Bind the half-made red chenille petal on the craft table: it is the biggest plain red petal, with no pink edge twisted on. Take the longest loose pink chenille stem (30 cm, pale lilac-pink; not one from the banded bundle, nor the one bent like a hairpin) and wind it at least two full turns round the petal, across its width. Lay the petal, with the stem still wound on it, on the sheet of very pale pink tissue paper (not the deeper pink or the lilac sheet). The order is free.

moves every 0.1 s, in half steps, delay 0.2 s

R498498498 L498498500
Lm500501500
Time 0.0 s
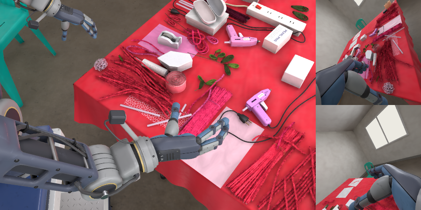C555 R511625330548516586588491453081t513490603i518589604m503590605r489590602e422557284 L424674440500600500400500490081t513510603i518411604m503411605r489410602e394567386

L498498498i498500500m500516499r500509501
Li496500500m500537488r500536496
Li496500500m501547468r502554473
Li497500500m502535463r502544457
Lr502521462
hold
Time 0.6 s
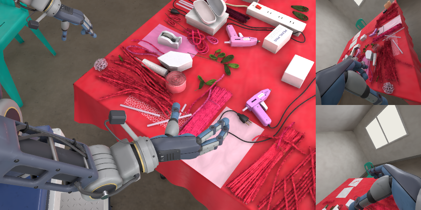C555 R511625329548516586588491453081t513490603i518589604m503590605r489590602e422557284 L424673440500600500400500490065t513510603i514411604m504455584r490457588e394567386

Lm500501494
Lt500499500i500501500m500500496r500499496
L495506518503498508500t500492501i499509500m500500497
L490518547506492523500t500488496i500514493
L487528565510488533500t500486490i500515487
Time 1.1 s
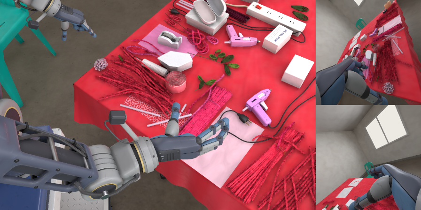C555 R511625329548516586588491453081t513490603i518589604m503590605r489590602e422557284 L424674440499600500401499490059t513510603i513413604m505463563r491467557e394567386

L485530569511488535500t500487487i501511488
L488526575514488533500t500489490i501510493
L496524580516490531500t501489495i501510498
L510518587522490526500t501490498i501510500
L525508592531490520500t500495499i500505500
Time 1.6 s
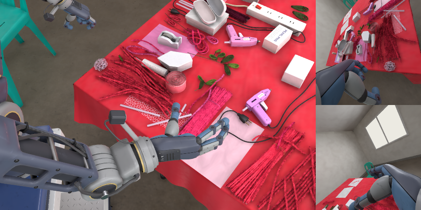C555 R511625329548516586588491453081t513490603i518589604m503590605r489590602e422557284 L421681459470595508406473479027t513489592i514434591m505464563r491466556e403572393

L537500595535492515500i500504500
L543498595535494511500
L550496590536498507500t500499500
L562492581536502501500t501497500
L575488568533504494500t500499500
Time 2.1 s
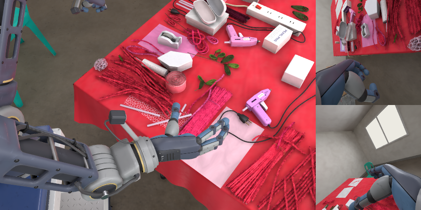C555 R511625329548516586588491453081t513490603i518589604m503590605r489590602e422557284 L429683485455584531413467463016t513482590i514443591m505464563r491466556e417582400

L588486555529508490500t501496499i501505498m500500499r500500498
L593484547527512486500t500498500i500501500m500500499r500500499
L591482547527514484500t501496499i501504499
L593484539525516484500t500500501i499498501m500500501r500500501
L598488529521518484500
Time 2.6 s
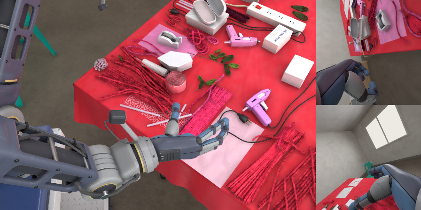C555 R511625329548516586588491453081t513490603i518589604m503590605r489590602e422557284 L452679502464575555409484462011t514478590i515445591m505464562r491466555e422590406

L601490511515520483500
L603494496509522485500
L603496484505526484500i500499500
L602498479503526482500
L600498477503526482500
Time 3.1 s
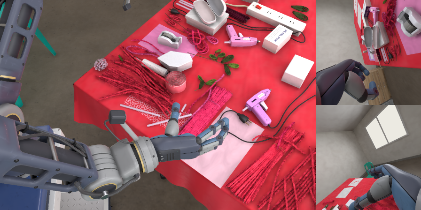C555 R511625329548516586588491453081t513490603i518589604m503590605r489590602e422557284 L481677506486570570402503478012t514478591i514444592m505464563r491466556e419600414

L600498475503528484500
L599502467501528486500
L593510457497528488500
L586516444490530493500
L575522433486530497500
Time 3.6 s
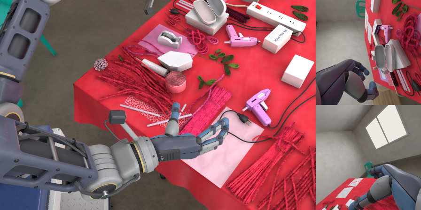C555 R511625329548516586588491453081t513490603i518589604m503590605r489590602e422557284 L509678499514569571401517503012t514478591i514443592m505464563r491466556e419613421

L572524425486530499500
L570526425486528501500e545524491
L572526425484530501500
L570526425484530503500
L558532422483528507500
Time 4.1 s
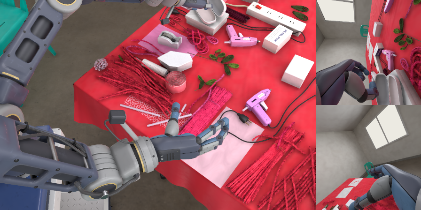C555 R511625329548516586588491453081t513490603i518589604m503590605r489590602e422557284 L530685480532577555406520527012t514478591i514443592m505464563r491466556e427623421

L548538415483526513500
L532544414482522521500
L522544415482520525500
L516544417484520527500
L514546417484518529500
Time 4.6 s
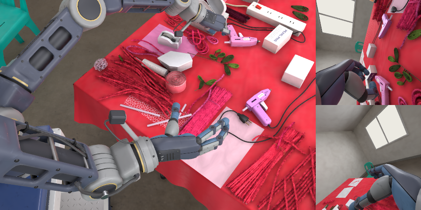C555 R511625329548516586588491453081t513490603i518589604m503590605r489590602e422557284 L543696457532588534412514546012t514478591i514443592m505464563r491466556e441629415

L514546415482518529500
L512548415482518527500
L509534436489514519500
L502514472495508510500
hold
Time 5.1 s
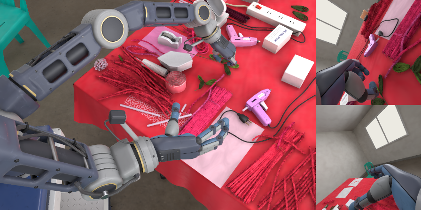C555 R511625329548516586588491453081t513490603i518589604m503590605r489590602e422557284 L547710435513598515420501559012t514478591i514443592m505464563r491466556e456636405

hold
R498498500
hold
hold
L498494500
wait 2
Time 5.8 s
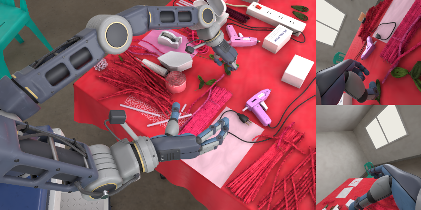C555 R511625330548516586588491453081t513490603i518589604m503590605r489590602e422557284 L547711433511598514421500561012t514478591i514443592m505464563r491466556e458639403

L498500498
L498512496
L496524494
L496532494
L494532496500498500500
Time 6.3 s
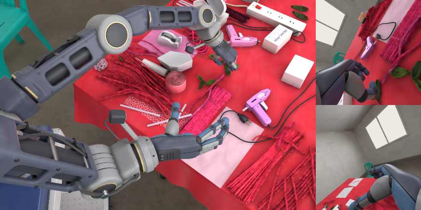C555 R511625330548516586588491453081t513490603i518589604m503590605r489590602e422557284 L547711433511598514421500561012t514478591i514443592m505464563r491466556e458639403

L496532496
L496532496
L496534496
L498528498
L498518498
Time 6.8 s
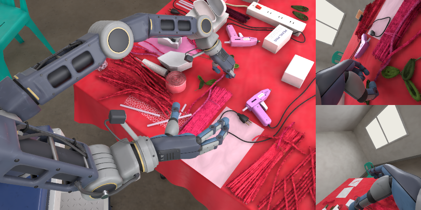C555 R511625330548516586588491453081t513490603i518589604m503590605r489590602e422557284 L546721432510598514420500560012t514478591i514443592m505464563r491466556e458645403

hold
hold
L498500498t500495500i500504501
L498498498
Li500504501
Li501505500
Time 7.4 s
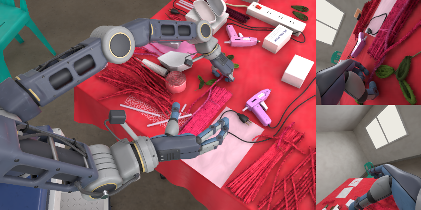C555 R511625330548516586588491453081t513490603i518589604m503590605r489590602e422557284 L546725432511598514420500560011t514477591i514444591m505464563r491466556e459648403

Li501505500
Lt500499500i500505500
Lt500498500i500505500
Lt500497500i500504501
Lt500496500i500504501
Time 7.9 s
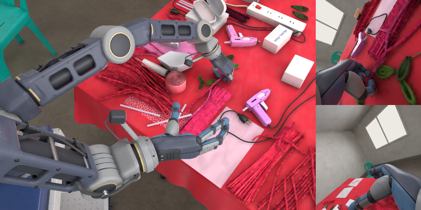C555 R511625330548516586588491453081t513490603i518589604m503590605r489590602e422557284 L546724432511598514420500560003t514473591i515451591m505464563r491466556e459648403

Lt500496500i500504500
Lt501495500i501505500
Li501505499
Lt501497498i501502499
L498496500t501493496i501506496m500500498r500500498
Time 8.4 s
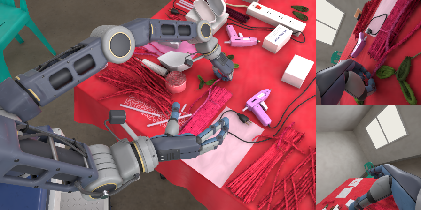C555 R511625330548516586588491453081t513490603i518589604m503590605r489590602e422557284 L546724432511598514420500560000t514470592i516455592m505464563r491466556e459647403

L502480498t501490494i501509494m500500497
L508464495r500500497
L515462485500504500500t501492496i501508496m500500497
L518472477500506500500t500494497i498505497m500500497r500500498
L520482471500506500500i496504498r500500498
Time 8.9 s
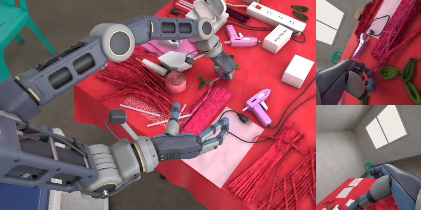C555 R511625330548516586588491453081t513490603i518589604m503590605r489590602e422557284 L547721431511598514420500560000t515470591i519456592m505464560r491466554e459645403

L520496467500508500500t499494497m500500497r500500498
L516514471500508500500r500500498
L509522481r500499498
L505514490m500499499
Lr500499499
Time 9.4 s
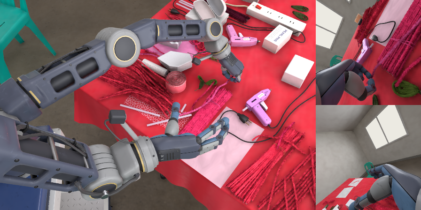C555 R511625330548516586588491453081t513490603i518589604m503590605r489590602e422557284 L552719424511598513424500565000t514470591i516455592m505464556r491466551e463647398

L498498498
hold
hold
Lt501495497
Lt501499498i500499498m500500502r500500502
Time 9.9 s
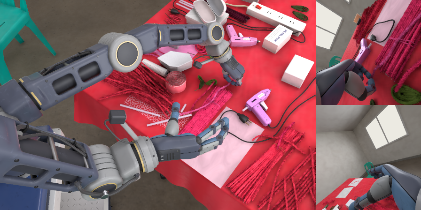C555 R511625330548516586588491453081t513490603i518589604m503590605r489590602e422557284 L553721423511599513425500566000t514470591i516455592m505463555r491465549e464649397

Lt500504499i499492499m500501504r500501505
Lt500508500i499488500m500502505r500501506
Lt500508501i499489500m500500505
Lt500505500i499494500m500500504
hold
Lm500500501
hold
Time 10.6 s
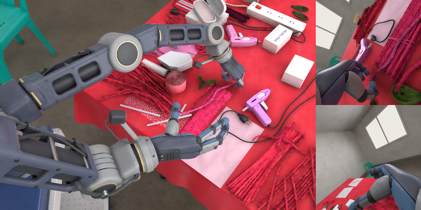C555 R511625330548516586588491453081t513490603i518589604m503590605r489590602e422557284 L553721423511599513425500566012t514478591i514443591m505464561r491466555e464649397

hold
L500480498500502498500
L502464498502502496500
L510460497506500494500
L516468495509500493500
L512480495506500494500
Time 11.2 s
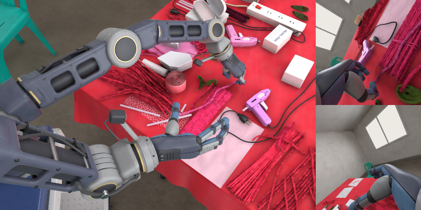C555 R511625330548516586588491453081t513490603i518589604m503590605r489590602e422557284 L554716423513598514425500566012t514478590i514443591m505464562r491466555e463646398

hold
hold
hold
L494512500500506498500
L488526499500510498500
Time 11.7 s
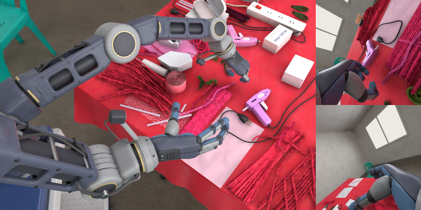C555 R511625330548516586588491453081t513490603i518589604m503590605r489590602e422557284 L556713422516597518425500566012t514478590i514443591m505464562r491466555e463641398

L486534499502510500500
L488532499502510500500
L492532499
L494532500500502500500
L496520498
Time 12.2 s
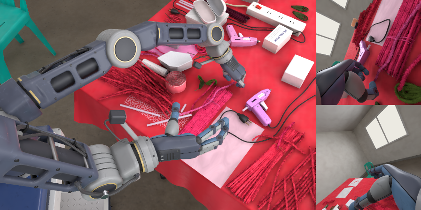C555 R511625330548516586588491453081t513490603i518589604m503590605r489590602e422557284 L554721423518597517431500572012t514478590i514443591m505464562r491466555e463647398

hold
Li500500501
hold
Li500501501
hold
Lt500495500i500505500
Li501505500
Li501505500
Li500505500
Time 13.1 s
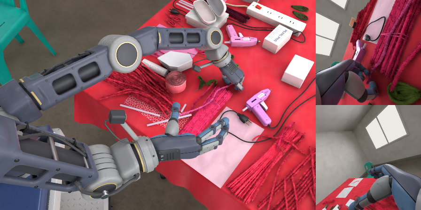C555 R511625330548516586588491453081t513490603i518589604m503590605r489590602e422557284 L554724422518597517431500572011t514477591i514444592m505464562r491466555e463651397

Lt500499500i500505500
Lt500503500i500504500
Lt500504500i500504501
Li500504501
Li500504500
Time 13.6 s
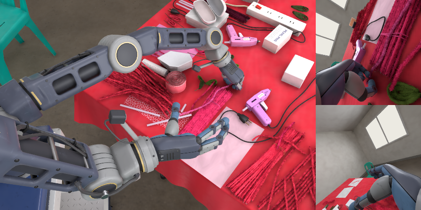C555 R511625330548516586588491453081t513490603i518589604m503590605r489590602e422557284 L554724422518597517431500572003t514473591i515452591m505464562r491466555e463651397

Li500505500
Lt500498499i500501499
Lt501494498i501503498m500500499r500500499
Lt501491497i501505496m500500497r500500497
Lt501493498i501505498
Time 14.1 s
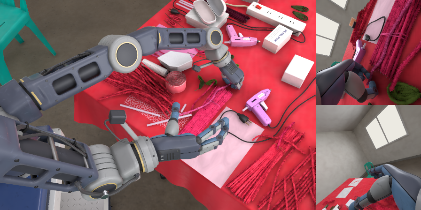C555 R511625330548516586588491453081t513490603i518589604m503590605r489590602e422557284 L554724422518597517431500572004t514477591i516457591m505464562r491466555e463651397

Lt500497499i500503499m500500497
Lm500500497r500500498
Lr500500498
Li501504499m500500497r500500498
Lr500499498
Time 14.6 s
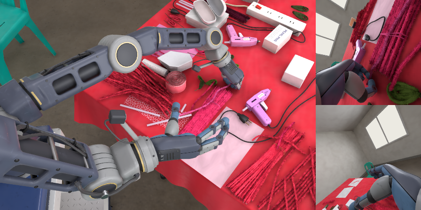C555 R511625330548516586588491453081t513490603i518589604m503590605r489590602e422557284 L554724422518597517431500572000t515473590i516458591m505464558r491466552e463651397

Lt501496499m500499498
Li500504498
Lt500495499i500505498r500499499
Lt501494498m500500499
Li501506497r500499498
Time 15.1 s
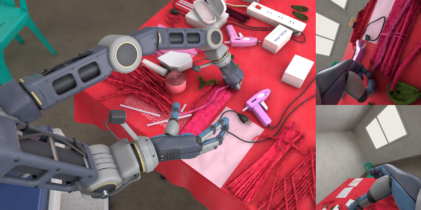C555 R511625330548516586588491453081t513490603i518589604m503590605r489590602e422557284 L554724422518597517431500572000t515473590i516458591m506463555r491465549e463651397

Lt501492497m500500499
L496492498t501491496i502508495m500499499
L492480495
L489476491498500502500t501492497m500500499
L483482485493500508500t501494498i501505497
L479492482489500509500t501495499i501504498
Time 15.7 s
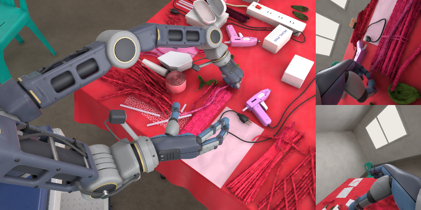C555 R511625330548516586588491453081t513490603i518589604m503590605r489590602e422557284 L553722422518597517431500572001t514473590i516458591m506462553r491464547e462648399

L477500482489500509500m500500501r500500501
L483502487493500508500
Lr500501501
Lm500500501
Li500505497
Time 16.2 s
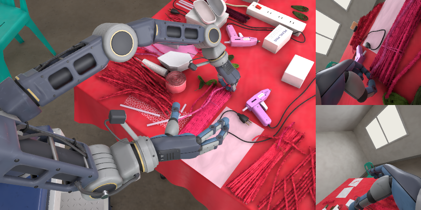C555 R511625330548516586588491453081t513490603i518589604m503590605r489590602e422557284 L548722418510599510431500572001t514473591i517458592m506462554r491464548e461643400

hold
hold
hold
Li501504497
Lt500498499i500499499m500500502r500501502
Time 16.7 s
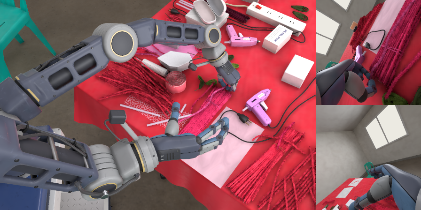C555 R511625330548516586588491453081t513490603i518589604m503590605r489590602e422557284 L548722418510599510431500572001t514473591i516458592m506462554r491465548e461643400

Lt500502500i499490500m500501505r500501505
Lt500505500i498486500m500502505
Li498487500m500501505r500500505
Li499493500m500500504r500500503
Li500498500
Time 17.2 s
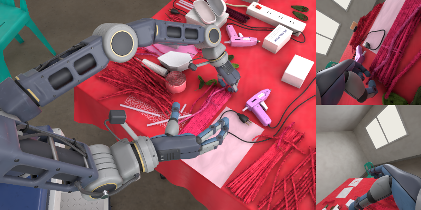C555 R511625330548516586588491453081t513490603i518589604m503590605r489590602e422557284 L548722418510599510431500572008t514476591i515447592m506464559r491466553e461643400

hold
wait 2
L498484500
L500470500
L500464502
L502468502
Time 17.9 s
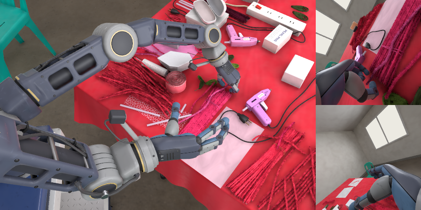C555 R511625330548516586588491453081t513490603i518589604m503590605r489590602e422557284 L548721418510599510431500572012t514478591i514443592m506464562r491466555e461643400

L500478500
L498490498498502500500
L498496500
L500498500500500500500
hold
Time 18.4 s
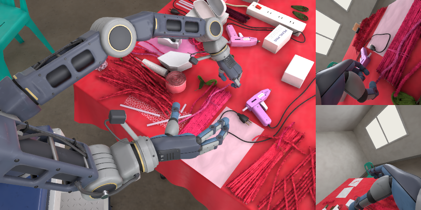C555 R511625330548516586588491453081t513490603i518589604m503590605r489590602e422557284 L549715418510599510431500573012t514478591i514443592m506464562r491466555e461639400

hold
Lt500502503i499497505
Lt500511511i498487512
Lt501523513i498476512
Lt501528509i500476507
Lt499521502i500482500
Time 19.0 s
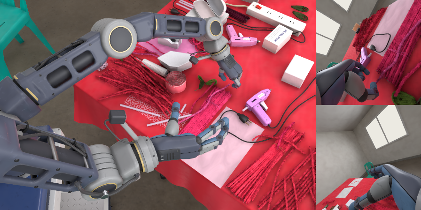C555 R511625330548516586588491453081t513490603i518589604m503590605r489590602e422557284 L549715418510599509431500573018t514481595i513438598m506464562r491466555e461639400

Lt498510499i501492499
Lt498505499
hold
hold
hold
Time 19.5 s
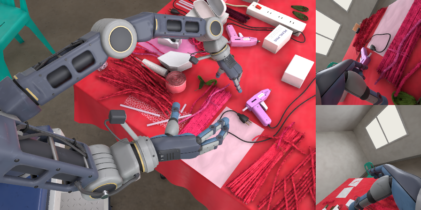C555 R511625330548516586588491453081t513490603i518589604m503590605r489590602e422557284 L549715418510599509431500573059t513509603i513412604m506464562r491466555e461639400

Rt500497499i500504498m500502499
Rt500490495i500512494m500508496r500505498
Rt498484491i500515491m500512493r500509495
Rt498484489i500517489m500518488r500516489
Rt500488490i500514489m500513490r500516488
Ri500509491m500509492
Ri500505494r500506495
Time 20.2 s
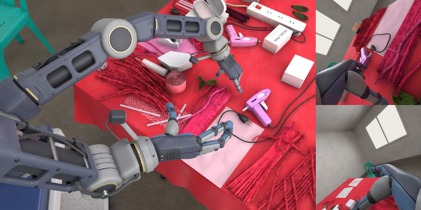C555 R511625330548516586588491453081t511475595i518601599m503602598r489599597e422557284 L549715418510599509431500573061t513511603i513411604m506464562r491466555e461639400

Ri500502496
R500498500t501500499 Lt500488501i500506501
R514502505502496502500 Lt500483501i500512501
R527504510504492502500 Li500513501
R533506510506492502500 Lt500488500i500512500
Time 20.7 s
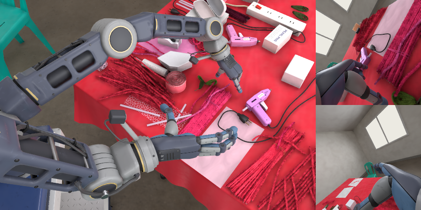C555 R512625330548516586588491453081t512469589i518610590m503611590r489611588e422557284 L549715418510599509431500573057t513508604i513413605m506464562r491466555e461639400

R533506508506492504500 Lt500486500i500512500
R531508508504492504500 Lt500486500i500512500
R532508506504492504500 Lt500489500i500512500
R532510506504492504500 Lt500492500i500512500
R534510504504492504500 Lt500500499i500503500
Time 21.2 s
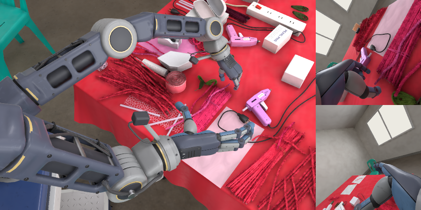C555 R520627333541514590591496459081t513469589i518610590m503611590r489611588e430560286 L549715418510599509431500573023t513485604i513434605m506464562r491466555e461639400

R534512502504492506500 Lt500494498i500508498m500500498r500500498
R532512500504494506500 Lt499500500i500502500m499500500r500501500
R532512500504494504500 Lt500495500i500507499m500500499r500500499
R532512498504494504500 Lt500499501i500500501m500500501r500500501
R533514494504494506500 Lt500497500i500503500
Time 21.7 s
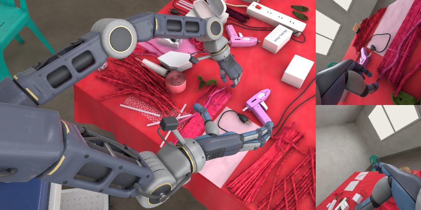C555 R529630334534513593594502466081t513469589i518610590m503611590r489611588e439564287 L549715418510599509431500573009t513477603i513446605m505464561r491466554e461639400

R531514492504494506500 Lt501492498i501508498m500500498r500500499
R531516492504494506500 Lt500501500i500498500m500500501r500500501
R531514492504494506500 Lm500500501
R531514490504496506500 Li499494501
R529516488504496504500
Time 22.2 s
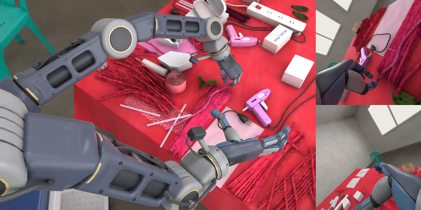C555 R538635333528511595596508471081t513469589i518610590m503611590r489611588e448569286 L549715418510599509431500573001t513471603i514452604m506464561r491466554e461639400

R529516486504496504500
R525514488504496506500e524520500
R515508491
hold
hold
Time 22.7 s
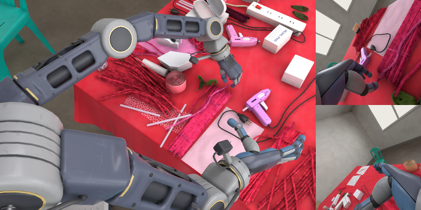C555 R547639330523509597596514476081t513469589i518610590m503611590r489611588e456574285 L549715418510599510431500573009t513476604i513446605m506464563r491466556e461639400

hold
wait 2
R496494500
hold
hold
L498500500
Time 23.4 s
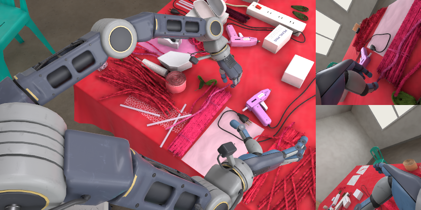C555 R547639330523509597596515476081t513469589i518610590m503611590r489611588e456574285 L549715418510599509431500573009t513476604i513446605m506464563r491466556e461639400

L500506502
L502512506
R498498498 L502516506
L500516502500500500500
L498510500
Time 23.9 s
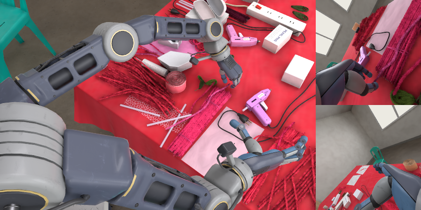C555 R547639330523509597596515476081t513469589i518610590m503611590r489611588e456574285 L549717420510599509431500573009t513476604i513446605m506464563r491466556e462642400

hold
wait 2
Lt500496500i500504500
hold
Li501504500
Lt500497500i501504500
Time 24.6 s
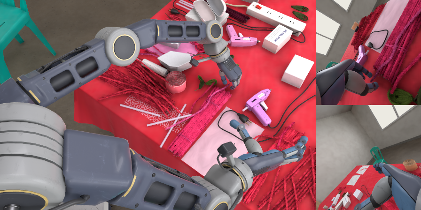C555 R547639330523509597596515476081t513469589i518610590m503611590r489611588e456574285 L550719420510599509431500573008t513475604i513446605m506464563r491466556e462646399

Lt500497500i501504500
Lt500497500i500504500
Lt500497500i500504500
Lt500496500i500505500
Lt500495500i501505499
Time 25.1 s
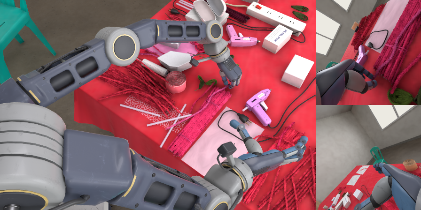C555 R547639330523509597596515476081t513469589i518610590m503611590r489611588e456574285 L550719420510599509431500573000t513470604i514453605m506464563r491466556e462646399

Lt500494500i501506499
Lt500492499i501507498
Lt500493498i501509498m500500499r500500499
Lt501486495i503515494m500500497r500500497
Lt502481493i504520492
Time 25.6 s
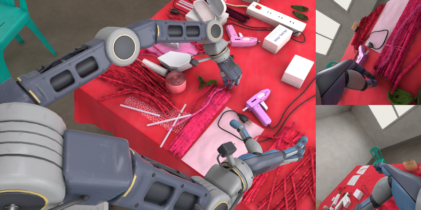C555 R547639330523509597596515476081t513469589i518610590m503611590r489611588e456574285 L550719420510599509431500573000t513469606i514453606m506464563r491466556e462646399

Lm500500497
L498498498m500500497r500500498
Lr500500498
Lm500500497r500500498
Lr500500498
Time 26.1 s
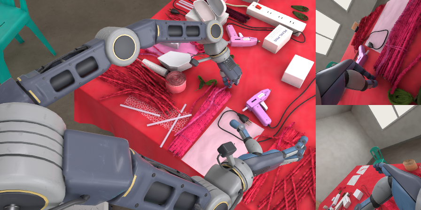C555 R547639330523509597596515476081t513469589i518610590m503611590r489611588e456574285 L550719420510599509431500573000t513471606i514456606m506463559r491466553e462646399

Lm500500497r500500498
L498494498498500500500r500499498
L496464498488494503500m500500498r500499498
L494428498475488506500m500499498r500499498
L493414491469484508500
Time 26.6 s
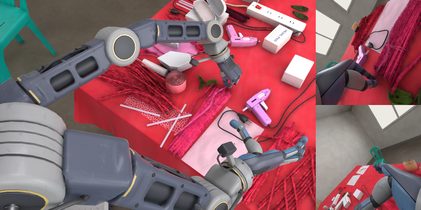C555 R547639330523509597596515476081t513469589i518610590m503611590r489611588e456574285 L550719420510599509431500573000t513471606i514456606m506463555r491466549e462646399

L491424481467484510500r500499499
L488438469467484508500r500499499
L487450461467484508500
L485456457467484508500
L487458455465484507500
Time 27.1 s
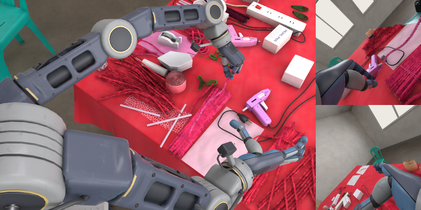C555 R547639330523509597596515476081t513469589i518610590m503611590r489611588e456574285 L548700415503599483422513561000t513471606i514456606m506462553r491464547e460638401

L487458455465484507500
L487458455467484508500
L485458455467484508500
L485460455467484508500
L485460455467484508500
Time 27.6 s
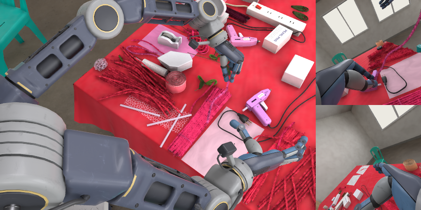C555 R547639330523509597596515476081t513469589i518610590m503611590r489611588e456574285 L544689402501589454412523542000t513471606i514456606m506462553r491464547e453627406

L485458455467484508500
L485460455465484507500
L485460455465484507500
L485460455467484508500
L485460453467484506500
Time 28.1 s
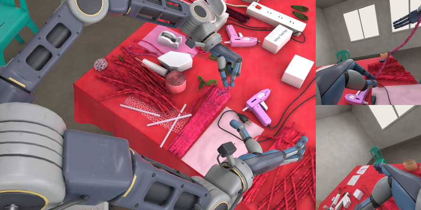C555 R547639330523509597596515476081t513469589i518610590m503611590r489611588e456574285 L541678389504571430406525521000t513471606i514456606m506462553r491464547e445619409

L485462453467484506500
L485462455467484508500
L485460455467484508500
L485460453467484508500
L486460451467484508500
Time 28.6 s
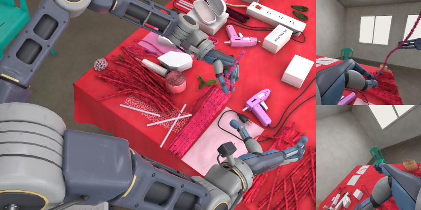C555 R547639330523509597596515476081t513469589i518610590m503611590r489611588e456574285 L538667377512547412402522499000t513471606i514456606m506462553r491464547e437614413

L484462451465484507500
L483462453465484507500
L485462453467484506500
L485462453467484506500e472558528
L485462453467484506500e472586530
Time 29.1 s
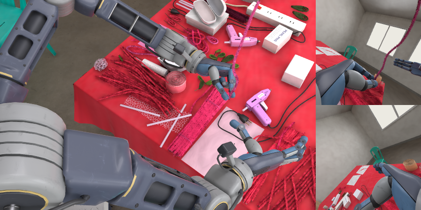C555 R547639330523509597596515476081t513469589i518610590m503611590r489611588e456574285 L534656364523519405403510478000t513471606i514456606m506462553r491464547e427617419

L488472467478490504500e480580523
L493488485e491540509
Le502508500
hold
hold
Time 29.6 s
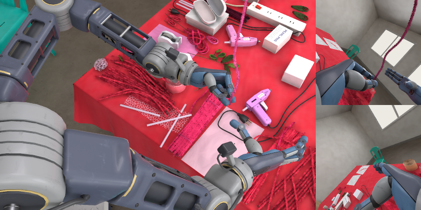C555 R547639330523509597596515476081t513469589i518610590m503611590r489611588e456574285 L532648355533500406406500467000t513471606i514456606m506462553r491464547e421633425

hold
hold
hold
hold
hold
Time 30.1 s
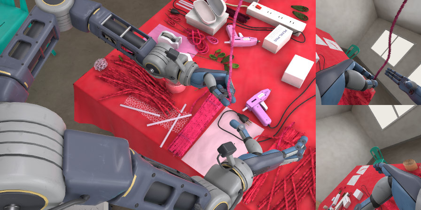C555 R547639330523509597596515476081t513469589i518610590m503611590r489611588e456574285 L532648354533500405405500467000t513471606i514456606m506462553r491464547e421633425

hold
hold
hold
hold
hold
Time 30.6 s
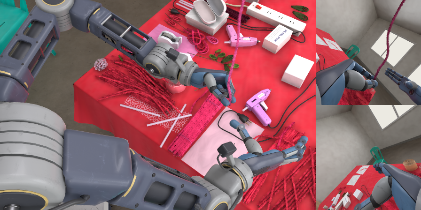C555 R547639330523509597596515476081t513469589i518610590m503611590r489611588e456574285 L532648354533500405405500467000t513471606i514456606m506462553r491464547e421633425

hold
hold
hold
hold
hold
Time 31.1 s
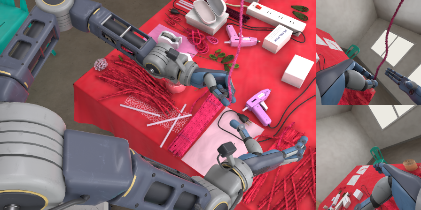C555 R547639330523509597596515476081t513469589i518610590m503611590r489611588e456574285 L532648354533500405405500467000t513471606i514456606m506462553r491464547e421633425

hold
R488498531506512500500
R479496563510522503500
R474496578512526505500
R476496574512528505500
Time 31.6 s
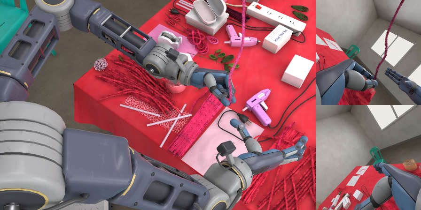C555 R547639332526507596595515473081t513469589i518610590m503611590r489611588e455574286 L532648354533500406406500467000t513471606i514456606m506462553r491464547e421633425

R475498570512530503500
R475498562512532503500
R480498553510534505500
R487494545504534502500
R504490530488526499500
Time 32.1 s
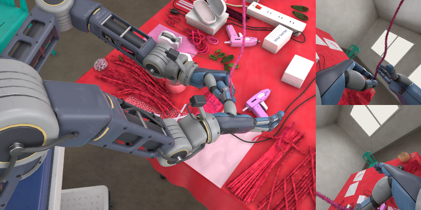C555 R541639351550499587584522451081t513469589i518610590m503611590r489611588e449574301 L532648354533500405405500467000t513471606i514456606m506462553r491464547e421633425

R523488514472514498500e484506533
R534488501466504498500
R538492499464498495500
R540498499464494495500
R538504503464488497500
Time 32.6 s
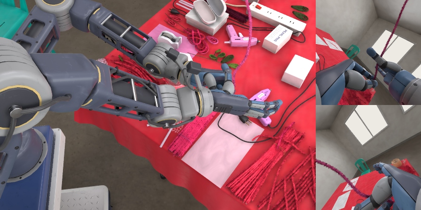C555 R545637358565510575574513434081t513469589i518610590m503611590r489611588e444575312 L532648354533500406406500467000t513471606i514456606m506462553r491464547e421633425

R536510503468484498500
R534516504472478498500
R529524510478472500500
R525528512484468503500
R519536513492466505500
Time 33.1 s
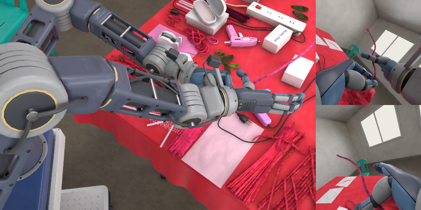C555 R554640359558530576581493441081t513469589i518610590m503611590r489611588e449579312 L532648354533500406406500467000t513471606i514456606m506462553r491464547e421633425

R513538515497464508500
R505544514505464508500
R497546512513466509500
R485548509519470511500
R479546507521474514500
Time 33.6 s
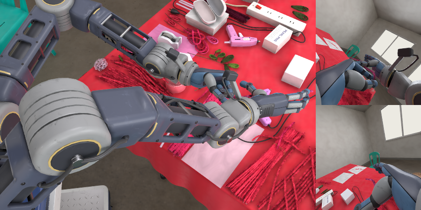C555 R560651364528540587596493472081t513469589i518610590m503611590r489611588e464587300 L532648354533500406406500467000t513471606i514456606m506462553r491464547e421633425

R484528503515484509500
hold
hold
hold
hold
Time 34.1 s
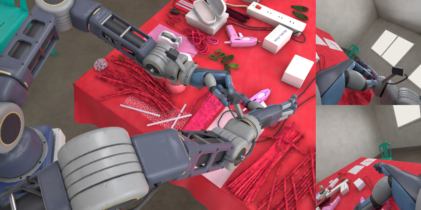C555 R556660366509529595599503490081t513469589i518610590m503611590r489611588e474595289 L532648354533500405405500467000t513471606i514456606m506462553r491464547e421633425

R498498500
hold
R498498500502500500500
R482512497512498505500e506508498
R460530493523496512500
R443534486529496514500
R433522479531500512500
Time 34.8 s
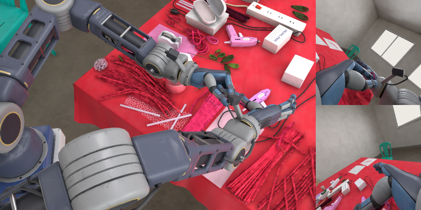C555 R555661366508526596599505490081t513469589i518610590m503611590r489611588e475596289 L532648354533500405405500467000t513471606i514456606m506462553r491464547e421633425

R428500477527506510500
R430480473523510510500
R440460474519512509500
R456444475516518507500
R473432480510522505500
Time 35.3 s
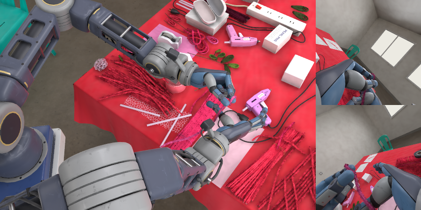C555 R538663361509502600598518490081t513469589i518610590m503611590r489611588e475594284 L532648354533500405405500467000t513471606i514456606m506462553r491464547e421633425

R489426485504524502500e443440512
R511426493496524502500
R530430502488522499500
R547440510482516495500
R557456516478510494500
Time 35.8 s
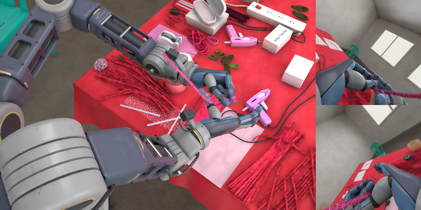C555 R534646356529497596593523472081t513469589i518610590m503611590r489611588e462579284 L532648354533500405405500467000t513471606i514456606m506462553r491464547e421633425

R565476521478504494500t499499500
R566498527480498495500
R564520527482492495500
R558534526484488495500
R539530515488490497500t501500500
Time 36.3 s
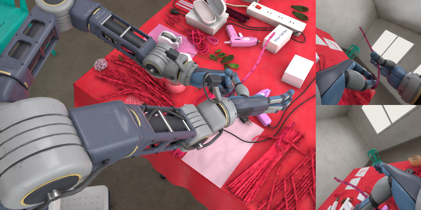C555 R550638361536512593592513463081t512468589i518610590m503611590r489611588e460579290 L532648354533500406406500467000t513471606i514456606m506462553r491464547e421633425

R514512505t500500499
hold
hold
hold
R504526506498492498500
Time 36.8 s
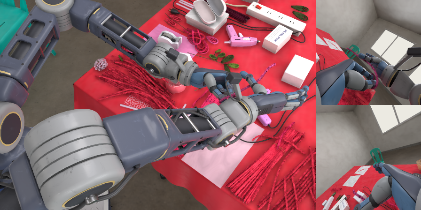C555 R558644365530519593594508468081t512469588i518610590m503611590r489611588e467586291 L532648354533500406406500467000t513471606i514456606m506462553r491464547e421633425

R509556511498484498500
R501570508500482500500
R486566503504482502500
R466560496508484505500e528536480
R453554490510486505500
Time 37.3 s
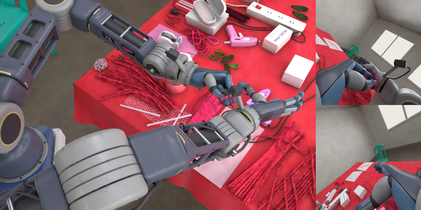C555 R559655367520520596597507478081t512469588i518610590m503611590r489611588e474594288 L532649354533500406406500467000t513471606i514456606m506462553r491464547e421633425

R441540486514488505500
R435524481516492507500
R432504477518498507500
R434486475518504507500
R440468475516508507500
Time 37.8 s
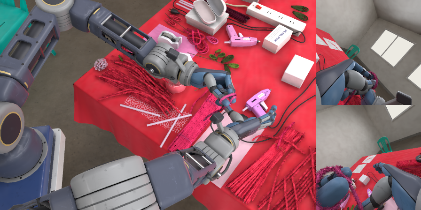C555 R544666364510509599598514489081t512469588i518610590m503611590r489611588e479600282 L532648354533500405405500467000t513471606i514456606m506462553r491464547e421633425

R450452476514510505500
R465438479510514503500
R479436484506516502500
R489458491504510502500
hold
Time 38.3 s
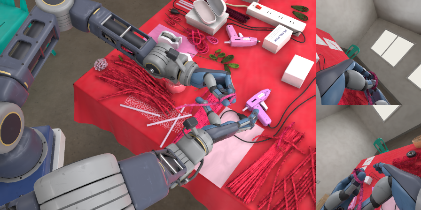C555 R532655358520498598596521481081t512469588i518610590m503611590r489611588e472589278 L532648354533500405405500467000t513471606i514456606m506462553r491464547e421633425

R498498498t501500501
hold
Rt501500500
hold
R502490498500504500500
R510466497504516502500
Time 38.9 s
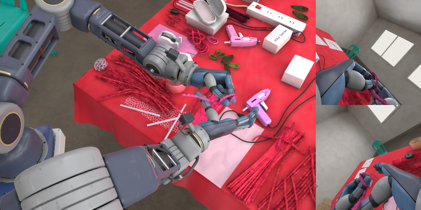C555 R531652357522497597595522479081t513469589i518610590m503611590r489611588e469585278 L532648354533500405405500467000t513471606i514456606m506462553r491464547e421633425

R522444496504524504500
R536444497494526502500
R548454502484522497500
R556468508477512492500
R561484517473500492500
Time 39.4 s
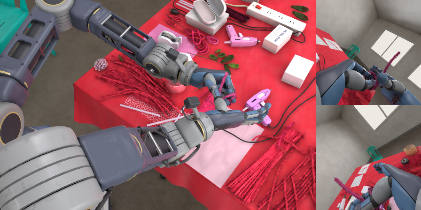C555 R538642357538499592590522463081t513469589i518610590m503611590r489611588e463579281 L532648354533500405405500467000t513471606i514456606m506462553r491464547e421633425

R560504525476486494500
R550514524484478497500
R529510510
hold
hold
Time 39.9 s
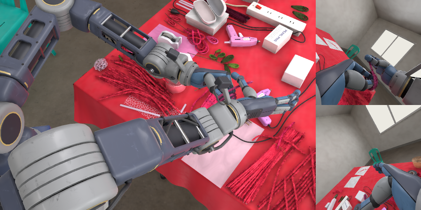C555 R552641361533514593593511465081t513469589i518610590m503611590r489611588e466583284 L532649354533500406406500467000t513471606i514456606m506462553r491464547e421633425

hold
hold
R510522503510488503500
R522542506518480505500
R526542498521486508500e555568466
R517524493520492505500
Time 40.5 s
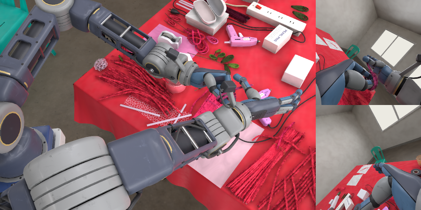C555 R555645362526511596595513472081t513469589i518610590m503611590r489611588e470587282 L532648354533500405405500467000t513471606i514456606m506462553r491464547e421633425

R512494479506496500500
R513468463494498498500
R514462449488502495500
R514476441490504497500
R509488461494502498500
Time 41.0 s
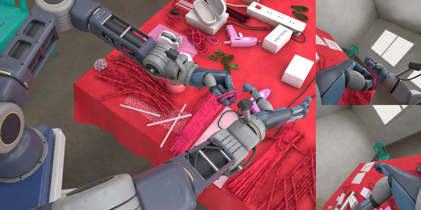C555 R560645357521505598596516479081t513469589i518610590m503611590r489611588e476595273 L532648354533500405405500467000t513471606i514456606m506462553r491464547e421633425

hold
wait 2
Rt500500501i500499501m500499501
Rt500504504i499494505m500487505r500492504
Rt501510509i497487510m500450502r500462509
Rt500517512i496482512m501433482r501431490
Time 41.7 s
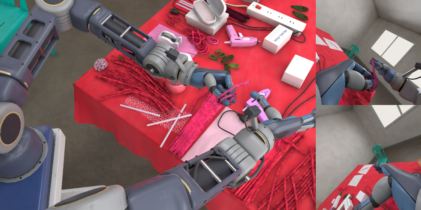C555 R562643351522509597596514477081t513469589i518610590m503611590r489611588e474592269 L532648354533500405405500467000t513471606i514456606m506462553r491464547e421633425

Rt502516510i497484509m502445468r502436470
Rt502512506i498490505m502474472r502463463
Rt501506503
Rt498502501m500498495
Rm500499497r500499495
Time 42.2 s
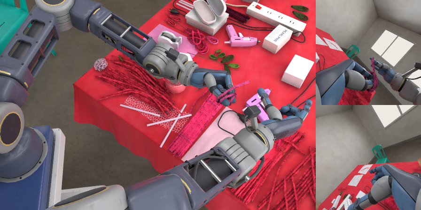C555 R562643351522509597596514477065t515487602i513590603m505539568r491536567e474592269 L532648354533500405405500467000t513471606i514456606m506462553r491464547e421633425

R494494498496496494500t498512501i499488501
R486490495493486483500i500488501
R480488493490480475500t500514501i500487501
R479488490490478473500t500512500i500487500
R478486494490476473500t500513500i500487500
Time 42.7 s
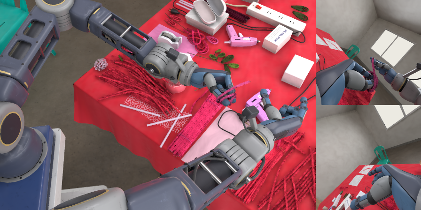C555 R560642351518510598598508481048t513498605i512579605m505537562r491534556e474592267 L532648354533500405405500467000t513471606i514456606m506462553r491464547e421633425

R479486492490476473500t500512500i500489500
R478486494490476473500t500510500i500488500
R478486494490476473500t500509500i500489500
R480486493490478473500t500509500i500494500
R478486494490478473500t500501500
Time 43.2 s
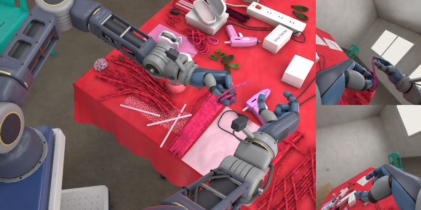C555 R554640349501518598598483502022t512515605i513562605m505537562r491533556e475595260 L532648354533500405405500467000t513471606i514456606m506462553r491464547e421633425

R478486494488476473500t501509498i502488497m500500499r500500498
R478486494488476473500t500503500i500498500m500500501r500500499
R478486494490478473500t501511497i501490497m500500499
R478486494490478473500t500500501i499505501m500500501r500500501
R478486494490476473500i499504501
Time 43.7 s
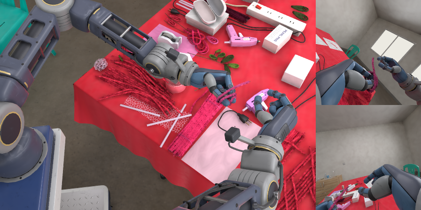C555 R549637348486530594588460526005t513525604i514549604m505537562r491533555e475595258 L532648354533500405405500467000t513471606i514456606m506462553r491464547e421633425

R478486496490476473500t499496501
R478486496490478473500
R476486496490478473500i500501500
R478488496488476473500
R482488499488476473500
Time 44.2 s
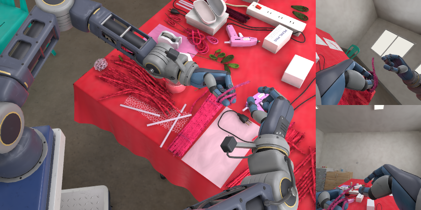C555 R543634346476544587568444547007t513525604i513553605m505537563r491533556e474594260 L532648354533500405405500467000t513471606i514456606m506462553r491464547e421633425

R486490503490478473500
R489492507490478473500
R493494512490476473500
R495496512490476473500
R495498512490478473500
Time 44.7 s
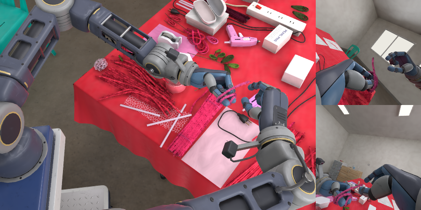C555 R539632347472559575541436565008t512525604i513553605m505537563r491533556e475594264 L532648354533500406406500467000t513471606i514456606m506462553r491464547e421633425

R493496512490478473500
R493494512488478473500
R493496510488478473500
R493496512490476473500
R493496512490476473500
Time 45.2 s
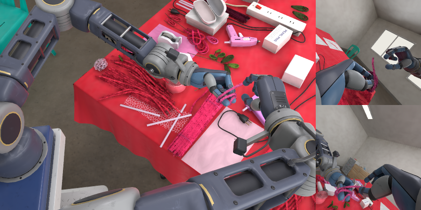C555 R538632349474574562509438578008t512525604i513553605m505537563r491533556e478597271 L532648354533500406406500467000t513471606i514456606m506462553r491464547e421633425

R491496511490478473500
R491496511490478473500
R493498508491482479500
R496498504
R498496500498498498500
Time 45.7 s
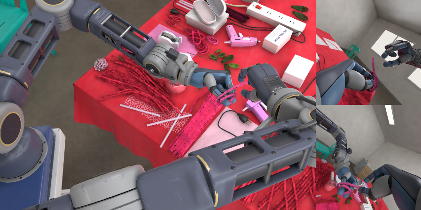C555 R537632352482585550477447582008t512525604i513553605m505537563r491533556e479600280 L532648354533500406406500467000t513471606i514456606m506462553r491464547e421633425

hold
hold
R496508506
R495518512
R495524514502500500500
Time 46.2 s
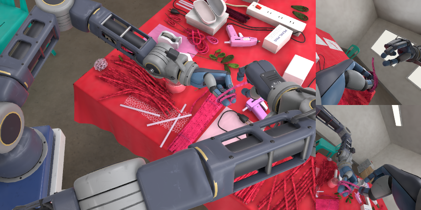C555 R537632353484587547472450582008t512525604i513553605m505537563r491533556e479601282 L532648354533500406406500467000t513471606i514456606m506462553r491464547e421633425

R495524514
R493522514
R493520512
R496512506
hold
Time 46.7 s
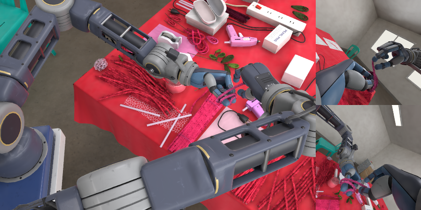C555 R536638357483586548472450582008t512525604i513553605m505537563r491533556e480602283 L532648354533500405405500467000t513471606i514456606m506462553r491464547e421633425

hold
hold
Rt500504500i500496500
hold
Rt500504500i500495500
Rt500504500i501495500
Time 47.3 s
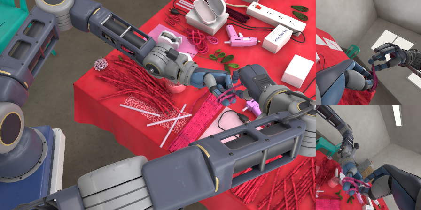C555 R536640358483586548472450582005t513527604i513552605m505537563r491533556e480602283 L532648354533500405405500467000t513471606i514456606m506462553r491464547e421633425

Rt500504500i501495500
Rt500504500i501495500
Rt500505500i501495499
Rt500506500i501494499
Rt500507500i501494499
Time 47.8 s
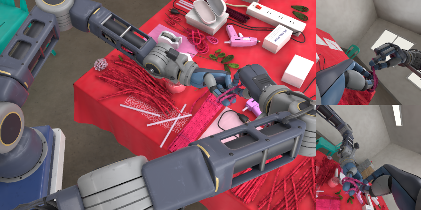C555 R536640358483586548472450582000t513531605i514546606m505537563r491533556e480602283 L532648354533500405405500467000t513471606i514456606m506462553r491464547e421633425

Rt500505498i500494498m500500499
Rt501513496i502487496m500500498r500500498
Rt502517493i503481493m500500497
Rt501519493i503480492r500500497
Rm500500497
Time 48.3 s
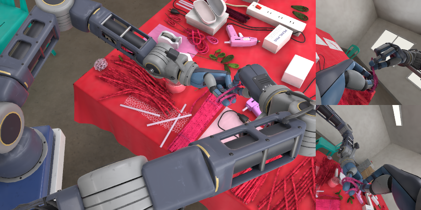C555 R536640358483586548472450582000t513532606i514546606m505537562r491534555e480602283 L532648354533500405405500467000t513471606i514456606m506462553r491464547e421633425

Rt502520493r500500498
Rm500500497r500500498
Rr500500498
Rm500500497r500500498 Lt501482494i503516494m500500501r500500501
Rr500501498 Lt500489496i501507497m500501504r500501504
Rm500500498r500501498 Lt500497498i500498499m500501507r500502506
Rm500500498r500501498 Lt500500499i500494500m500499506r500500506
Li499493499m500500505r500501505
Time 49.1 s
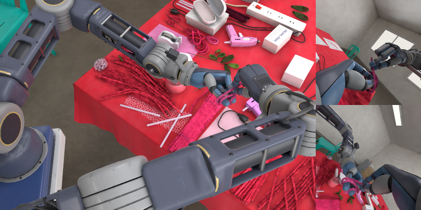C555 R536640358483586548472450582000t513532606i515545606m505537555r491534550e480602283 L532648354533500405405500467000t513471606i514456606m506463554r491464548e421633425

Rm500501498r500501499 Lt499499499i499492499m500500504
Rr500501499 Li499493497
Rr500501499 Li499494498
Lt500505501
Lt500501500i500499500m500500499
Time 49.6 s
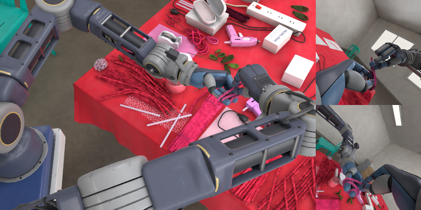C555 R536640358483586548472450582000t513532606i515545606m505538553r491535548e480602283 L532649354533500405405500467000t513467603i513451604m506463562r491466555e421633425

Lt501496499i501505500m500500497r500500498
Lt501491497i501510498
Lm500500497r500500497
Lt501490496i501510497m500500497
L494498504t501489496r500500498
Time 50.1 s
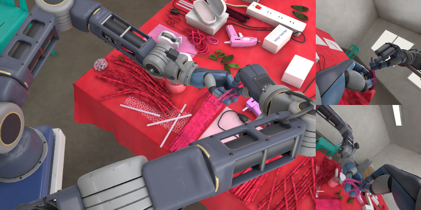C555 R536640358483586548472450582000t513532606i515545606m505538553r491536547e480602283 L532648354533500406406500467000t513466603i513451604m506463560r491466553e421633425

L489500509502500502500m500500497r500500498
L489500513t501490496i501508497r500500498
L491498515t501492497i501507498m500500497r500500498
L491498517t501493498i501505499r500499498
L491498519t501495499i501504499m500500498r500499498
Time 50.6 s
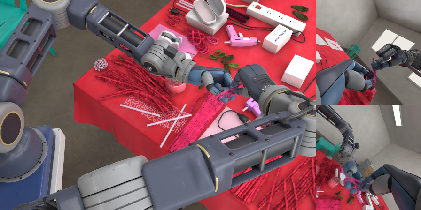C555 R536640358483586548472450582000t513532606i515545606m505538553r491536547e480602283 L531649357533501405405499467000t513466604i513452604m506463556r491466550e420631425

L488498525t500496499i500503499
L486498529t500497499i500502499
L483498535t500498500i500502500m500500502r500500501
L483498541t500499500i500501500m500500503r500500502
L486498531m500500503r500500503
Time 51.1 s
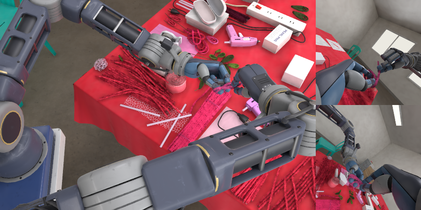C555 R536640358483586548472450582000t513532606i515546606m505538553r491536547e480602283 L529649362533501406406499467000t513466604i513450605m506463554r491465548e417625425

Lm499500503
Lt499501500m499500503r500501503
hold
Lm500500502
Lt499503500i500501499r500500501
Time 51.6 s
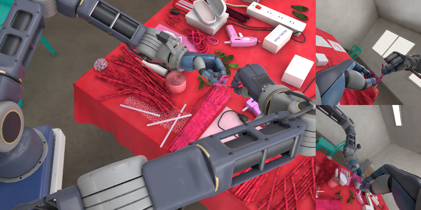C555 R536640358483586548472450582000t513532606i515546606m505538553r491536547e480602283 L527648368533501406406499467000t514465604i513449606m505463559r491466552e414621425

Lt499507501i500499500m500500502r500500502
Lt499511501i500497500m500500502r500500502
Lt498512501i499496500r500500502
Lt498513501i500496500m500500501
Lt497515501i500495500m500500501
Lt496516502i499494500
Lt496518503
Lt495519503i499492501
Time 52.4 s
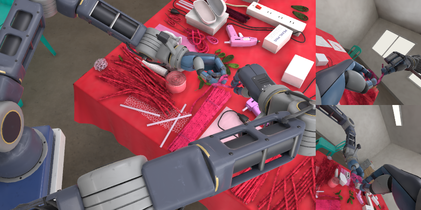C555 R535640358483586548472450582000t513532606i515546606m505538553r491536547e480602283 L527648368533501406406499467000t515468602i513449605m505463562r491466555e414621425

Lt495521503
Lt494522503i499490501
Lt494524503
Lt494528503i499486502
L498500496498494498500t494541499i499474500
L497500488498488498500t494544498i500470500
L491498479500488498500t495544496i500469499e485548513
L490500475500488498500t496523496i500485498e500502500
L496498472500486500500t502491501i500506500e513464491
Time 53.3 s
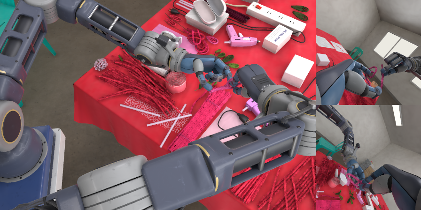C555 R536640358483586548472450582000t513532606i515546606m505538553r491536547e480602283 L527649367538500408408499462042t511499604i513427605m505463562r491466555e412628427

L498500474500484500500t503481504i500513502e519448485
L498500476500484500500t503482503e526444480
L498500478500484500500t502488501i500506501
L496500478500484500500
L496500478500484500500
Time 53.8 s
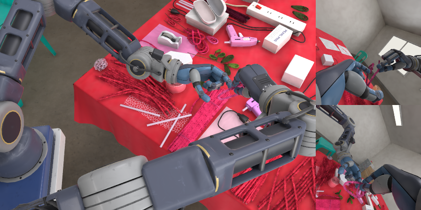C555 R536640358483586548472450582000t513532606i515546606m505538553r491536547e480602283 L527649361550499414414500450034t512494605i513431606m505463562r491466555e415620424

L498498476500484498500
L498498478500486498500
L497498484500490500500
L497498492
L498498498500498500500
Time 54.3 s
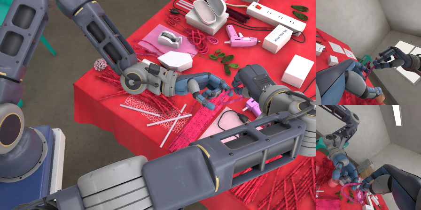C555 R536640358483586548472450582000t513532606i515546606m505538553r491536547e480602283 L526649355562499421421500438029t513489605i513432606m505463562r491466555e423608417

hold
Lt500499500i500502500
L495500510t500490500i500512500
L490500523t500490500e479512512
L488500531t500489500i500513500e471514516
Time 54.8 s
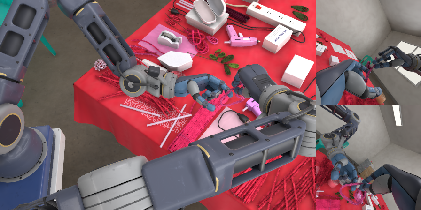C555 R536640358483586548472450582000t513532606i515546606m505538553r491536547e480602283 L526649355563499422422500437028t513488605i513433606m505463562r491466555e424607416

L490500533t500491500e471514516
R495498492508494497500 L496500524498506498500t500496500
R489500483516484495500 L505500512494514498500t499496500
R486502477522478496500 L509500509492516495500t500498500
R486500479525476494500 L512500507492516495500
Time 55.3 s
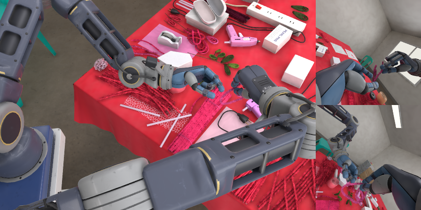C555 R535640356483585550469447579000t513532606i515546606m505538553r491536547e480603282 L525650362560498420420500439007t513475605i513448606m505463562r491466555e418611420

R486500477525476494500e519538483 L512500507492518495500
R486500477524476496500 L512500507492518495500
R486500477524476496500 L512500507492518495500
R486500479525476494500 L512500507492518495500e497588512
R486502479525478494500 L510498505492516495500e504562504
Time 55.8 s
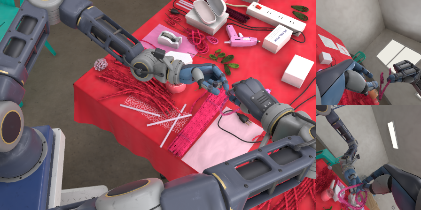C555 R532640351475573563451434556000t513532606i515546606m505538553r491536547e485611278 L528650364547490412412499453005t513473605i513448606m505463562r491466555e415628426

R486502479524478496500 L506496496492516495500e516522497
R484500477524476496500 L500492478492518495500
R484498479525476494500 L491486461492518495500
R487502483520480495500 L490490467494512498500
R489500487516484497500 L493492483
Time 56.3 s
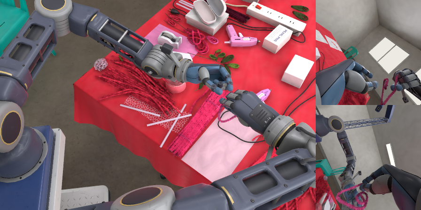C555 R528640346465561571439427531000t513532606i515546606m505538553r491536547e488621279 L530649363533482407406500466005t513473605i513448606m505463562r491466555e418639427

R489500491512484497500e505544510 L496496496
R491500489512488497500e510548501
R497500488508494499500e502532498
Re500516500
hold
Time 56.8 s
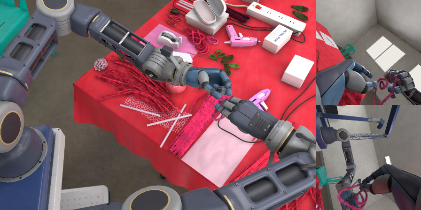C555 R526641343455550574433427509000t514532606i515546606m505538553r491536547e490632281 L529648359528479406404500471005t513473605i513448606m505463562r491466555e419638426

hold
hold
hold
hold
R496498500
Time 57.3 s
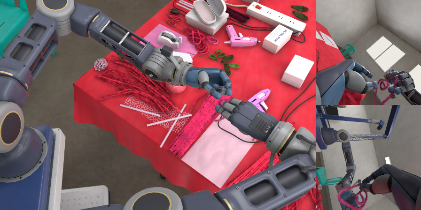C555 R526641342455550574433427509000t514532606i515546606m505538553r491536547e490633281 L529648359528479406404500471005t513473605i513448606m505463562r491466555e419639426

hold
R496498500
hold
hold
hold
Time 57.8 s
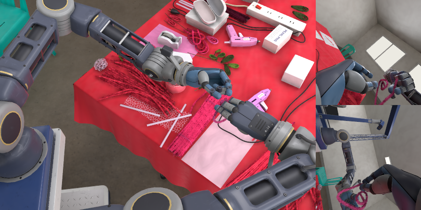C555 R525641343455550574433427509000t514532606i515546606m505538553r491536547e490633281 L529648359528479406404500471005t513473605i513448606m505463562r491466555e419639426

hold
hold
L507498490498512496500t500504500i500496500
L515498483497526492500
L520498479495532492500
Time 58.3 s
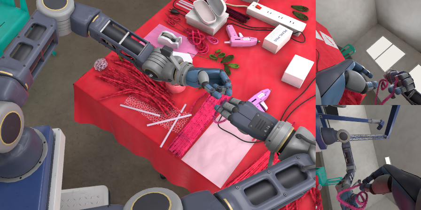C555 R525641343455550574433427509000t514532606i515546606m505538553r491536547e490633281 L529648359527479406404500472005t513473605i513448606m505463562r491466555e419639426

L518498479495530492500
L516498479495530492500
L515498481495528492500
L509498487498518496500
hold
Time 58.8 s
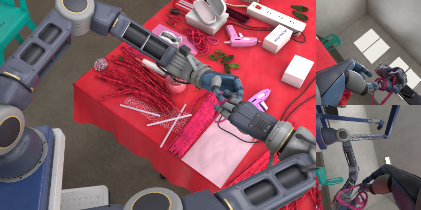C555 R525641343455550574433427509000t514532606i515546606m505538553r491536547e490633281 L533648354501474403400506497011t513477605i513444606m505463562r491466555e435633420

hold
L498498500
hold
L501496492
L501492484498500500500
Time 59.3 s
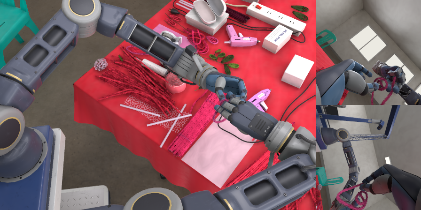C555 R525641343455550574433427509000t514532606i515546606m505538553r491536547e490633280 L534648353493473404400508505011t513477605i513444606m505463562r491466555e439633417

L501492480
L501492482
L499494488
hold
hold
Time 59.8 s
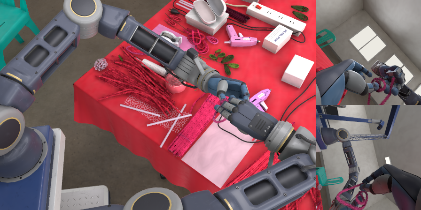C555 R525641343455550574433427509000t513532606i515546606m505538553r491536547e490633281 L535647349493472404400508505011t513477605i513444606m505463562r491466555e440633417

hold
Lt500493500i500507500
L496498498
L494498498502498500500t500493500i501508500
L494498500t500494499i501508499
L494498500t500494500i501507499
Lt500495500i501506499
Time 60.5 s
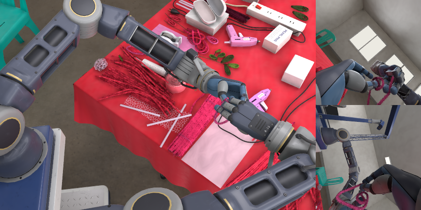C555 R525641343455550574433427509000t514532606i515546606m505538553r491536547e490633281 L534647348494473404400508504001t513471605i513451606m505463562r491466555e440633417

L494498500t500495500i501505499
L494498500t500494499i501505498
Lt500493499
Lt501492497i501506498
Lt501487495i502512496m500500497r500500498
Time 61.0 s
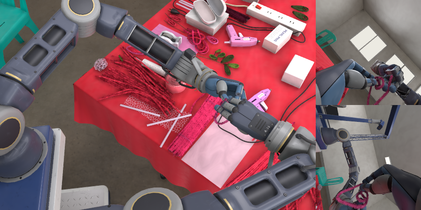C555 R525641343455550574433427509000t513532606i515546606m505538553r491536547e490633281 L533647349494473404400508504000t513466605i514457606m505463562r491466555e439633417

Lt502484493i503517493
Lr500500497
Lm500500497
Lt503485494r500500498
Lm500500497r500500498
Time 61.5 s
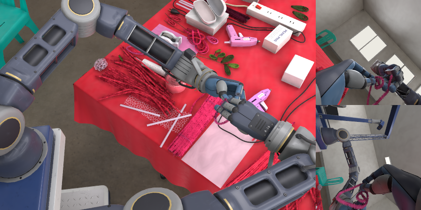C555 R525641343455550574433427509000t513532606i515546606m505538553r491536547e490633281 L533647349494473404400508504000t511464605i514457605m505463560r491466553e439633417

Lm500500497r500500498
L496498498r500500498
Lm500500498r500499498
Lm500500498r500499498
Lr500499498
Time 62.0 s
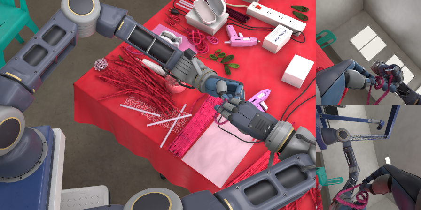C555 R525641343455550574433427509000t513532606i515546606m505538553r491536547e490633281 L533647349494473404400508504000t511464604i514458605m505463555r491466550e439633417

Lm500499498r500499498
Lm500499499
Lr500499499
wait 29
L499500508499508510500
L501504518500514522500t503488495i502512495m500500501r500501501
L501506516500516528500t502498498i500502498m500501505r500501504
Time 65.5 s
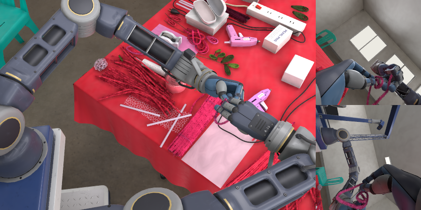C555 R525641343455550574433427509000t513532606i515546606m505538553r491536547e490633281 L533647349494473404400507505000t511464604i514458605m505462553r491464547e439633417

L499508510500516530500t502508500i499491501m500501509r500502508
L498510502500518530500t502509500i499490500
L496510500500518528500m500500502
L498510498500518528500m500500502r500500502
L498510496502516528500
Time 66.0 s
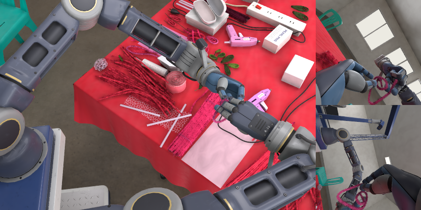C555 R525641343455550574433427509000t513532606i515546606m505538553r491536547e490633281 L533649352486470406404481520002t513471604i513450605m505463561r491466554e442624413

L498510496502516528500
L496510498500518528500
L496510496500518528500
L498512496500516528500
L498512498500516528500
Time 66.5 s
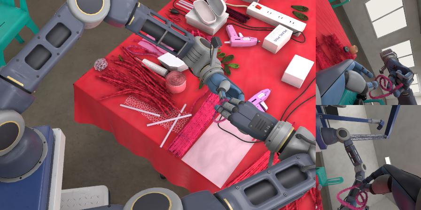C555 R525641343455550574433427509000t513532606i515546606m505538553r491536547e490633281 L533653351480466408417457535006t513474604i513448605m505463562r491466556e448619408

L496510498500516526500
L496504498501510516500
L498500498
hold
hold
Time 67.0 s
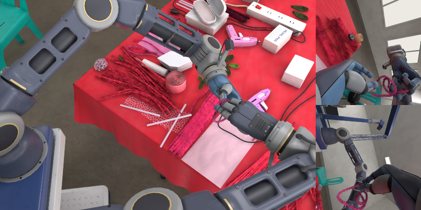C555 R525641343455550574433427509000t513532606i515546606m505538553r491536547e490633281 L532655351477462411432441543006t513474604i513448605m505463562r491466556e453619403

L497496488
L494492477
L494490473
L494490475
L495492484
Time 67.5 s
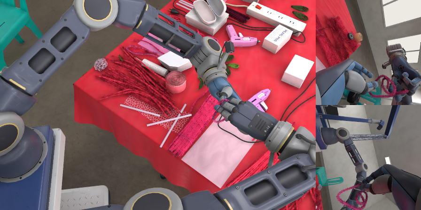C555 R525641343455550574433427509000t513532606i515546606m505538553r491536547e490633280 L532655348477462411432441543006t513474604i513448605m505463562r491466556e453618403

hold
L498498498
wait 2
Lt500495500i500504500
hold
Li501505500
Lt500496500i501505500
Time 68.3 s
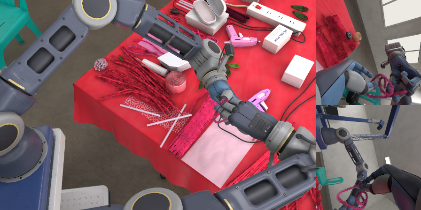C555 R525641343455550574433427509000t513532606i515546606m505538553r491536547e490633281 L532654345477462411432441543005t513473604i513448605m505463562r491466556e453616402

Lt500496500i501505500
Lt499495500i500505500
Lt500494500i501506499
Lt500492499i501507498
Li501505499
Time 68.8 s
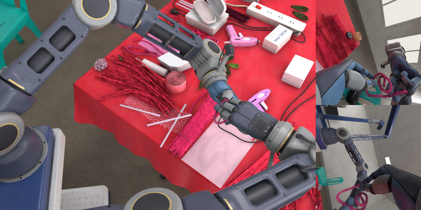C555 R525641343455550574433427509000t513532606i515546606m505538553r491536547e490633281 L532654345477462411432441543000t513469605i514453606m505463562r491466556e453616402

Lt501487496i502513496m500500499r500500499
Lt501482493i503519493m500500497r500500497
Lt502478490i504523490
Lm500500497
Lt502477491m500500497r500500498
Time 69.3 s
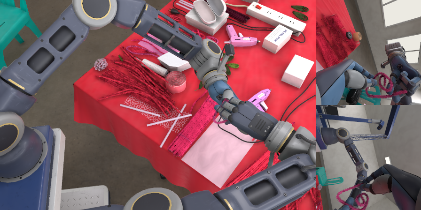C555 R525641343455550574433427509000t513532606i515546606m505538553r491536547e490633281 L532654345477462411432441543000t513468606i514454606m505463561r491466554e453616402

Lr500500498
Lm500500497r500500498
Lr500500498
L498500498m500500498r500500498
L503504492m500500498r500499498
L505510486m500500498r500499498
L505512484
L505512484500500500500m500499498r500499498
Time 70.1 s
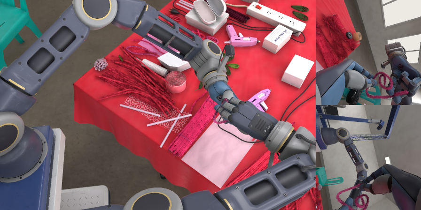C555 R525641343455550574433427509000t513532606i515546606m505538553r491536547e490633281 L532654345477462411432441543000t513468606i514454606m505463555r491466549e454617402

L503510482
L501508480
L498504478
L496502478
L496500478
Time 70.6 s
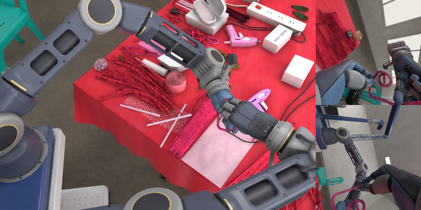C555 R525641343455550574433427509000t514532606i515546606m505538553r491536547e490633281 L533658340476461411432441544000t513468606i514454606m505462552r491464547e456619400

L495500480
L497500488
hold
hold
L497500508497494488500
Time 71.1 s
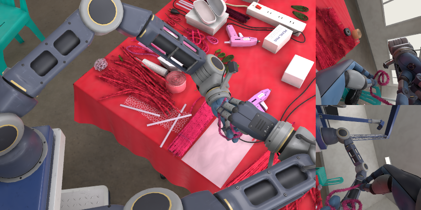C555 R525641343455550574433427509000t514532606i515546606m505538553r491536547e490633281 L533658335476461411432441544000t513468606i514454606m505462552r491464547e457619400

L497502514494490475500
L497502516494488471500
L495500512494488471500
L493498508492488471500
L494498506492488471500
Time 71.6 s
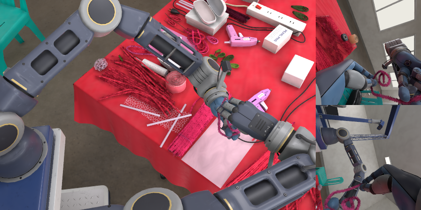C555 R525641343455550574433427509000t513532606i515546606m505538553r491536547e490633281 L533659338476462411422452541000t513468606i514454606m505462552r491464547e455623403

L494496506492486471500
L494496504492486471500
L492496501492488471500
L492494503492488471500
L492494503492488471500
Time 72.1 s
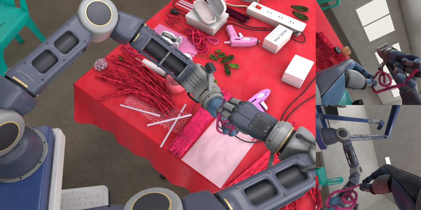C555 R525641343455550574433427509000t513532606i515546606m505538553r491536547e490633281 L532659339477462411408478533000t513468606i514454606m505462552r491464547e451632409

L494494502494488473500
L494496502497492484500
L496498500498498494500
hold
hold
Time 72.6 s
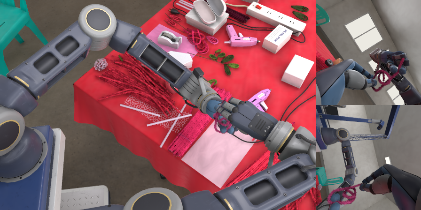C555 R525641343455550574433427509000t513532606i515546606m505538553r491536547e490633281 L530658340477462410403501524000t513468606i514454606m505462552r491464547e448641412

L496496500497496488500
L494494500494490475500
L492494501492488471500
L490492501492488471500
L492492501494488471500
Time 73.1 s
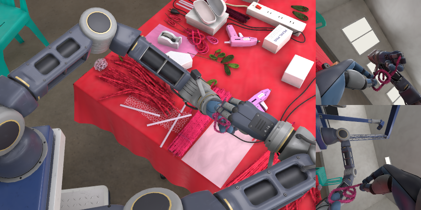C555 R525641343455550574433427509000t513532606i515546606m505538553r491536547e490633281 L530657340476462411403511521000t513468606i514454606m505462552r491464547e447645413

L492492501494488471500e496546498
L492494501492488471500
L492494503492488471500
L492492501492488471500
L492494501494490473500
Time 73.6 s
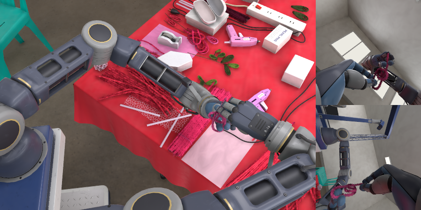C555 R525641343455550574433427509000t513532606i515546606m505538553r491536547e490633280 L528656341476462411407535510000t513468606i514454606m505462552r491464547e446657413

L494496500495494484500
hold
hold
hold
L500498498503506514500
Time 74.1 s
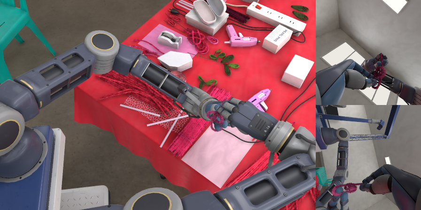C555 R525641343455550574433427509000t513532606i515546606m505538553r491536547e490633280 L527655341476461411415553500000t513468606i514454606m505462552r491464547e446663411

L502500498508510527500
L504500498510512533500
L506500496510514533500
L506502496508514533500
L504502496508514533500
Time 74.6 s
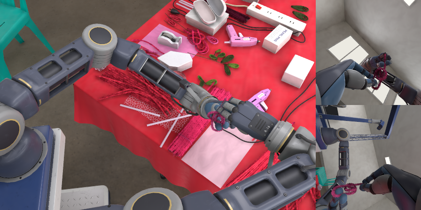C555 R525641343455550574433427509000t513532606i515546606m505538553r491536547e490633280 L528655341477462411408539507000t513468606i514454606m505462552r491464547e446657413

L504500498510514533500
L504500498510514531500
L502498498505508518500
L500498498502502506500
hold
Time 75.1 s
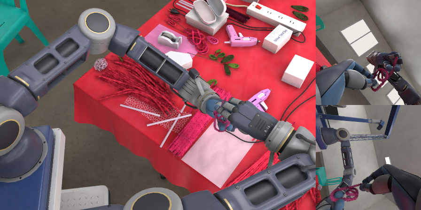C555 R525641343455550574433427509000t513532606i515546606m505538553r491536547e490633281 L530656341476462411403509522000t513468606i514454606m505462552r491464547e447644413

hold
Lt501480492i503519492m500500501r500500501
Lt500491496i501508497m500501504r500501504
Lt499504498i499495499m500502507r500502507
Lt499508499i498491499m500501506r500500506
Lt499509499i499490499m500500503r500500505
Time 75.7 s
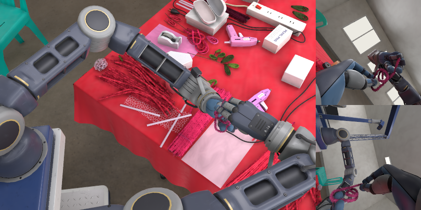C555 R525641343455550574433427509000t513532606i515546606m505538553r491536547e490633281 L530656341477462411403506523000t514468606i514454606m505463554r491464548e447643413

Lm500500502r500501503
Lt500503500i500497500m500500502
hold
L500498498m500500502
Lt500499500i500501500
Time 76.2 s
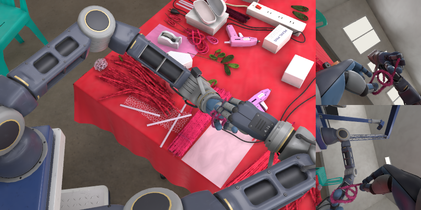C555 R525641343455550574433427509000t513532606i515546606m505538553r491536547e490633281 L530656341477462411403506523011t512477604i513444605m505464560r491466555e447643413

L502498498
hold
L502498500
L500500502
L500502506
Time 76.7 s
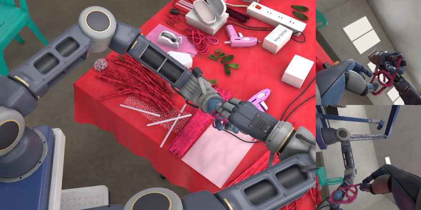C555 R525641343455550574433427509000t513532606i515546606m505538553r491536547e490633281 L531656341477462411403506523010t512477604i513445605m505464562r491467556e447643413

L499502510
L501502512
L501502516
L497496520
L492488523
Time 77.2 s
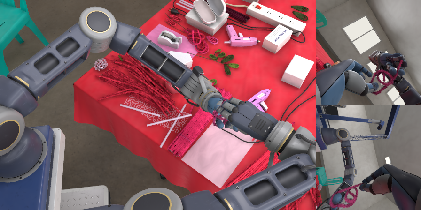C555 R525641343455550574433427509000t513532606i515546606m505538553r491536547e490633280 L531657343477462411403506523010t512477604i513445605m505464562r491467556e448644413

L486478527
L482468527
L483472519
L489484507
hold
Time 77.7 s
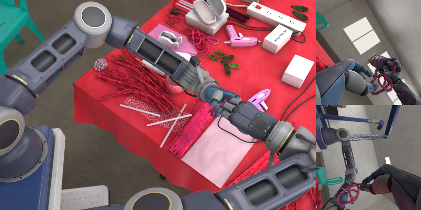C555 R525641343455550574433427509000t513532606i515546606m505538553r491536547e490633281 L529653349477462411403506523010t512477604i513445605m505464562r491467556e444640415

hold
hold
L498498500504494500500
L498498502506486500500
L496498504510480503500
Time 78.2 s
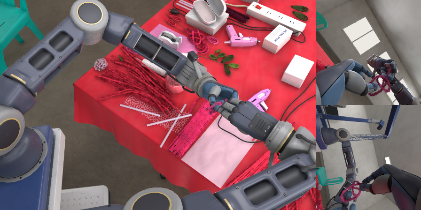C555 R525641343455550574433427509000t513532606i515546606m505538553r491536547e490633281 L528652350477462410403506522010t512477604i513445605m505464562r491467556e443639416

L494498504514476503500
L494496506516472501500
L494496506516470501500
L494496504516470503500
L494496504516468503500
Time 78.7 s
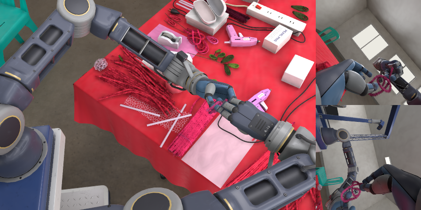C555 R525641343455550574433427509000t513532606i515546606m505538553r491536547e490633280 L528652351498472404400503501010t512477604i513445605m505464562r491467556e435635420

L494494504518466501500
L494494504516468503500
L494494502512476503500e461572513
L494494500510484501500e473566506
L492492497508488499500e488530501
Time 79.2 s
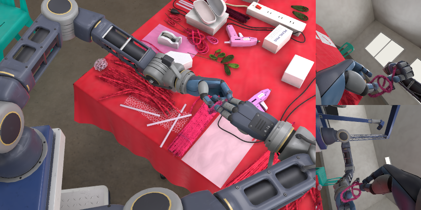C555 R525641343455550574433427509000t513532606i515546606m505538553r491536547e490633281 L528652353527487405404502473010t512477604i513445605m505464562r491467556e421643426

L494494498508488501500e494496502
Re500502502 L496496498510484503500e502438500
L496496498512480503500
L496496502510482501500
hold
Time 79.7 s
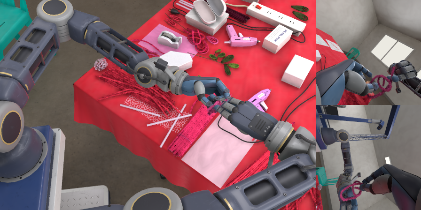C555 R525641343455550574433427509000t513532606i515546606m505538553r491536547e490633281 L527651352539495408408503461010t512477604i513445605m505464562r491467556e417645427

L498498500
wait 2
L498496502
L496496504500498500500
L494494506
L494490506
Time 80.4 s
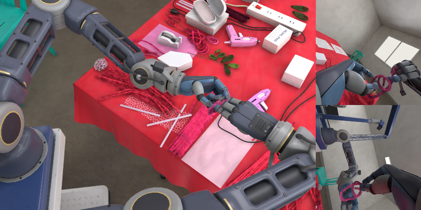C555 R525641343455550574433427509000t513532606i515546606m505538553r491536547e490633281 L527651353545498410411505455010t512477604i513445605m505464562r491467556e418632426

hold
hold
hold
L496500502t501500500
L496504502502502498500
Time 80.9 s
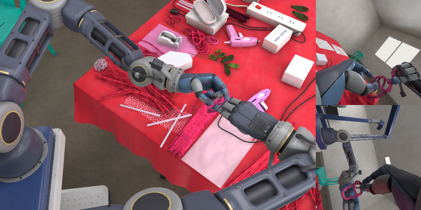C555 R525641343455550574433427509000t513532606i515546606m505538553r491536547e490633281 L526650354545498411411505455010t512477604i513445605m505464562r491467556e417631426

L496506502
L496506504e498516502
L494504506e496514502
L494502506e496512502
Le494506504
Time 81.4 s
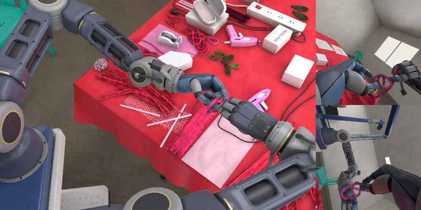C555 R525641343455550574433427509000t513532606i515546606m505538553r491536547e490633281 L526651355545498410411506455010t513477604i513445605m505464562r491467556e416633427

hold
hold
hold
L496502502
L494506502500498502500
L494508504
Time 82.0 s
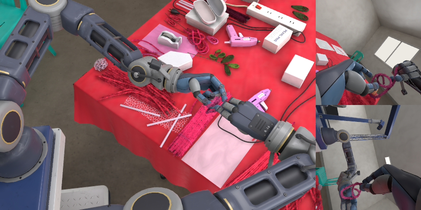C555 R525641343455550574433427509000t513532606i515546606m505538553r491536547e490633281 L525652356544498410411506455010t513477604i513445605m505464562r491467556e415635427

L494506504500500500500
Lt499500500
hold
hold
L496492496
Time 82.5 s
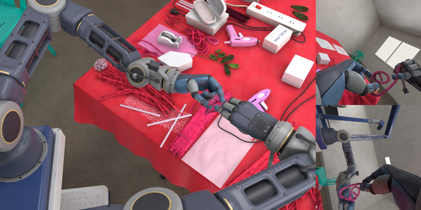C555 R525641343455550574433427509000t513532606i515546606m505538553r491536547e490633281 L524654357545498411411505455010t513477604i513445605m505464562r491467556e414636427

L492486493
L491484491
L488484493e492492501
L488484493e494494500
L486488493e494490500
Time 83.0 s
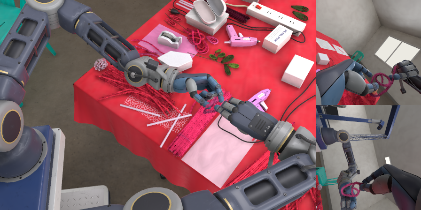C555 R525641343455550574433427509000t513532606i515546606m505538553r491536547e490633281 L523651356545498411411505455010t512477604i513445605m505464562r491467556e414633427

L486490493e494486500
L488492495e496492500
L492496495e498496500
hold
hold
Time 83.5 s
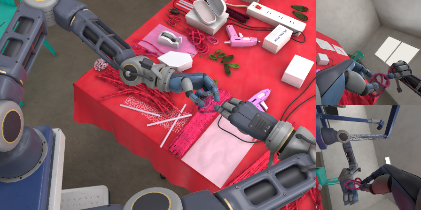C555 R525641343455550574433427509000t513532606i515546606m505538553r491536547e490633281 L520649354545498411411505455010t512477604i513445605m505464562r491467556e412630427

hold
L506500502
L514504505
L518508503
L518508503
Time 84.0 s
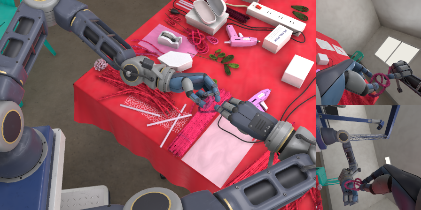C555 R525641343455550574433427509000t513532606i515546606m505538553r491536547e490633281 L521649355545498411411505455010t512477604i513445605m505464562r491467556e412630427

L518508503498500500500
L518506505
L510502503
hold
hold
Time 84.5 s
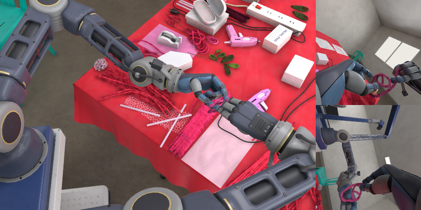C555 R525641343455550574433427509000t513532606i515546606m505538553r491536547e490633281 L527652356545497411411505455010t512477604i513445605m505464562r491467556e416635427

L496498498t500495500i500504500
L494498498502502498500
L494498498i500504500
L492498497500500500500t500495500i500504500
L492498497i500504500
L494498498t501496500i501505500
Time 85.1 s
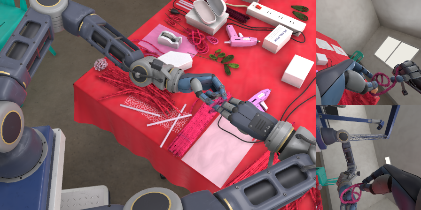C555 R525641343455550574433427509000t513532606i515546606m505538553r491536547e490633281 L526652356544498410411506456004t512473604i513449605m505464562r491467556e416636427

Lt501495500i501505500
L496498498t501494500i501506500
Lt500493499i500506499
Lt500492499i501507498
L498498500i501505499
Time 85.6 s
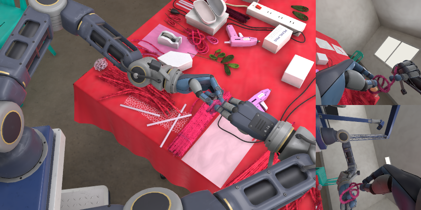C555 R525641343455550574433427509000t513532606i515546606m505538553r491536547e490633281 L525652355544498410411505455000t512470606i514453606m505464562r491467556e415635427

Lt502489497i502510497m500500499r500500499
Lt502483493i503518493m500500497r500500497
Lt503477491i504523490
Lm500500497
Lt503477491m500500497r500500498
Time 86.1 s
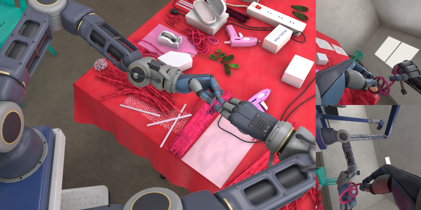C555 R525641343455550574433427509000t513532606i515546606m505538553r491536547e490633281 L525652355545498410411505455000t512469606i514454606m505464560r491466554e415635427

L498500500r500500498
L500508504m500500497r500500498
L500516506r500500498e500530502
L498520506502500498500m500500497r500500498e496536504
L494518504504500496500r500499498
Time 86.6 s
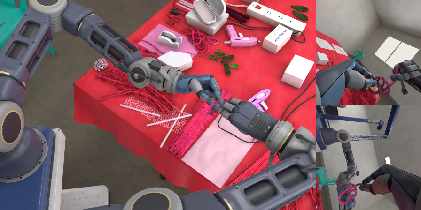C555 R525641343455550574433427509000t513532606i515546606m505538553r491536547e490633281 L525653356545498410411505455000t512469606i514454606m505464557r491466551e415636427

L488510495506500494500m500499498r500499498
L485504487507502492500
L481502483509502491500m500499499r500499499
L481500483511502489500r500499499
L481496483513502489500r500499499
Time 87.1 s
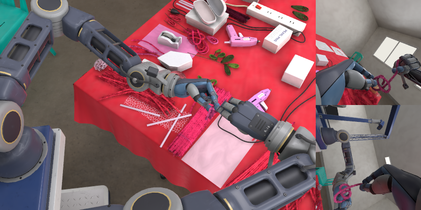C555 R525641343455550574433427509000t513532606i515546606m505538553r491536547e490633281 L523657355544500410411511456000t512469606i513454606m505463553r491465548e414641428

L483494483513502487500r500499499
L483490481513502485500
L483490481513502487500e500498500
hold
hold
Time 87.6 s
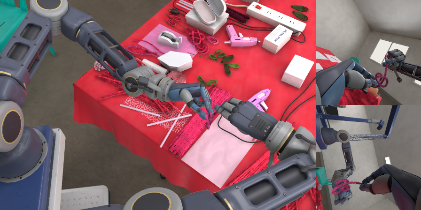C555 R525641343455550574433427509000t513532606i515546606m505538553r491536547e490633281 L519656350543505410412527460000t512469606i513454606m505462553r491464547e414639428

L498498498
L500502498495500510500
L504508498491498519500
L506508496488498525500
L504508496488498525500
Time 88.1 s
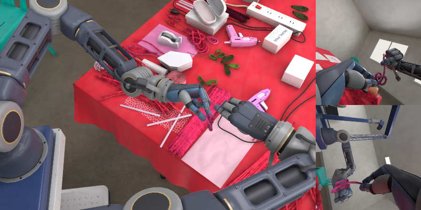C555 R525641343455550574433427509000t513532606i515546606m505538553r491536547e490633281 L518656350543506410412524460000t512469606i513454606m505462553r491464547e414638428

L502510496488498525500e511468493
L502508494490498523500e511472493
L500504496495500514500e511480493
L498500498498500506500
hold
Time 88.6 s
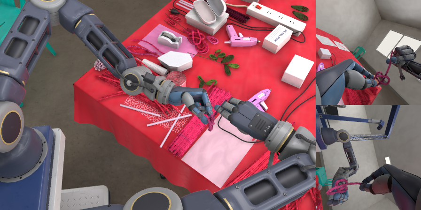C555 R525641343455550574433427509000t513532606i515546606m505538553r491536547e490633281 L520659349543506410410500457000t512468606i513454606m505462553r491464547e417629426

hold
Li504522491
Lt502485494i503515494m500500502r500501502
Lt501497497i500502498m500501506r500501504
Lt500506499i498491500r500502508
Lt499507499i497491499m500500505
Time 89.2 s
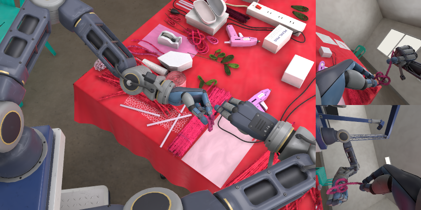C555 R525641343455550574433427509000t513532606i515546606m505538553r491536547e490633281 L520659349543506410410498457000t512469606i515455606m505462553r491464547e417627425

Lt500508500i498491499m500500502
Lt500504500i499496499m500500502r500500502
Li500499500m500500502
hold
Lt500499500m500500502
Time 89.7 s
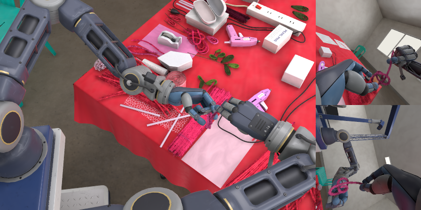C555 R525641343455550574433427509000t513532606i515546606m505538553r491536547e490633281 L520659349543506410410498457010t512476604i513445605m506463561r491466555e417627425

Li500501500
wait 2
Lt500501500i500498500
Lt500508502i499490502
Lt500521502i499478502
Lt500529499i500473499
Lt501527497i501476496
hold
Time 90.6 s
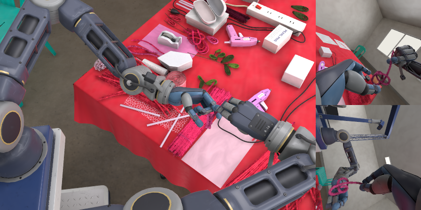C555 R525641343455550574433427509000t513532606i515546606m505538553r491536547e490633281 L520659349543506410410498457030t512489607i512429608m506463563r491466556e417627425

hold
hold
Li500497499
L489498519504498502500t500492501i500508498e475500506
L472496556508496507500t500489497i500512493
R500502500494506502500 L458500581511494511500t500487493i500513489
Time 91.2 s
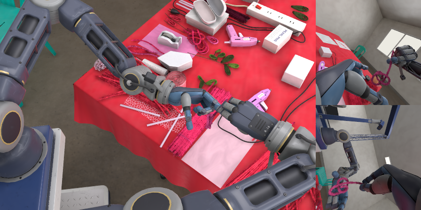C555 R525641343455550574433427509000t513532606i515546606m505538553r491536547e490633281 L520659349543506410410498457060t513510603i513413605m506463563r491466556e417627425

R504510502484514503500 L456510585515490517500t499488487i500510488
R506518502475522506500e497460460 L460516581518488521500t500489489i501510493e437438489
R508520503473524506500e493454463 L464520576522488524500t500489493i501510497e453430481
R508522503473524506500 L467524572522486524500t501489497i501510499e468426474
R508522505473524506500 L467524568522486524500t501487499i501512500
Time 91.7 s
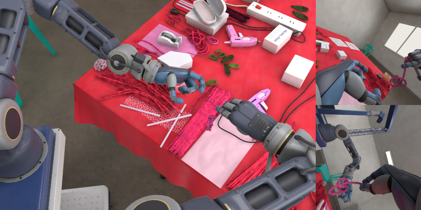C555 R527643343460557572436426522000t513532606i515546606m505538553r491536547e490629275 L511662368547522415414493450031t513492593i513432592m506463563r491466556e399618426

R508520503471524506500e489458485 L467522568522486526500i501510500
R508518505471524506500e488456493 L467522568522488526500i501505500
R510520505473524506500e488462495 L467524570522488524500t501496500i501503500
R510522503473524506500e488468495 L467526570522486524500t500502500i500502499
R510520503473524506500 L469524568522486524500t500502499i501506498m500500499r500500499
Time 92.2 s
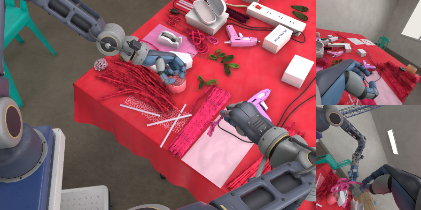C555 R529650344470571564448432551000t513532606i515546606m505538553r491536547e487618270 L503669386549547427422486439009t514477591i515447592m506463563r491466556e393599418

R508520505473524506500 L469524568522486524500t500498500i500501500m499500500r501500500
R508520507473524506500 L469524568522486526500r501500500
R508522507471524506500e486466521 L469524568522486526500t500496500r500500501
R510520507471524506500e486468527 L469524568522486524500t500499499i500502499r499500500
R510520507473524506500e486474525 L467524568522486524500t500499500i500499500
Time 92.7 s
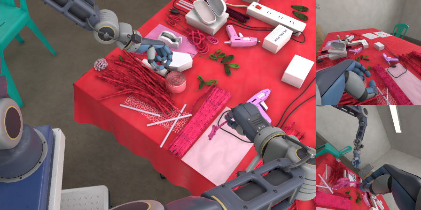C555 R533657345478584549468446578000t513532606i515546606m505538553r491536547e484609270 L494678408543573447435484425005t514474591i515450591m505463562r492466555e399584406

R510522505473524506500 L469526566522486526500
R510520505473524506500 L469526568522486526500
R510520507473524506500 L469524568522488524500
R510522507473524506500 L469524568522486524500e589502458
R510522507471524506500e489488545 L469530570522486524500e601514459
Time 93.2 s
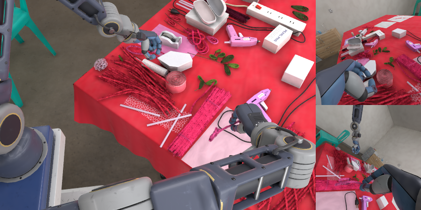C555 R536664347481593531491467594000t513532606i515546606m505538553r491536547e480602277 L486686427530590468449486415004t514473590i515449591m505463562r491466555e415576395

R510522507471524506500e488492551 L469534572522486524500e603530467
R509522509473524506500e490498551 L468544574518488521500e594546483
R510522507473524508500e490504553 L468552574515492517500
R510522507473524506500e490506555 L467560572513494515500
R510522507471522506500e492514554 L467564570511494511500
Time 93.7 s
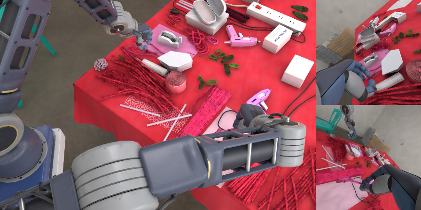C555 R539671348480597511514492599000t513532606i515546606m505538553r491536547e478600288 L477695447513599489462494408004t514473591i515449591m505463562r491466555e438582387

R512524505471522506500e494522556 L469566568509494511500
R512524505473524506500e494528558 L467566570509494511500
R512522507473524506500e494534558 L474550552508496507500e535570519
R510524507471524508500e498546554 L486522525e526538502
R512524505471524508500e502554548 L498502504502498500500e510512495
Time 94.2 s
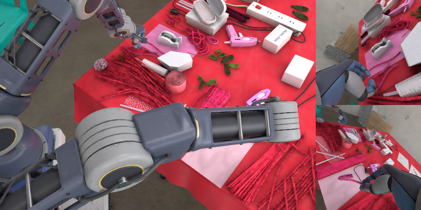C555 R543677349473596491535518592000t513532606i515546606m505538553r491536547e475604303 L469712467502600498467499406004t514473591i515449591m505463562r491466555e450601396

R512524503473524506500e505564544
R508518505480518505500
hold
hold
R498498498
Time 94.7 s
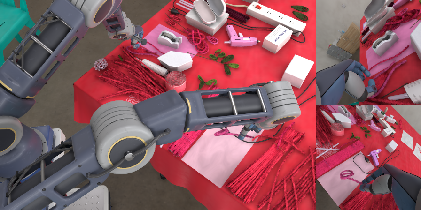C555 R545684350463590476551541575000t513532606i515546606m505538553r491536547e476618315 L468716470501600500469500405004t514473591i515449591m505463562r491466555e453605396

hold
L498498500
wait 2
R498498496
hold
L498498498
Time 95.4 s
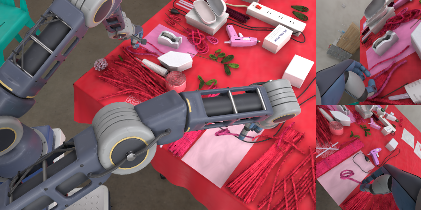C555 R546684350463589475551542575000t513532606i515546606m505538553r491536547e476618315 L467716470501600500469500405004t514473591i515449591m505463562r491466555e453605396

hold
L498500498
L494508500500504500500
L492518499500506502500
L492524499
L494524498500502500500
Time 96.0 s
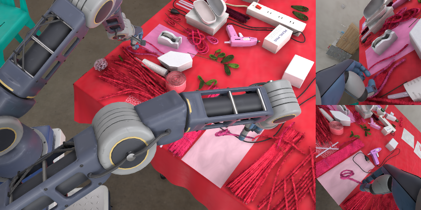C555 R546684350463589475551542575000t513532606i515546606m505538553r491536547e476618315 L467717470500600500467500406004t514473591i515449591m505463562r491466555e453606397

L494524498500502500500
L496524500
L498516500
hold
Li499499501
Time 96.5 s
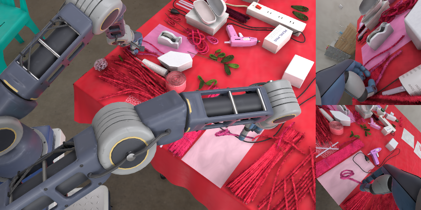C555 R546684350463589475551542575000t513532606i515546606m505538553r491536547e476618315 L466724470500600500465500406003t514472590i516449591m505463562r491466555e455612398

hold
Lt500507501i498492502
Lt499517501i497482501
Lt499519500i497479500
Lt499517499i498483499
Lt499511499i498491499m501500500
Lt499503499i499498499
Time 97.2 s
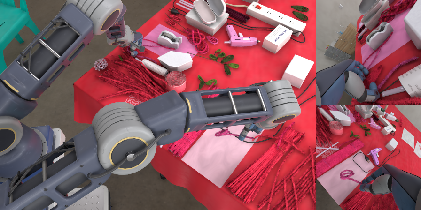C555 R546684350463589475551542575000t513532606i515546606m505538553r491536547e476618315 L466724470500600500465500406022t514484590i513435592m505463562r491466555e455613398

Lt500490498i501510499m500500498r500500498
Lt501482497i502518497m500500497
Lt502481496i503518496r500500497
Lt502486497i502512497m500500497
Lt501494499i500504500r500500498
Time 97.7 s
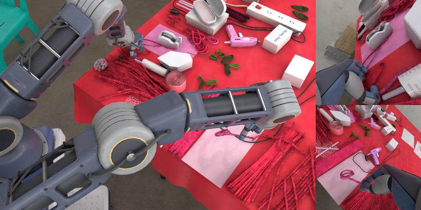C555 R546684350463589475551542575000t513532606i515546606m505538553r491536547e476618315 L466724470499600500465500406026t513487590i513433590m505463561r491466554e455613398

Lt499513503i498488504m500501503r500500503
Lt499517503i497485505m500501503
Lt499518502i497484504m500500504
Lt501501501i500501503
Lt500497500i500504500
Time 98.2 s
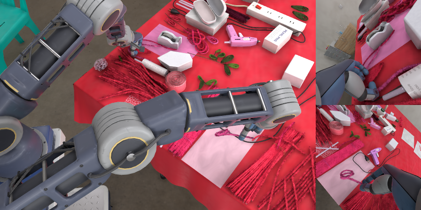C555 R546684350463589475551542575000t513532606i515546606m505538553r491536547e476618315 L466724470500600500465500406018t513482590i514439590m505464561r491466554e456613398

Li501505500
Lt500497499i501506499
Lt500497500
Li500505500
Lt500497500i500505500
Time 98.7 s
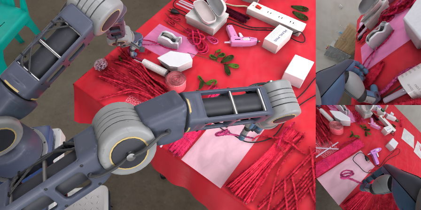C555 R546684350463589475551542575000t513532606i515546606m505538553r491536547e476618315 L466724470499600500465500406021t513485590i514439592m505464563r491466555e456613398

Lt501496500i501505500
Lt501496500i501505500
hold
Lt500498499i500503499m500500499
Lt500495498i501506497m500500497r500500497
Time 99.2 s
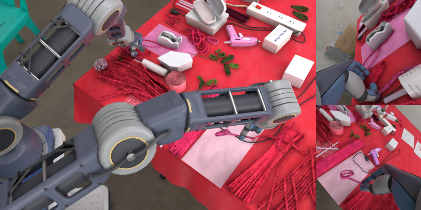C555 R546684350463589475551542575000t513532606i515546606m505538553r491536547e476618315 L466724470500600500465500406015t514481591i515444592m505464563r491466555e456613398

hold
Lm500500497
Lm500500497r500500498
Lr500500498
Lm500500497r500500498
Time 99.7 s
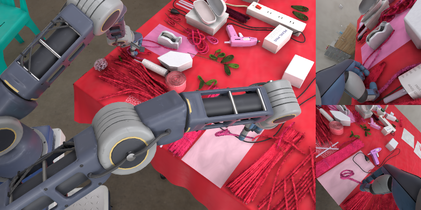C555 R546684350463589475551542575000t513532606i515546606m505538553r491536547e476618315 L466724470500600500465500406013t514480591i515445592m505464559r491466553e456613398

L500496498
L500490498m500500498r500499498
L498484498
L498480498
L498478500t500496498m500499499r500499499
L498476500
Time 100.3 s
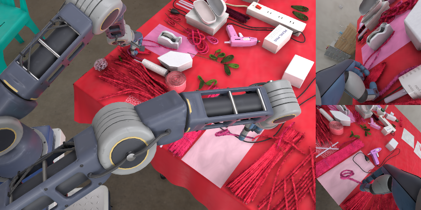C555 R546684350463589475551542575000t513532606i515546606m505538553r491536547e476618315 L466723470499600500465500406013t514479591i515445592m505463555r491465549e455611397

L498474500
L500468498e482472501
L498470498
L498480500
hold
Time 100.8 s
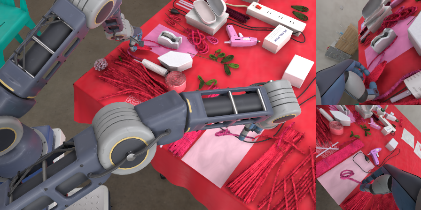C555 R546684350463589475551542575000t513532606i515546606m505538553r491536547e476618315 L466717470500600500465500406013t514479591i515445592m505462555r491464548e452606397

hold
R494498494506514496500 L507476484498502496500
R489500487512528495500 L514456469494506494500
R485500485516534495500 L519446463494508494500
R485504483516534495500 L519448465494506494500
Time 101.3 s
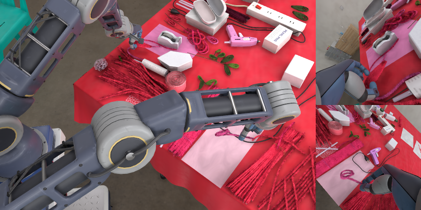C555 R546684350463590478555540573000t513532606i515546606m505538553r491536547e475615315 L467713469500600499465500406013t514479591i515445592m505462555r491464548e450602396

R485502483517534493500 L521452461492506493500
R485502485517534493500 L521454459490508493500
R485502485517532493500 L523462454491510491500
R485502485517532493500 L526468452491510489500e458468497
R487502483519534493500 L528478448491510489500e462476501
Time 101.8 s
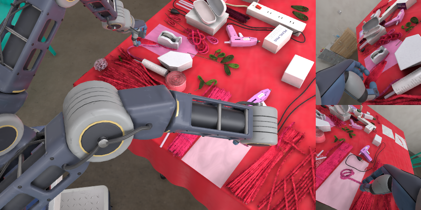C555 R542685347465594504577527557000t513532606i515546606m505538553r491536547e468600313 L473700459506600493458496409013t514479591i515445592m505462554r491464548e440588393

R485502485519534493500 L528484446489512489500e466482503
R485502485516534495500 L530488444489512489500e474486504
R485502487516532495500 L530490446489512489500
R485504487517530493500 L528490448489510489500
R487504487515530493500e509480438 L526490452491510489500
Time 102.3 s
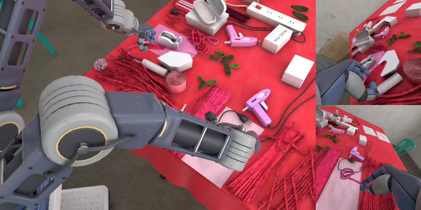C555 R539686344475593529593514534000t513532606i515546606m505538553r491536547e464590307 L481694445514597483449492414013t514479591i515445592m505462554r491464548e431581393

R487502487512528497500e505486458 L523492456491510491500
R485502489512524499500e489490507 L521492459491508491500
R487502491512522497500 L519494461493508491500
R489502491514526495500 L523494456493510491500
R487502487517532493500 L528492450491510491500e492502505
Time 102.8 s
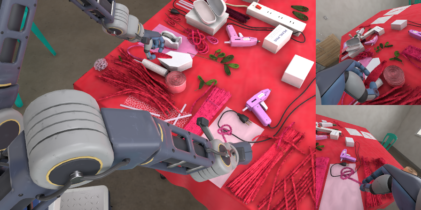C555 R536688341489589545599508510000t513532606i515546606m505538553r491536547e464585298 L488692432521594472441490420013t514479591i515445592m505462554r491464548e427580394

R485502489516534495500 L530492448489510489500
R485502489516534497500 L530498446489512489500
R484504493518534501500 L530504444489512489500
R484504497518534505500 L530508444489510489500
R486502499517532509500 L530510446489510489500
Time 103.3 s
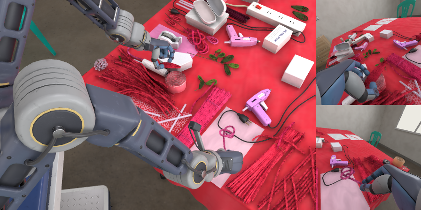C555 R533689339507581558598504483000t512532606i515546606m505538553r491536547e457585311 L496691419525589462432488427013t514479591i515445592m505462554r491464548e426580395

R486502503517530513500 L530514446491510489500e521520510
R488502505519528517500 L530516446491512489500
R487500509519526519500 L530516448491510489500
R487498509519526519500 L530518448491510489500
R487498509518526521500 L530518446491510489500
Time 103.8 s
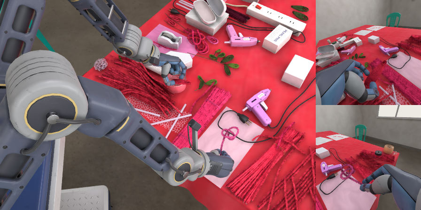C555 R530690340517572567588519457000t512532606i515546606m505538553r491536547e454584314 L504694404529582451424489436013t514479591i515445592m505462554r491464548e432584396

R489500509518524521500 L530516448491510489500
R489500509518524521500 L530516446491510491500e523532510
R487500511518524521500 L530516446491510491500
R487498511518524521500 L528518448491510489500
R489498509518524521500 L530520448491510491500
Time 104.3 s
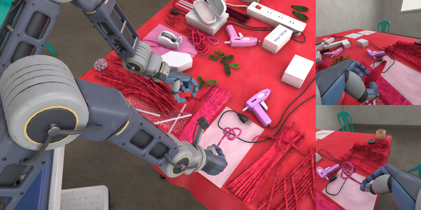C555 R527690343521563574570544443000t512532606i515546606m505538553r491536547e455582309 L513699389531575441418491444013t514479591i515445592m505462554r491464548e439592398

R487500509518524521500 L530522448492508493500
R487500511518524521500 L528522448494506494500
R487500511518524521500 L528524448494504494500e534536495
R487500511518524521500 L528526450494504494500
R487498511518524521500 L528526450496504496500
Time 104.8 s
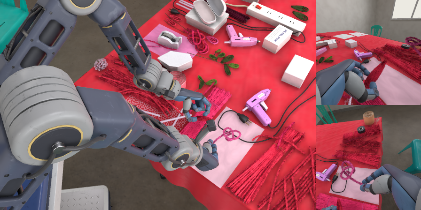C555 R524690346527555579545566440000t512532606i515546606m505538553r491536547e457581303 L521705375531568433413493452013t514479591i515444592m505462554r491464548e448601397

R491498507515518515500 L519518465498504498500
L507506484
hold
hold
L505496490488508493500
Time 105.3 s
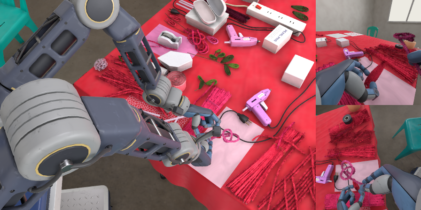C555 R523690348533548581524579443000t512532606i515546606m505538553r491536547e460582299 L527711365531564430411494455013t514479591i515444592m505462554r491464548e455608395

L513492481477516486500
L516492479473518484500
L516490477473518484500e489560537
L516490477473518484500e496560528
L516492477473518484500e505554514
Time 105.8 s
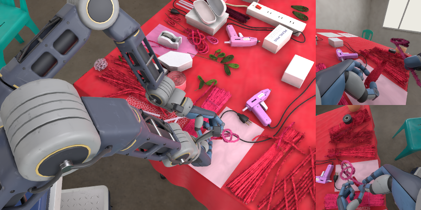C555 R523690348533548581524579443000t512532606i515546606m505538553r491536547e460582299 L529709361529552420407495464013t514479591i515444592m505462554r491464548e453616401

L516492477473520486500e512558507
L516490475475520486500e516554499
L514488477477516486500
L512486479479514488500
L507482484486508493500
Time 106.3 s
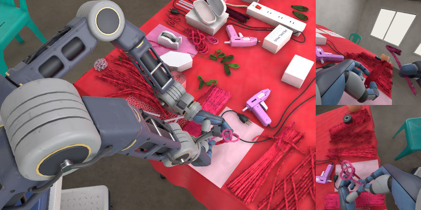C555 R523690348533548581524579443000t512532606i515546606m505538553r491536547e460581299 L534707355518527406402501481013t514479591i515444592m505462554r491464548e455631405

L501478490494504496500
L498482496
hold
hold
hold
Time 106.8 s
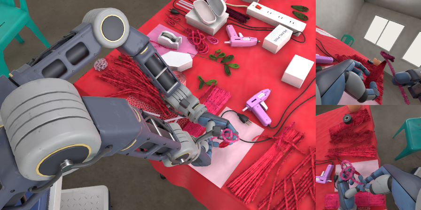C555 R523690348533548581524579443000t512532606i515546606m505538553r491536547e460581299 L535702351513516402401506488013t514479591i515444592m505462554r491464548e456634404

L498492496
L498486494500500502500
L498482494
L498480494
L500480496
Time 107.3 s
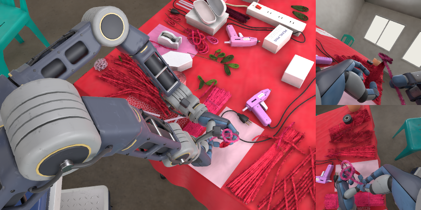C555 R523690348533548581524579443000t512532606i515546606m505538553r491536547e460581299 L535701350513516402401505488013t514479591i515444592m505462554r491464548e456633404

L500482496
L498482496
L498482496
L498488498
hold
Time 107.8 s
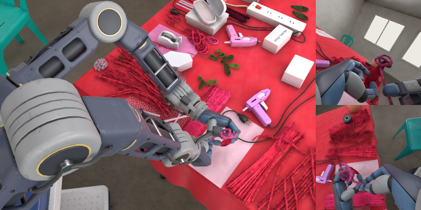C555 R523690348533548581524579443000t512532606i515546606m505538553r491536547e460581299 L536697349513516402401505488013t514479591i515444592m505462554r491464548e456629404

hold
hold
L498508500
L498516502
L498520504
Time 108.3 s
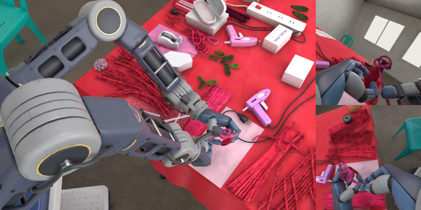C555 R523690348533548581524579443000t512532606i515546606m505538553r491536547e460581299 L536695349513516402401505488013t514479591i515444592m505462554r491464548e456628404

L498520504500498498500
L496520504
L494518504
L494510504
hold
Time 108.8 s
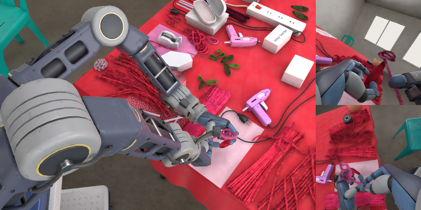C555 R523690348533548581524579443000t512532606i515546606m505538553r491536547e460581299 L535701350514516402401506487013t514479591i515444592m505462554r491464548e456633404

hold
hold
R496498500512500507500
R496496502525500510500
R498494500529498510500
R498492502531498510500 L498496498
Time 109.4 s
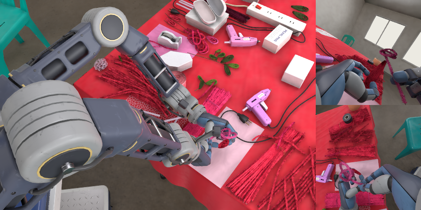C555 R522690349532546583523581446000t512532606i515546606m505538553r491536547e462582296 L535702351514516402401506487013t514479591i515444592m505462554r491464548e456634405

R498492504531498512500 L498494498498500500500
R498492504531498512500 L498494496494500500500
R498492504531500510500 L496492498494500500500
R498494502531500510500 L496492498494502500500
R498494504529498510500 L498492498494502500500
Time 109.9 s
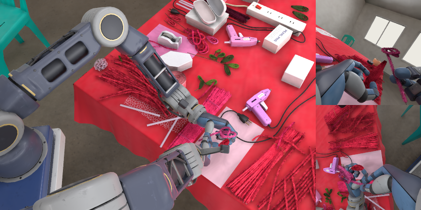C555 R522688350528525593514595471000t512532606i515546606m505538553r491536547e474591269 L535702350514514402401505487013t514479591i515444592m505462554r491464548e456634405

R498494504529498510500 L498494496492500499500
R496494504531498512500 L496492496492500497500
R498494502529500510500 L496492496494500498500
R498494502518500505500 L498494498496500500500
L498496500
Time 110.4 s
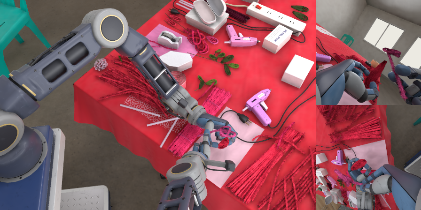C555 R522686351526501597504600498000t512532606i515546606m505538553r491536547e481611247 L534700350513508401401505487013t514479591i515444592m505462554r491464548e456636405

hold
hold
hold
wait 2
R498498502
hold
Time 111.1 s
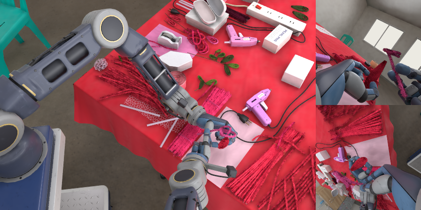C555 R522685352526494596501600506000t512532606i515546606m505538553r491536547e482618242 L534699349513506401401505487013t514479591i515444592m505462554r491464548e456636405

hold
hold
R498484500486504501500 L498482498494502500500
R496468500472510502500 L498468498488506497500
R494458502466512499500 L498462500486506497500
R496458502466512499500 L500466498486506497500
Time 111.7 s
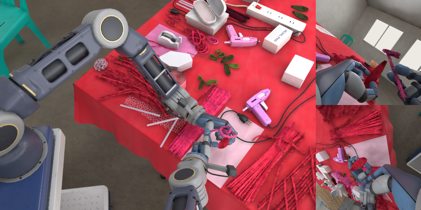C555 R522684352527498596501600502000t512532606i515546606m505538552r491536547e481613245 L534698349512504401401505488013t514479591i515444592m505462554r491464548e455636406

R498458502466512501500 L498468496486506497500
R498458502466514501500 L499474492486506497500
R498458502466514499500e420426610 L499478490486506497500
R498458502466512499500e420444602 L497478488486506497500
R498458502466512501500 L497480488486506497500
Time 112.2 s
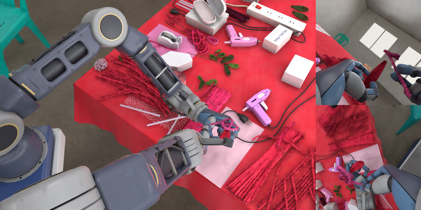C555 R521675352537527589499596471000t512532606i515546606m505538553r491536547e465581274 L534689349507491401400506493013t514479591i515444592m505462554r491464548e455636405

R496458504466512501500 L497480486484506497500
R498466502466512499500 L497480486484506497500
R498472504466514499500 L497480486486506497500
R498480504466514501500 L497480488486506497500
R498486504464512501500 L497480488486506497500
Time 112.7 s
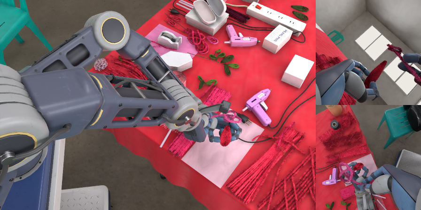C555 R521665352546553572493582444000t512532606i515546606m505538552r491536547e446571298 L534684345501477403400508498013t514479591i515444592m505462554r491464548e457639405

R498492504464512499500e479520565 L499480486486506497500
R498490506466512499500e477524568 L499480486486506499500
R496490506466512499500e481530567 L497480486486506497500
R498490504466512499500e485536563 L497480486486506497500
R498492504466512499500e489542563 L497480486484506497500
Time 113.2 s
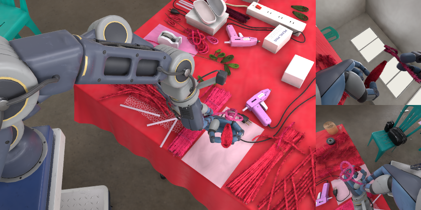C555 R521662353552572545485560422000t512533606i515546606m505538552r491536547e439574315 L533679342494465407401510502013t514479591i515444592m505462554r491464548e458641404

R498492504466514499500e491548562 L497480488486506497500
R498492506466512501500e494552560 L497476490488504497500
R498492506470512502500e500550550 L498472494488504497500
R498494502482508501500 L498480498
R498498500492502499500
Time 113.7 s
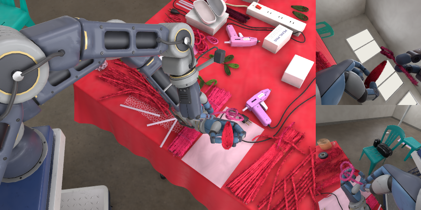C555 R521661353555582514474533409000t512533606i515546606m505538552r491536547e436585331 L533673339489454412401513506013t514479591i515444592m505462554r491464548e459644402

hold
R498498498
hold
hold
hold
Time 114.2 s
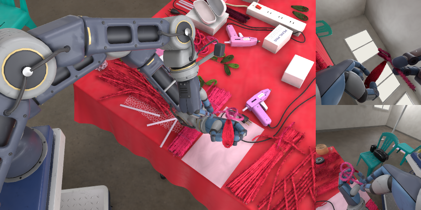C555 R521660353555583505471525407000t512533606i515546606m505538552r491536547e436589335 L533671339487451414401514506013t514479591i515444592m505462554r491464548e459644402

R498498496
hold
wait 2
L496498500499500508500
L494498500501500516500
L492498499501500520500
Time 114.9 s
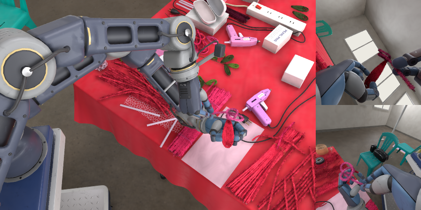C555 R521660353555583505471525407000t512533606i515546606m505538552r491536547e436589335 L533671339487451414401514506013t514479591i515444592m505462554r491464548e459644402

L492498501501500518500
L496494504501500514500
L498490504501500508500
L498492502
L498494500500500502500
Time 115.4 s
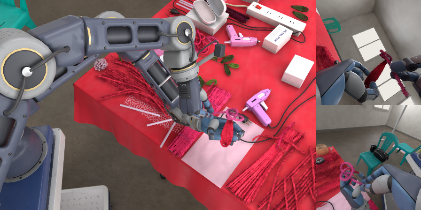C555 R521660353555583505471525407000t512533606i515546606m505538552r491536547e436589335 L532671340495450414400500506013t514479591i515444592m505462554r491464548e457638404

hold
hold
L500496500
L502494502
L500490504
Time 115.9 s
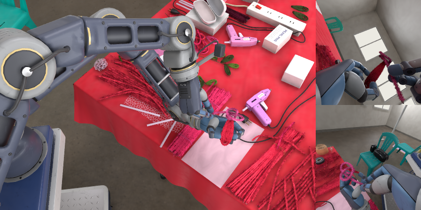C555 R521660353555583505471525407000t512533606i515546606m505538552r491536547e436589335 L532670340496450414400496506013t514479591i515444592m505462554r491464548e456636405

L500488504
L500488504
L500488504
L500488504
L500490502
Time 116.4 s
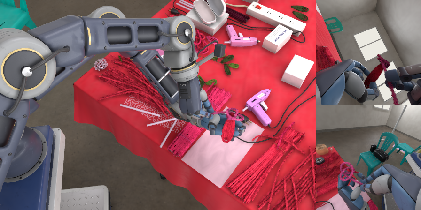C555 R521660353555583505471525407000t512533606i515546606m505538552r491536547e436589335 L532667342496450414400496506013t514479591i515444592m505462554r491464548e456635405

L498492500
hold
hold
hold
hold
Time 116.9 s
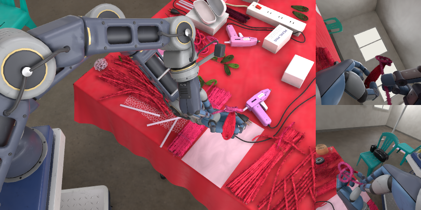C555 R521660353555583505471525407000t512533606i515546606m505538552r491536547e436589335 L532666342496450414400496506013t514479591i515444592m505462554r491464548e455634405

L498504498502500500500
R500496498504500504500 L495532492508498501500
R500494496507498511500 L493560485516496499500
R500494494507498515500 L496558496526494500500
R498494494507498515500 L497542512534494502500
R500494494507498515500 L499532520538494503500
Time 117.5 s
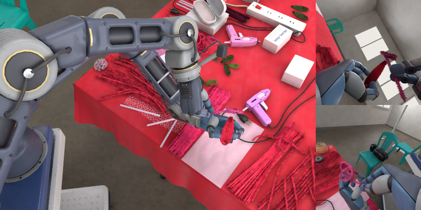C555 R521660353552585508471526408000t512533606i515546606m505538552r491536547e438588333 L532673341497455411400496505013t514479591i515444592m505462554r491464548e456636405

R501494492507498515500 L498530522538492501500
R500496494507500515500 L496528530538492501500
R500496494507500513500 L491524537538492503500
R500496494509498515500 L489522545538494503500
R499502490509498515500 L486522551538494503500
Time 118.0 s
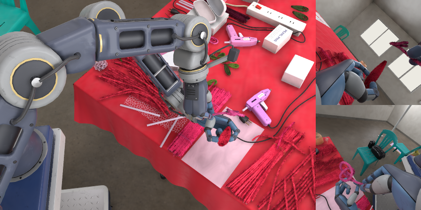C555 R521659352540591514468527409000t512533606i515546606m505538552r491536547e443588329 L532684346504487401400495497013t514479591i515444592m505462554r491464548e455629405

R495534480507498515500 L486520553538492501500
R490570469507498515500 L486520553536492501500
R491588463507498513500 L486520551536494503500
R490590469505498510500 L486520551538494503500
R491592481503500508500 L486520551538492503500
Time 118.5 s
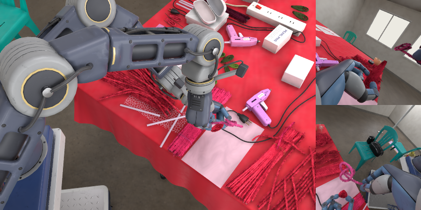C555 R521667348527594521466530411000t512533606i515546606m505538552r491536547e447588326 L529692360511521403401496488013t514479591i515444592m505462554r491464548e450619406

R493594491504500506500 L486522549538492501500
R496594502 L487528547538494501500
R497592508 L489536543536494503500
R497588510 L493546536536494503500
R497580510 L494550526534494502500e506506498
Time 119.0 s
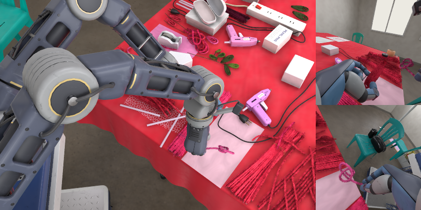C555 R519692344520595524465530411000t511533606i515546606m505538552r491536547e454597328 L526700374516553417402500481013t514479591i515444592m505462554r491464548e446611405

R497566508 L495532514522496502500
R498552506
R498540504t503519493 L498498500
R498532504
R498524502
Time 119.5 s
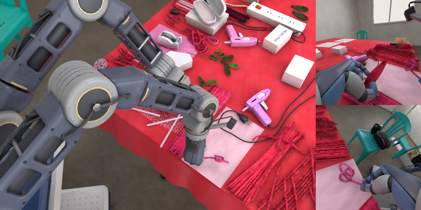C555 R519713347520595524465530411000t511533606i515546606m505538552r491536547e458610333 L525710381518571432403503477013t514479591i515444592m505462554r491464548e447611405

R498518502
R500508500
hold
R498498498
hold
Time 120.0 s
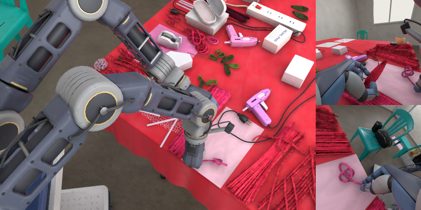C555 R519719348520595524465530412000t511533606i515546606m505538552r491536547e460615334 L525710381518571432403503477013t514479591i515444592m505462554r491464548e447611405

hold
hold
L500498500
hold
L500498498
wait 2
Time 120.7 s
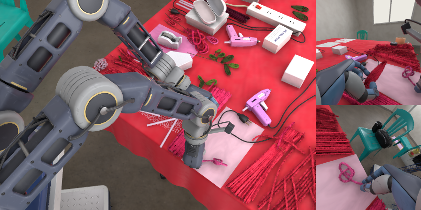C555 R519719347520595524465530412000t511533606i515546606m505538552r491536547e460615334 L525710381518571432403503477013t514479591i515444592m505462554r491464548e447611405

hold
Rt503517494i502483493m500500501
Rt502508497i500492497m500499504r500499503
Rt502498499i499502499m500501506r500500506
Rt502494499i499505499m500499508r500498508
Rt502493499i499506499m500499506
Rt502494499i499505499
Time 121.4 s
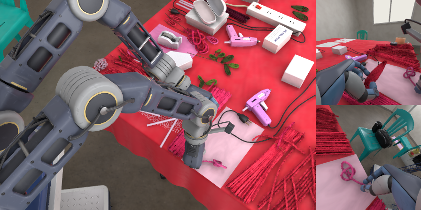C555 R519719347520595524465530412000t511532605i513547606m505538557r491535551e460615334 L525710381518571432403503477013t514479591i515444592m505462554r491464548e447611405

Rt501497500i500502500
Rt500500501
hold
Rt500501500
hold
hold
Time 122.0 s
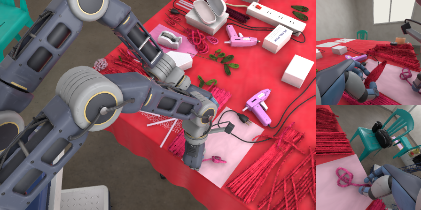C555 R519719347520595524465530412006t513526605i513552605m505536562r491534555e460615334 L525710381518571432403503477013t514479591i515444592m505462554r491464548e447611405

R500474498499472488500t500488500i500511500
R500452496496442478500
R502454494492430475500e451440506
R509470489490430479500e462458503
R511478487489428481500
R513480487487428481500
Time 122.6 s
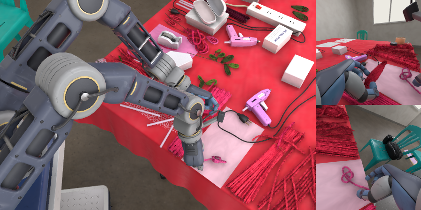C555 R519712347523593529500530404021t513516605i513562605m505536562r491534555e452605336 L525710381518571432403503477013t514479591i515444592m505462554r491464548e447611405

R513486491485430481500
R514490497483430485500
R514492499481430487500
R514494499481430487500
R514494499481430485500
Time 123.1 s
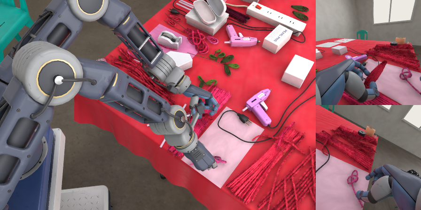C555 R523708345517594531564513424023t513515604i513563605m505536562r491534555e443601339 L525710381518571432403503477013t514479591i515444592m505462554r491464548e447612405

R514494501481430487500
R512496505481430489500e473558540
R512498507481430489500e484560533
R509500511479430490500e505542514
R509498511479430490500e520526501
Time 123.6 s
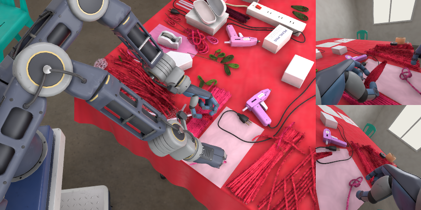C555 R527707345511597522598494479023t513515604i513563605m505536562r491534555e436611349 L525710381518571432403503477013t514479591i515444592m505462554r491464548e447612405

R509500509479430490500e531512490
R509500511479430490500
R511504513483428491500
R511508517484428493500
R511510519484428495500e543532485
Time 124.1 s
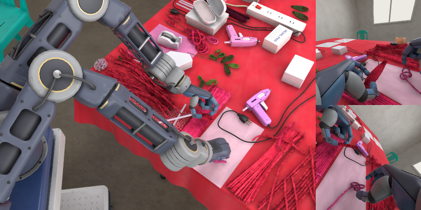C555 R530708347509599507588488545023t513515604i513563605m505536562r491534555e440618349 L525710381518571432403503477013t514479591i515444592m505462554r491464548e447612405

R510510521482428497500e541534485
R511510519482428497500e541536483
R511508517486432497500e540534481
R505506510492458497500
hold
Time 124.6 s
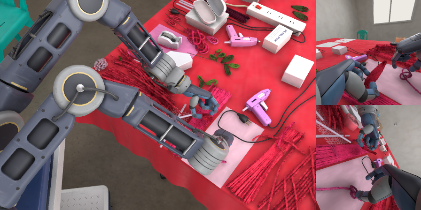C555 R533711353512599498539497592023t513515604i513563605m505536562r491534555e451626345 L525710381518571432403503477013t514479591i515444592m505462554r491464548e447611405

hold
hold
R500498498500500500500
hold
R499508492
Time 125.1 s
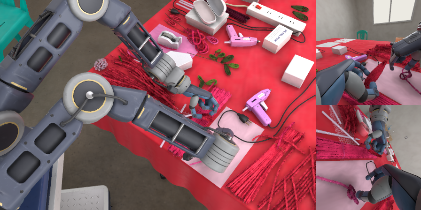C555 R534712354514599497521500598023t513515604i513563605m505536562r491534555e454629344 L525710381518571432403503477013t514479591i515444592m505462554r491464548e447611405

R497516486
R499518482
R499514482
R499510482
R499508482
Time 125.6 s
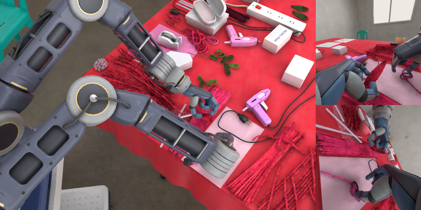C555 R534715351514599497521500598023t513515604i513563605m505536562r491534555e455630343 L525710381518571432403503477013t514479591i515444592m505462554r491464548e447611405

R501508482
R501506486
R499502492
hold
hold
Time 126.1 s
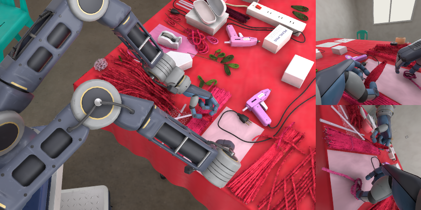C555 R535718347514599497521500598023t513515604i513563605m505536562r491534555e457632342 L525710381518571432403503477013t514479591i515444592m505462554r491464548e447611405

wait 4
R500498500
hold
R498498500
hold
R498496500t500495500i499506500
R498492498t500493500i499507500
R496488496i500506500
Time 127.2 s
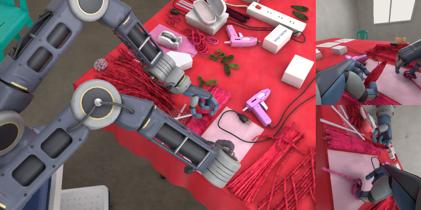C555 R534718347514599497521500598023t513515604i513563605m505536562r491534555e457632342 L525710381518571432403503477013t514479591i515444592m505462554r491464548e447611405

R490490495500496496500t500497500
R486494493498494494500
R490498495498496496500
R496498498500498498500
hold
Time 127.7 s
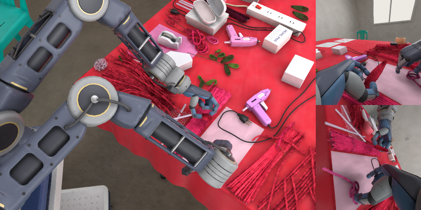C555 R533716346516599497519500598033t512508605i513570605m505536562r491534555e456630343 L525710381518571432403503477013t514479591i515444592m505462554r491464548e447611405

hold
R496494496498496500500t500496500i500504500
R495492492496494500500
R489494485494490502500e496506504
R485496481492488501500e496506504
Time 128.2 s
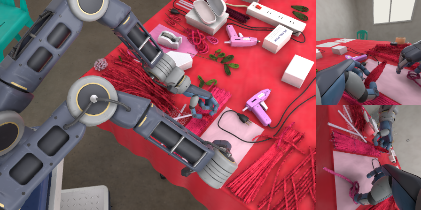C555 R532716346517598496516501599035t512507605i513572605m505536562r491534555e456630343 L526710381518571432403503477013t514479591i515444592m505462554r491464548e447611405

R487502483492490501500
R493504487496494500500
R497504492498498500500
hold
R498498500
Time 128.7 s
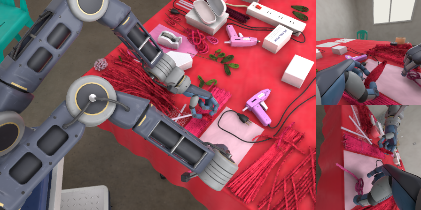C555 R530716342517598492509506599038t512505605i513574605m505536562r491534555e455631343 L525710381518571432403503477013t514479591i515444592m505462554r491464548e447612405

hold
R498500500
R498506500
R498512500
R498514500
R498512500
R498506498
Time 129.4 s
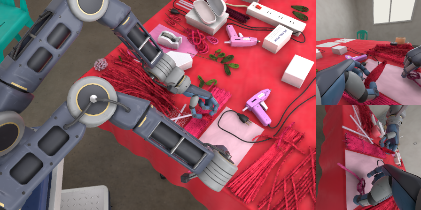C555 R530718342517598492509507599038t512505605i513574605m505536562r491534555e456632343 L525710381518571432403503477013t514479591i515444592m505462554r491464548e447612405

hold
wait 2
Rt501505500i500495500
hold
Rt500505500i500495500
Rt500504500i500495500
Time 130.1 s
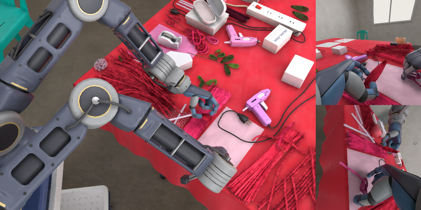C555 R530720342517598492509507599037t512505605i513573605m505536562r491534555e456633343 L525710381518571432403503477013t514479591i515444592m505462554r491464548e447612405

Rt500504500
Rt500504500
Rt500504500i500496500
Rt500501500i500499500
Rt500504499i500495499
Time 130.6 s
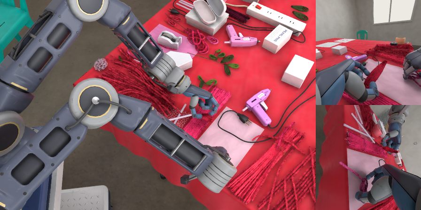C555 R530720342517598492509507599026t513513605i513566605m505536562r491534555e456633343 L525710381518571432403503477013t514479591i515444592m505462554r491464548e447612405

Rt500509499i501490499m500500498r500500498
Rt500507499i500492499m500500497
Rt500505500i500495500r500500497
Rm500500497
Rt500502500i500498500r500500498
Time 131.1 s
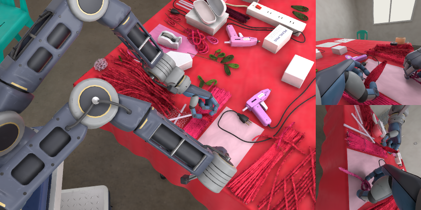C555 R530720342517598492509507599018t513517604i513560605m505537560r491534554e456633343 L525710381518571432403503477013t514479591i515444592m505462554r491464548e447612405

Rm500500499r500501499
R498492500m500500501 L500498494
R498484500r500500501 L501498486496502500500
R498470498506500498500i500498500m500500502 L501498480494504502500
R498458498516502497500t500501500r500500502 L503498480494504502500
R500450498524504496500e507470488 L503498480494504502500
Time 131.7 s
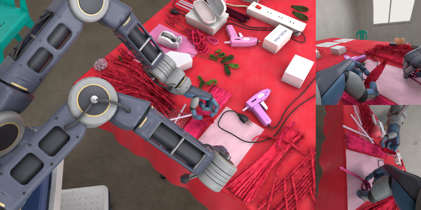C555 R530718342517598492509506599019t513517604i513560605m505536559r491534552e456632343 L526710379518570430403503478013t514479591i515444592m505462554r491464548e447612405

R500448502533504494500m500500501 L501498480494504502500
R500452506536504495500t500502500 L501498480494506502500
R499460508536504495500m500500501 L501498480494506502500
R499464508536504495500 L503498480494504502500
R499466508536504495500r500499501 L503498480494504500500
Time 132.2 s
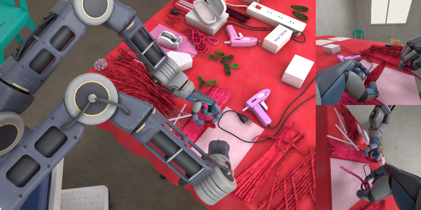C555 R530706344521596518512479597019t513517605i513560606m505536560r491534554e458623339 L527710374513566426402500482013t514479591i515444592m505462554r491464548e450613404

R501466508538504495500e520492477 L503498480494504500500
R499466510538504497500e520498479 L501498482494504502500
R499466510536504495500 L501498482494504502500
R501466510536504495500m500500501 L501498480494504502500
R499468510536504495500 L503498480494504502500
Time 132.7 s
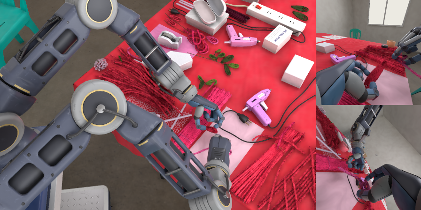C555 R531696348527583548514447584019t513517605i513560606m505536561r491533555e463619333 L528709369510561422401498486013t514479591i515444592m505462554r491464548e452615402

R499468508536504495500 L503498480494504502500
R500476506526504496500 L501498486
R498488502512502499500 L498498494498502500500
R498496500
hold
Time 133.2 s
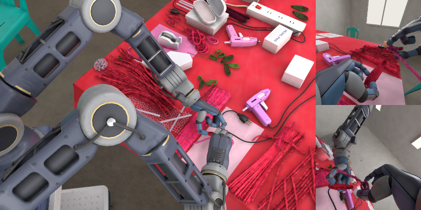C555 R531689351533565568514425565019t513517605i513560606m506536561r491533555e467618328 L528709364506558419401496489013t514479591i515444592m505462554r491464548e454616401

hold
hold
L507494488491500489500
L514492479481502481500
L516492475478502476500
L516488475480502476500
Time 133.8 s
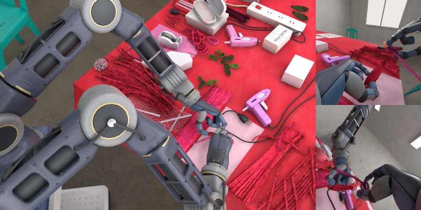C555 R531689351533565568514425565019t513517605i513560606m506536561r491533555e467618328 L529709363508555417401499490013t514479591i515444592m505462554r491464548e454618402

L509484481487500485500
L501480486
L497480490
L499482492
L499484492
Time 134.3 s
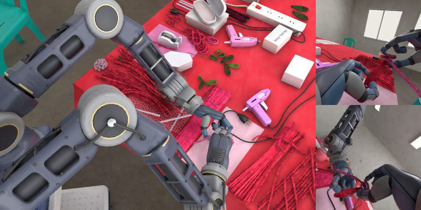C555 R531689351533565568514425565019t513517605i513560606m506536561r491533555e467618328 L533705358514541410401512490013t514479591i515444592m505462554r491464548e454626405

L499486492
hold
L498496498
hold
hold
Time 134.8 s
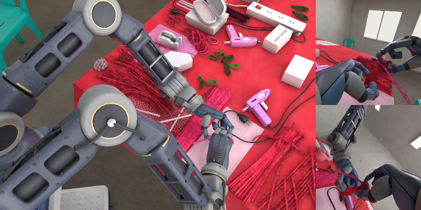C555 R531689351533565568514425565019t513517605i513560606m506536561r491533555e467618328 L533702356514541410401512490013t514479591i515444592m505462554r491464548e453623405

L498492496
L497488492498502500500
L497486492
L499484492
L499484492
L498488494
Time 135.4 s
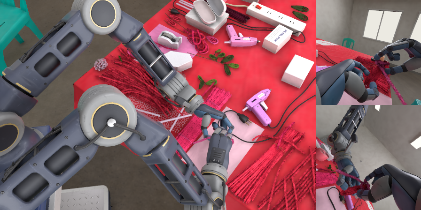C555 R531689351533565568514425565019t513517605i513560606m506536561r491533555e467618328 L532701355513541410401512491013t514479591i515444592m505462554r491464548e453622404

Rt500496500i500505500m500500501r500500501 L498492496
Rt500495500i500506500
Rm499500502
hold
Rt500495500i500504500
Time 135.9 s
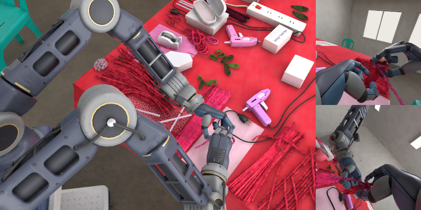C555 R531688351533565568514425565021t513516605i513563606m506536561r491533555e467618328 L532699354513541410401512491013t514479591i514444592m505462554r491464548e453621404

Rt500487500i500512500m500500502
hold
hold
Rm500501502
Rt500499500
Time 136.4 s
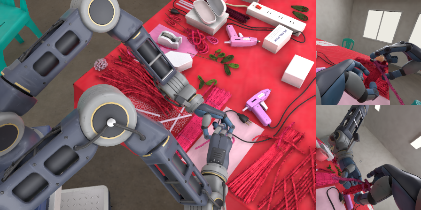C555 R531688351533565568514425565039t513504605i513574606m505536562r491533555e467618328 L532699354513541410401512491013t514479591i514444592m505462554r491464548e453621404

Ri500501500
hold
Rm501499502
Lt499497498
Rm501499501
R496500500m500500501
R493496491
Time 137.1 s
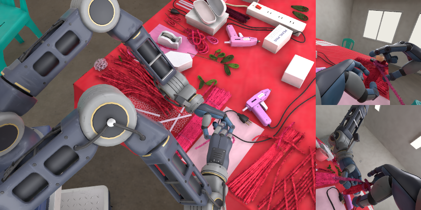C555 R531688351533565568514425565044t513501605i513577606m506537563r491533555e467618328 L532699354513540410401512491013t514479591i514444592m505462554r491464548e453621404

R489488483
R488478475m499500500e498490498
R488476475m500500499
R491484483
Rm500500499
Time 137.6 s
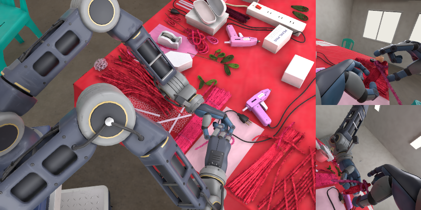C555 R530687348533565568514425565044t513501605i513577606m506537564r491533555e467616327 L532698354513540409401512491013t514479591i515444592m505462554r491464548e453620404

hold
hold
R502496500501508512500t500501500i500499500
R504494500500516524500t500506500i500494500m500500498r500500499
R504494498500520528500t500501500i500499500m500500499r501500500
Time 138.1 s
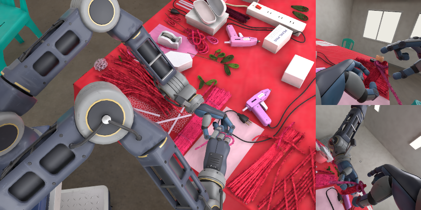C555 R529684345533565568514425565044t513501605i513577606m505537563r491533555e467615327 L532698354513541410401512491013t514479591i515444592m505462554r491464548e453620404

R504496498500522528500t500507500i500494500m500500499r500500499
R504494498500522528500t500502500i500498500m500500501r500500501
R504494498500520528500t500507500i500492500m500500499r500501499
R504494498500520528500t500497500i500503500m500500501r500500501e482476503
R504494500500520528500
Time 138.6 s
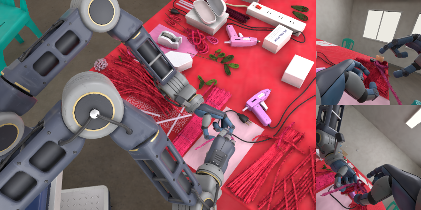C555 R530684345527573563546433558035t513507605i513571606m505537562r491533555e463607326 L532698354513541410401512491013t514479591i515444592m505462554r491464548e453620404

R504494500500522528500
R504494498500522528500
R504496498500520528500
R504496498500520528500
R506496500500520528500
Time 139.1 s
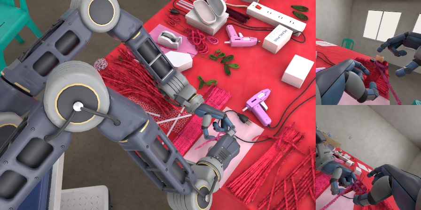C555 R532683345518579559572449546039t513504605i513574606m505537562r491533556e459600326 L532698354513541410401512491013t514479591i515444592m505462554r491464548e453620404

R504498500500520528500e486482499
R506498498500520528500
R506498498500522528500
R506496498500522528500
R504498500500520528500
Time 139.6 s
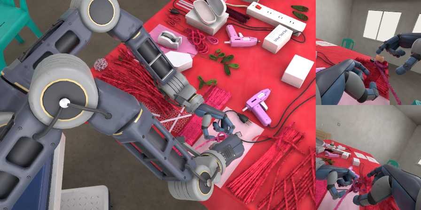C555 R533683345508582557589468533039t513504605i513574606m505537562r491533556e455595324 L532698354513541410401512491013t514479591i515444592m505462554r491464548e453620404

R506498500500520528500
R504500500500520528500e499488490
R504498498500520528500
R504498500500518526500
R502508504499512516500
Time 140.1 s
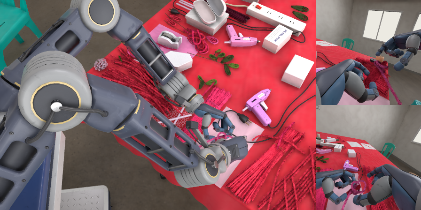C555 R535683345496582557599496512039t513504605i513574606m505537563r491533556e454590321 L532698354513541410401512491013t514479591i515444592m505462554r491464548e453620404

R499516512
R501516512
R503510508
hold
hold
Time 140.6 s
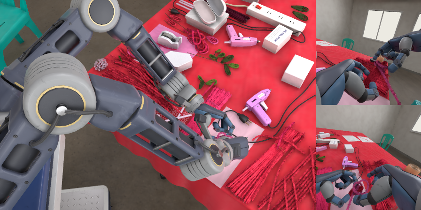C555 R536686347492582557600506505039t513504605i513574606m505537563r491533556e456591320 L532698354513541410401512491013t514479591i515444592m505462554r491464548e453620404

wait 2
Ri502500500
Ri503494501
hold
Ri503494500
Ri502493500
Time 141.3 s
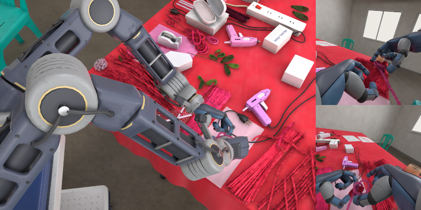C555 R536687348492582557600506505038t513504605i515572606m505537563r491533556e456591320 L532698354513541410401512491013t514479591i515444592m505462554r491464548e453620404

Ri502493500
Ri501494500
Ri500494499
Ri500495499
Ri500496499
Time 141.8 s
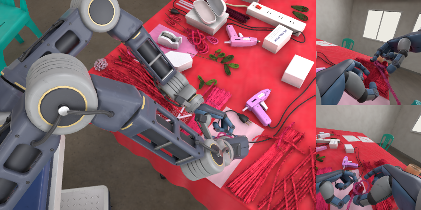C555 R536687348492582557600506505033t513504605i518562606m505537563r491533556e456591320 L532698354513541410401512491013t514479591i515444592m505462554r491464548e453620404

hold
hold
R500502500 Lt501497499i501507497
R502504500
hold
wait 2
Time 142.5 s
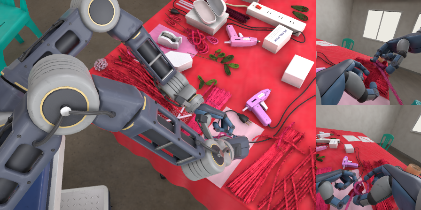C555 R536688348492582557600506505031t513504605i518557605m505537562r491533556e457592320 L532698354513541410401512491013t514479591i514445592m505462554r491464548e453620404

Ri501497500
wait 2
Ri500497500
hold
Ri500497500
Ri500497500
hold
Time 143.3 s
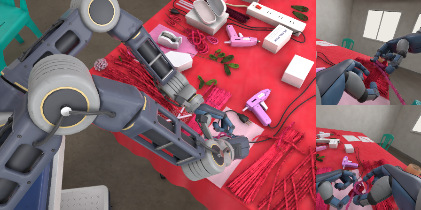C555 R536688348492582557600506505028t513504605i518552605m505537563r491533556e457592320 L532698354513541410401512491013t515480591i514445592m505462554r491464548e453620404

Ri499497500
Ri499497500
hold
Ri500497500
Ri500503500
Ri499503500
hold
Ri500503500
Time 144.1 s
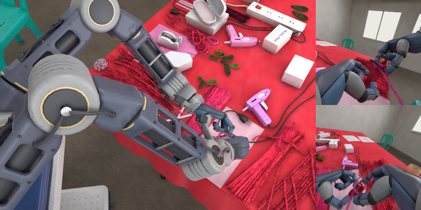C555 R536688348492582557600506505026t513504605i518547605m505537563r491533556e457592320 L532698354513541410401512491013t515480591i514445592m505462554r491464548e453620404

Ri500503500
hold
Ri500503500
Ri500503500
hold
Ri500503500
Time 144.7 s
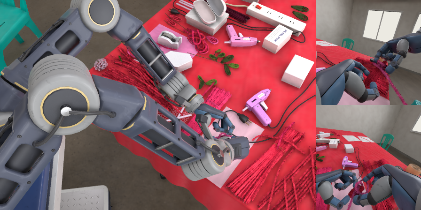C555 R536688348492582557600506505029t513504605i517553605m505537563r491533556e457592320 L532698354513541410401512491013t515480591i514445592m505462554r491464548e453620404

Ri500503500
Ri500503500
Ri501504500
Ri501504500
Ri500504500
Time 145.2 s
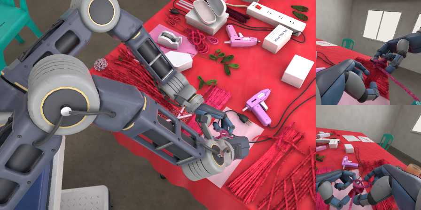C555 R536687348492582557600506505031t513504605i517557605m505537562r491533556e457592320 L532698354513541410401512491013t515480591i514445592m505462554r491464548e453620404

Ri500504500 Lt499496498
hold
R498492496
R498480494
R497470492
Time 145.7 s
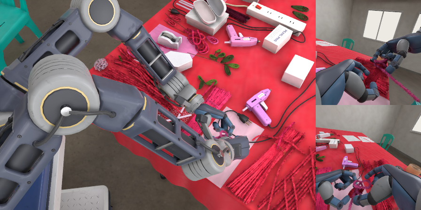C555 R536688348492582557600506505034t513504605i518563605m505537563r491533556e457592320 L532698354513541410401512491013t514480591i514445592m505462554r491464548e453620404

R494464494e485478491
R494474496
R496486500
hold
hold
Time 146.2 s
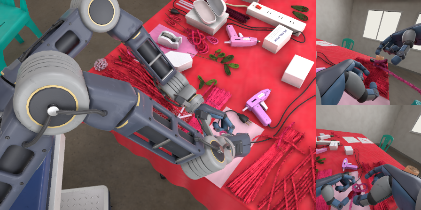C555 R536681347492582557600506505034t513504605i518563605m505537563r491533556e454588318 L532698354513541410401512491013t514480591i514445592m505462554r491464548e453620404

R494494500t500502500i498500500
R488490501t500512500i495492500
R484490505
R481492507t500511500i497497500
R484496505t500511500i499497500
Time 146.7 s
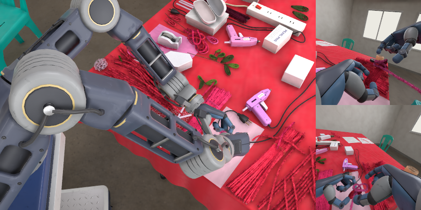C555 R535680347492582557600506505030t513507605i515562605m505537563r491533556e453586318 L532698354513541410401512491013t514480591i514445592m505462554r491464548e453620404

R486498503t500503499i500495499r500500499
R490500501t500503500i500498500
R492502501t500503499i500497499
Rt500509498i501493498m500500498r500501499
Rt500502500i500499500m500500499r500500501
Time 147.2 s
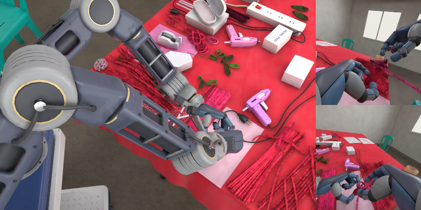C555 R531679348492582557600506505014t513519604i513554605m505537562r491533555e451585318 L532698354513541410401512491013t514480591i514445592m505462554r491464548e453620404

Rt501505499i501496499m500500499r500500499
Rt500499501i500502501m500500501r500500501
Rt500499501i500504501
R498500500i499505501
R496504500
R494508502
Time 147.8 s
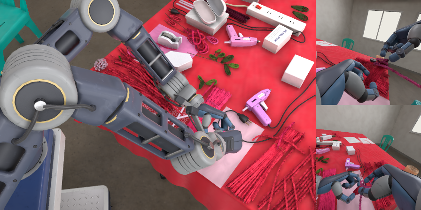C555 R531680348492582557600506505009t513524604i513553605m505537562r491534555e450585319 L532698354513541410401512491013t514480591i514445592m505462554r491464548e453620404

R492508501
R490504501
R490502499
R490502499
R492504499
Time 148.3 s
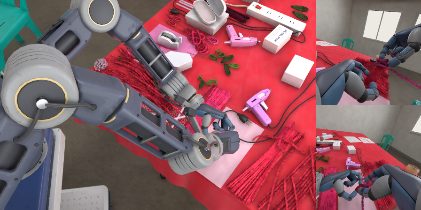C555 R529682349492582557600506505010t513523605i513555605m505537562r491534556e450586320 L532698354513541410401512491013t514480591i514445592m505462554r491464548e453620404

R494504502
hold
hold
hold
hold
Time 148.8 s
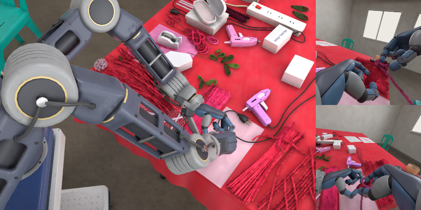C555 R528683349492582557600506505010t513523605i513555605m505537562r491534556e450586321 L532698354513541410401512491013t514480591i514445592m505462554r491464548e453620404

R500488496496496498500
R505480492492492495500
R513482491493486491500
R517492491497480490500e516512499
R517500489501480492500
R513506489500486496500
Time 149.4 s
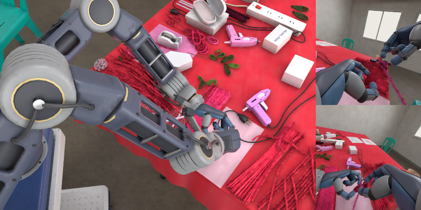C555 R530680348492584553599502513010t513523605i513555605m505537562r491534556e450585319 L532698354513541410401512491013t514480591i514445592m505462554r491464548e453620404

R507506492500492498500
R500504496
hold
hold
R498498500
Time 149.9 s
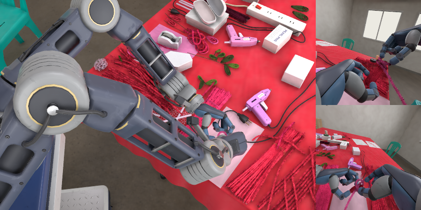C555 R533682346489585552598499522010t513523605i513555605m505537562r491534556e454588318 L532698354513541410401512491013t514480591i514445592m505462554r491464548e453620404

hold
Ri502497501
hold
Ri502497500
Ri502497499
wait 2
Ri501499500
hold
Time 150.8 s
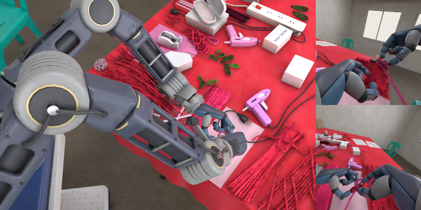C555 R533682346489585552598499522008t513523605i517550605m505537562r491534556e454588319 L532698354513541410401512491013t514480591i514445592m505462554r491464548e453620404

Ri501500500
Ri501500500
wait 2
R498502500
R500508502
R500508504
R498506504
R498506504
R498506502
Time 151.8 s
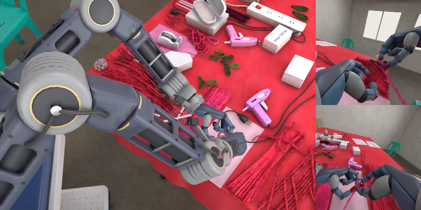C555 R533683347489585552598499522008t513523605i518550605m505537562r491534556e455589319 L532698354513541410401512491013t514480591i514445592m505462554r491464548e453620404

R498504500
hold
hold
hold
R498500502
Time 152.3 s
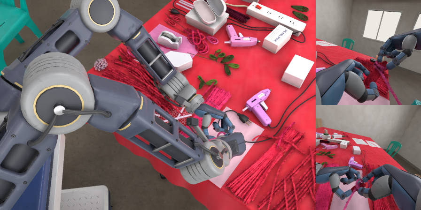C555 R533685348489585552598499522008t513523605i518550605m505537562r491534556e455590320 L532698354513541410401512491013t514480591i514445592m505462554r491464548e453620404

R498502502
R498502502
R500502502
hold
hold
hold
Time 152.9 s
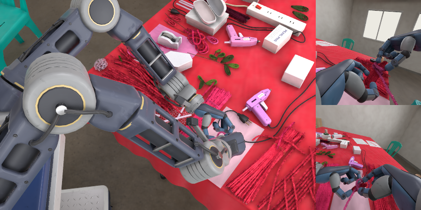C555 R533686348489585552598499522008t513523605i518550605m505537562r491534556e456591320 L532698354513541410401512491013t514480591i514445592m505462554r491464548e453620404

Lt500496497i501506498
hold
hold
hold
hold
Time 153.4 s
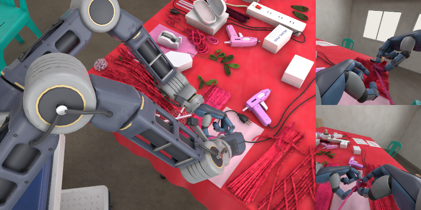C555 R533686348489585552598499522008t513523605i518550605m505537562r491534556e456591320 L532698354513541410401512491013t514479591i514444593m505462554r491464548e453620404

R498492496
R497488492
R497482490
R497480488
R499476488
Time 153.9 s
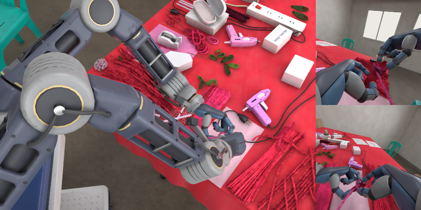C555 R533685347489585552598499522008t513523605i518550605m505537562r491534556e455590320 L532698354513541410401512491013t514479591i514444593m505462554r491464548e453620404

R499476488
R499484492
hold
R498496498
hold
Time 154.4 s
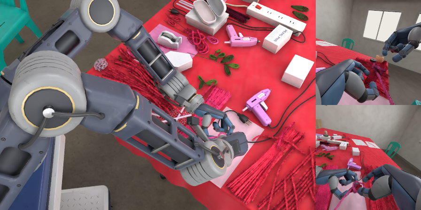C555 R533680345489585552598499522008t513523605i518550605m505537562r491534556e454586317 L532698354513541410401512491013t514479591i514444593m505462554r491464548e453620404

R498494494e496502506
R498476474
R498456452 L498498500502498500500
R497450436 L500506504514496501500
R495456429 L502514506524494502500
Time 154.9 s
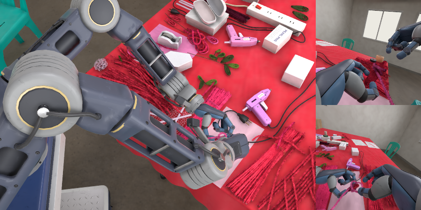C555 R532678343489585552598499522008t513523605i518550605m505537562r491534556e453585316 L532698354513541410401512491013t514479591i514444593m505462554r491464548e453620404

R493460427 L503518508528492502500
R491462427 L503520508530490502500
R491464427e492478469 L501520508530490504500
R493466431 L501520508530490504500
R495478458 L501520508530490502500
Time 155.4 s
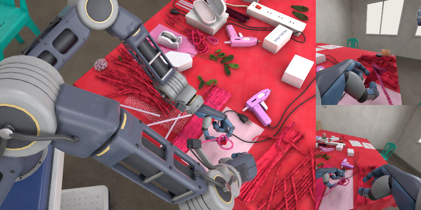C555 R531666323489585552598499522008t513523605i518550605m505537562r491534556e451577305 L533704356518560422402513487013t514479591i514444593m505462554r491464548e453617403

R497492484 L502520506530490502500
R498498498 L501520508530492502500
L502520506530492502500
L504520506530490502500
L504522506530490504500
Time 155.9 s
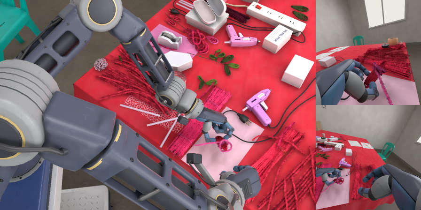C555 R531662315489585552598499522008t513523605i518550605m505537562r491534556e450574301 L534711360522579443403515482013t514479591i514444593m505462554r491464548e457610395

L502524506526492504500
L502524506522494502500e539496431
L500522504514494501500e532502442
L500520500508496501500e523510464
L498518500e516514479
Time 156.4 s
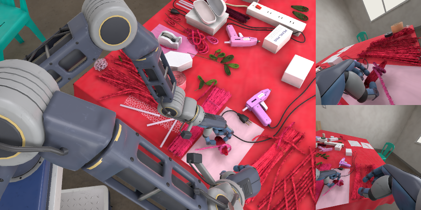C555 R531662315489585552598499522008t513523605i518550605m505537562r491534556e450574301 L535718362524590464404517479013t514479591i514444593m505462554r491464548e466606378

L500512498e513510483
L498506498
hold
hold
hold
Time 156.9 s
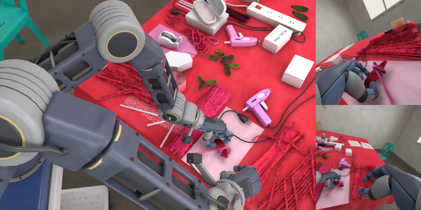C555 R531662315489585552598499522008t513523605i518550605m505537562r491534556e450574301 L535721362524591467404517478013t514479591i514444593m505462554r491464548e471608372

Lt500498499i501504498
Lt500500501i500501500
Lt500502500i500498500
Lt499505500i499495500
Lt499509499i499489499m500500502r500501502
Lt499506500i499492499m500501504r500501504
Lm500501506r500501504
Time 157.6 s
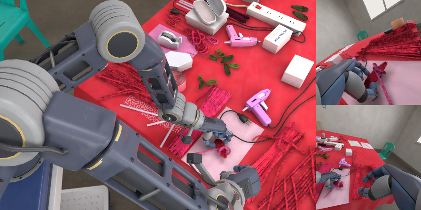C555 R531662315489585552598499522008t513523605i518550605m505537562r491534556e450574301 L535721362524591467404517478016t514481591i514442593m505462554r491464548e471608372

Lr500501504
Lt500499500i500501500m500500504r500501503
hold
Lr500500502
hold
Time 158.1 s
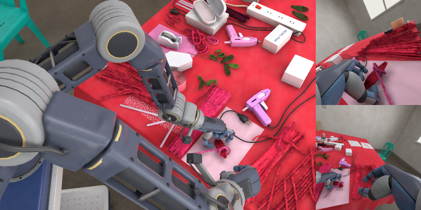C555 R531662315489585552598499522008t513523605i518550605m505537562r491534556e450574301 L535721362524591467404517478025t513487591i513435592m505464561r491466554e471608372

hold
L489466511e491472487
L480434525e475444488
L478420532e460434503
L477424536e453440517
L475424536e451442518
L475424534e447444518
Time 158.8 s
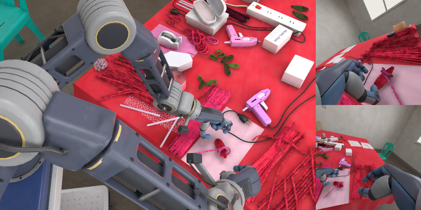C555 R531662315489585552598499522008t513523605i518550605m505537562r491534556e450574301 L532711366524591467404517478024t513486591i513435592m505463562r491466556e466599371

L475426534
L475426536
L475424536
L478430532
L484456521
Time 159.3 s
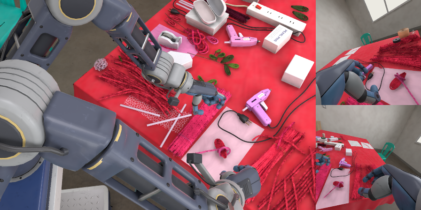C555 R531662315489585552598499522008t513523605i518550605m505537562r491534556e450574301 L526691376524591467404517478024t513486591i513435592m505463562r491466556e451584375

hold
hold
hold
hold
hold
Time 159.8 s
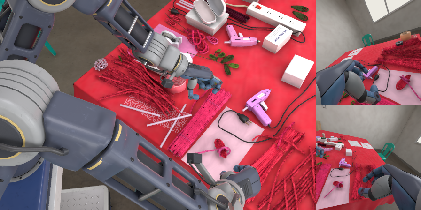C555 R531662315489585552598499522008t513523605i518550605m505537562r491534556e450574301 L523681381524591467404517478024t513486591i513435592m505463562r491466556e444578375

hold
hold
hold
hold
hold
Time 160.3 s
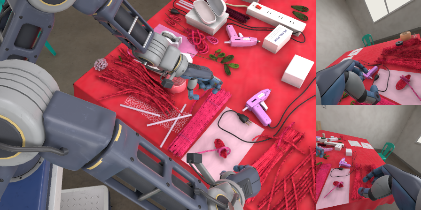C555 R531662315489585552598499522008t513523605i518550605m505537562r491534556e450574301 L523682381524591467404517478024t513486591i513435592m505463562r491466556e444578375

hold
hold
hold
hold
hold
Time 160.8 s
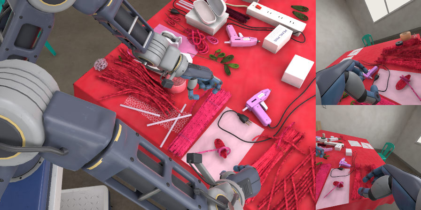C555 R531662315489585552598499522008t513523605i518550605m505537562r491534556e450574301 L523682381524591467404517478024t513486591i513435592m505463562r491466556e444578375

done
